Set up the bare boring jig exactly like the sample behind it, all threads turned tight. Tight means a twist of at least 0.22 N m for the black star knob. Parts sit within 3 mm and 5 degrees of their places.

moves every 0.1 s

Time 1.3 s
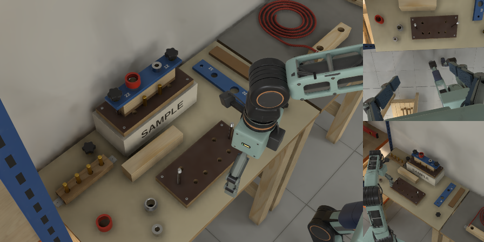C555 R533714372499600500553500585138e618623368

hold
B501502500
B505506500
B511512500
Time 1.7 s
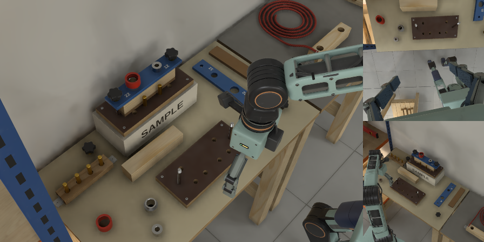C555 R531714372499600500553500585138e617623368

B516518500
B521524499
B525529499
B527532500
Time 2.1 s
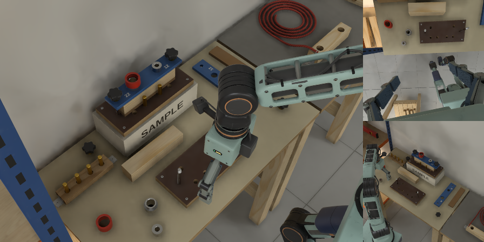C555 R519714369499600500553500584138e605623364

B529534500
B530535499
B530535499
B529533500
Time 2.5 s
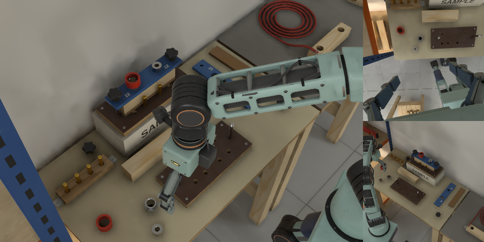C555 R498714362499600500554500584138e586623358

B527531500
B524528499
B521524499
B517519500
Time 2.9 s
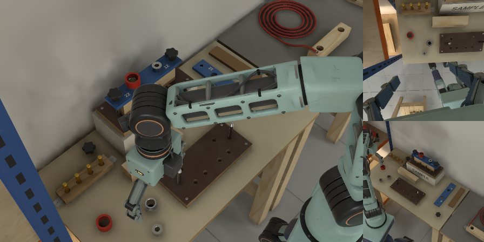C555 R483714358500600500554500584138e570623354

B512514500
B506507500
hold
hold
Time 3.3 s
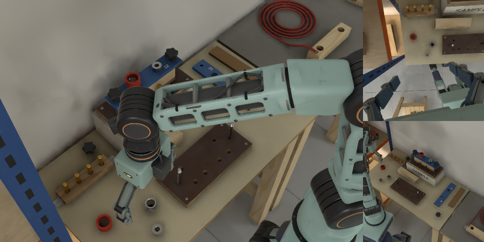C555 R479714357499600500554500584138e565623352

R495500507500498500460 B500500500
R488502515500496500460
R481506525500495500460
R477509532500493500460
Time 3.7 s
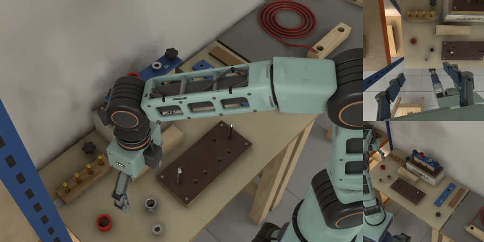C555 R474716365500600500548500588107e560624352

R474514536500491500460
R472518538500490500460
R471522539500490501460
R472524539500490501460
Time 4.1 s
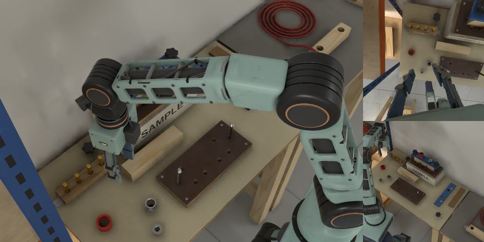C555 R462724382500600500534500594049e544629356

R473526537500490501470
R473528536500490501500
R474530534500490501500
R475533534501490501500
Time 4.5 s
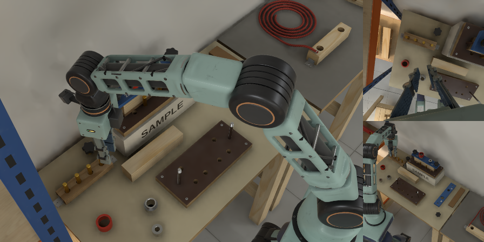C555 R451737398500600499520501598026e529639363

R477535532501490501500
R478537529500490501500
R482534524500491501500
R486533519501493501500
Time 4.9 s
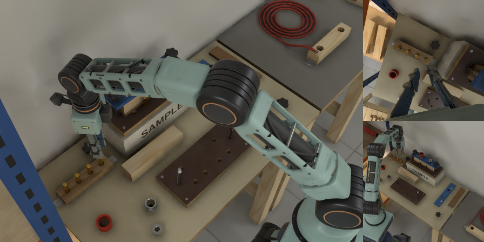C555 R443750409501600499507501600026e517651372

R491527511501494502500
R495521506500496501500
R498514503500497501500
R498509500
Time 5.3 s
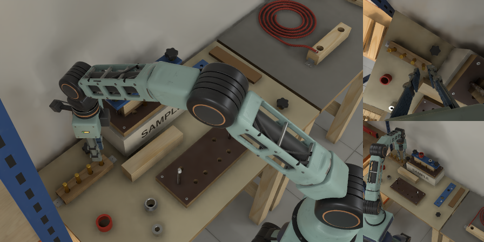C555 R440760413500600499500501600026e513657376

R500504499
hold
hold
hold
R500506500
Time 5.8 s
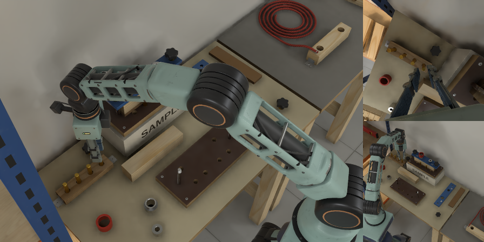C555 R440761412499600500500500600026e513657376

R501513500
R501520500500500499500
R500522500500500499474
R499515500
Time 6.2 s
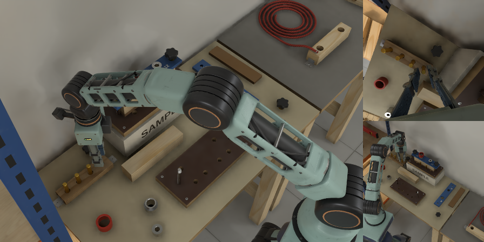C555 R441768412500600500500500600024e511660377

R500507500
hold
hold
R500488500
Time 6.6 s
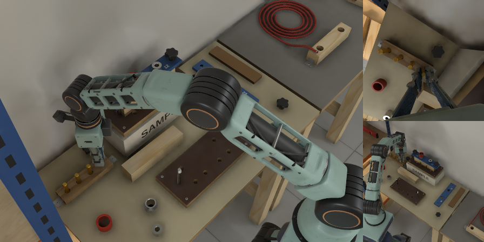C555 R440770412500600500500500600011e510661377

R501476500e506489493
R504467501e510484493
R510466502e514481496
R522465507500500500500e522475498
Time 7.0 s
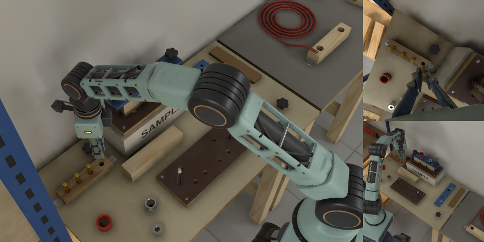C555 R443758413500600500500500600011e515654375

R533466510
R542470512
R546477513
R549485514
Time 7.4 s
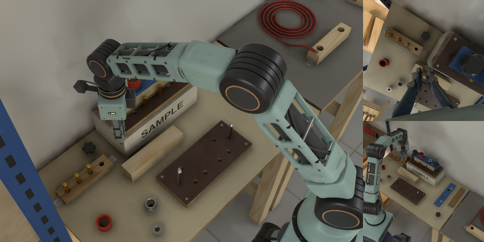C555 R457746417499600500500500600011e529641374

R551489514
R551493514
R551497514
R552501515
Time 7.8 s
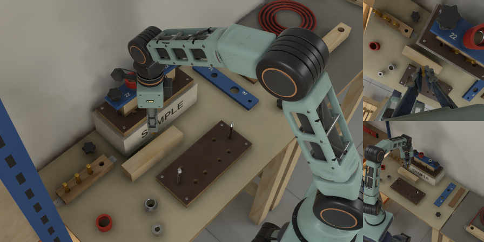C555 R482742423499600500500500600011e543632373

R552504515
R550508514
R550513514
R548518514
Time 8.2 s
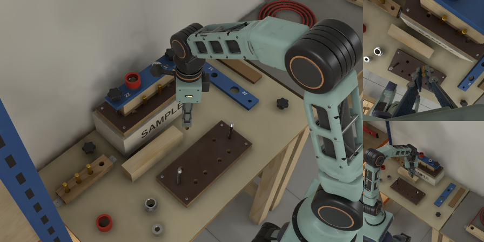C555 R504746429499600500500500600011e553628373

R544522513
R535527510
R525528507
R515525504
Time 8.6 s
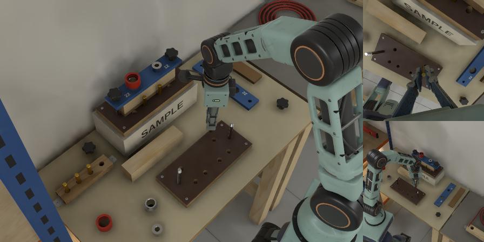C555 R520757433500600500500500600011e554629377

R508521502
R503516500
R500510500
hold
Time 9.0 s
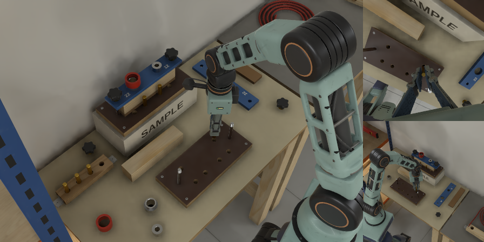C555 R522764434500600500500500600011e552631380

hold
hold
hold
R500503500500500499500
R501507500
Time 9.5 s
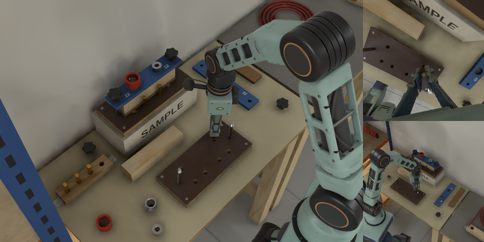C555 R522764434500600500500500600011e551631381

R501509500
R500509500
R500510499
R500510500
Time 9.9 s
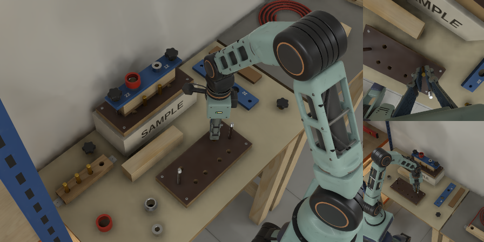C555 R522769434501600500500500600011e549632383

R500508500
R500506500
hold
hold
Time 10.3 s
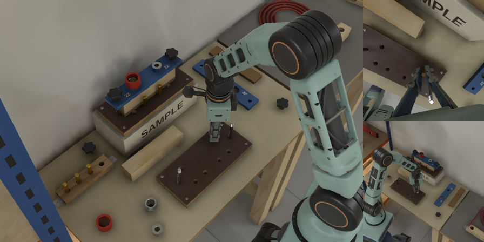C555 R522771434501600500500500600011e548634384

R500500500500500500513
hold
hold
hold
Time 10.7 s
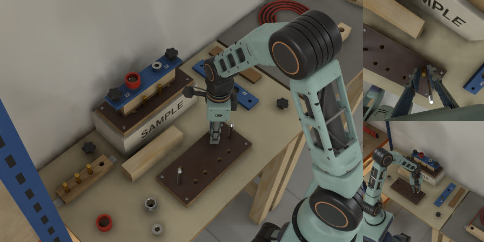C555 R522771434501600500500500600024e548634384

R500498500
R500487500
R499474500
R495470498500500500503
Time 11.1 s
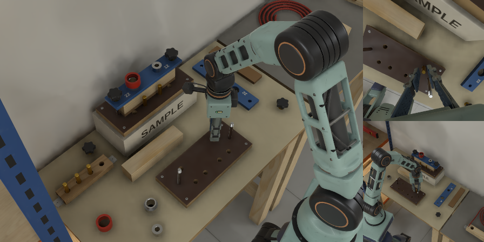C555 R522766434501600500500500600024e551631381

R489471496
R475473491
R462474487
R454479484e487502488
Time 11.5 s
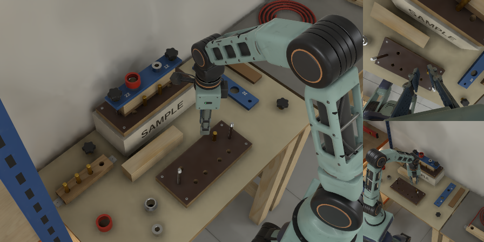C555 R512753430501600500500500600027e553629375

R453485484
R450490483
R449493483
R449495483
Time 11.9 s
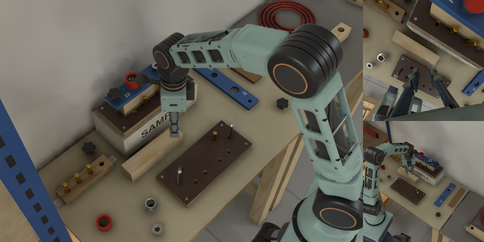C555 R490748423501600500500500600027e544632373

R450497483
R450500483
R450502483
R450504483
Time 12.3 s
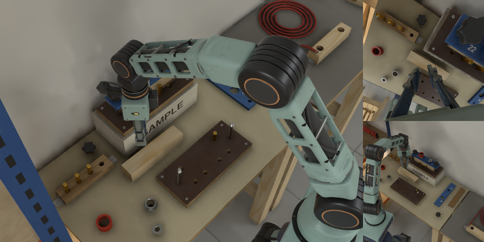C555 R468748416501600500500500600027e532638372

R449507483
R451510483
R452514484
R455520485
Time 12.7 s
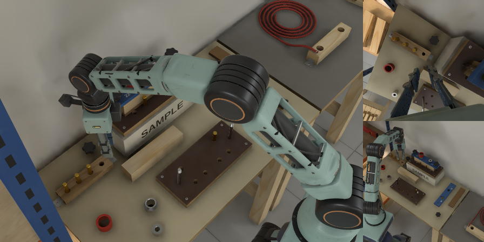C555 R447752409501600500500500600027e518650372

R459525486500500502500
R471526490
R486524496
R496523500
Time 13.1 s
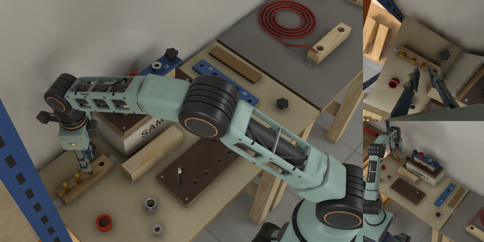C555 R434762405501600500500500600027e509661373

R499524500
R500518500
R500510500
R501503500
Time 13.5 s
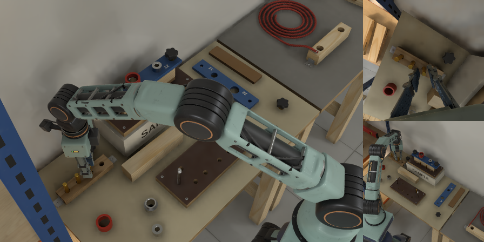C555 R433770405500600500500500600027e507664373

hold
R500500501
hold
hold
hold
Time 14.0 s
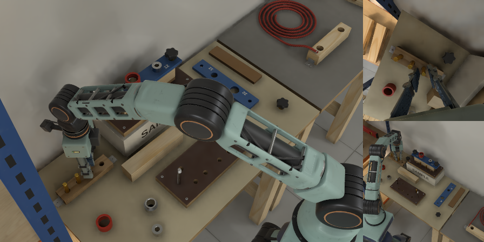C555 R434770405500600500500500600027e507664373

R500500500500500500473
hold
hold
hold
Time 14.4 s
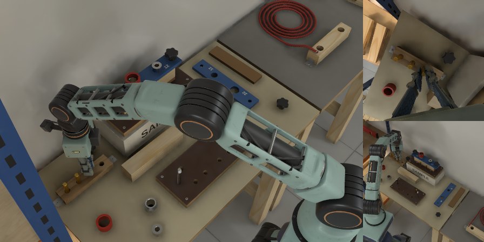C555 R434770405500600500500500600011e507664373

hold
hold
hold
hold
R500488500
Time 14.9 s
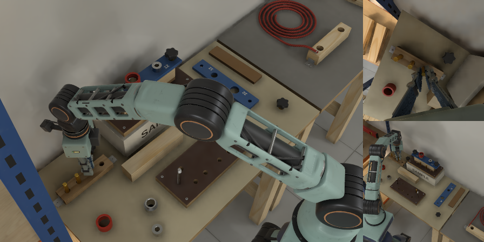C555 R434770405500600500500500600011e507664373

R501477500
R509472501
R519474502
R533477505
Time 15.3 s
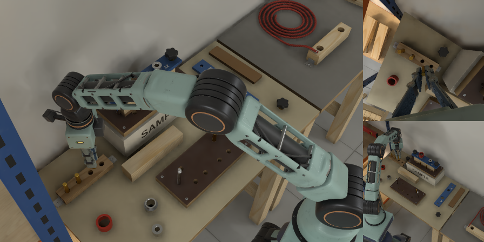C555 R439759406499600500500500600011e512657372

R544481506e529466494
R550487507500500499500
R550491506
R551493508
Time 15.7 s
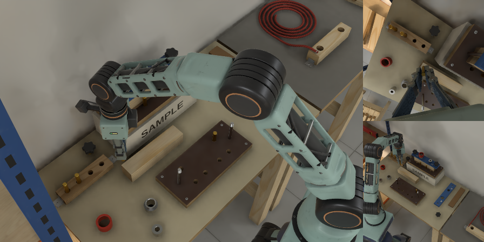C555 R461754408499600500500500600011e526642370

R551495508
R551497507
R551499507
R550500507
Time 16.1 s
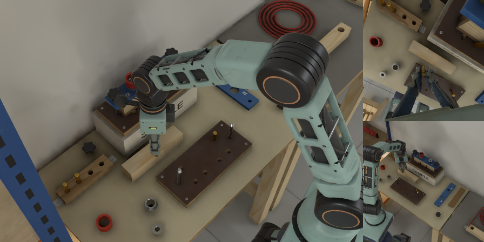C555 R483753411499600500500500600011e540633369

R550501507
R552503507
R552504507
R550507507
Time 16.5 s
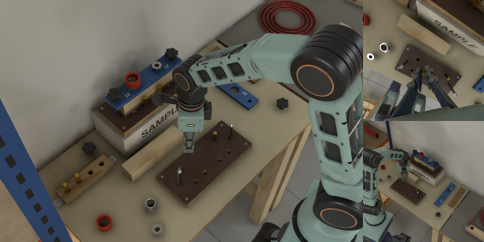C555 R505754414499600500500500600011e553627368

R549509507
R543512506
R535513505
R524514504
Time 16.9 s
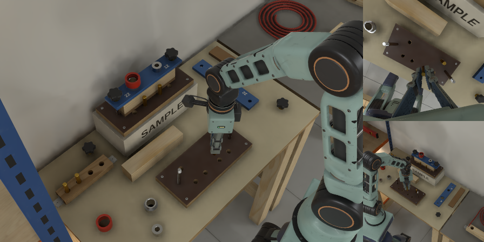C555 R523759416500600500500500600011e560625369

R516515503
R508512501
R502508500
R500504500
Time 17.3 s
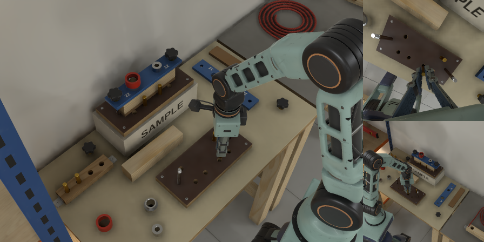C555 R526764417500600500500500600011e558626371

R500502500
hold
hold
R500503500
R500507499
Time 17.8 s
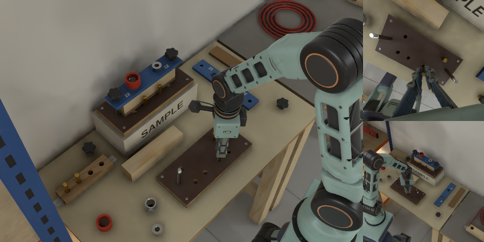C555 R526765416500600500500500600011e558626371

R500509499
R500508500
R500510500
R500510500
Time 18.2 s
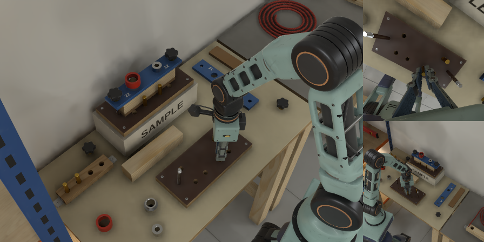C555 R526769416500600500500500600011e555628374

R500509500
R500506500
hold
hold
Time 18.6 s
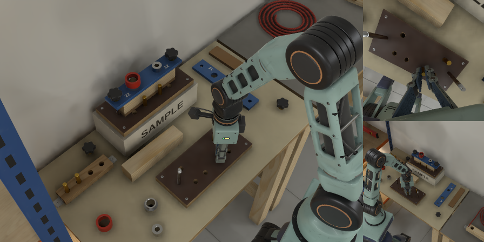C555 R526771416500600500500500600011e553629375

R500500500500500500513
hold
hold
hold
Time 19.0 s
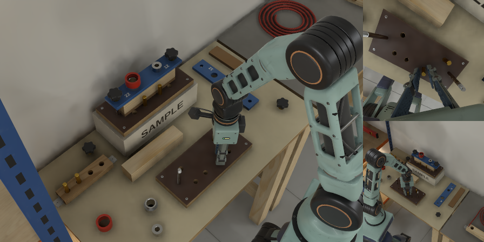C555 R526771416500600500500500600024e553629375

R500498500
R500487500
R498476500
R490476498
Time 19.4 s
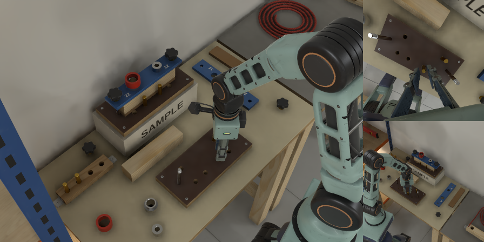C555 R525766416500600500500500600024e557627372

R478483496500500500503
R464490493
R454493490
R449494489
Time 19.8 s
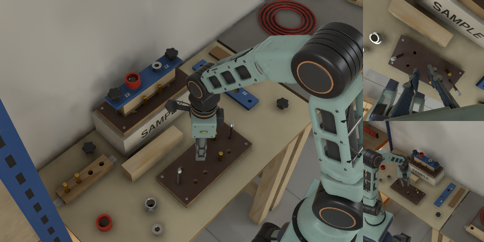C555 R508760413500600500500500600027e554627370

R450496490e473509497
R450497490
R448498489
R449499490
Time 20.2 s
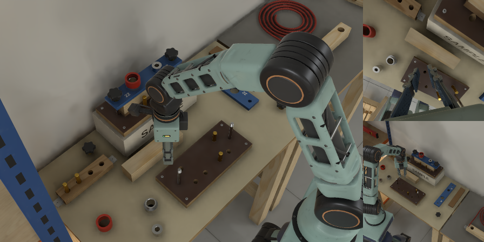C555 R489759409500600500500500600027e542632369

R448499489
R449500490
R448500490
R449501490
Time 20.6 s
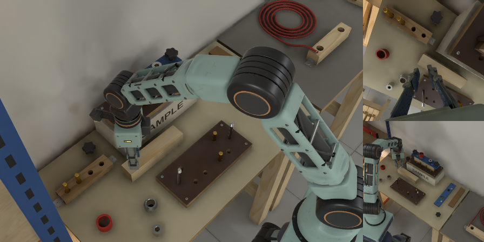C555 R463759405500600500500500600027e529639369

R449502489
R450503490
R449503490
R449505490
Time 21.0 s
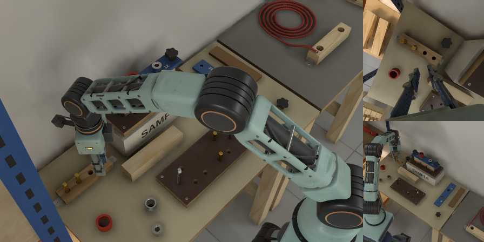C555 R441760401501600500500500600027e516651369

R451506490
R463508492
R476510495
R488516499
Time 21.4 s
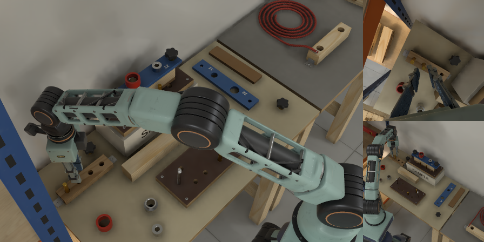C555 R427764398500600500500500600027e506665369

R496521501
R500517501
R500510500
R500504500
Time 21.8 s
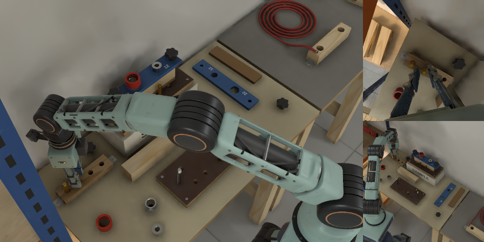C555 R427770398500600500500500600027e504668370

hold
hold
R500499500
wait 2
R500500500500500500473
hold
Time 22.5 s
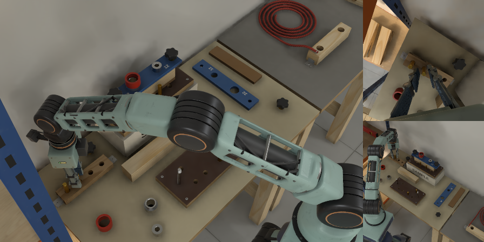C555 R427770398500600500500500600027e504668370

hold
hold
hold
hold
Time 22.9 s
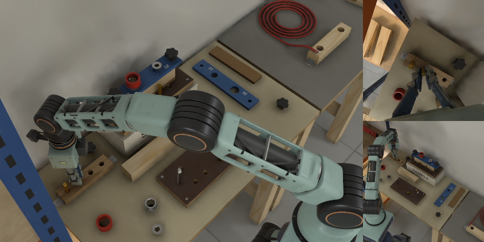C555 R427770398500600500500500600011e504668370

hold
hold
R500488500
R501476500
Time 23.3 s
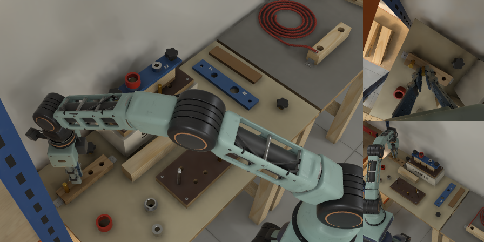C555 R427767398499600500500500600011e504667370

R505467500
R512464501
R524463503e521469493
R538466504
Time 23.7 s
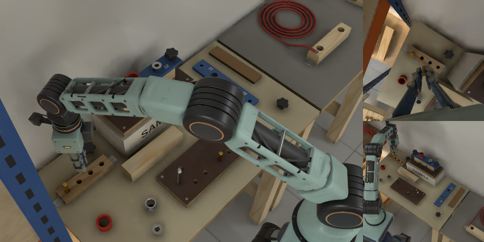C555 R434752399499600500500500600011e511657368

R546472505
R551478506
R554485506
R555490506
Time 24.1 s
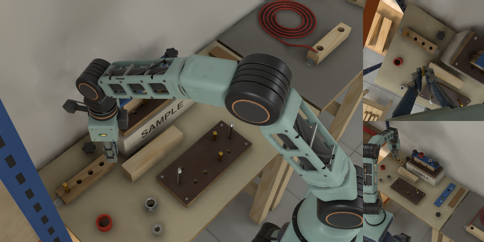C555 R456744400499600500500500600011e528640365

R556494506
R556497506
R555501506
R555504506
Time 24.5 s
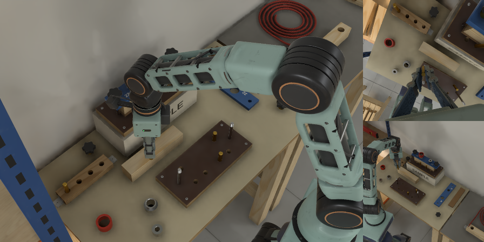C555 R481743403499600500500500600011e545630364

R555508506
R554511506500499499500
R551517506
R548523505
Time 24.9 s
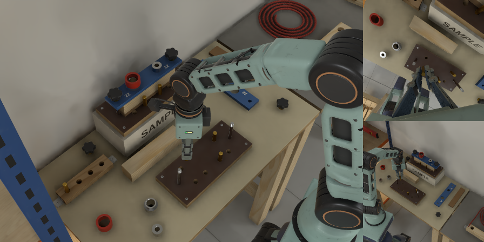C555 R504749405499600500499500600011e558625363

R539527504
R528527503
R517525502
R509522501
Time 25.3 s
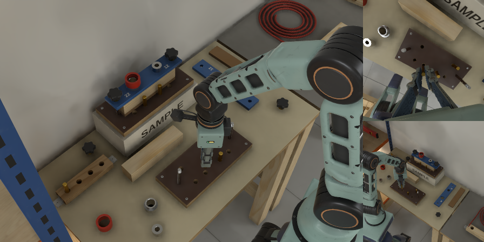C555 R515761406500600500499500600011e559625365

R503516500
R501510500
R500504500
hold
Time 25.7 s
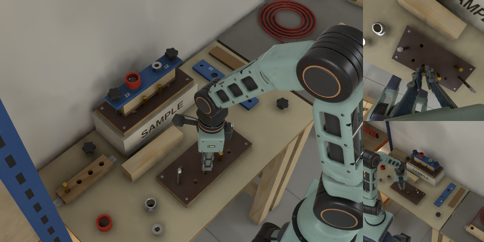C555 R515764406500600500499500600011e555626367

hold
R499503500
R499507500499500499500
R499509500
R500509500
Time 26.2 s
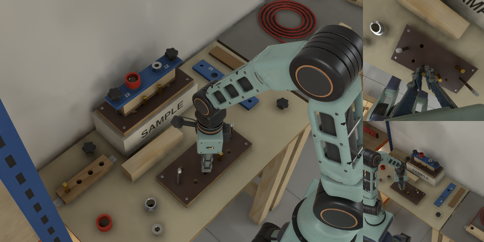C555 R515767406501600499499501600011e552627368

R500509500
R500510500
R500509500
R500506500
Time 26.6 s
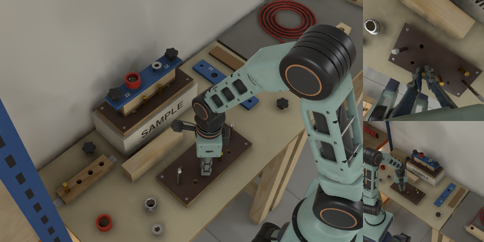C555 R515771406501600499499501600011e549629370

hold
hold
R500501500500500500513
hold
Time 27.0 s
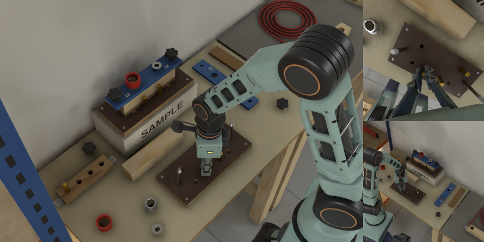C555 R515771406500600499499501600011e549629370

hold
hold
R500498500
R500486500
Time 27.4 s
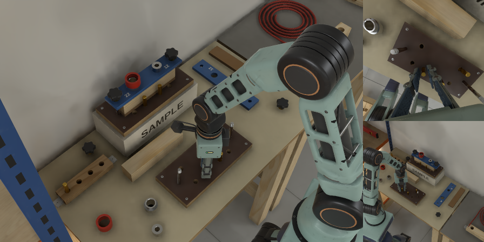C555 R515772406501600499499501600024e549629370

R499474500500501500500
R494472503500503500500
R486475506500505500503
R473474506500507500500
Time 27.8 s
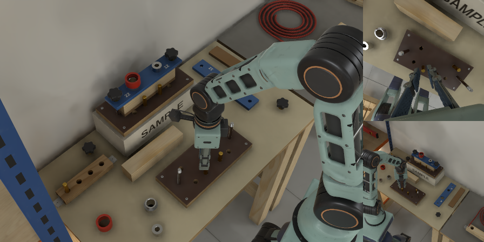C555 R512761407500600499503501600024e556626366

R463472505500510500500
R457475502500511500500
R454481500500511500500e478507496
R451485498500510500500
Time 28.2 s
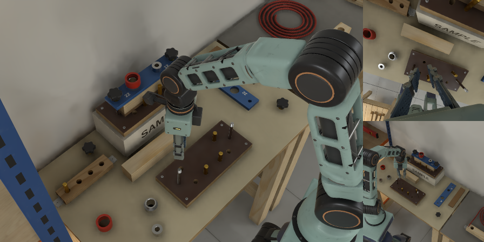C555 R494750409500600500519500598027e550628365

R450488496500510500500
R449492495500511500500
R449494493500511501500
R449497492501511501500
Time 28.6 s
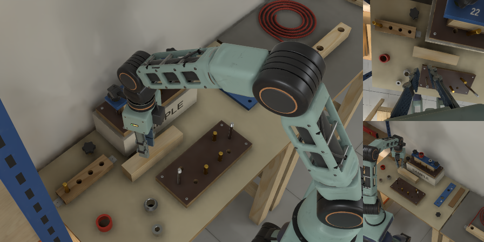C555 R472745407501600499534500594027e537634365

R450499491501510501500
R450502490500510501500
R451504490500510501500
R450507489500511501500
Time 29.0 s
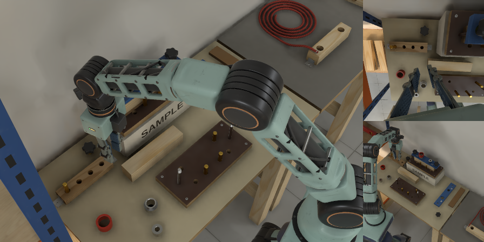C555 R450746403501600500548500588027e522644364

R452510487500511501500
R453513486500511501500
R455516485500510501500
R463519485500509501500
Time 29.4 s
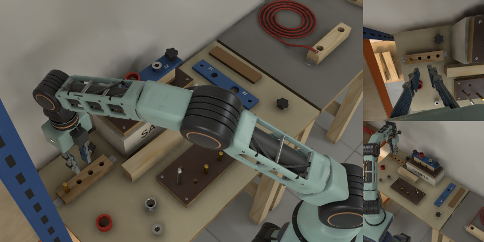C555 R430751397501600500562500578027e508660364

R471519486500508501500
R480517488500506501500
R487515491500504501500
R493511494500502501500
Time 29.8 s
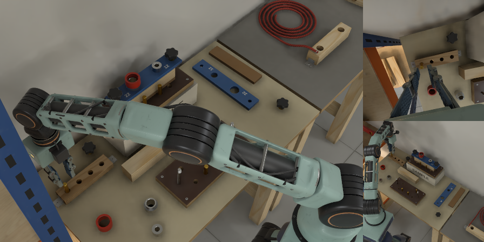C555 R420759392501600500569500572027e501671364

R496508497500502501500
hold
hold
R500499500
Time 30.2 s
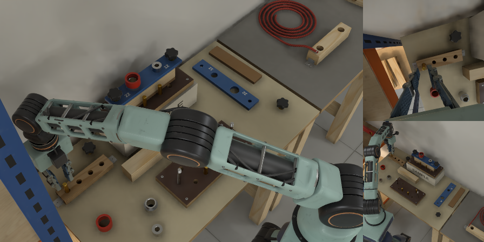C555 R419761391500600500570500571027e501672363

hold
R500501500
R500507501
R500513501501499501500
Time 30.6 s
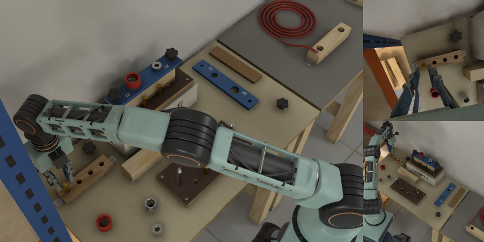C555 R419763391500600500570500571027e501672363

R500519501
R500521500500500500473
R500515500
R500507500
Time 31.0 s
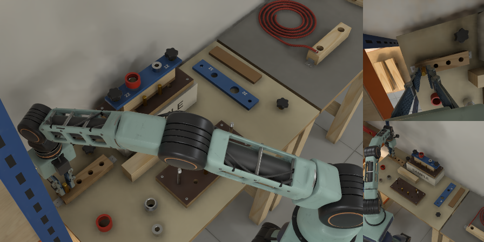C555 R419770391500600500570500571015e499675363

hold
hold
hold
hold
hold
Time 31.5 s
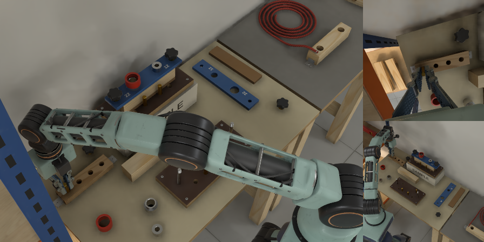C555 R420770391500600500570500571011e499675363

R500488500
R501477501
R508472502
R518474504
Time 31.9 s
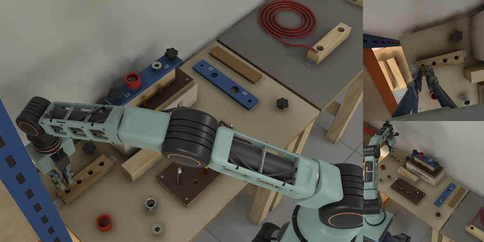C555 R421763391499600500570500571011e502670363

R531477507500500500500e521463493
R542481510e527459493
R548486512e530460496
R550490512e530465498
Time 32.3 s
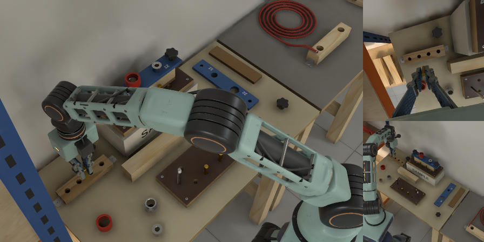C555 R435755394498600500570501571011e513653360

R550494513
R550496512
R550499512
R550500512
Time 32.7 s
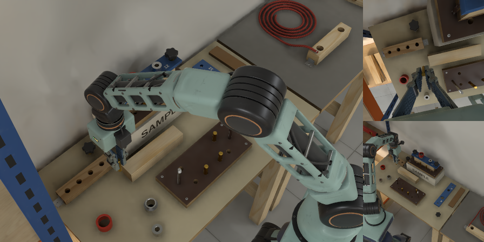C555 R459753400498600500570501571011e526640361

R549502512
R550504512
R550507512
R548509512
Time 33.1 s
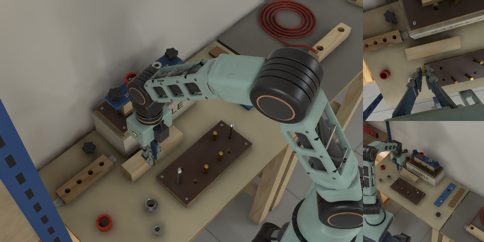C555 R481755405499600500570501571011e539633362

R540512510
R533514508
R524515506
R515514503500500499500
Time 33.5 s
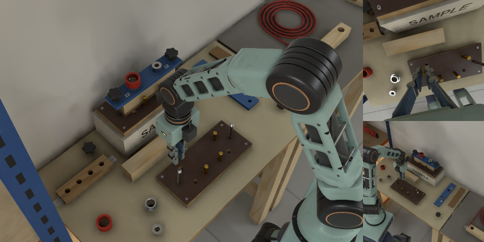C555 R496760408499600500570501571011e543630364

R506512502
R501509500
R500505500
hold
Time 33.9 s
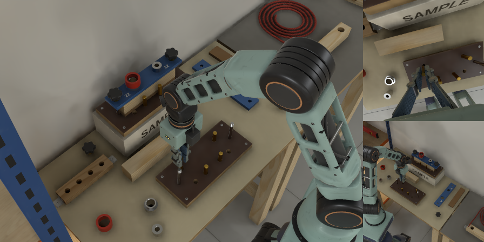C555 R498764409500600500570500571011e541632366

hold
hold
R500503501499500500500
R500506501
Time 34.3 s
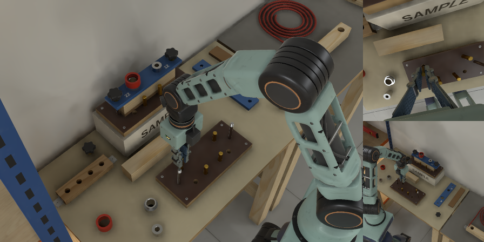C555 R498765409500600499570501571011e541632366

R500508501499500500500
R500509500
R500510500
R500510500
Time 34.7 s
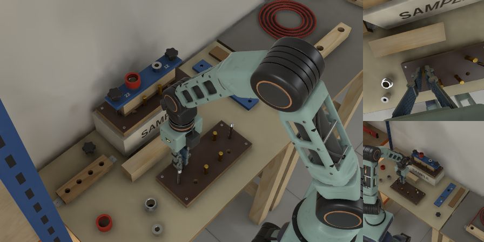C555 R498770409500600499570501571011e538633368

R500508500
R500506500
hold
hold
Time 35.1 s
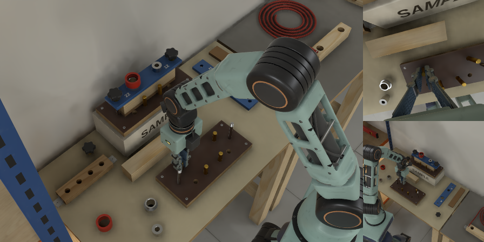C555 R498771409500600499570501571011e537634369

R500501500500500500513
hold
hold
hold
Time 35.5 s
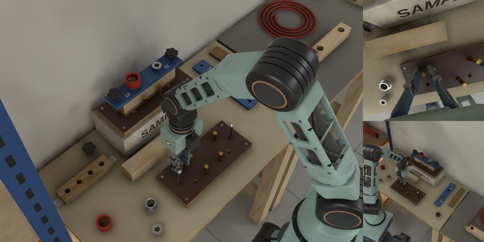C555 R498772409500600499570501571024e537635369

R500498500
R500486500
R500474501500500500534
R503472508
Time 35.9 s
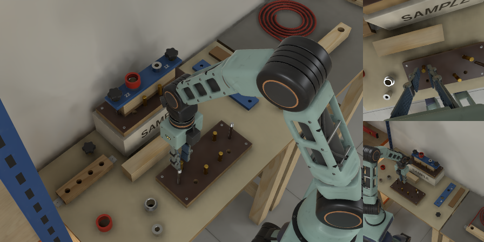C555 R498764410499600499570501571029e541632367

R507478517
R513483530
R517484541
R520488546
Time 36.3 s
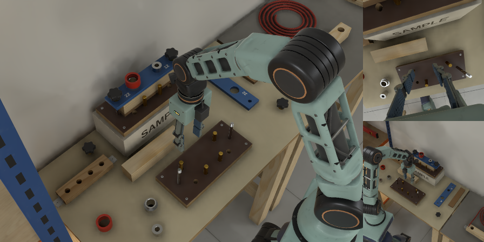C555 R504756424499600499570501571058e545630370

R520492547e497505516
R520495548501499500500
R520496549
R520498548
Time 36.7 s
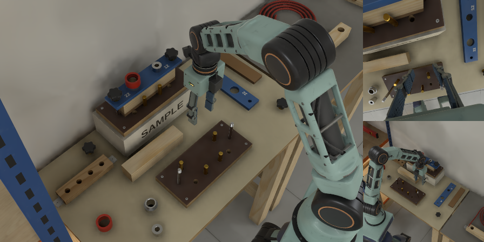C555 R513754445500600499570501572058e544633379

R520499548
R520500547
R520501548
R519503547
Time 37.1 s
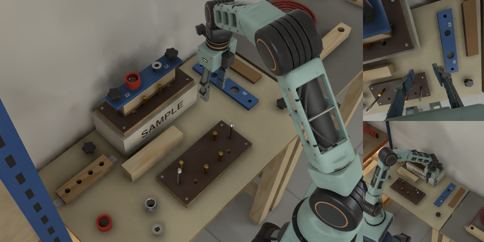C555 R523754465500600499570501572058e543639391

R519504547
R520505547501499500500
R520506547
R521508549
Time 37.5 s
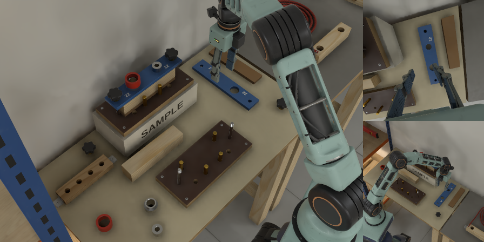C555 R532757486500600499569501573058e544648406

R520510548
R520513547
R519516544e507534532
R516518537e506533527
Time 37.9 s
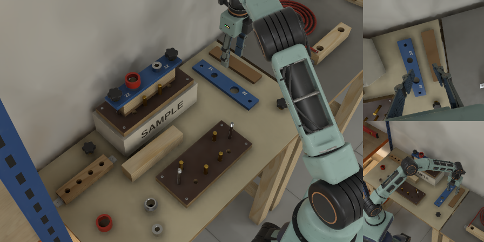C555 R540763505500600499569501573058e548663421

R512519530
R508519520502500500500
R504518512
R502513505
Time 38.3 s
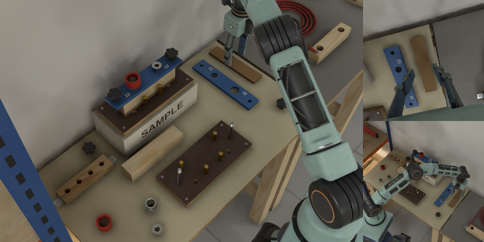C555 R544771513500600500569500573058e550673429

R501510502
hold
hold
hold
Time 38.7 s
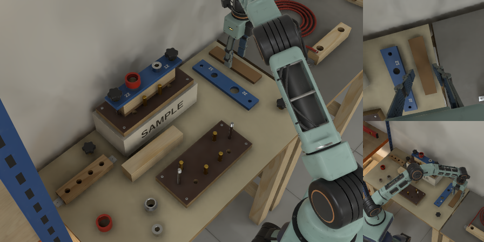C555 R544772513500600500569500573058e550675430

R500500500
R500501500
R501504500
R502508499501500500500
R501512499
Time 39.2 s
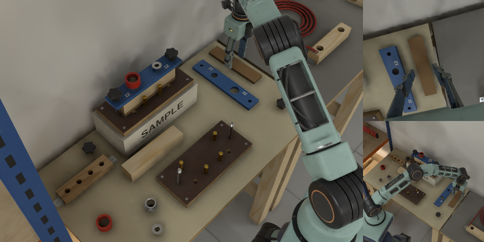C555 R544774513500600501569499573058e550675430

R500512500500500500460
R500509500500500500460
R500504501500500500460
R499501500500500500460
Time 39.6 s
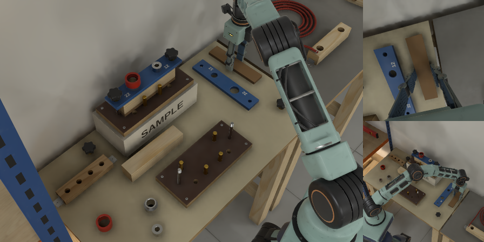C555 R544778513500600501569499573044e550676430

R500501500500500500490
R500501500500500500490
R500501500500500500490
hold
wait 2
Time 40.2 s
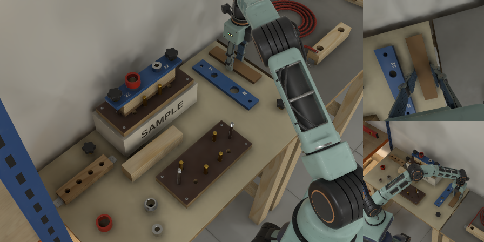C555 R544778513500600501569499573043e550676430

R500492499
R500482498
R498470493
R496464486
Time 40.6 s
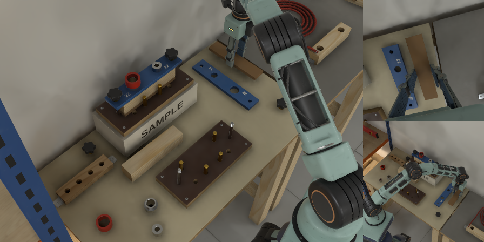C555 R544769511500600501569499573043e550672428

R493462475
R490464466
R489469460
R488475456499498500500
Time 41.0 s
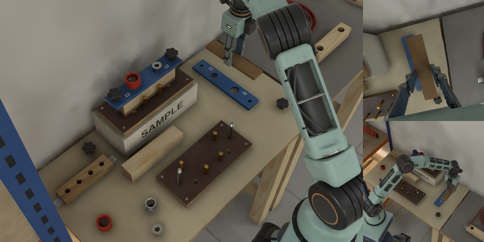C555 R539755496500600502569499573043e548655415

R487480453499488500500
R486482451499477500500e502468462
R486486452499472499500e505472464
R485488451499471499500
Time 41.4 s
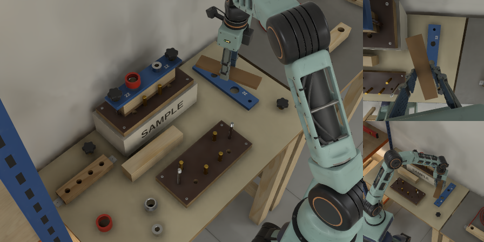C555 R533748475500600502541498591043e549640399

R486490451499471500500
R486492450499471500500
R486494451499472499500
R486496451499473499500
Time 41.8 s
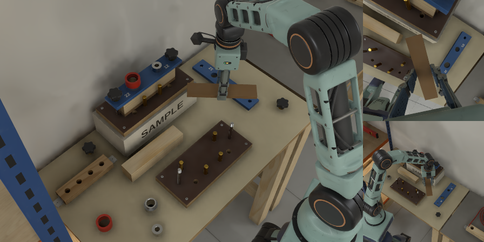C555 R526745454500600502498498600043e555631384

R486498451499473500500
R486499450499472500500
R486501450499471500500
R486503452499472500500
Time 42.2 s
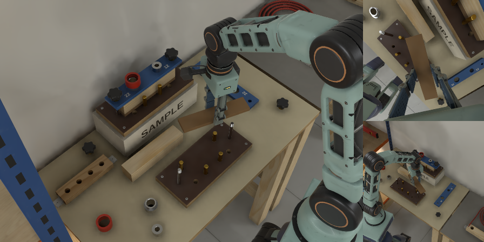C555 R520745432500600501457498590043e561626373

R488505457499476500500
R490507464499480500500
R493508472499483500500
R495509481499487500500
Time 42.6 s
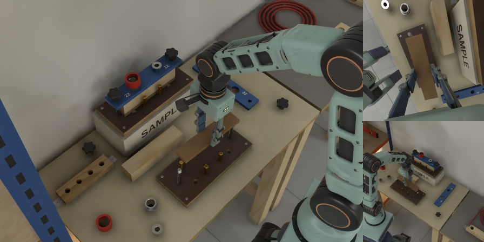C555 R515748418500600501433499574043e564624368

R497509490499493500500
R498508496499497500500
R500504499500499500500
hold
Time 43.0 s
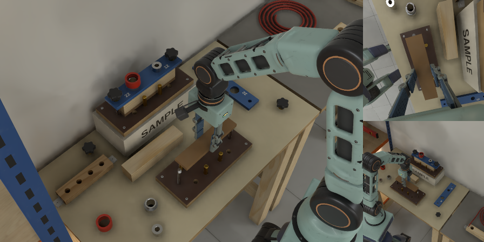C555 R515751416500600500429500570043e563624368

hold
hold
R500503501
R501506501
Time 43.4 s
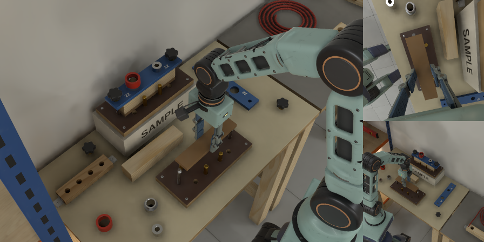C555 R515752416500600500429500570043e563624368

R501508500
R500509500
R500514500
R500519500
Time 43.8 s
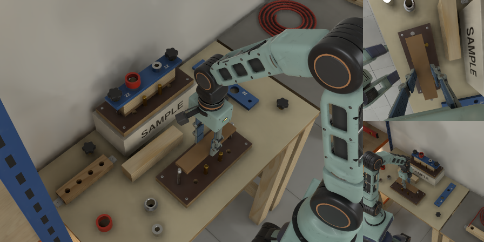C555 R515757416500600500429500570043e560625370

R500524500
R500525500
R500526500
R500525500
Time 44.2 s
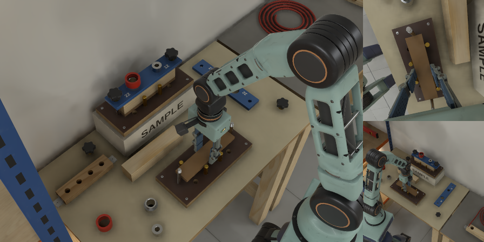C555 R515768416500600500429500570043e553629376

R500520500
R501513500
R501506500
hold
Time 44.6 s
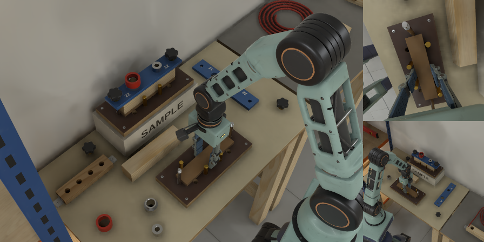C555 R515773416500600501429499570043e550631379

hold
hold
R500501500500500500511
hold
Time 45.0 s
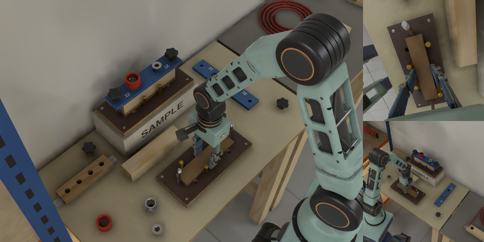C555 R515773416500600500429499570049e550631379

hold
hold
R500499500
R500494500
R499487501500500500497
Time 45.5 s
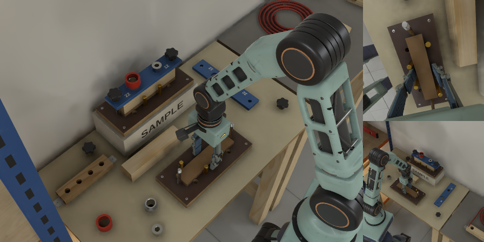C555 R515772416500600500429500570054e550630379

R491477509
R482470519500501500500
R469471522e494502498
R459478518
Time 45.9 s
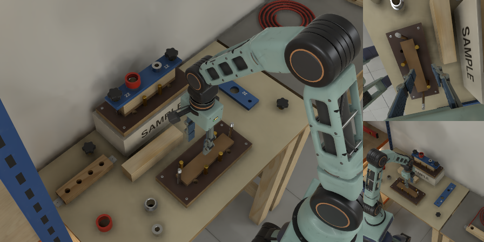C555 R508761422499600501430499571051e552629377

R449487512
R448497505500501500500
R454506498
R462511492
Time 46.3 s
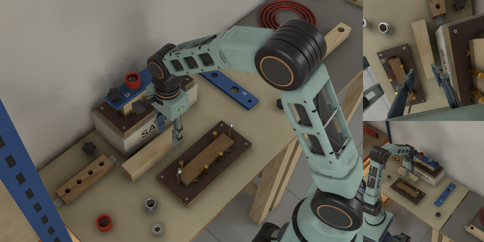C555 R487759425500600500430500572051e540636380

R474512490
R483512489
R491510492
R495507494
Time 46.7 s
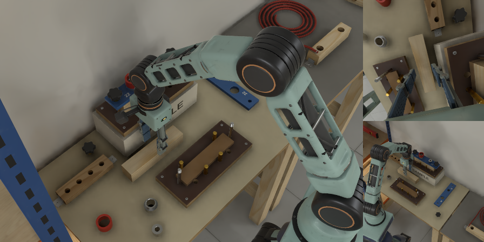C555 R478764421500600500430500572051e534639380

R499504498
hold
hold
hold
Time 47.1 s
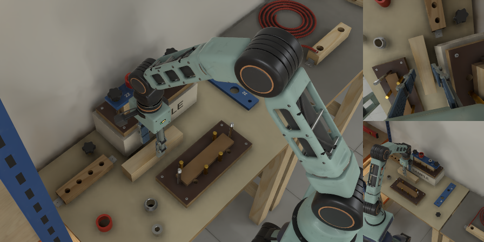C555 R478765421500600500430500572051e534640380

R500505501
R499511501
R499515501
R499516500500501500460
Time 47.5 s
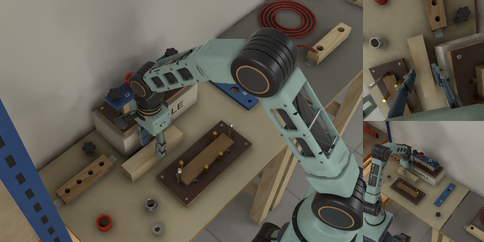C555 R477769421500600500430500572051e532642382

R500512500500501500460
R500505500500500500460
R500501500500500500460
R500501500500500500490
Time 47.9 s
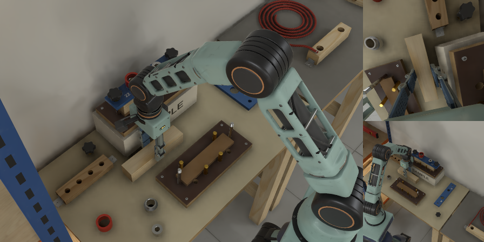C555 R477772421500600500431500572044e530643382

R500501500500500500490
R500501500500500500490
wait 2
R501493500
R501483500
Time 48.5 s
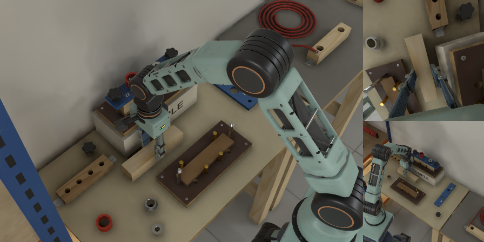C555 R478770421500600500431500572043e531642382

R503470500500499500500
R507462499
R515458498
R523458497
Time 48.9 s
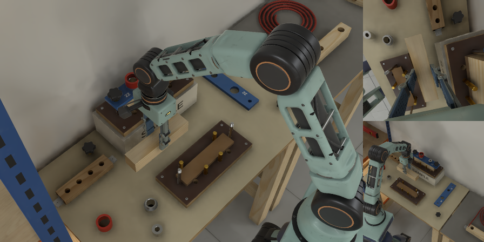C555 R482754420499600500430499571043e539635378

R531462497
R538468496
R542478494500499499500
R544484494
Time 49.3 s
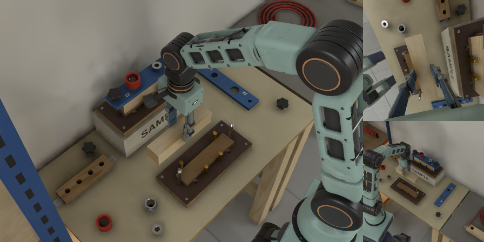C555 R499742418499600501429499571043e556627371

R541492495
R536499496
R528505496499499499500
R519507497
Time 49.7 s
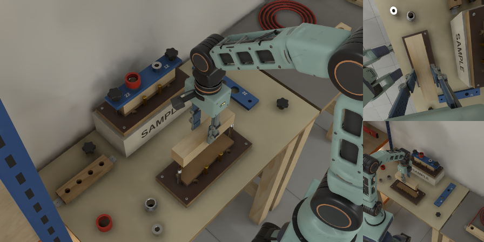C555 R513742416500600500429500570043e566623365

R510508499
R504507500
hold
hold
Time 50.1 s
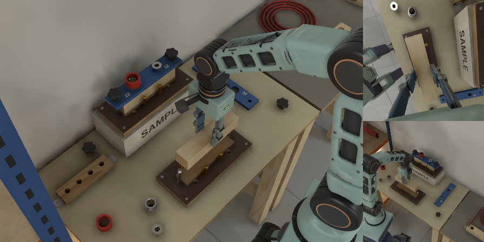C555 R515744416500600500429500570043e566623366

hold
R500503500
R500507500501501500500
R500508500
R500509499
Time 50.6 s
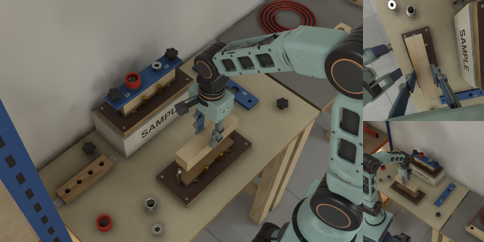C555 R515746416500600501429500571043e565624366

R500512500
R500516500
R500519500
R500521499
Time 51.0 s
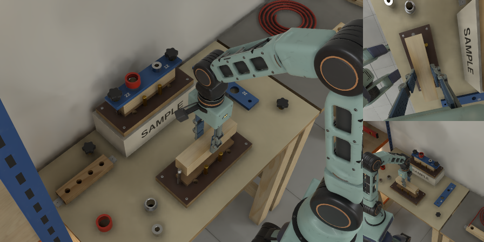C555 R515752416500600501429500571043e561625369

R500522500
R500521500
R500516500
R500510500e492503502
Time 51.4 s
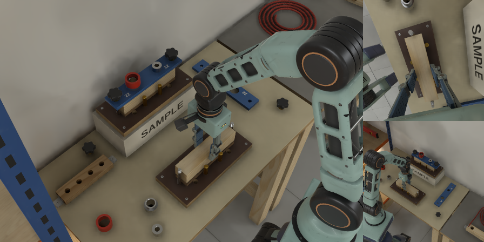C555 R515762416500600501429500571043e556627373

R501505500e495502500
Re499500499
hold
R500500500
R500500500500500500511
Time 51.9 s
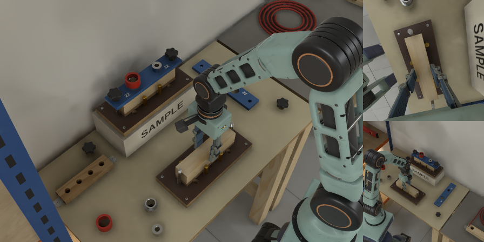C555 R515764416500600501430500571043e555628373

hold
hold
hold
R500499500
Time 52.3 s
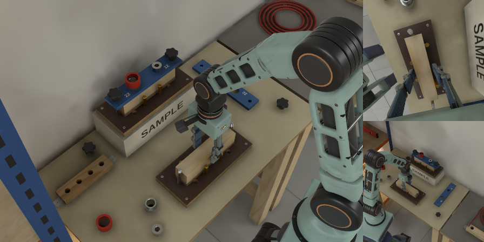C555 R515764416500600501430500571055e555628373

R500491500
R501483502500501500512
R509477509500508500500
R518476519500516500500
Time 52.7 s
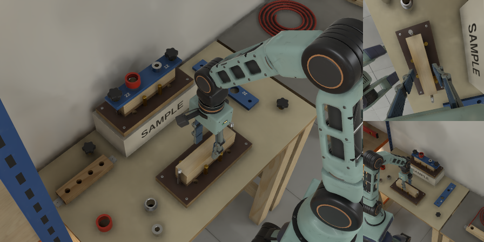C555 R516757417500600501433499574061e559626371

R522478532500522500500
R522483541500525500500
R520489547500527500500
R518494548500526500500
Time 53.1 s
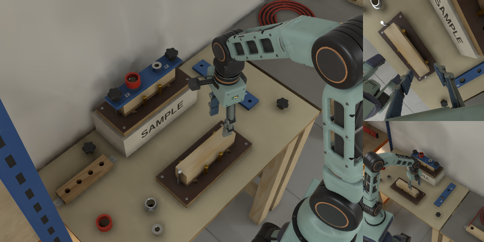C555 R526750434500600501463499593066e562626373

R516498550500526500500
R514501551500526500500
R512505552501526500500
R510509550501526500500
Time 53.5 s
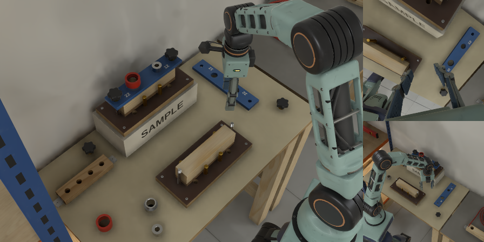C555 R533750456500600500502500600066e555631386

R508513549501526500500
R506516549501525500500
R504521547501525500500e479531535
R501526544501525500500e480534534
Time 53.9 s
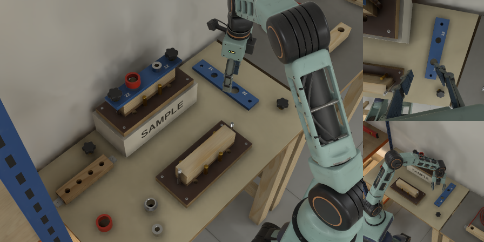C555 R536757477500600500540500592066e548643401

R497529536501523500500
R497527526501519500500
R496523518501515500500
R495520512501511500500
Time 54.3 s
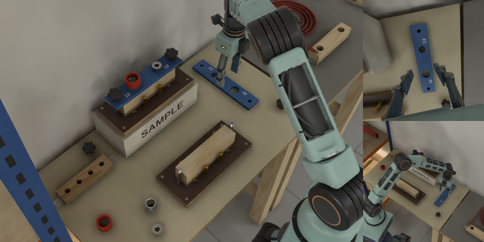C555 R536767488500600500563500577066e542656413

R496514506501507500500
R498509503501504501500
R499503501501502501500
hold
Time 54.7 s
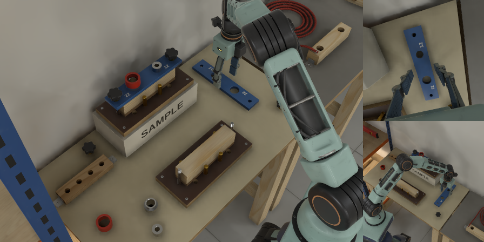C555 R534773491500600501571500570066e541659415

hold
hold
R500504500
R500509500
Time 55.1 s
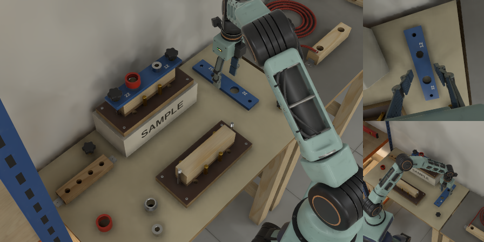C555 R534773491500600501571500570066e541659415

R501512500
R501512500500500500460
R500509500500500500460
R499505500500500500460
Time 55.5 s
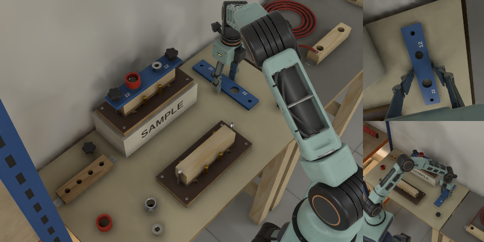C555 R535778491500600501571500571061e541661416

R500501500500500500460
R500500500500500500460
R500500500500500500490
R500500500500500500490
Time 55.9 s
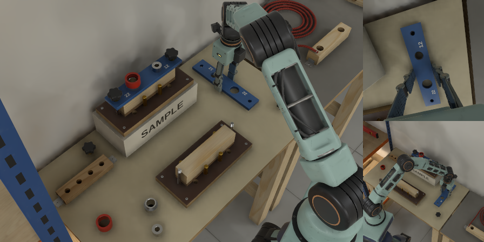C555 R535778491500600501571500571051e541661417

R500500500500500500490
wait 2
R500492500500502500500
R500481499500506500500
R498469494501512500500
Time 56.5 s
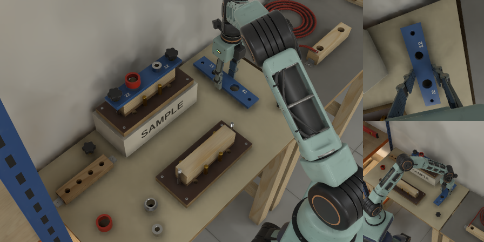C555 R535775491500600500574500567051e541660415

R497461488500518500500
R494458478500522500500
R493461469499523500500
R491466462499524500500e495474461
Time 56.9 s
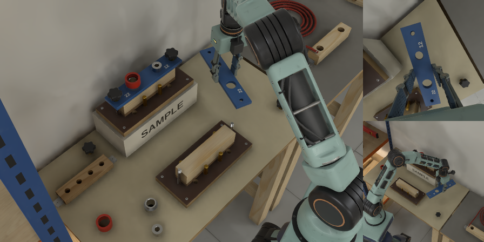C555 R532757480499600501593500538051e540649403

R490471458499525500500
R488476453499525500500
R489481452499525499500
R489485450499525499500
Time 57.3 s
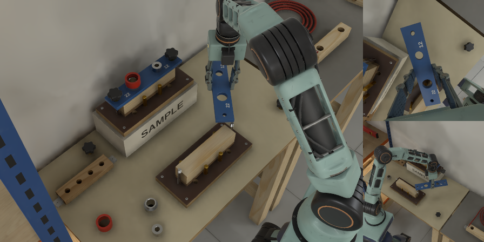C555 R527747460500600501600500500051e540638385

R488489450499525500500
R488492450499524500500
R488494450499524500500
R488497449499525500500e513488467
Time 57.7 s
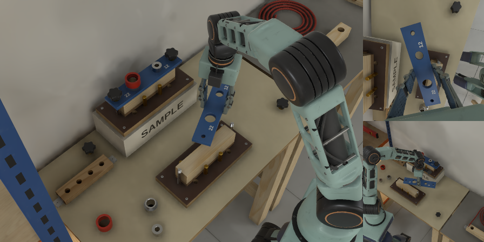C555 R521744441499600502594501467051e545630368

R489501450499524500500e513491471
R489504455499522500500
R491506463499518500500
R494508474499514500500
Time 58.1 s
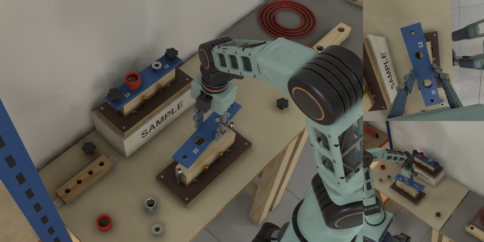C555 R516747420499600501577501437051e551627357

R496510482499511500500
R498508491499507500500
R499507496499503500500
R500503499500501500500
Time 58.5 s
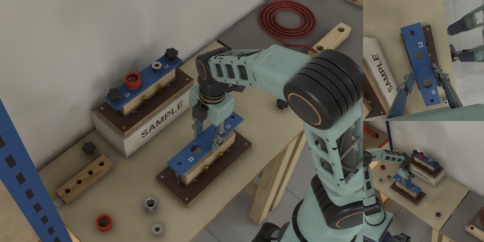C555 R515751417500600500571500430051e549627355

hold
R500499500
hold
R500500500
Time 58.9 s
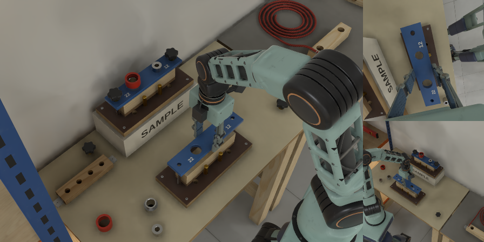C555 R515751417499600500571501430051e549627355

R501502499
R501505499501500500500
R501508499
R501509499
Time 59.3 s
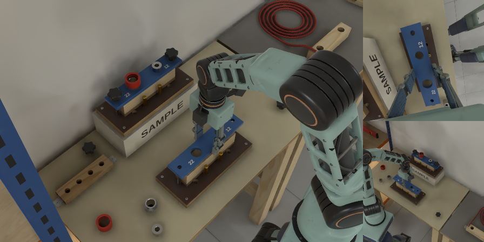C555 R516754416500600501571501430051e548628355

R500510500
R500512500
R500511500
R500507500
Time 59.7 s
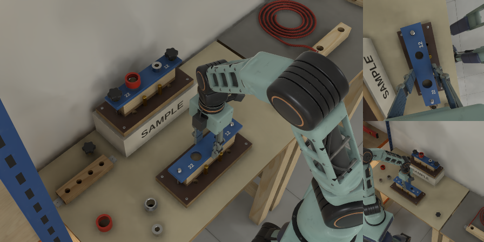C555 R516759416500600501571501430051e543630356

R500503500
hold
hold
R500501500500500500511
hold
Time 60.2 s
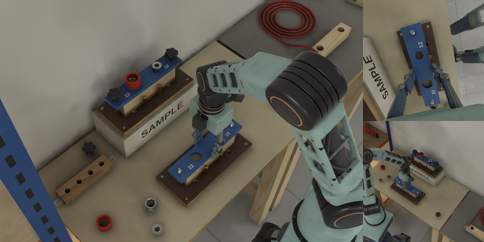C555 R515759416499600501571501430055e543630357

hold
hold
R501497500
R500491500
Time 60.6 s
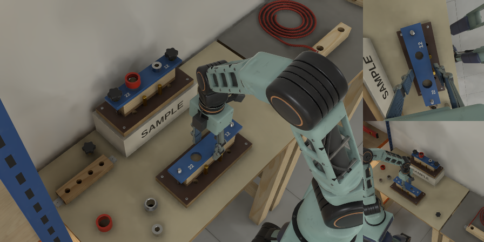C555 R516759416500600501571501430063e543630357

R506482505500495500489
R516474514500484500500
R527475524500476500500
R535481530500472500500
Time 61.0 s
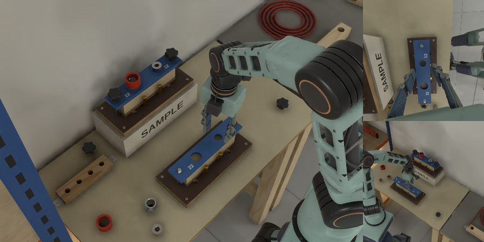C555 R524749424499600501587502451052e553626359

R538489533500473500500
R539494534500473500500
R540498535500472499500
R539500534501472499500
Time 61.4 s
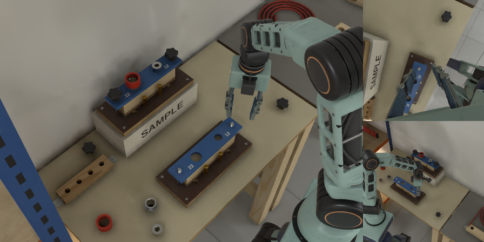C555 R542746438499600501599501490052e558625366

R540503535501471499500
R540506535501471500500
R540509535500471500500
R540512534501472500500
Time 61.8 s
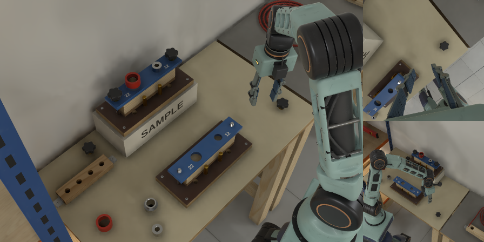C555 R559749453499600500595501532052e556628379

R539516533501472499500
R537520532501472499500
R532525528501473499500e502517537
R525527522501477500500e503516532
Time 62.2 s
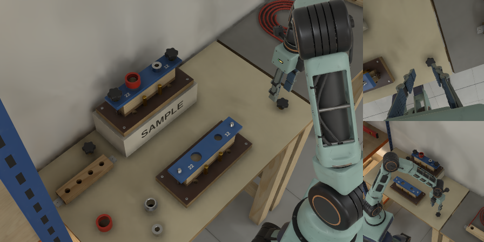C555 R575759465499600500575500566052e557635395

R516526514501481500500
R509523508501485500500
R504518504501490499500
R501512501501494499500
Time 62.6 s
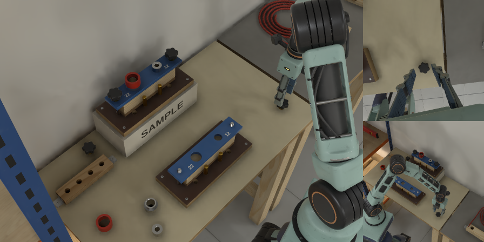C555 R578768469500600500561500580052e559640404

R501507500501497500500
hold
hold
hold
hold
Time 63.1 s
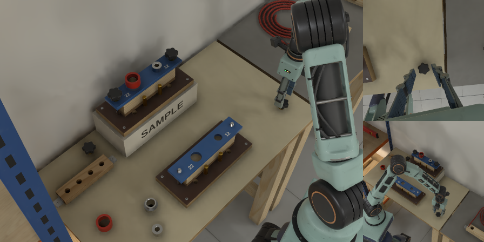C555 R578769468500600501559499581052e559641405

R500505500500499500500
R500511500499498500500
R500516500
R501517500500499499460
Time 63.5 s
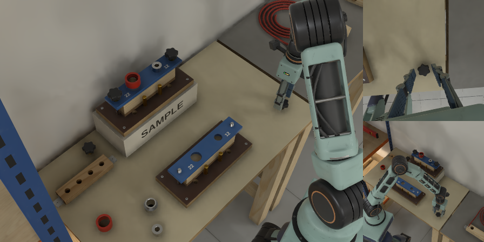C555 R578773469500600500558500582052e559643408

R500513499500500499460
R500506500500500500460
R500501501501500500460
hold
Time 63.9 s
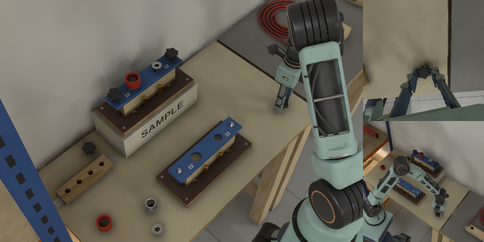C555 R579776468500600500558500582035e559644409

R500501500500500500500
hold
hold
hold
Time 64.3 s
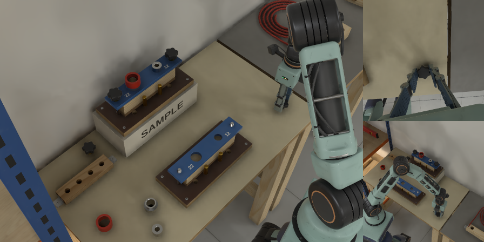C555 R579776468500600500558499582035e559644409

R500494500500496500500
R500488500500491500500
R499481499500484500500
R497477498500477500500
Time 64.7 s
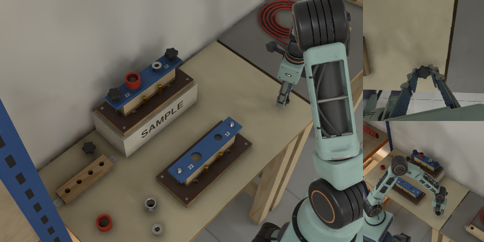C555 R578771468501600500542499591035e560641407

R494475495500472500500
R492474493500469501500
R489474491500467500500
R487476489500466500500
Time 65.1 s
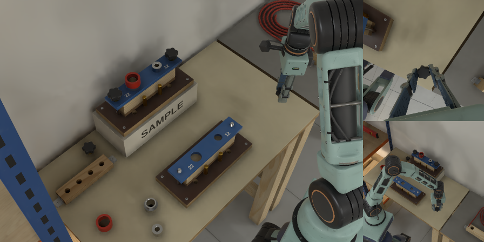C555 R574759465500600501495499600035e565634398

R484480487499468500500
R483481487499468500500
R481484486500468500500
R480486484500468500500
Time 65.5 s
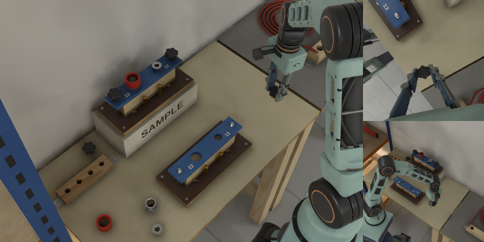C555 R566752459500600501449499586035e568630389

R479488483499467500500
R479489483499467500500
R478491483499468501500
R477492483500468501500
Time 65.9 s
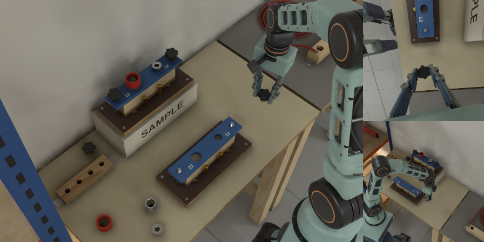C555 R557747452500600500414500551035e570626382

R477494482500467500500
R478495482500467500500
R477497482499467500500
R477498482499468500500
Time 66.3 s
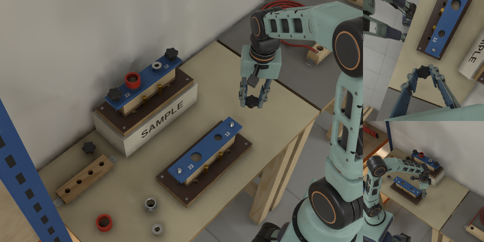C555 R546745444500600500400500504035e571625377

R477499482500468501500
R478501482500468501500
R483502486500475500500e504500500
R488502491499483500500e511501506
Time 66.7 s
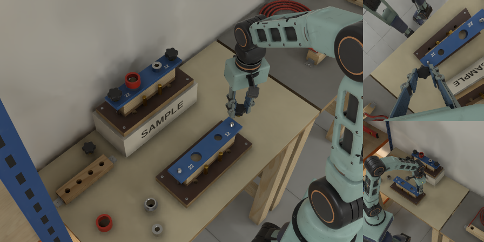C555 R538746438501600501407501463035e571624374

R492502494499488500500e515501510
R492503494500488501500e516501511
R492505494500487501500e515502512
R493506495500489501500e512503512
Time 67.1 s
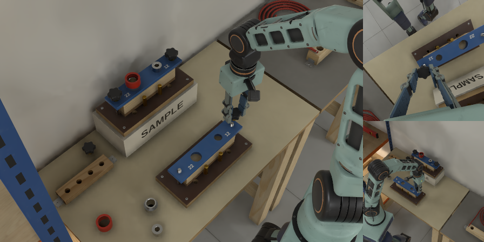C555 R535747435500600501414500449035e578625379

R496506497500493500500e507503509
R498504498500497500500
R499502499
hold
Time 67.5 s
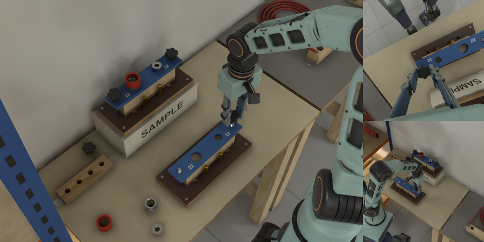C555 R534749434500600501418500443035e580626381

hold
hold
R500502500
R501504500
R502505500500499500500
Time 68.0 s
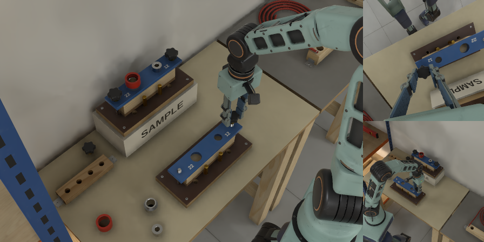C555 R534750435500600500418500443035e580626382

R502505500
R501506500
R500507500
R500506500
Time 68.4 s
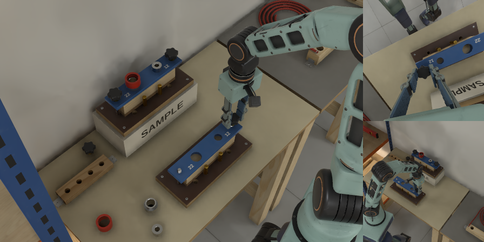C555 R534753435500600500418500442035e580627384

R500504500
hold
hold
R500502500500524500500
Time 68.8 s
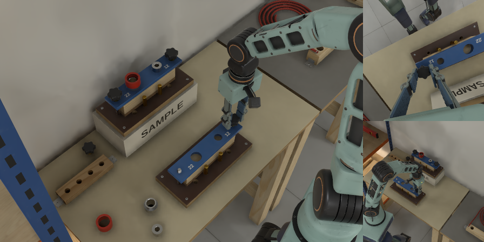C555 R535753435500600501416500446035e580627384

R500503500500547500500
R500503500500556500500
R500503500500556500500
R501503500500556500500
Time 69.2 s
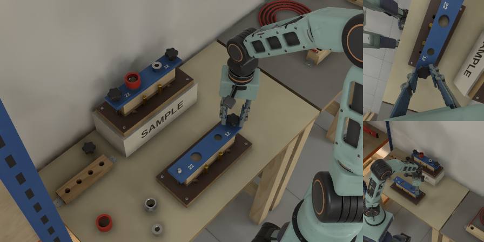C555 R534753434500600500403500524035e576626382

R501503500500557500500
R501503500501556500500
R502503500501556500500
R502503500500557500500
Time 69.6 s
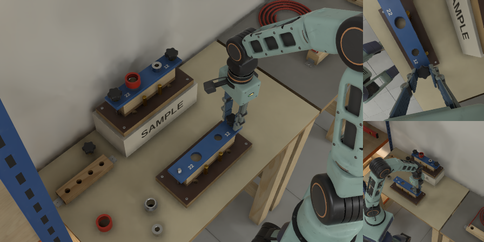C555 R534753435500600500452500588035e574626381

R502503500500557500500
R503503499500557500500
R503503499500557500500
R503503498500558500500
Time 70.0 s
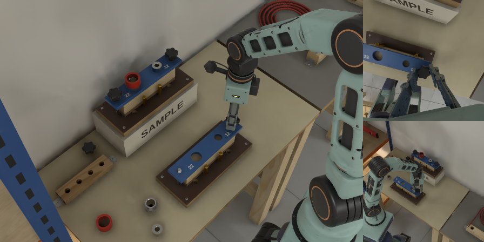C555 R534753435499600501533500594035e572626380

R503503498500558500500
R503503497500557500500
R502503497500556499500
R502503497499556499500
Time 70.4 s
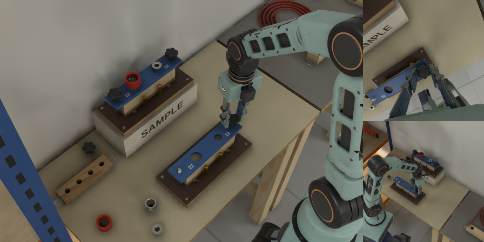C555 R534753435499600501593500537035e570625378

R502503497499556500500
R501503496499556500500
R501503496499556500500
R500503496499558500500e498500501
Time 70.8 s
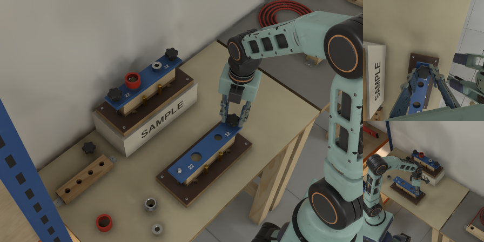C555 R534753435500600502594501467035e568625377

R500503496499558500500
R500503497499558501500
R499503497499557501500
R499503497499555501500
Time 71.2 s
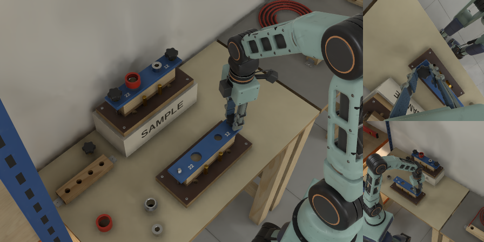C555 R535753435500600501527501404035e567625377

R499503497500556501500
R499503498500556501500
R499503498500556501500
R499503499500557501500
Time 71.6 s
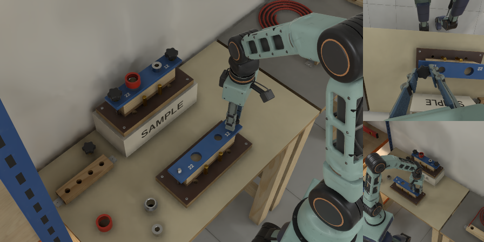C555 R535753435500600501447501415035e565625375

R499503499500552500500
R499503499500533500500
R499503500500513500500
hold
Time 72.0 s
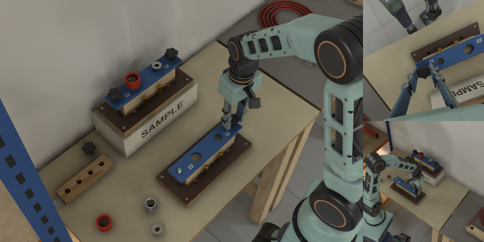C555 R535753435500600501418501442035e563626375

hold
R499503500500501500512
hold
hold
hold
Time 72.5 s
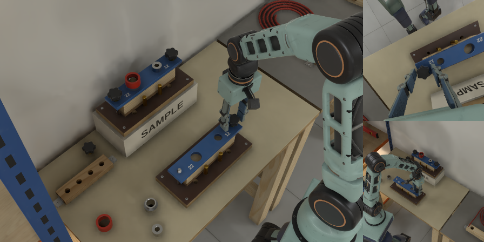C555 R534754435500600501418501443047e563626375

R500499500500496500500
R500499500500476500500
R500500500500456500500
R501500500500446500500
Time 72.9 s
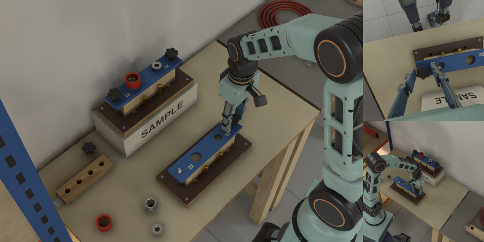C555 R534754435500600501442501418047e564626375

R500500500500445500500
R500500500500444500500
R500500500500445500500
R500500500500445500500
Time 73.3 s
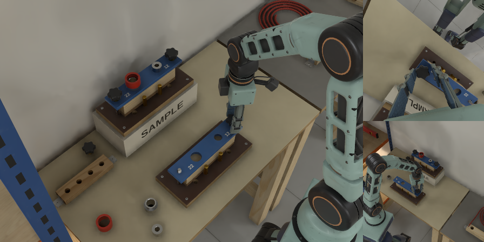C555 R534754434500600501522501402047e566625376

R500500500500445500500
R500500500500444500500e507501505
R500500500500445500500
R500500501500444500500
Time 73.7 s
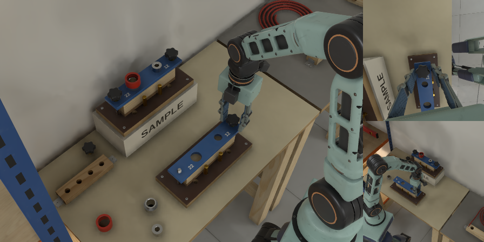C555 R534754434500600501587501450047e568625377

R500500500500444500500
R500500500500445499500
R500500500500445499500
R500500500499445500500
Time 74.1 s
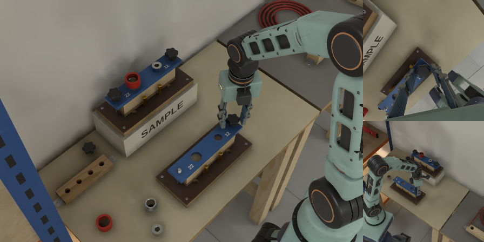C555 R534754434500600501595500530047e570625378

R501500500499444500500
R500500500500444500500
R500500500500444500500
R500500500500444500500
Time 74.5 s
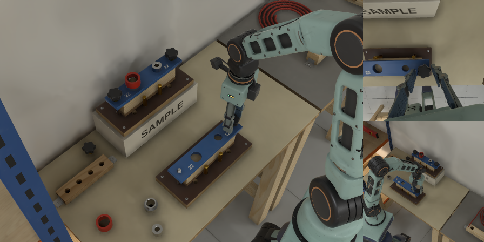C555 R534754434500600501542500591047e571626379

R500500500500443500500
R500501500500445500500
R500501500500444500500
R500500500500444500500e508501505
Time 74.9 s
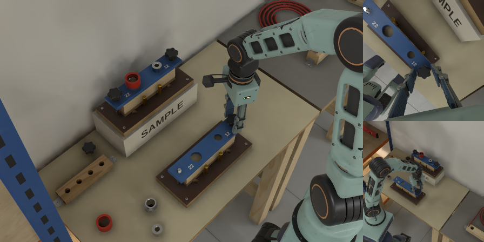C555 R534754435500600501459499591047e573626381

R500500500500445500500
R501500500500444500500
R500500500500445500500
R500500500500444500500
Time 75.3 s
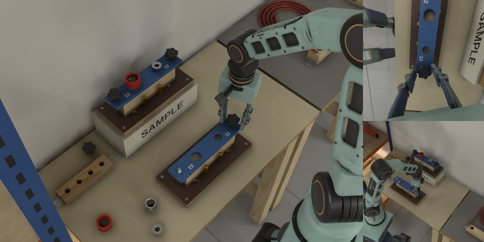C555 R534754435500600501405500532047e576626383

R500500500500445500500
R500500500500444500500
R500500500500449500460
R500500500500466500460
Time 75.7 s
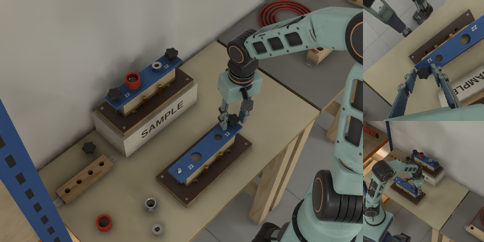C555 R534754435500600501412500453046e579627384

R500500500500487500460
R500500500500496500463
R500500500
hold
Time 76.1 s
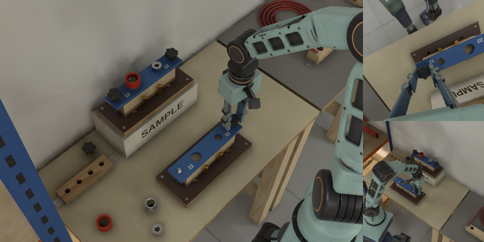C555 R535754435500600501418500442035e579627385

hold
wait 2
R500500500500524500500
R500500500500547500500
R500500500500555500500
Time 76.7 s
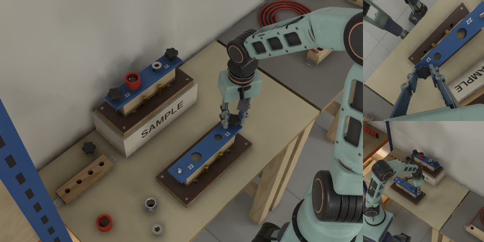C555 R534754434500600500402500483035e578627384

R500500500500555500500
R501500500500557500500
R501500500500557500500
R501500500500556500500
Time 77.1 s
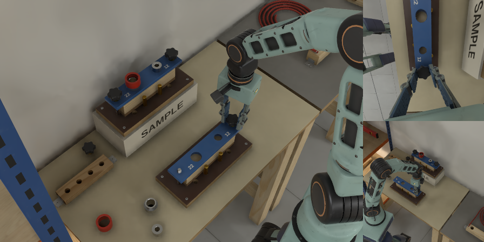C555 R534754435500600500421500562035e575626382

R502500500500556500500
R502500500501556500500
R502500499501556500500
R502500499500556500500
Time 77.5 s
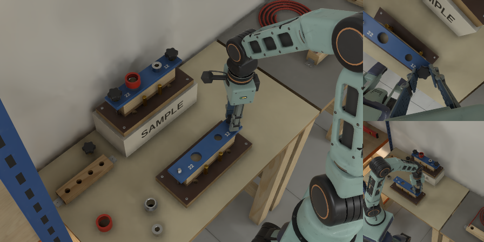C555 R534754435500600500494500600035e572626381

R503500499500555500500
R503500498500556500500
R502500498500557500500
R502500498500555499500
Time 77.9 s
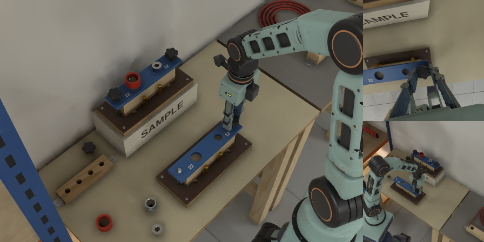C555 R534754435499600501570500572035e570626379

R502500497500555499500e499499498
R502500497500557500500
R502500497500557500500
R501500497499557500500
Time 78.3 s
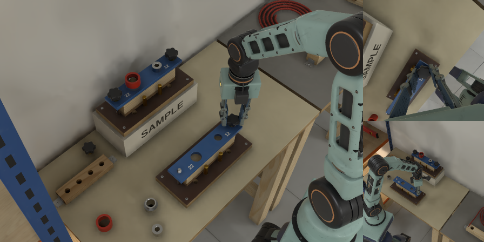C555 R534754435499600501600501496035e569626378

R501500497499555500500
R500500496499555500500
R500500497499557500500
R500500497499556500500
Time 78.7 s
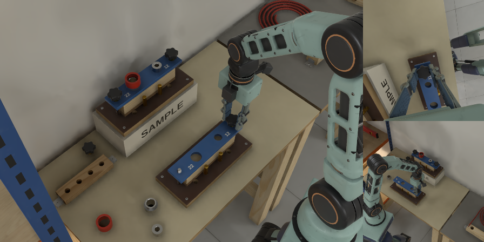C555 R535754435500600501563501423035e567626377

R499500497499555500500
R499500497499555501500
R499500497500556501500
R499500498500557500500
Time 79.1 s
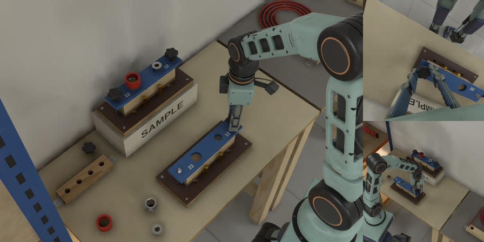C555 R535754435500600501486501401035e565626376

R499500498500555500500
R499500499500556501500
R499500499500553501500
R499500499500534500500
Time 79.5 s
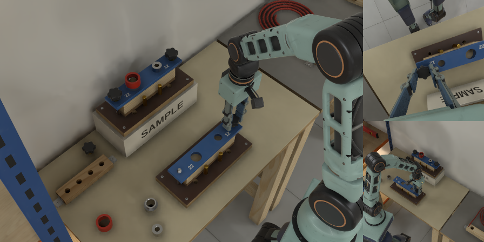C555 R535754435500600501421501439035e563626375

hold
hold
R499500500500500500500
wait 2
R500500500500500500512
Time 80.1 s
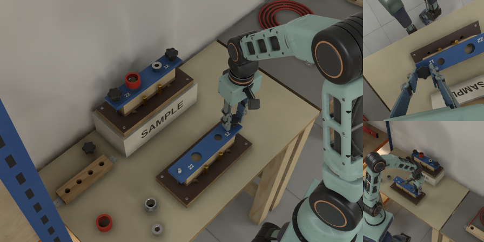C555 R535754435500600501418501443035e562626375

hold
hold
R500500500
R500500500500496500500
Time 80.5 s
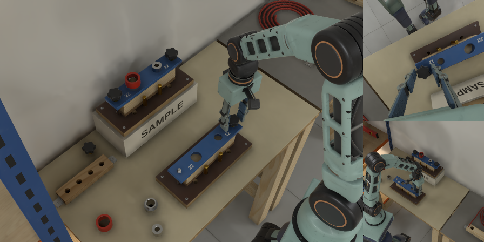C555 R534754435500600501418501442047e562626375

R500500500500476500500
R500500500500456500500
R500500500500447500500
R500500500500444500500
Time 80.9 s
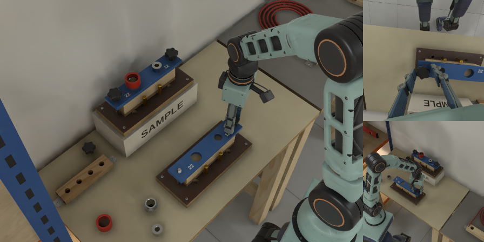C555 R534754435500600501469501405047e564626375

R500500500500444500500e508500505
R500500500500444500500
R501500501500444500500
R500500500500443500500
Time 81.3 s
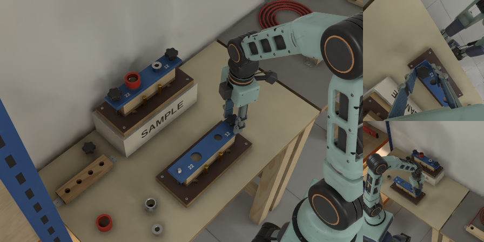C555 R535755435500600501550501413047e567626377

R500500500500444500500
R500500500500445500500
R500500500500445500500
R500500500500444500500
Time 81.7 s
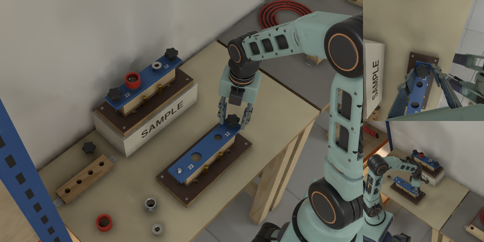C555 R535754435499600501598501479047e568625378

R500500500500445499500
R500500500500444499500
R500500500499445500500
R500500500499443500500
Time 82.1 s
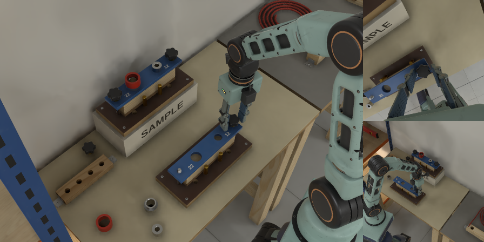C555 R535754435500600500581500558047e570626379

R500500500500444500500
R500500500500445500500
R500500500500445500500
R500500500500444500500
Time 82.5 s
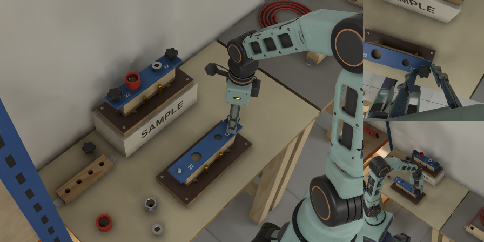C555 R535754435500600501511499599047e571626380

R500500500500444500500e508501504
R500500500500445500500
R500500500500445500500
R500500500500445500500
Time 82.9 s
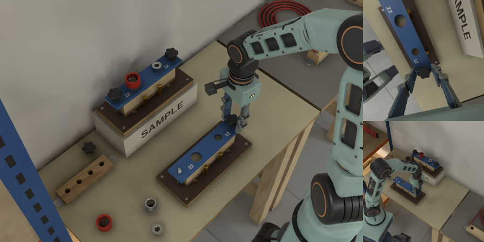C555 R534754435500600501442499582047e574626381

R500500500500444500500
R500500500500445500500
R500500500500445500500
R500500500500444500500
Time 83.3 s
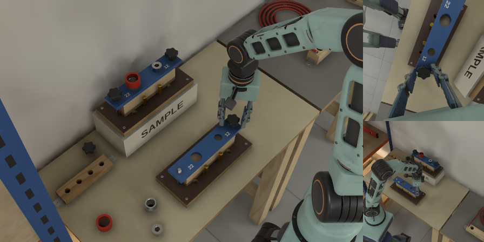C555 R534754435500600500400500502047e577626383

R500500500500443500500
R500500500500447500460
R500500500500467500460
R500500500500487500460e505500503
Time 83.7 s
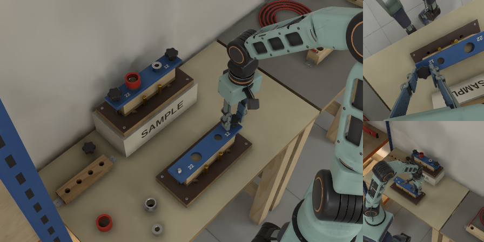C555 R534754435500600501418500443036e579627385

R500500500500497500464
hold
hold
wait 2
R500500500500523500500
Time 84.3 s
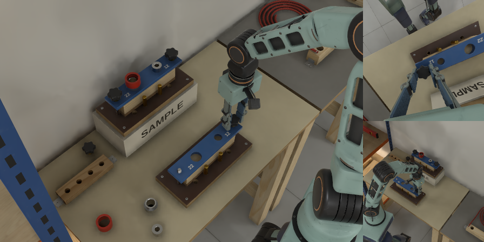C555 R534754435500600501418500442035e580627385

R500500500500547500500
R500500500500555500500
R500500500500555500500
R501500500500556500500
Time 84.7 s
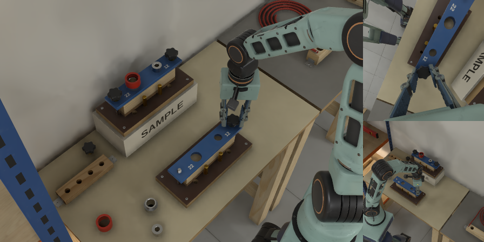C555 R534754435500600500401500514035e577626383

R501500500500557500500
R501500500500556500500
R501500500500556500500
R502500500500557500500
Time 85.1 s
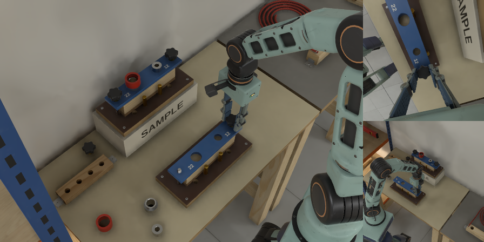C555 R534754435500600500436499577035e574626382

R502500499500556500500
R502500499500557500500
R502500499500556500500
R502500498500555500500
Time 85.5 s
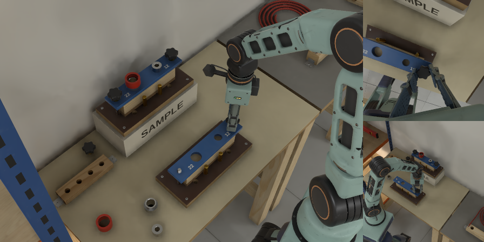C555 R534755435499600500514500599035e571626380

R502500498500557500500
R502500498500557500500
R502500497500556500500
R502500497500555500500
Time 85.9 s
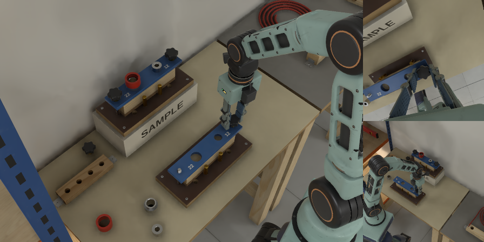C555 R534755435499600501589500546035e569626379

R501500497500555500500
R501500497499556500500
R501500497499555500500
R500500497499556500500
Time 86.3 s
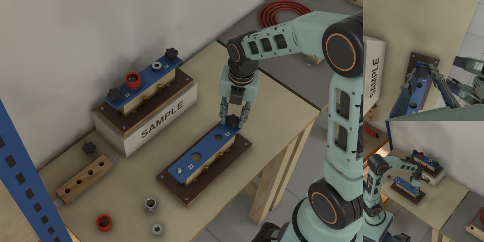C555 R534755435500600501594501466035e567626378

R500500497499556500500e499500499
R500500497499556500500
R500500497499556501500
R499500497500556501500
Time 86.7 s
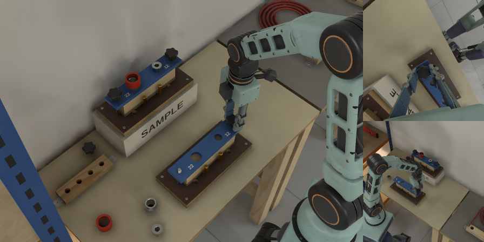C555 R535755435500600501546501411035e566626377

R499500498500555500500
R499500498500556500500
R499500498500556501500
R499500499500557501500
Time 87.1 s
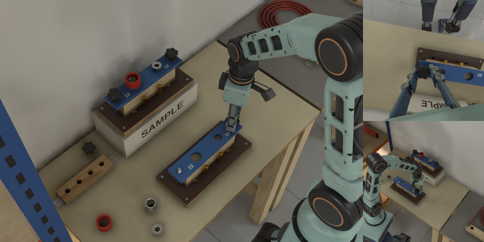C555 R535755435500600501466501406035e564626376

R499500499500553500500
R499500499500533500500
R499500499500512500500
hold
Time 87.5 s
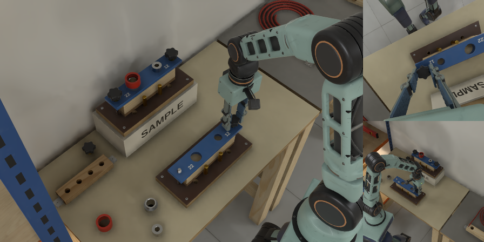C555 R535755435500600501418500443035e563626375

hold
R500500500500499500512
hold
hold
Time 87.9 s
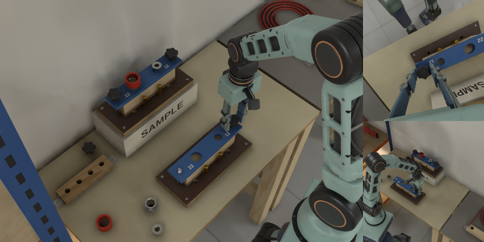C555 R534755435500600501418500443045e562626375

R500500500
R500500500500496500500
R500500500500477500500
R500500500500456500500
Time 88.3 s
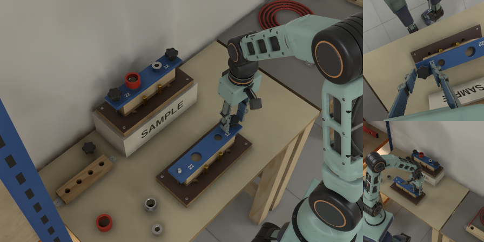C555 R535755435500600501427501432047e563626375

R500500500500445500500
R500500500500445500500
R500500500500445500500
R500500500500444500500
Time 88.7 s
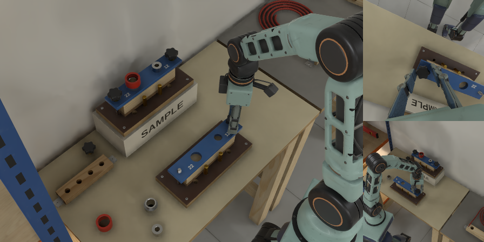C555 R534755435500600501500501400047e565626376

R500500500500444500500
R500500500500444500500
R500500500500443500500
R500500500500445500500e507500505
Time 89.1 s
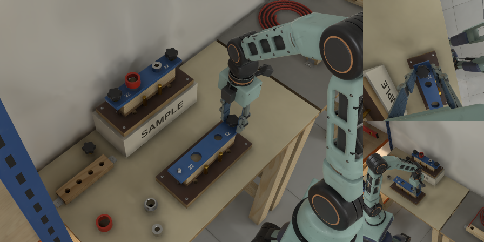C555 R534755435500600501575501434047e566626377

R500500500500445500500
R500500500500444500500
R500500500500444500500
R500500500500445500500
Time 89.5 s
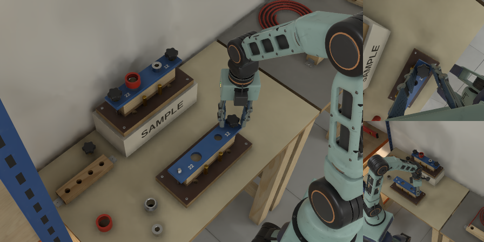C555 R534755435499600501599500511047e569626378

R500500500500445500500
R500500500500444499500
R500500500500444499500
R500500500500445500500
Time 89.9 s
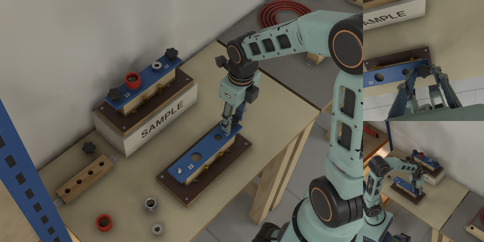C555 R534755434500600501559499581047e571626380

R500500500500445500500
R500500500500444500500
R500500500500445500500
R500500500500445500500
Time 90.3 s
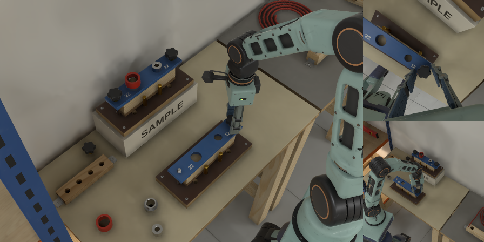C555 R534755435500600501481499598047e572626381

R500500500500443500500e508501506
R500500500500443500500
R501500501500445500500
R500500500500445500500
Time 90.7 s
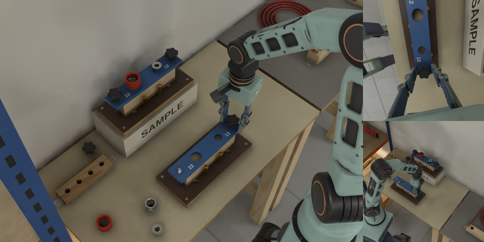C555 R534755435499600501413499550047e576626383

R500500500500446500500
R500500500500445500500
R500500500500445500500
R500500500500448500460
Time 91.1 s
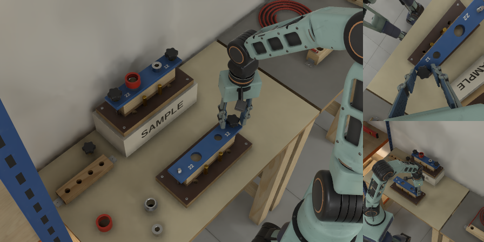C555 R534755435500600500404500471047e578627384

R500500500500466500460
R500500500500486500460
R500500500500497500464
hold
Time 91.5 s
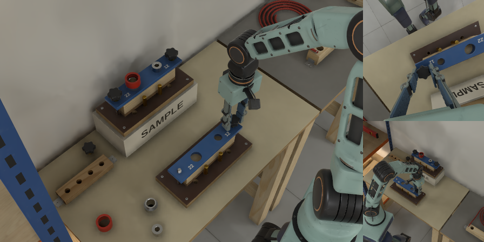C555 R535755435500600500418500442035e580627385

hold
R500500500500523500500
R500500500500546500500
R500500500500555500500
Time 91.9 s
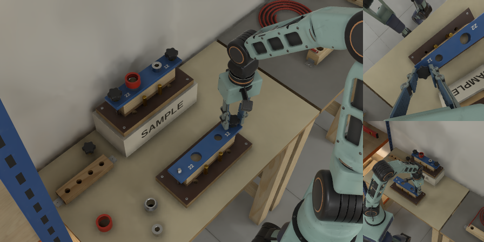C555 R534755435500600500404500472035e578627384

R500500500500555500500
R501500500500555500500
R501500500500556500500
R501500500500554500500
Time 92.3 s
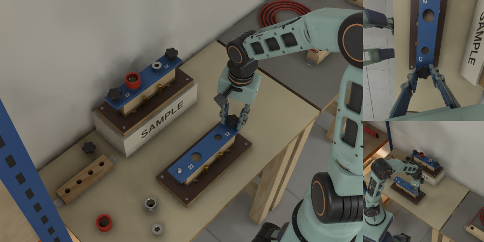C555 R534755435500600500414499551035e575626382

R501500500500555500500
R502500500500555500500
R502500499500556500500
R502500499500555500500
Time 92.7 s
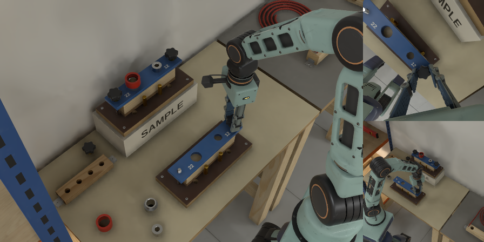C555 R534755435500600501479499598035e572626381

R502500499500555500500
R502500498500554500500
R502500498500555500500
R502500498500556500500
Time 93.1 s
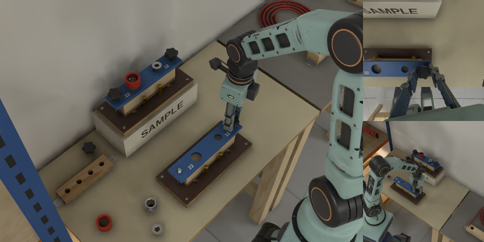C555 R534755435500600501558500581035e570626380

R502500497500554500500e499500498
R502500497500555500500
R502500497500555500500
R501500497499555500500
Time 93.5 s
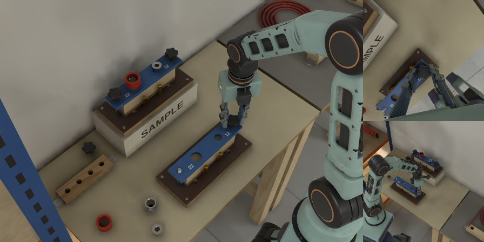C555 R534755435500600501597500523035e569626379

R501500497499555500500
R501500497499554500500
R500500497499555500500
R500500497500554501500
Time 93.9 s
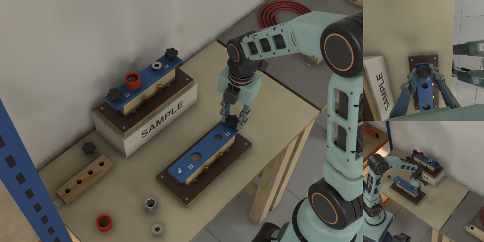C555 R535755435500600501583500445035e567626378

R500500497500555501500
R499500497500555501500
R499500497500556501500
R499500498500555501500
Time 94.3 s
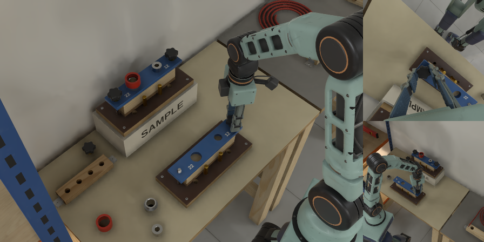C555 R535755435500600501506501400035e564626377

R499500498500554501500
R499501498500555501500
R499500499500552500500
R499500499500539500500
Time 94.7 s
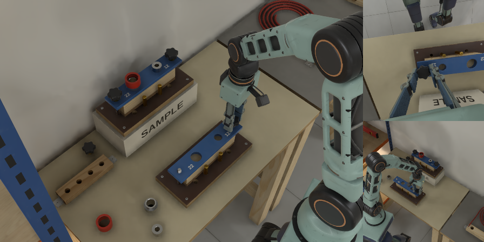C555 R535755435500600500433500426035e562626375

R499500499500525500500
R499501499500518500500
R500501499500517500500e488502494
R500501499500516500500e477504488
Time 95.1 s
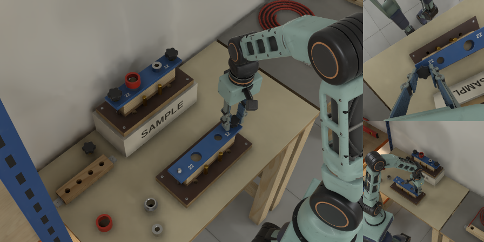C555 R535755435500600501413500452035e560626374

R500501499500516500500e472506485
R499501499500515500500e473506486
R499501500500509500500
hold
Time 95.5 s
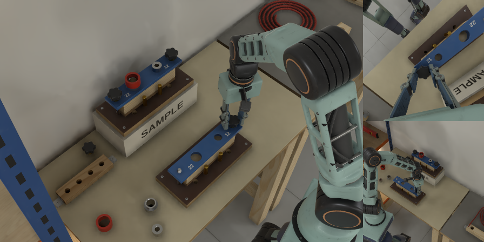C555 R535755435500600501405500468035e550628369

hold
R500501500500501500512
hold
hold
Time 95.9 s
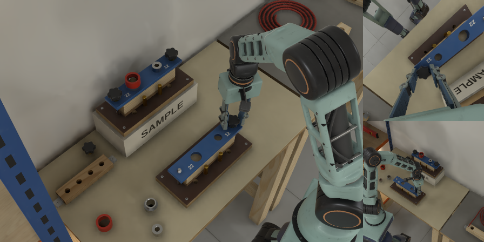C555 R534755435500600501405500469044e550628369

R500500500
R500497500
R500489500e501499492
R498482497500497500504e502497486
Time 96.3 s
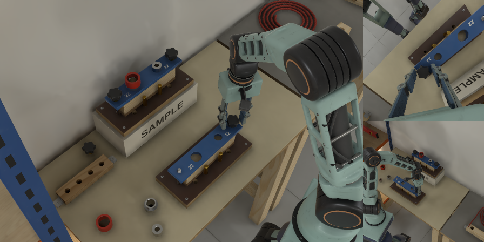C555 R535753435500600501405500469047e551628368

R492480489500488500500e507495481
R486482482500478500500e510494480
R478484478500471500500e512495483
R471486478500467500500
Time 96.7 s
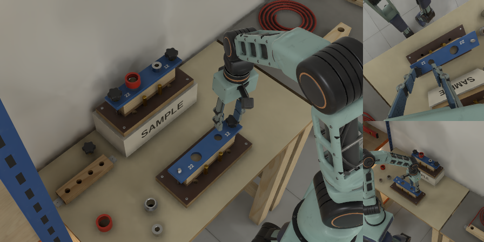C555 R528745428499600501418500443051e555625360

R467489481500466500500
R465491484500466500500
R463493486499467500500
R462495487499467500500
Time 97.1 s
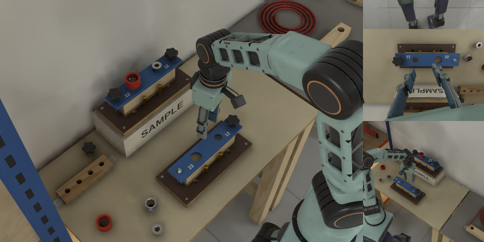C555 R513741421500600501456500410051e555625358

R461498489500467501500
R461499491500467501500
R461499493500467501500
R460500494500466501500
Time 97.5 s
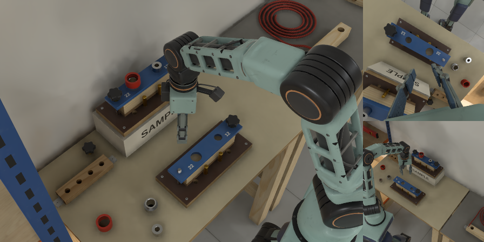C555 R496740417499600501505501400051e547628358

R460502494500466501500
R461503495500467501500
R461504496500467501500
R460506498500466501500
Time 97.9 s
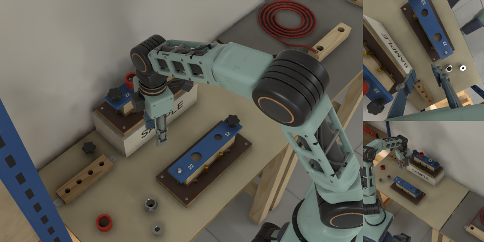C555 R479741415499600500554501416051e537633360

R460508499500467500500
R461509500500467501500
R461510501500466501500
R461511503500466501500
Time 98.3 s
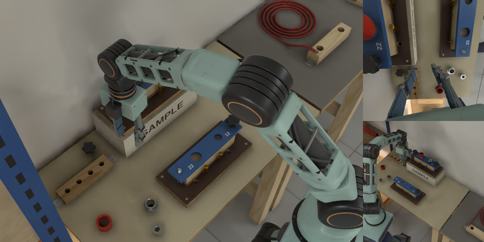C555 R461745415500600500588500453051e526642366

R463514504500467501500
R464516505500466501500
R464518507500466501500
R466521509500466501500
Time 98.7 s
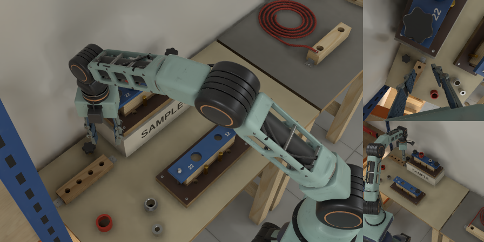C555 R445752417500600499600500501051e515653373

R469523511501467501500
R473524512501468501500
R479524512500472501500
R485521511500476501500
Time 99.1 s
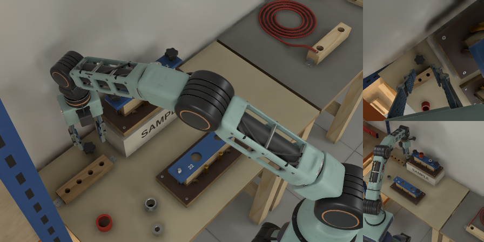C555 R434762423500600500588500547051e507668381

R489517509500481501500
R492513507500486501500
R496509505500492501500
R499506503501496501500
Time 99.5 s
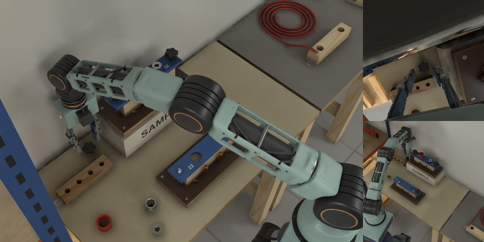C555 R430768426500600500576500565051e505676386

hold
hold
hold
R500506500
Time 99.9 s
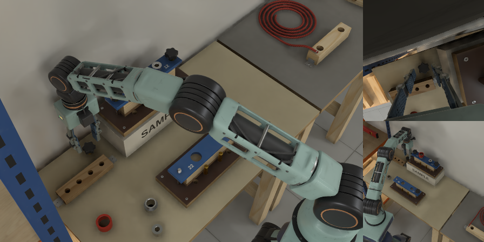C555 R430769426499600501575500566051e505675385

R500512500
R500517500
R500517500499500500460
R500513500499500500460
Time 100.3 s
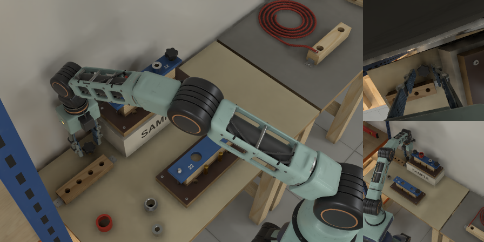C555 R430775426499600500575500566050e504678386

R500507500500500500460
R500501500501499500460
hold
R500501500500500500500
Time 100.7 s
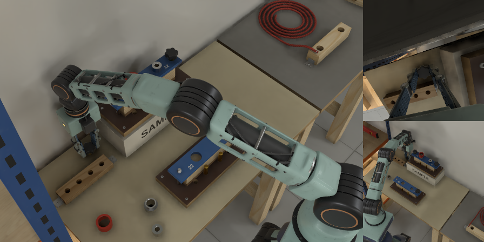C555 R430777426500600500575500567035e504679386

hold
hold
hold
R500494500500496500500
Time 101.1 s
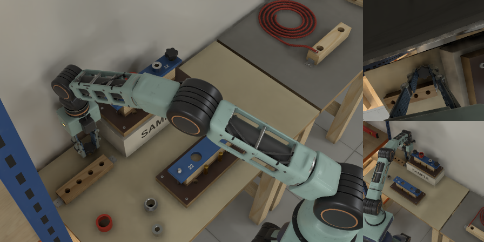C555 R430776426500600500574500567035e504679386

R500488500500491500500
R501480499500484500500
R503477499500477500500
R506475498500471500500
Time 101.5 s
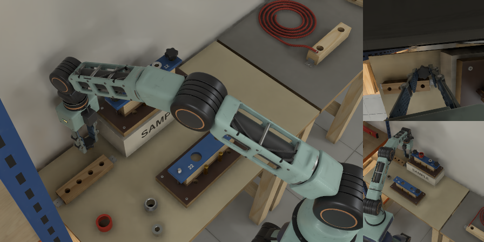C555 R431769426499600500558500582035e506674386

R510474496499468500500
R513475495499467500500
R516476493500466500500
R519478492500466500500
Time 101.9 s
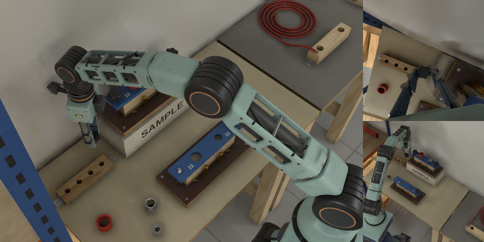C555 R437757423499600500506500600035e513663386

R520480492500467500500
R521482492500466500500
R523485491500467499500
R524487490500467499500
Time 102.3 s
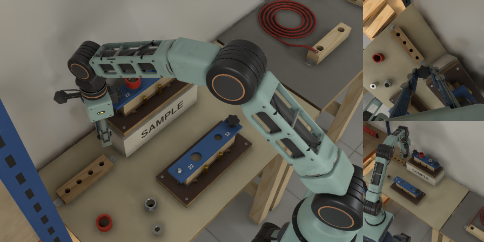C555 R445751420499600500463499593035e522652386

R525488490500466499500
R525489490499467500500
R524490489499467500500
R526492489500467500500
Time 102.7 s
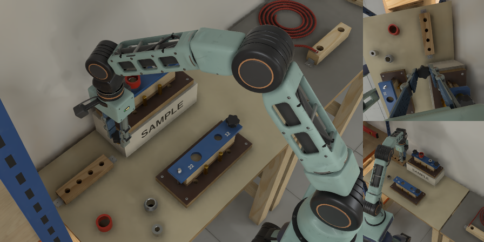C555 R456746415499600500422499563035e532643385

R526493489500467500500
R526494490500467499500
R527495490500466499500
R527496489500467499500
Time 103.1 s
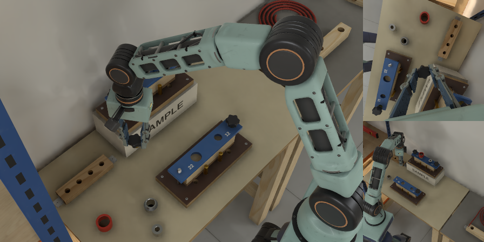C555 R469743410499600500401499511035e543636383

R526497489500467500500
R526498489499467500500
R527499489499466499500
R527500489500466499500
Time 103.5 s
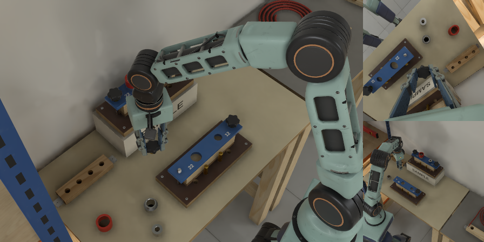C555 R480743405500600500408499462035e552630380

R527501489500466500500
R527503489500467500500
R526505489500468500500
R522506491500471500500
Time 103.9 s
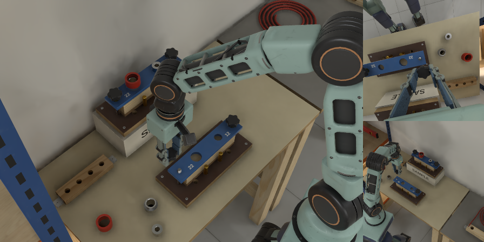C555 R492744400499600500437500423035e561626375

R518507493500475499500
R513508495500480499500
R508508497500486499500e505500507
R504507498500491500500e504502512
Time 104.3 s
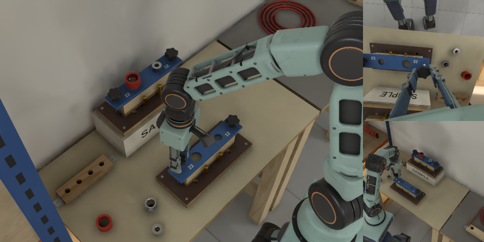C555 R496747398500600501458501409035e564626375

R501506500e502502509
R500503499499498500500e500501504
R500501499500499500500e500500501
hold
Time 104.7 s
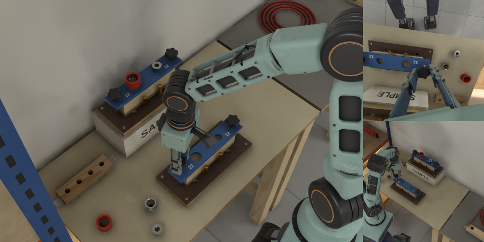C555 R497749397500600500462500407035e564626377

hold
R500501500
R500503500
R500505499
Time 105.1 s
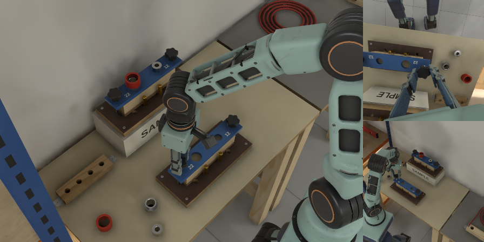C555 R497750397500600501462500407035e564626377

R500506498
R500507498
R499507499
R499505500
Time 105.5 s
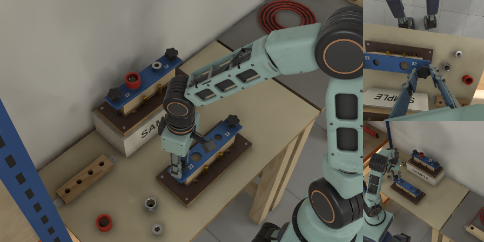C555 R497753397500600501462501407035e563627379

R500503500
hold
hold
R500502500500523500500
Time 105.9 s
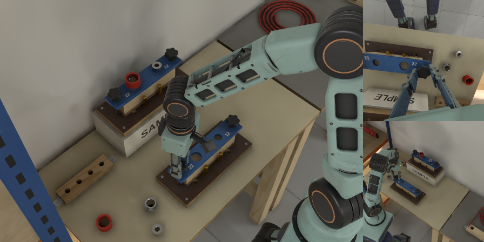C555 R497753397500600501459500409035e563627379

R500502500500547501500
R500502500500557501500
R500502501500556500500
R500502501500556500500
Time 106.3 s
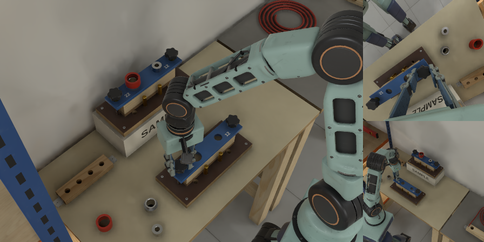C555 R497753397500600501406500467035e561627376

R501502501500557501500
R501502501500557501500
R501502501500557501500
R502502501500558501500
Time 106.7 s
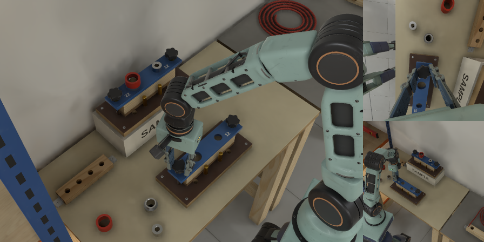C555 R496753397500600500413500549035e559626373

R502502501500557501500
R502502501500556501500
R502502501500557500500
R503502500501557500500
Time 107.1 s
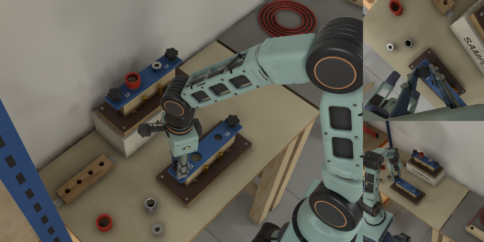C555 R496753397499600500478500598035e558626371

R503502500501557500500
R503502500500556500500
R503502499500557500500
R503502499500557500500
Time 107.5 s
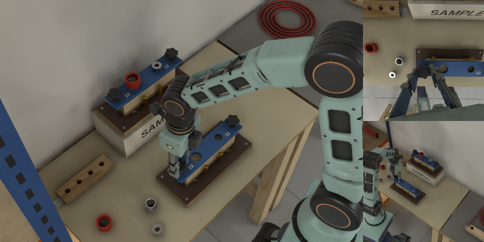C555 R496753397499600501558500582035e557626369

R503502499500557500500
R502502498500557499500
R502502498499558500500
R502502498499557500500
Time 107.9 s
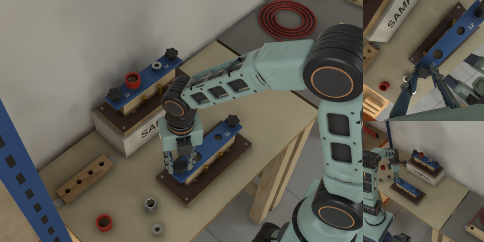C555 R496753397499600501599501512035e556626367

R502502498499557500500
R501502498499557500500
R501502498499557500500
R501502498499557500500
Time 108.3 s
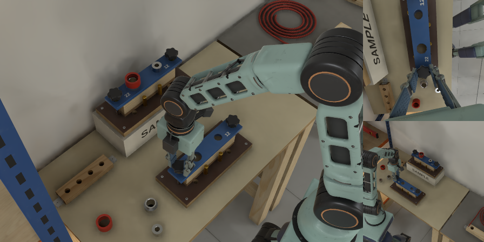C555 R497753397500600501575501434035e555626365

R500502498499557501500
R500502498500556501500
R500502498500557500500
R500502499500556500500
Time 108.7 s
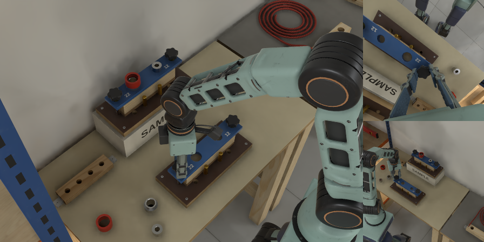C555 R497753397500600501501501400035e554626363

R500502499500553501500
R500502499500533500500
R500502500500512500500
hold
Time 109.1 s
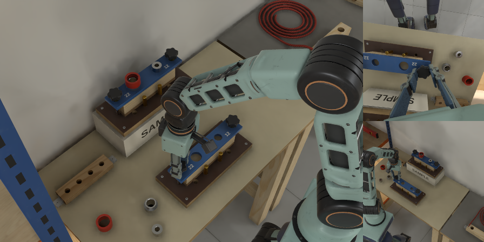C555 R497753397499600501463500407035e554626361

R500502500500501500500
hold
R500502500500500500512
hold
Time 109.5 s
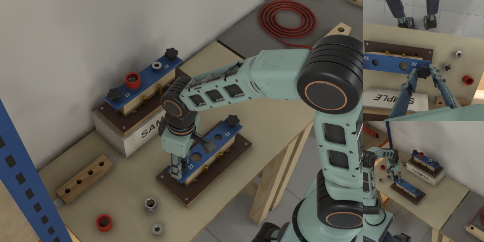C555 R497754397499600501462501407039e554626361

hold
R500500500
R500500500500497500500
R500500500500477500500
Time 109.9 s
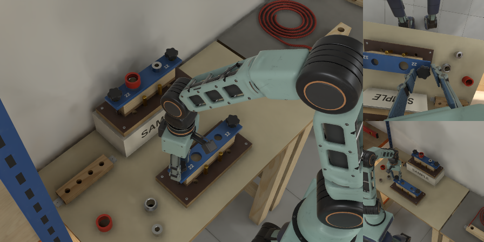C555 R497754397500600501467501405047e553626361

R500500500500456500500
R500500500500446500500
R500500500500444500500
R500500500500443500500
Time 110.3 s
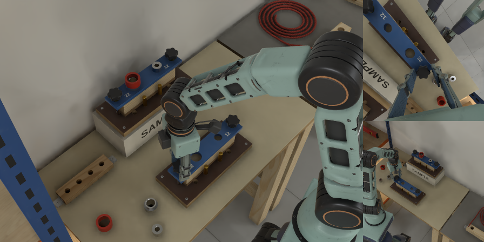C555 R497754397499600501545501411047e554626363

R500500500500445500500
R500500500500444500500
R500500500500444500500
R500500500500445500500
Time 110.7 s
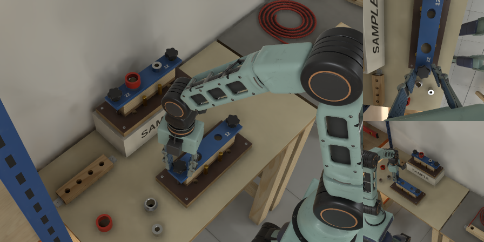C555 R497754397499600501593501463047e555626365

R500500500500444500500
R500500500500445500500
R500500500500445499500
R500500500500445499500
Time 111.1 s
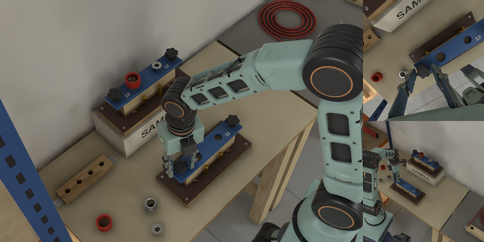C555 R497754397500600501585500553047e556626367

R500500500500444500500
R500500500500444500500
R500500500500444500500
R500500500500445500500
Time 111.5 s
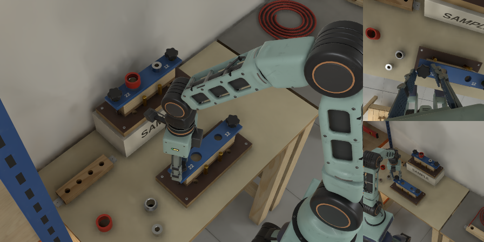C555 R497754397499600501526500596047e557626369

R500500500500445500500
R500500500500445500500
R500500501500444500500
R500500500500444500500
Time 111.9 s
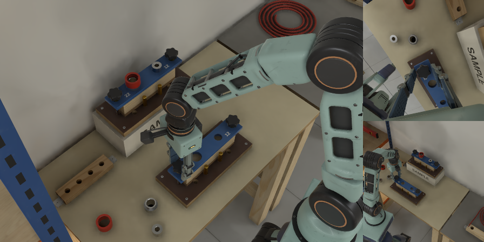C555 R497754397499600500438499579047e558626371

R500500500500445500500e504501509
R500500500500444500500
R500500501500444500500
R500500500501444500500
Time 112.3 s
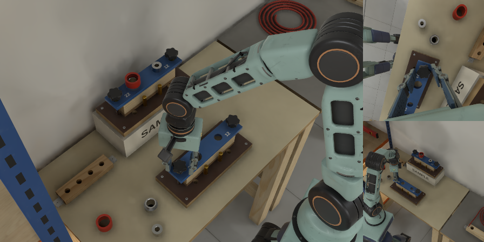C555 R497754397499600500400499506047e560626375

R500500500501444500500
R500500500500446500500
R500500500500445500500
R500500500500444500500
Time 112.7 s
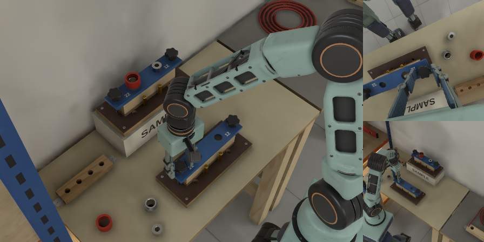C555 R497754397499600501427500432047e561627377

R500500500500447499460
R500500500500465500460
R500500500500486500460
R501500500500497500464
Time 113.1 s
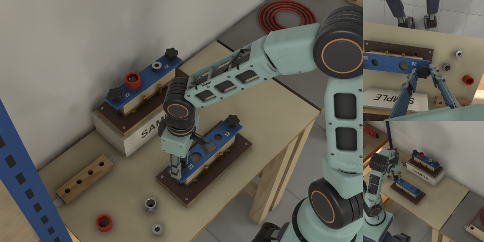C555 R497754397499600501462501407036e562627380

hold
hold
hold
hold
R501500500500524500500
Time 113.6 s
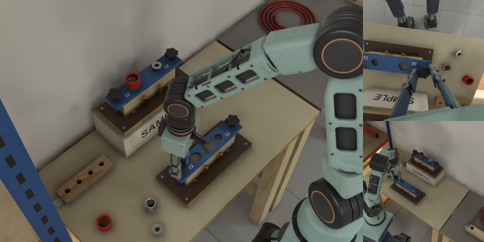C555 R497754397499600501459500409035e562627380

R501500500500547500500
R501500500500556500500
R501500500500557500500
R501500500500556500500
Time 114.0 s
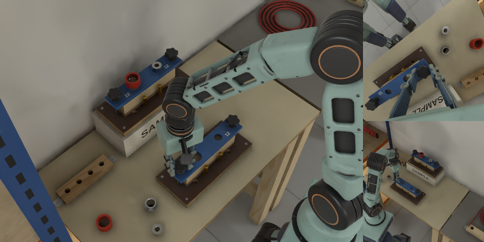C555 R496754397500600501406500467035e561627376

R501500500500557500500
R501500500500558501500
R501500500500557501500
R501500500500557501500
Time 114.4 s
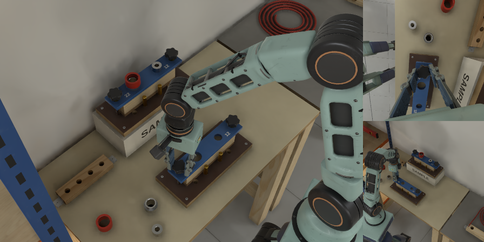C555 R496754397500600501412500548035e559626374

R502500500500557501500
R502500500500557501500
R502500500500556501500
R502500500500557500500
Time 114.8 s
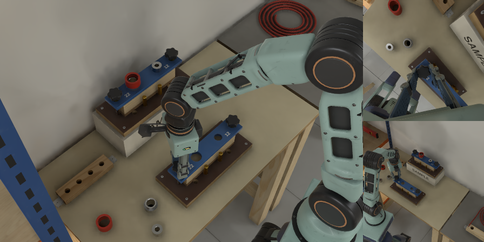C555 R496754397499600500478500598035e558626371

R502500500501556500500
R502500499501557500500
R502500499500557500500
R502500499500557500500
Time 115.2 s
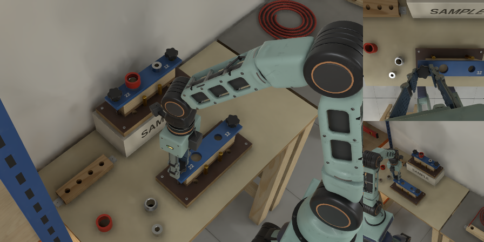C555 R496754397499600500558500581035e557626369

R502500499500556500500
R502500499500556500500
R502500499500557500500
R501500499500558500500
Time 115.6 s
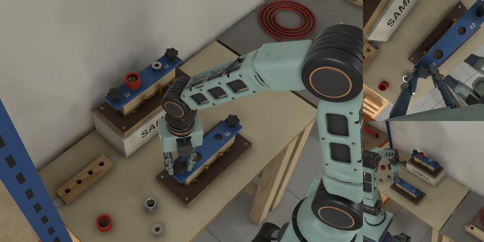C555 R496754397499600501599501512035e556626367

R501500499500558500500
R501500499500556500500
R501500499500556500500
R501500499499558500500
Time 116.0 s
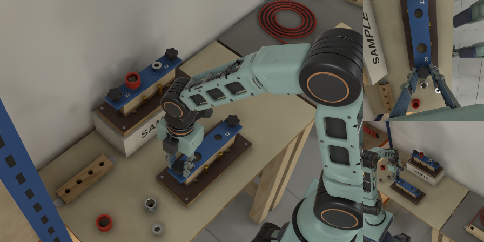C555 R496754397499600501575501434035e555626365

R501500499500558500500
R501500499500556500500
R501500499500556500500
R501500499500555500500
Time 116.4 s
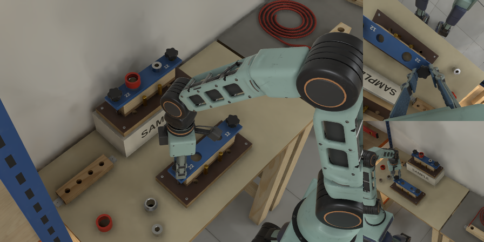C555 R497754397500600501512501401035e554626363

R501500499500553500500
R501500499500534500500
hold
hold
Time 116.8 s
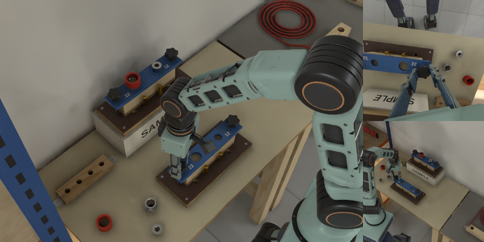C555 R497754397500600501462501408035e553626361

hold
R501500499500500500512
hold
hold
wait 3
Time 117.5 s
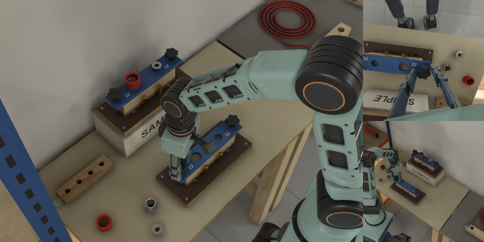C555 R497754397500600501462501408047e553626361

hold
hold
R500500500500487500500
R500500500500465500500
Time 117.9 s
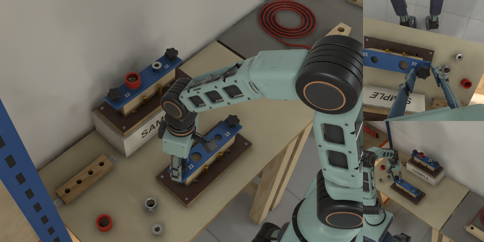C555 R497754397500600501475501403047e553626361

R500500501500450500500
R500500501500445500500
R500500500500444500500
R500500500500444500500
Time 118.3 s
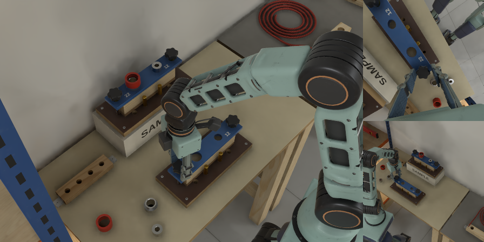C555 R497754397499600501554501416047e554626363

R500500500500445500500
R500500500500443500500
R500500500500443500500
R500500500500445500500
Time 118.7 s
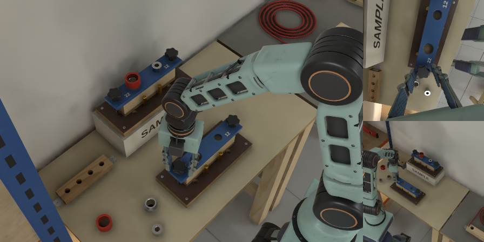C555 R497754397499600501599501484047e555626365

R500500500500444500500
R500500500500445499500
R500500500500444499500
R499500500500444500500
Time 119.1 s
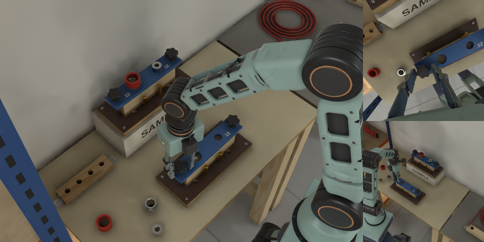C555 R497754397500600501579500562047e556626367

R500500500500445500500
R500500500500444500500
R500500500500444500500
R500500500500444500500
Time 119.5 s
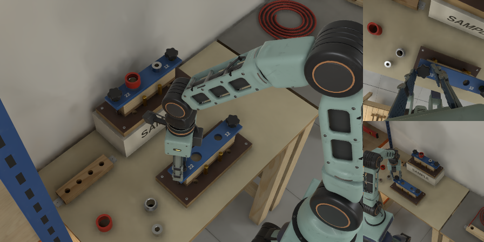C555 R497754397499600501506499600047e557626369

R500500500500444500500
R500500500500445499500
R500500500500444499500
R500500500500444500500e504501509
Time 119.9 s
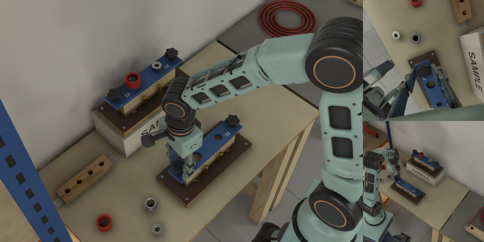C555 R497754397500600500430500572047e558626372

R500500500500444500500
R500500500500445500500
R500500500500445500500
R500500500500445500500
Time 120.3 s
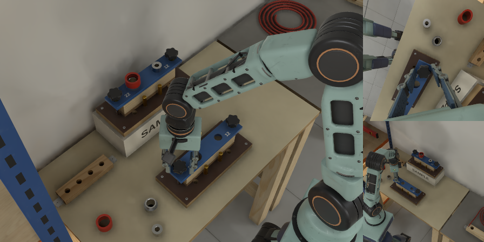C555 R497754397500600501400500496047e560627375

R500500500500445500500
R500500500500445500500
R500500500500444500500
R500500500500445500500
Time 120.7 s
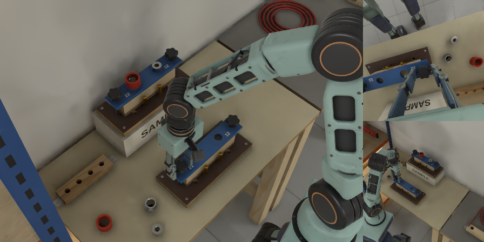C555 R497754397499600501428500430047e561627378

R500500500500457500460
R500500500500477500460
R500500500500493500460
R500500500500499500462
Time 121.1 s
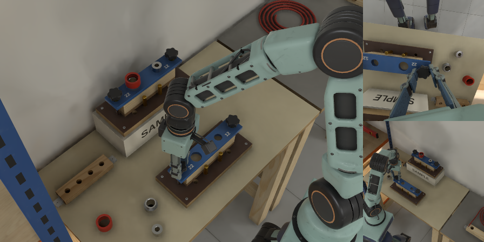C555 R497754397499600501462500407036e562627380

hold
hold
hold
hold
R500501500500523500500
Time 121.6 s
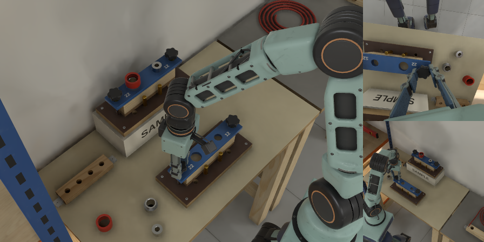C555 R497754397499600501458500409035e562627380

R500501500500547500500
R500501500500555500500
R500501500500556500500
R500501501500556500500
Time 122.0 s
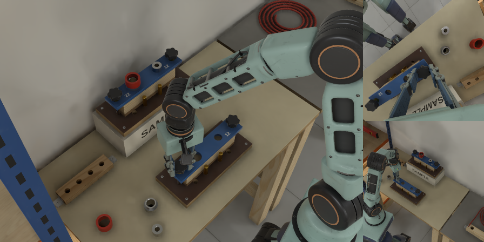C555 R496754397500600501405500468035e560627377

R501501501500557501500
R501501501500556501500
R501501501500555501500
R501501501500555501500
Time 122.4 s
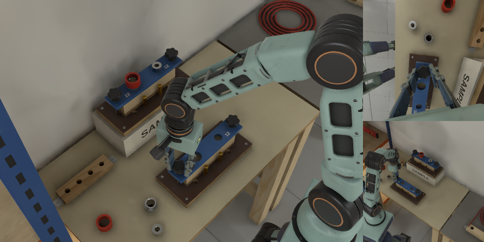C555 R496754397500600500413500549035e559626374

R502501501500557501500
R502501500500556501500
R502501500500555500500
R502501500501556500500
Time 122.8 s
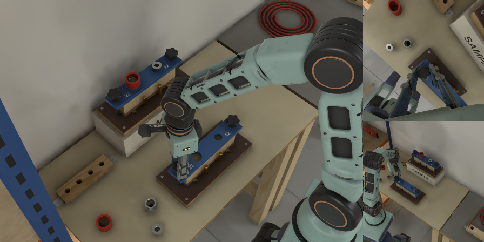C555 R496754397499600500479500598035e558626371

R503501500501556500500
R503501500500556500500
R503501499500557500500
R503501499500555500500
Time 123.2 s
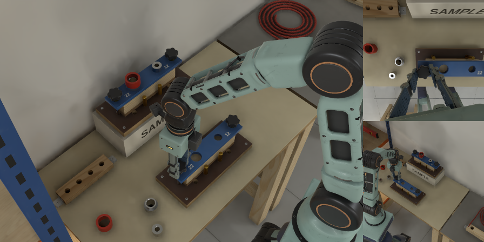C555 R496754397499600501559500581035e557626369

R502501499500556499500
R502501498500556499500
R502501498500556500500
R502501498500556500500
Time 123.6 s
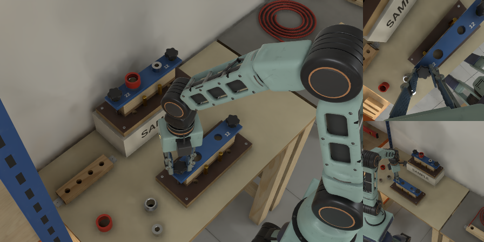C555 R496754397499600501598501521035e556626367

R502501498499556500500
R501501498499556500500
R501501498499556500500
R501501498500556500500
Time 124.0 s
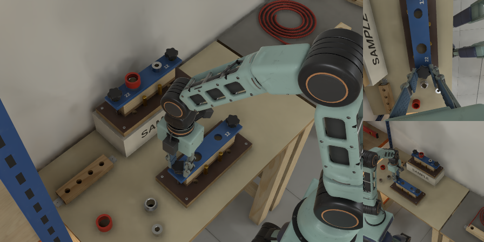C555 R497754397500600501575501434035e554626365

R501501498500557500500
R500501498500556500500
R500501499500555501500
R500501499500556501500
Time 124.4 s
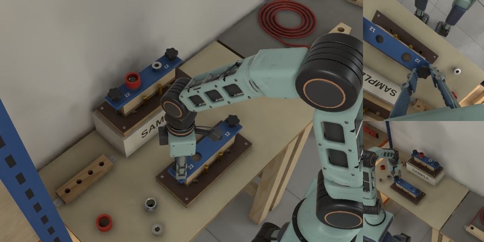C555 R497754397500600501501501400035e553626362

R500501499500552500500
R500501499500533500500
hold
hold
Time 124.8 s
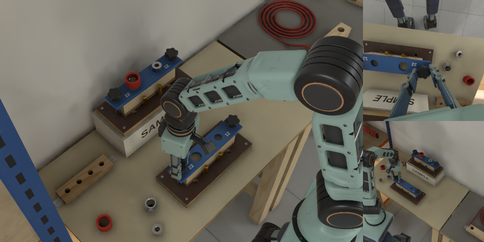C555 R497755397500600501462501408035e552626361

hold
R500501500500500500512
hold
hold
hold
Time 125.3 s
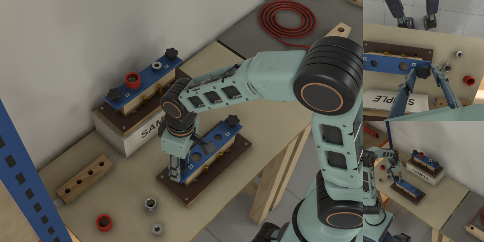C555 R497755397500600501461501408047e552626361

hold
hold
R500499500500487500500
R500499500500465500500
R500500500500450500500
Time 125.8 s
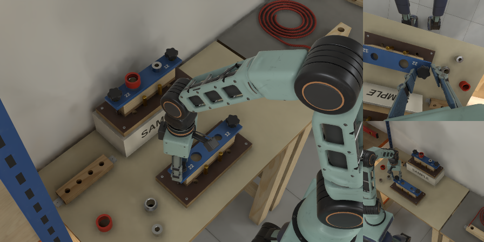C555 R497755397500600501484501401047e553626362

R500501500500445500500
R500500500500445500500
R500500500500444500500
R500500500500445500500
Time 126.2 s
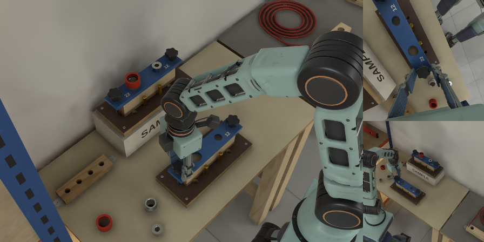C555 R497755397499600501562501421047e554626364

R500500500500443500500
R500500500500444500500
R500500500500445500500
R500500500500444500500
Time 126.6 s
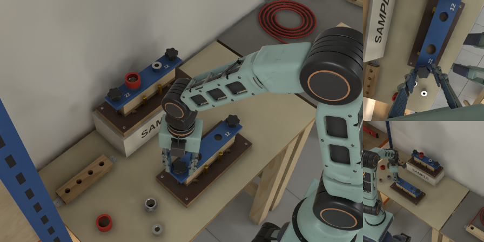C555 R497755397499600501600501494047e555626366

R500500500500445499500
R500500500500444499500
R500500500500444500500
R500500501500444500500
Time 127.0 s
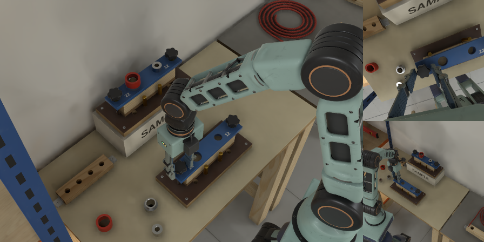C555 R497755397499600501571500571047e556626368

R500500500500446500500
R500500500500445500500
R501500500500444500500
R500500500500443500500
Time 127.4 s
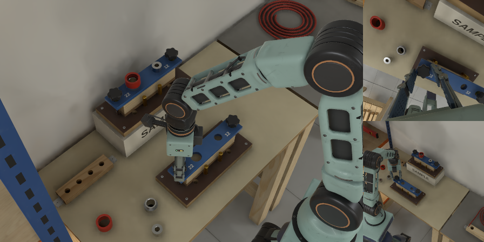C555 R497755397499600501496499600047e557626370

R500501500500445500500e503501509
R500500500500444500500
R500500500500444500500
R500500500501445500500
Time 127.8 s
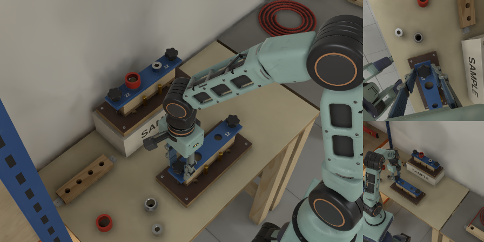C555 R497755397499600500423499564047e559626373

R500500500501444500500
R500500500500445499500
R500500500500444499500
R500500501500444500500
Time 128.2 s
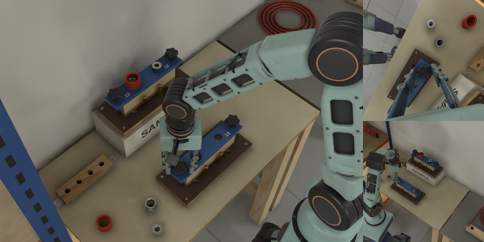C555 R497755397500600501401500486047e560627376

R501500500500445500500
R500500500500444500500
R500500500500444500500
R500500500500456500460
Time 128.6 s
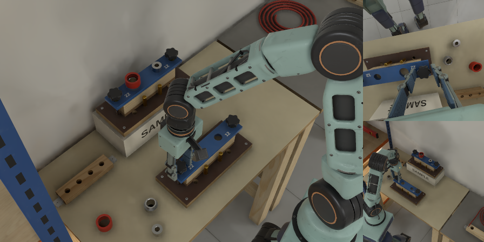C555 R497755397499600501444500417047e562627379

R500500500500477500460
R500500500500492500460
R500500500500499500464
hold
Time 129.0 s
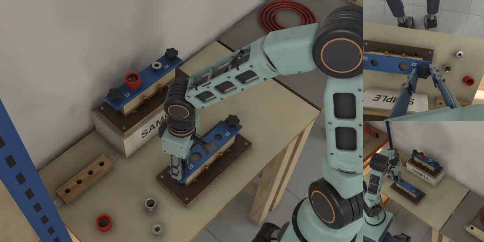C555 R497755397499600501462500407035e562627380

hold
hold
hold
R500500500500523500500
R500500500500545500500
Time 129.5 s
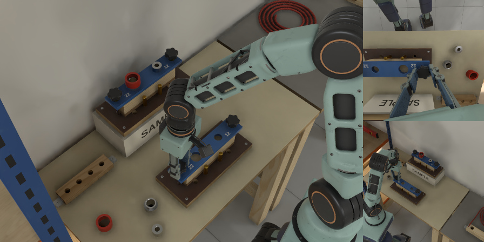C555 R497755397499600501442500419035e562627379

R500500500500553500500
R500500501500555500500
R500500501500556500500
R501500501500555500500
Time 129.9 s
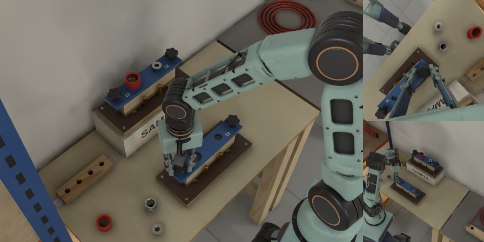C555 R496755397500600501401500486035e560627376

R501500501500554501500
R501500501500555501500
R501500501500555501500
R502500501500555501500
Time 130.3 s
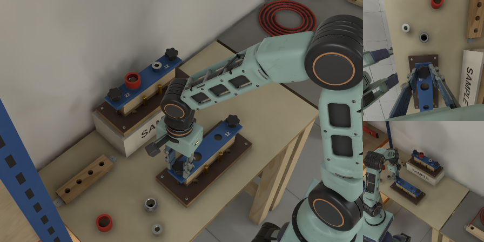C555 R496755397500600500423500563035e558627373

R502500501500554501500
R502500501500554501500
R503500500501556500500
R503500500501555500500
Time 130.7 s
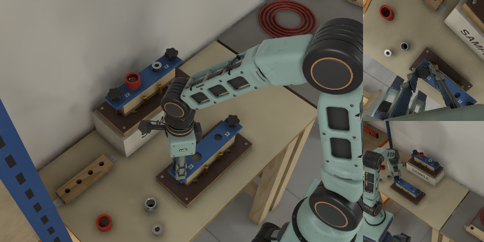C555 R496755397499600500493500600035e557626371

R503500500501554500500
R503500499500555500500
R503500499500554500500
R503500499500555499500
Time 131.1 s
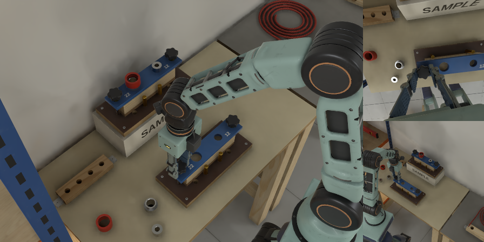C555 R496755397499600501568500573035e556626369

R503500498500554499500
R502500498500555499500
R502500498500555500500
R502500498499555500500
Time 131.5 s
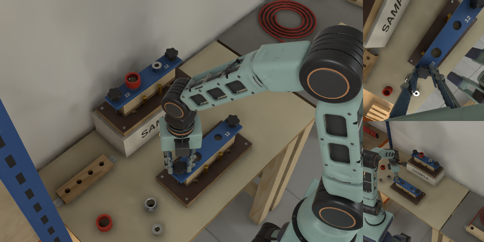C555 R496755397499600501600501500035e555626366

R501500498499554500500
R501500498499554500500
R501500498499555500500
R501500498499554500500
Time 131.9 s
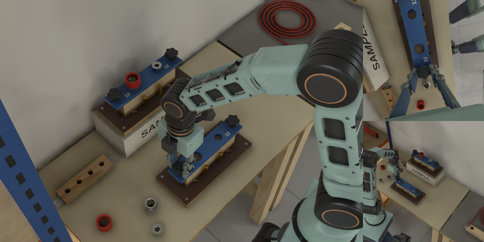C555 R497755397500600501569501427035e554626364

R500500498500554500500
R500500498500555500500
R500500498500555501500
R500500499500551501500
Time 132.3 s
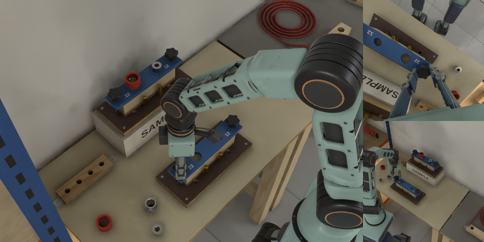C555 R497755397500600501495501400035e553626362

R500500499500540500500
R500500499500525500500
R500500499500518500500
R500501499500518500500e496501493
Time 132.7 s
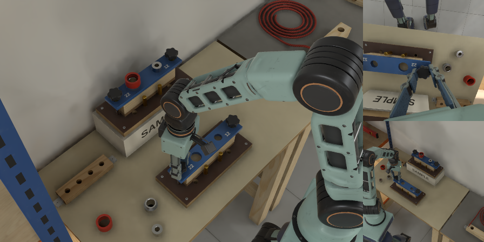C555 R497755397500600501458500409035e552626361

R500501499500518500500e489503482
R500501499500518500500e484505473
R500501500500514500500e487506476
hold
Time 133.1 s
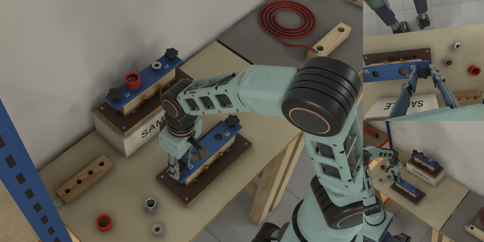C555 R497755397499600501441500419035e547628352

hold
R500501500500502500500
hold
R500501500500502500512
hold
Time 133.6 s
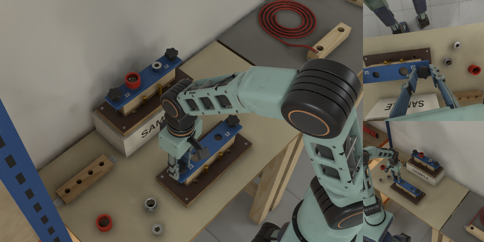C555 R497755397499600501440500420040e547628351

hold
hold
R500494500e502499496
R500484500e507497492
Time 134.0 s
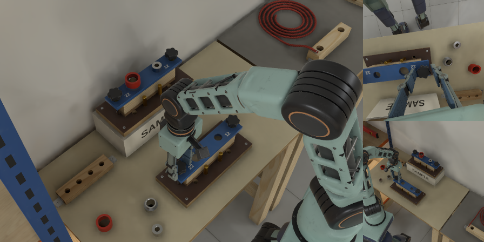C555 R497753397499600501439500421047e547628351

R496476496500495500500e510496489
R489474491500486500500e509497490
R480482483500477500497e502500491
R471496475500472500500e490505491
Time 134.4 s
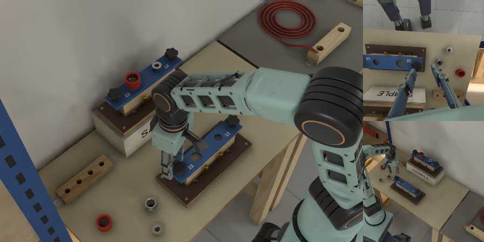C555 R492745393499600501456500410047e550627347

R467512471500469500500e478510491
R469527473500468500500e471513493
R478535481500475500500
R486537488499487501500
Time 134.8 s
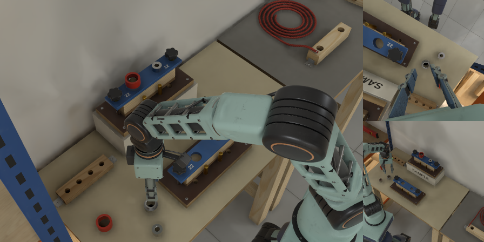C555 R479756382500600501500501400044e539632343

R493532494499497501500
R497526498
R499519499
R500512499
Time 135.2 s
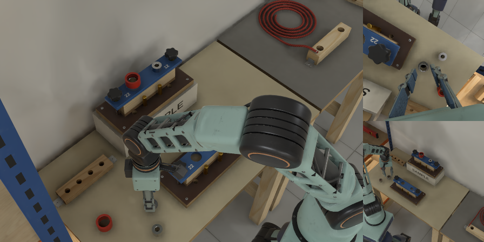C555 R477766381500600500500500400044e531637343

R500506500
R500502500
hold
hold
R500504500
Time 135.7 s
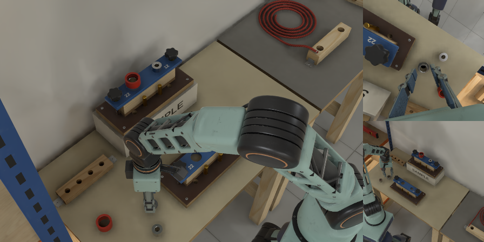C555 R477767381499600500500500400044e530638343

R500508500501499500500
R501510501
R501511500500500500460
R500508500500501500460
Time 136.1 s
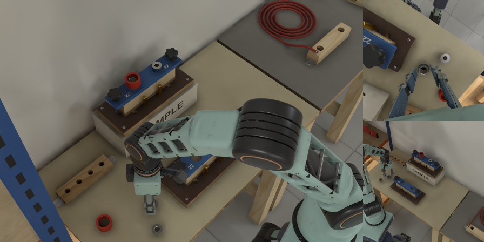C555 R478771381500600501501501400044e528639343

R500504500500500500460
R500501500500500500462
hold
hold
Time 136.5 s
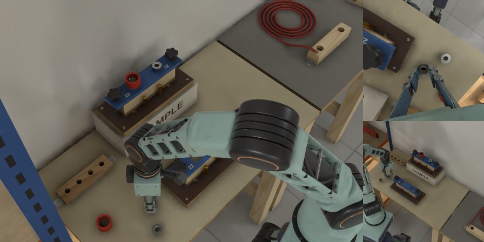C555 R477772381500600501500501400030e527640343

hold
hold
R500492500500498500500
R501481500500495500500
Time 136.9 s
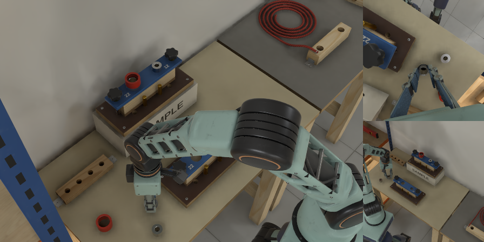C555 R478771381500600501501501400029e528639343

R502468502500492500500
R504459504500488500500
R507452507500485500500
R512450512500484500500
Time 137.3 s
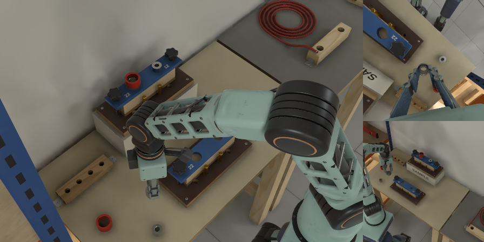C555 R480752383499600501521501402029e540632345

R517452517500484499500
R523458523500484499500
R529466528500483499500
R534476532500483499500
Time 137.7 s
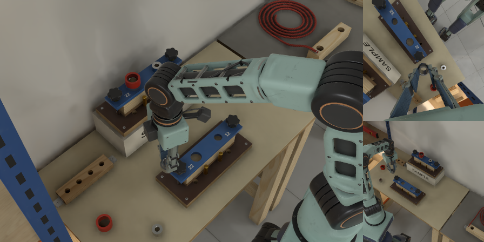C555 R489736391499600501542501409029e557625352

R536490535500483499500
R536504535500484500500
R529517528500486500500
R522524521501488499500
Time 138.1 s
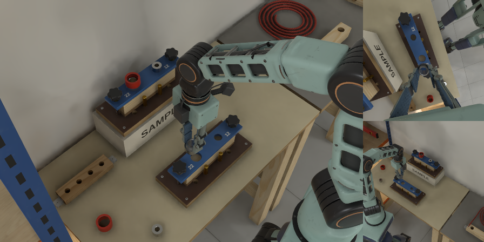C555 R506738406499600500564501423029e564623357

R511524511501491499500
R505521505501493500500
R502516502501495500500
R501510501
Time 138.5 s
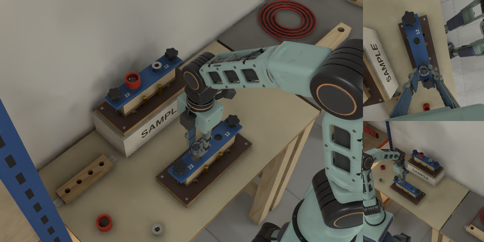C555 R508747409500600501571501429029e558624357

R500504500500499500500
R500501500
hold
hold
R500503500
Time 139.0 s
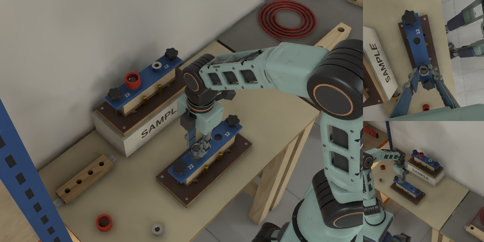C555 R508747409500600501571501430029e557624357

R500506500
R500508500
R500509500
R500510500
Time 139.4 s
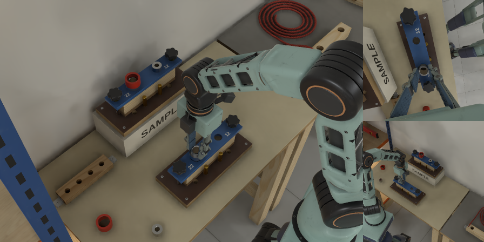C555 R508751409500600501571501430029e554625358

R500510500
R500509500
hold
hold
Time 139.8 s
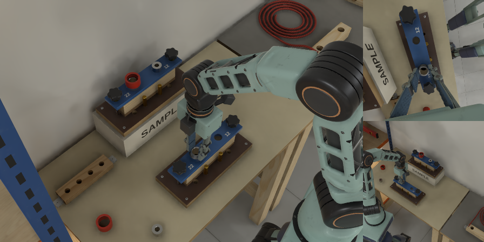C555 R508752409499600501571501430029e553626358

R500510500
R500514500
R500515500
R500515500
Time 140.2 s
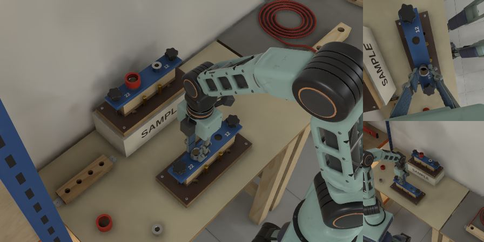C555 R508754409499600501571501430029e552626358

hold
R500513500500500500500
R500507499
R500502499
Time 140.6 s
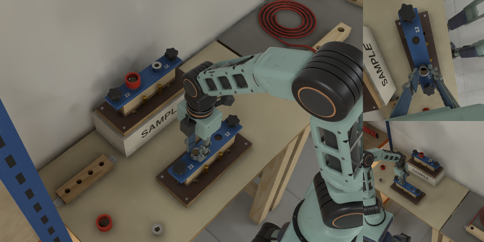C555 R508754409499600501571501430029e552626358

R500500500
hold
hold
R500500500500500500514
hold
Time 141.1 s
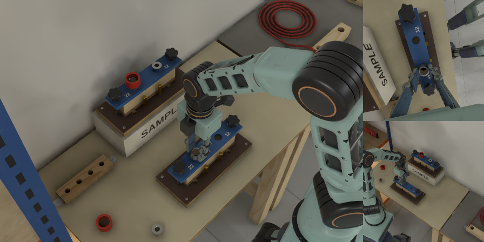C555 R508754409499600501571501430031e552626358

hold
hold
R500498500
R500492500
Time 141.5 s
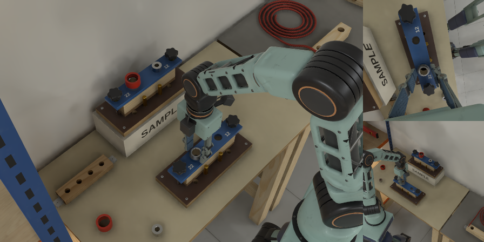C555 R508753409499600501571501430044e552626358

R492485494500495500513
R477480484500486500500
R464483476500479500500
R458489472500476500500
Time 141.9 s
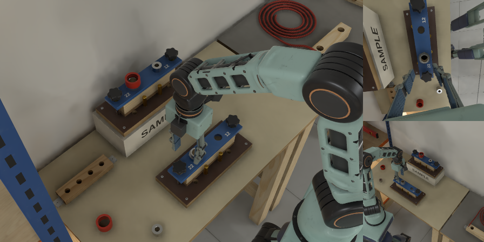C555 R499746403499600501583501444057e555625356

R455496470500476500500e479508488
R455501469500476500500
R454504469500475500500
R454507470499476500500
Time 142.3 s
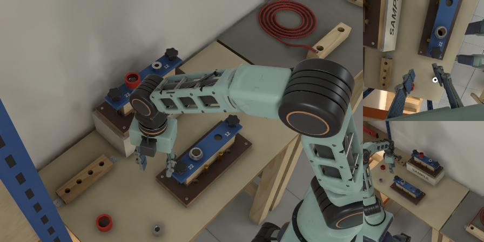C555 R479745390500600501597500478057e544629352

R455510471499476501500
R457514471499476501500
R458518472500476501500
R459524473500476501500
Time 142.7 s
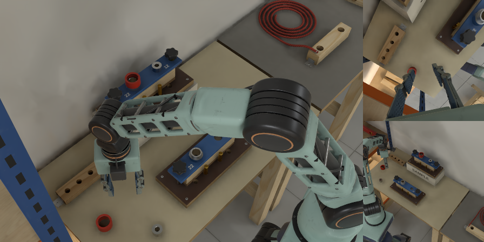C555 R460751378500600501599500514057e530637349

R465528477500478501500
R474531483499481501500
R483529489499484501500
R491524495500488501500
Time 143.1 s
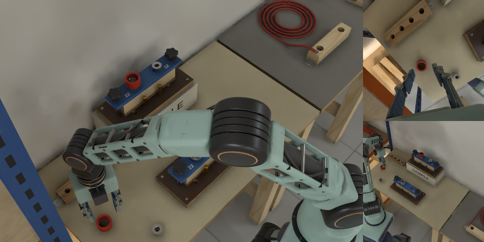C555 R448764370500600500591500542057e519647349

R496519498500492501500
R498513499500495501500
R500507501
hold
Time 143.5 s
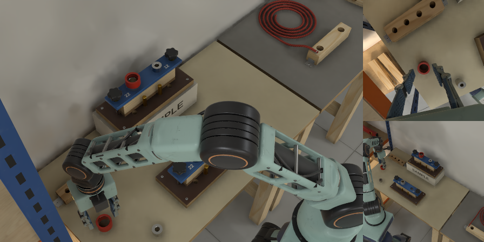C555 R446770369500600500587500550057e516649349

hold
R500500500
hold
R500503500500499500500
R500508500
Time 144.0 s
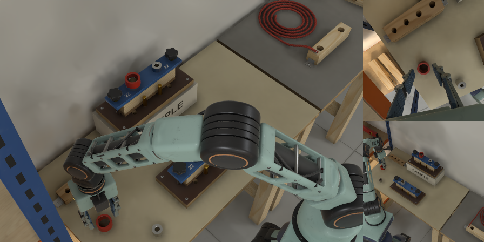C555 R447770369499600500586501550057e516649349

R500514500
R500518500
R500516500500500500460
R499509500500500501460
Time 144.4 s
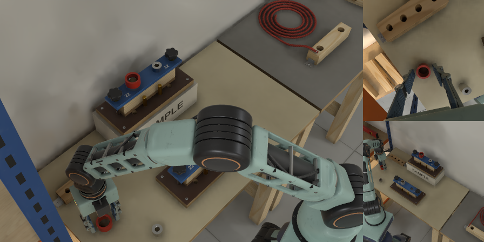C555 R446777369499600500586500551054e513652350

R500503500500500501460
R500500500500500500460
R500500500500500500490
R500500500500500500490
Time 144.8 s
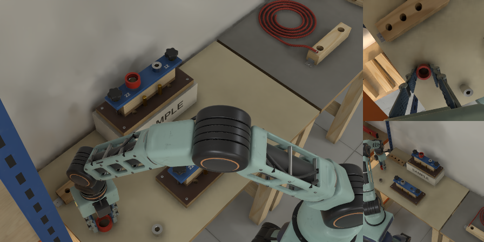C555 R447778369499600500586501551041e513653350

R500500500500500500490
hold
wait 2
R500492500500501500500
R501482501500503500500
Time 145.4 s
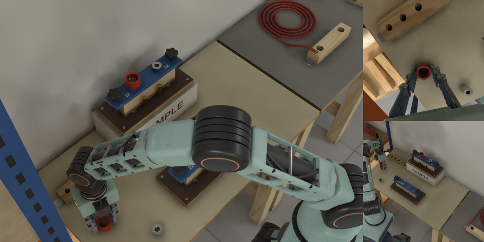C555 R446777369499600500586501550041e514652350

R505471503500504500500
R510465506500506500500
R517462512500507500500
R524463517500508499500
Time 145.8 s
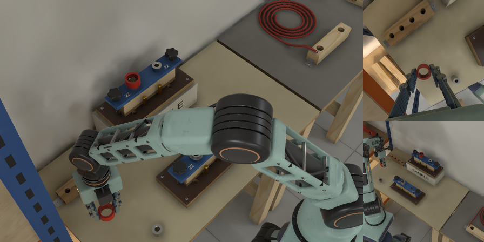C555 R451763372498600501590501543041e522644350

R529467520499509499500
R533472523500509499500
R536478525500508499500
R538482526500508499500
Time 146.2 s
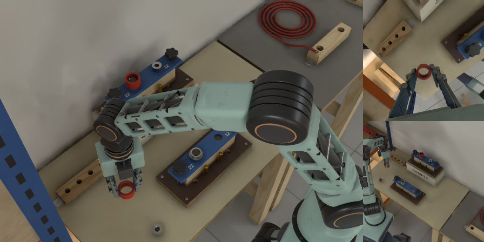C555 R465750381498600500595502531041e535634353

R539485526500508499500
R540488526500508499500
R540491527500509499500
R541494528500509499500
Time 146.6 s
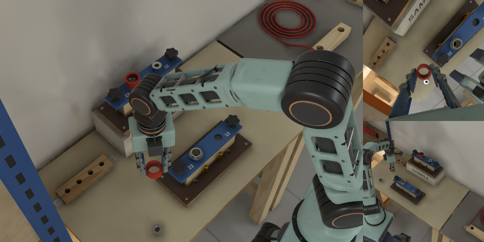C555 R482744393498600500598502518041e548628356

R541496528501508499500
R540499527501508499500
R535501524500507499500
R529503520500506499500
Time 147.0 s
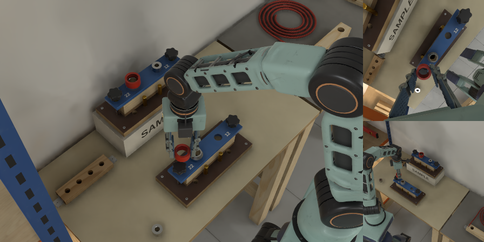C555 R500744404499600500600501507041e558625359

R522505515500505499500
R517506512500504500500
R509507507
R504506503501501500500
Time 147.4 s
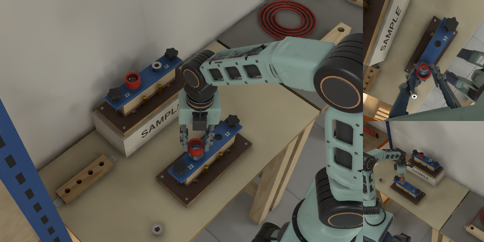C555 R507746409499600500600501501041e560624360

R501504500
hold
hold
R500504500
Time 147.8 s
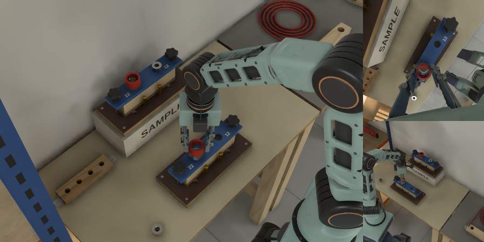C555 R508747409499600501600501500041e560624360

R500507500499500500500
R500509500
R499509500e491502499
R500509500e491502498
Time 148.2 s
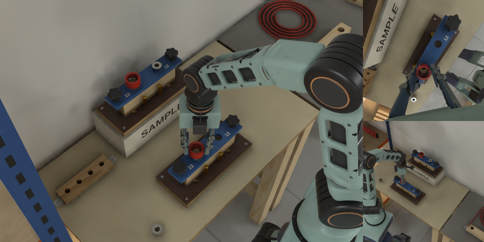C555 R508750409499600500600501500041e556625361

R500508500
R500505500
hold
hold
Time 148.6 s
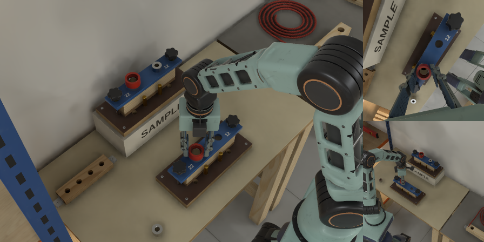C555 R508753409499600500600501500041e554626361

R500501500500500500511
hold
hold
hold
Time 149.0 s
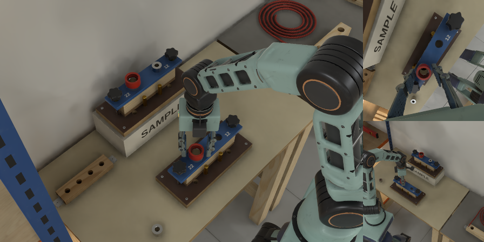C555 R508753409499600500600501500052e554626361

R500495501
R500487501
R499476499500500500491
R498467496
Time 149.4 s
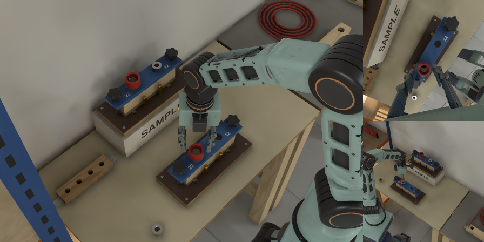C555 R507746409499600500600501500048e558624360

R494462489
R489461479
R484468469
R479476461
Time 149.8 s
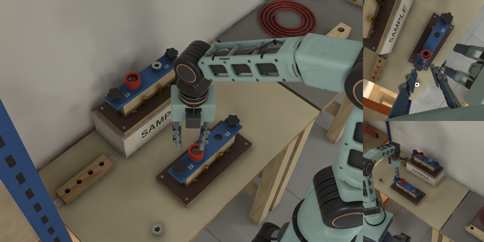C555 R503731401499600500600501500043e570622358

R477489458
R475500455
R476511456
R477521458
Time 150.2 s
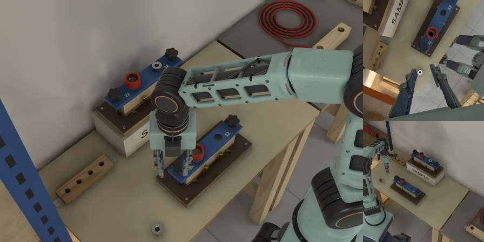C555 R491732380499600500600501500043e567622355

R480529463
R484535469
R486542473
R489546479
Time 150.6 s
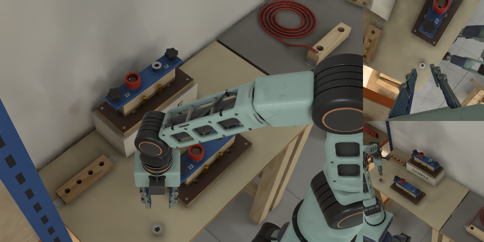C555 R484748367500600500600500500043e555625351

R493544486
R496540492500500501500
R498533496
R499526498
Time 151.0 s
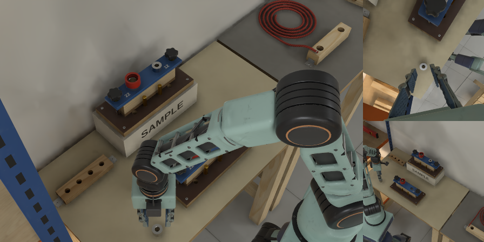C555 R482764363499600500600501500043e542630348

R499518499e487507495
R500512500
R500507500
hold
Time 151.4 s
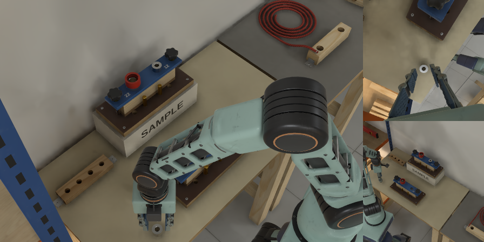C555 R482769363499600500600501500043e538633347

hold
hold
R500504500
R500508500
R500512500
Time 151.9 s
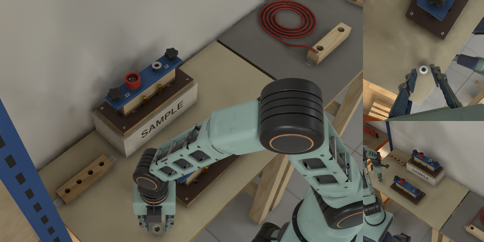C555 R482771363499600500600501500043e537633347

R500512500500500500460
R500509500500500500460
R500504500500500500460
R500501500500500500464
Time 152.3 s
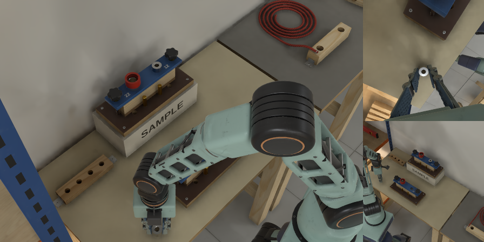C555 R482774363499600500600501500028e534635347

hold
hold
hold
hold
R502492500
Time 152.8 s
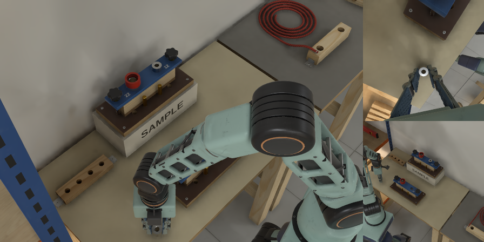C555 R482774363499600500600501500027e534635347

R505482501
R510472504
R514465508
R520460513
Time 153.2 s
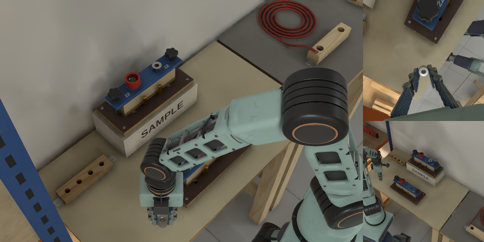C555 R487761365499600500600501500027e545629348

R524460519
R527464525
R528470530
R530474535
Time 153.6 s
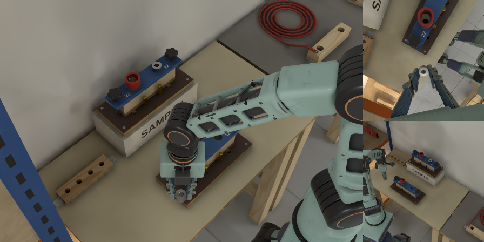C555 R497748375498600500600502500027e564623354

R530479538
R529484541
R528489542
R527494544
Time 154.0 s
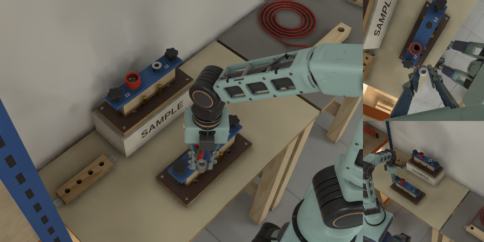C555 R512740394499600500600501500027e576622358

R526498546
R523504547
R520509547
R514512541
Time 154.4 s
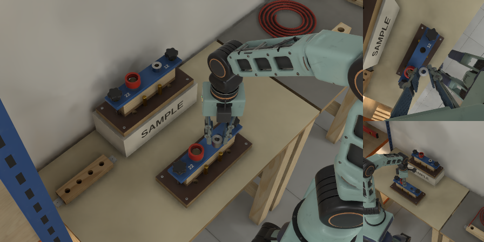C555 R522742414499600500600501500027e572622360

R510514535
R505515526
R501514519
R499511511
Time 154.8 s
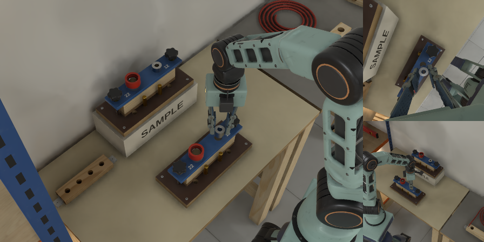C555 R524748424500600500600500500027e560624364

R498507505
R499503501
hold
hold
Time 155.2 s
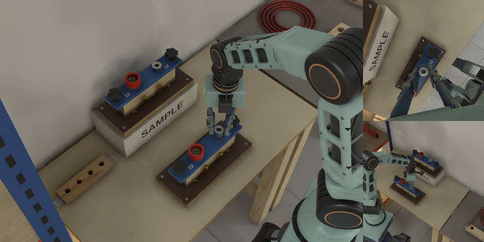C555 R524750425500600500600500500027e558625365

hold
R500503500
R500507500
R500509500
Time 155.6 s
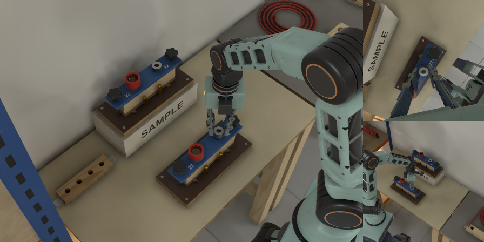C555 R524752425500600500600500500027e557625365

R500508500e491503500
R501510500
R500511499
R500509499
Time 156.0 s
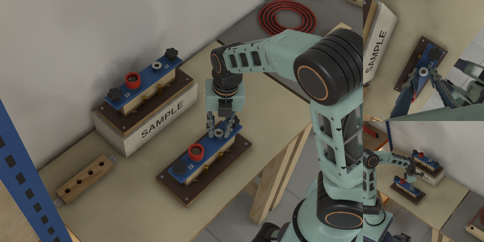C555 R524754425499600501600501500027e554626366

hold
hold
R500504499
R500502499500500500511
R500501499
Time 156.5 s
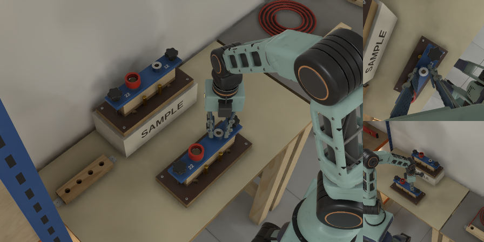C555 R524754425499600501600501500031e554626365

hold
hold
R500498500
R500493500
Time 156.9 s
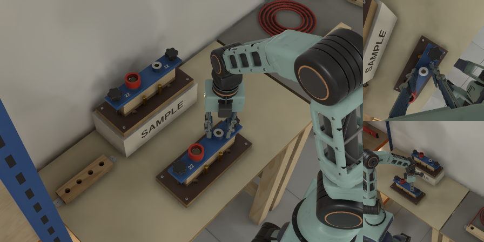C555 R524754425499600501600501500038e554626365

R500488500
R500490500
R500495500
hold
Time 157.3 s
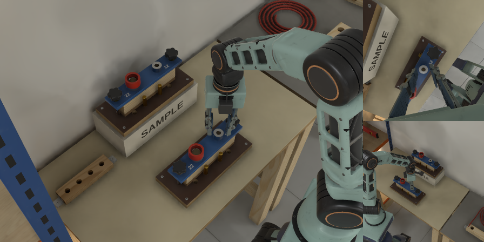C555 R524750425499600501600501500038e557625364

hold
R500500500500500500471
hold
hold
hold
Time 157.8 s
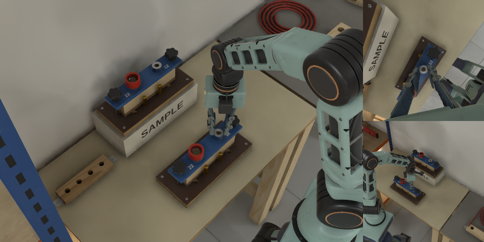C555 R524750425499600501600501500018e557625364

hold
hold
R500501500
R500505500
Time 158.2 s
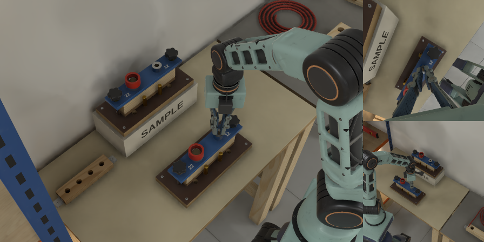C555 R524751425499600501600501500009e557625364

R500510500
R501513500
R501515500
R500517500
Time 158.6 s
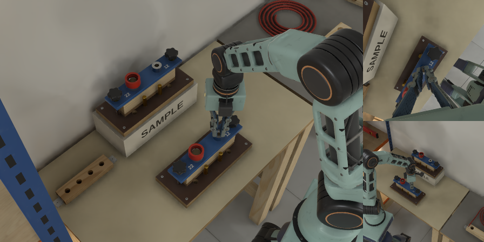C555 R524753425499600501600501500009e555626365

R500516500
hold
R500515500
R500509500
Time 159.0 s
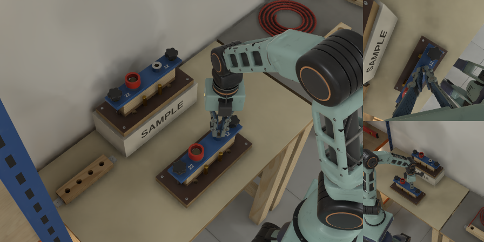C555 R524753425499600501600501500008e554626365

R500502500
R500501500
hold
hold
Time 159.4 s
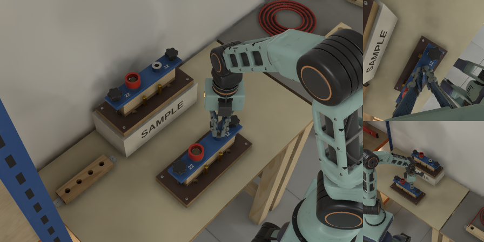C555 R524753425499600501600501500008e555626365

R500492500
R500483500500500500540
R501473500500500500540
R501465500500500500540
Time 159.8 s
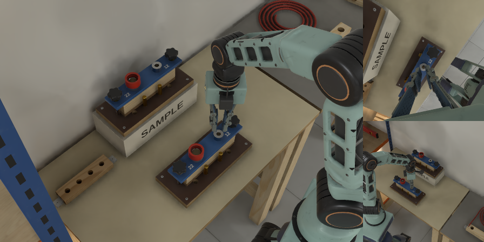C555 R524744425499600501600501500021e560624363

R501458499500500500540
R502456498500500500540
R502459498500500500529
R503466497
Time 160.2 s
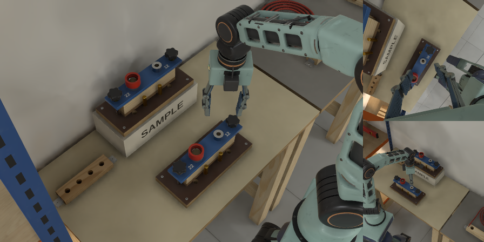C555 R525726424499600501600501500070e575622360

R503474496499500499500
R504481496
R503492497
R502501497
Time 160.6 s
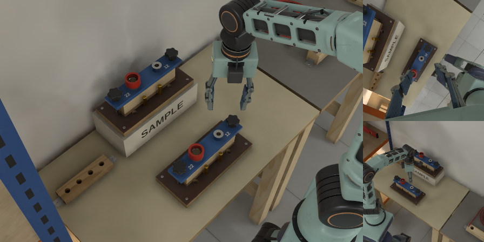C555 R526720422499600500600501500070e581621359

R501504499
hold
hold
hold
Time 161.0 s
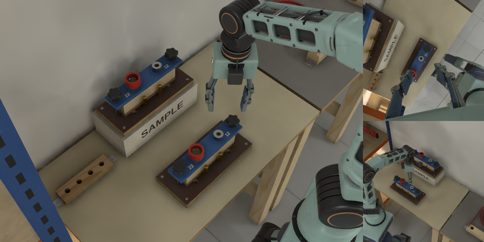C555 R526720422499600500600501500070e581621359

hold
hold
hold
hold
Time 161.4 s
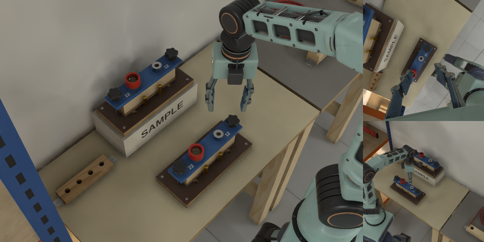C555 R526720422499600500600501500070e581621359

hold
hold
hold
hold
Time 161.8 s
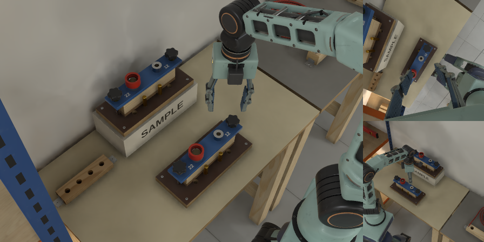C555 R526720422499600500600501500070e581621359

done
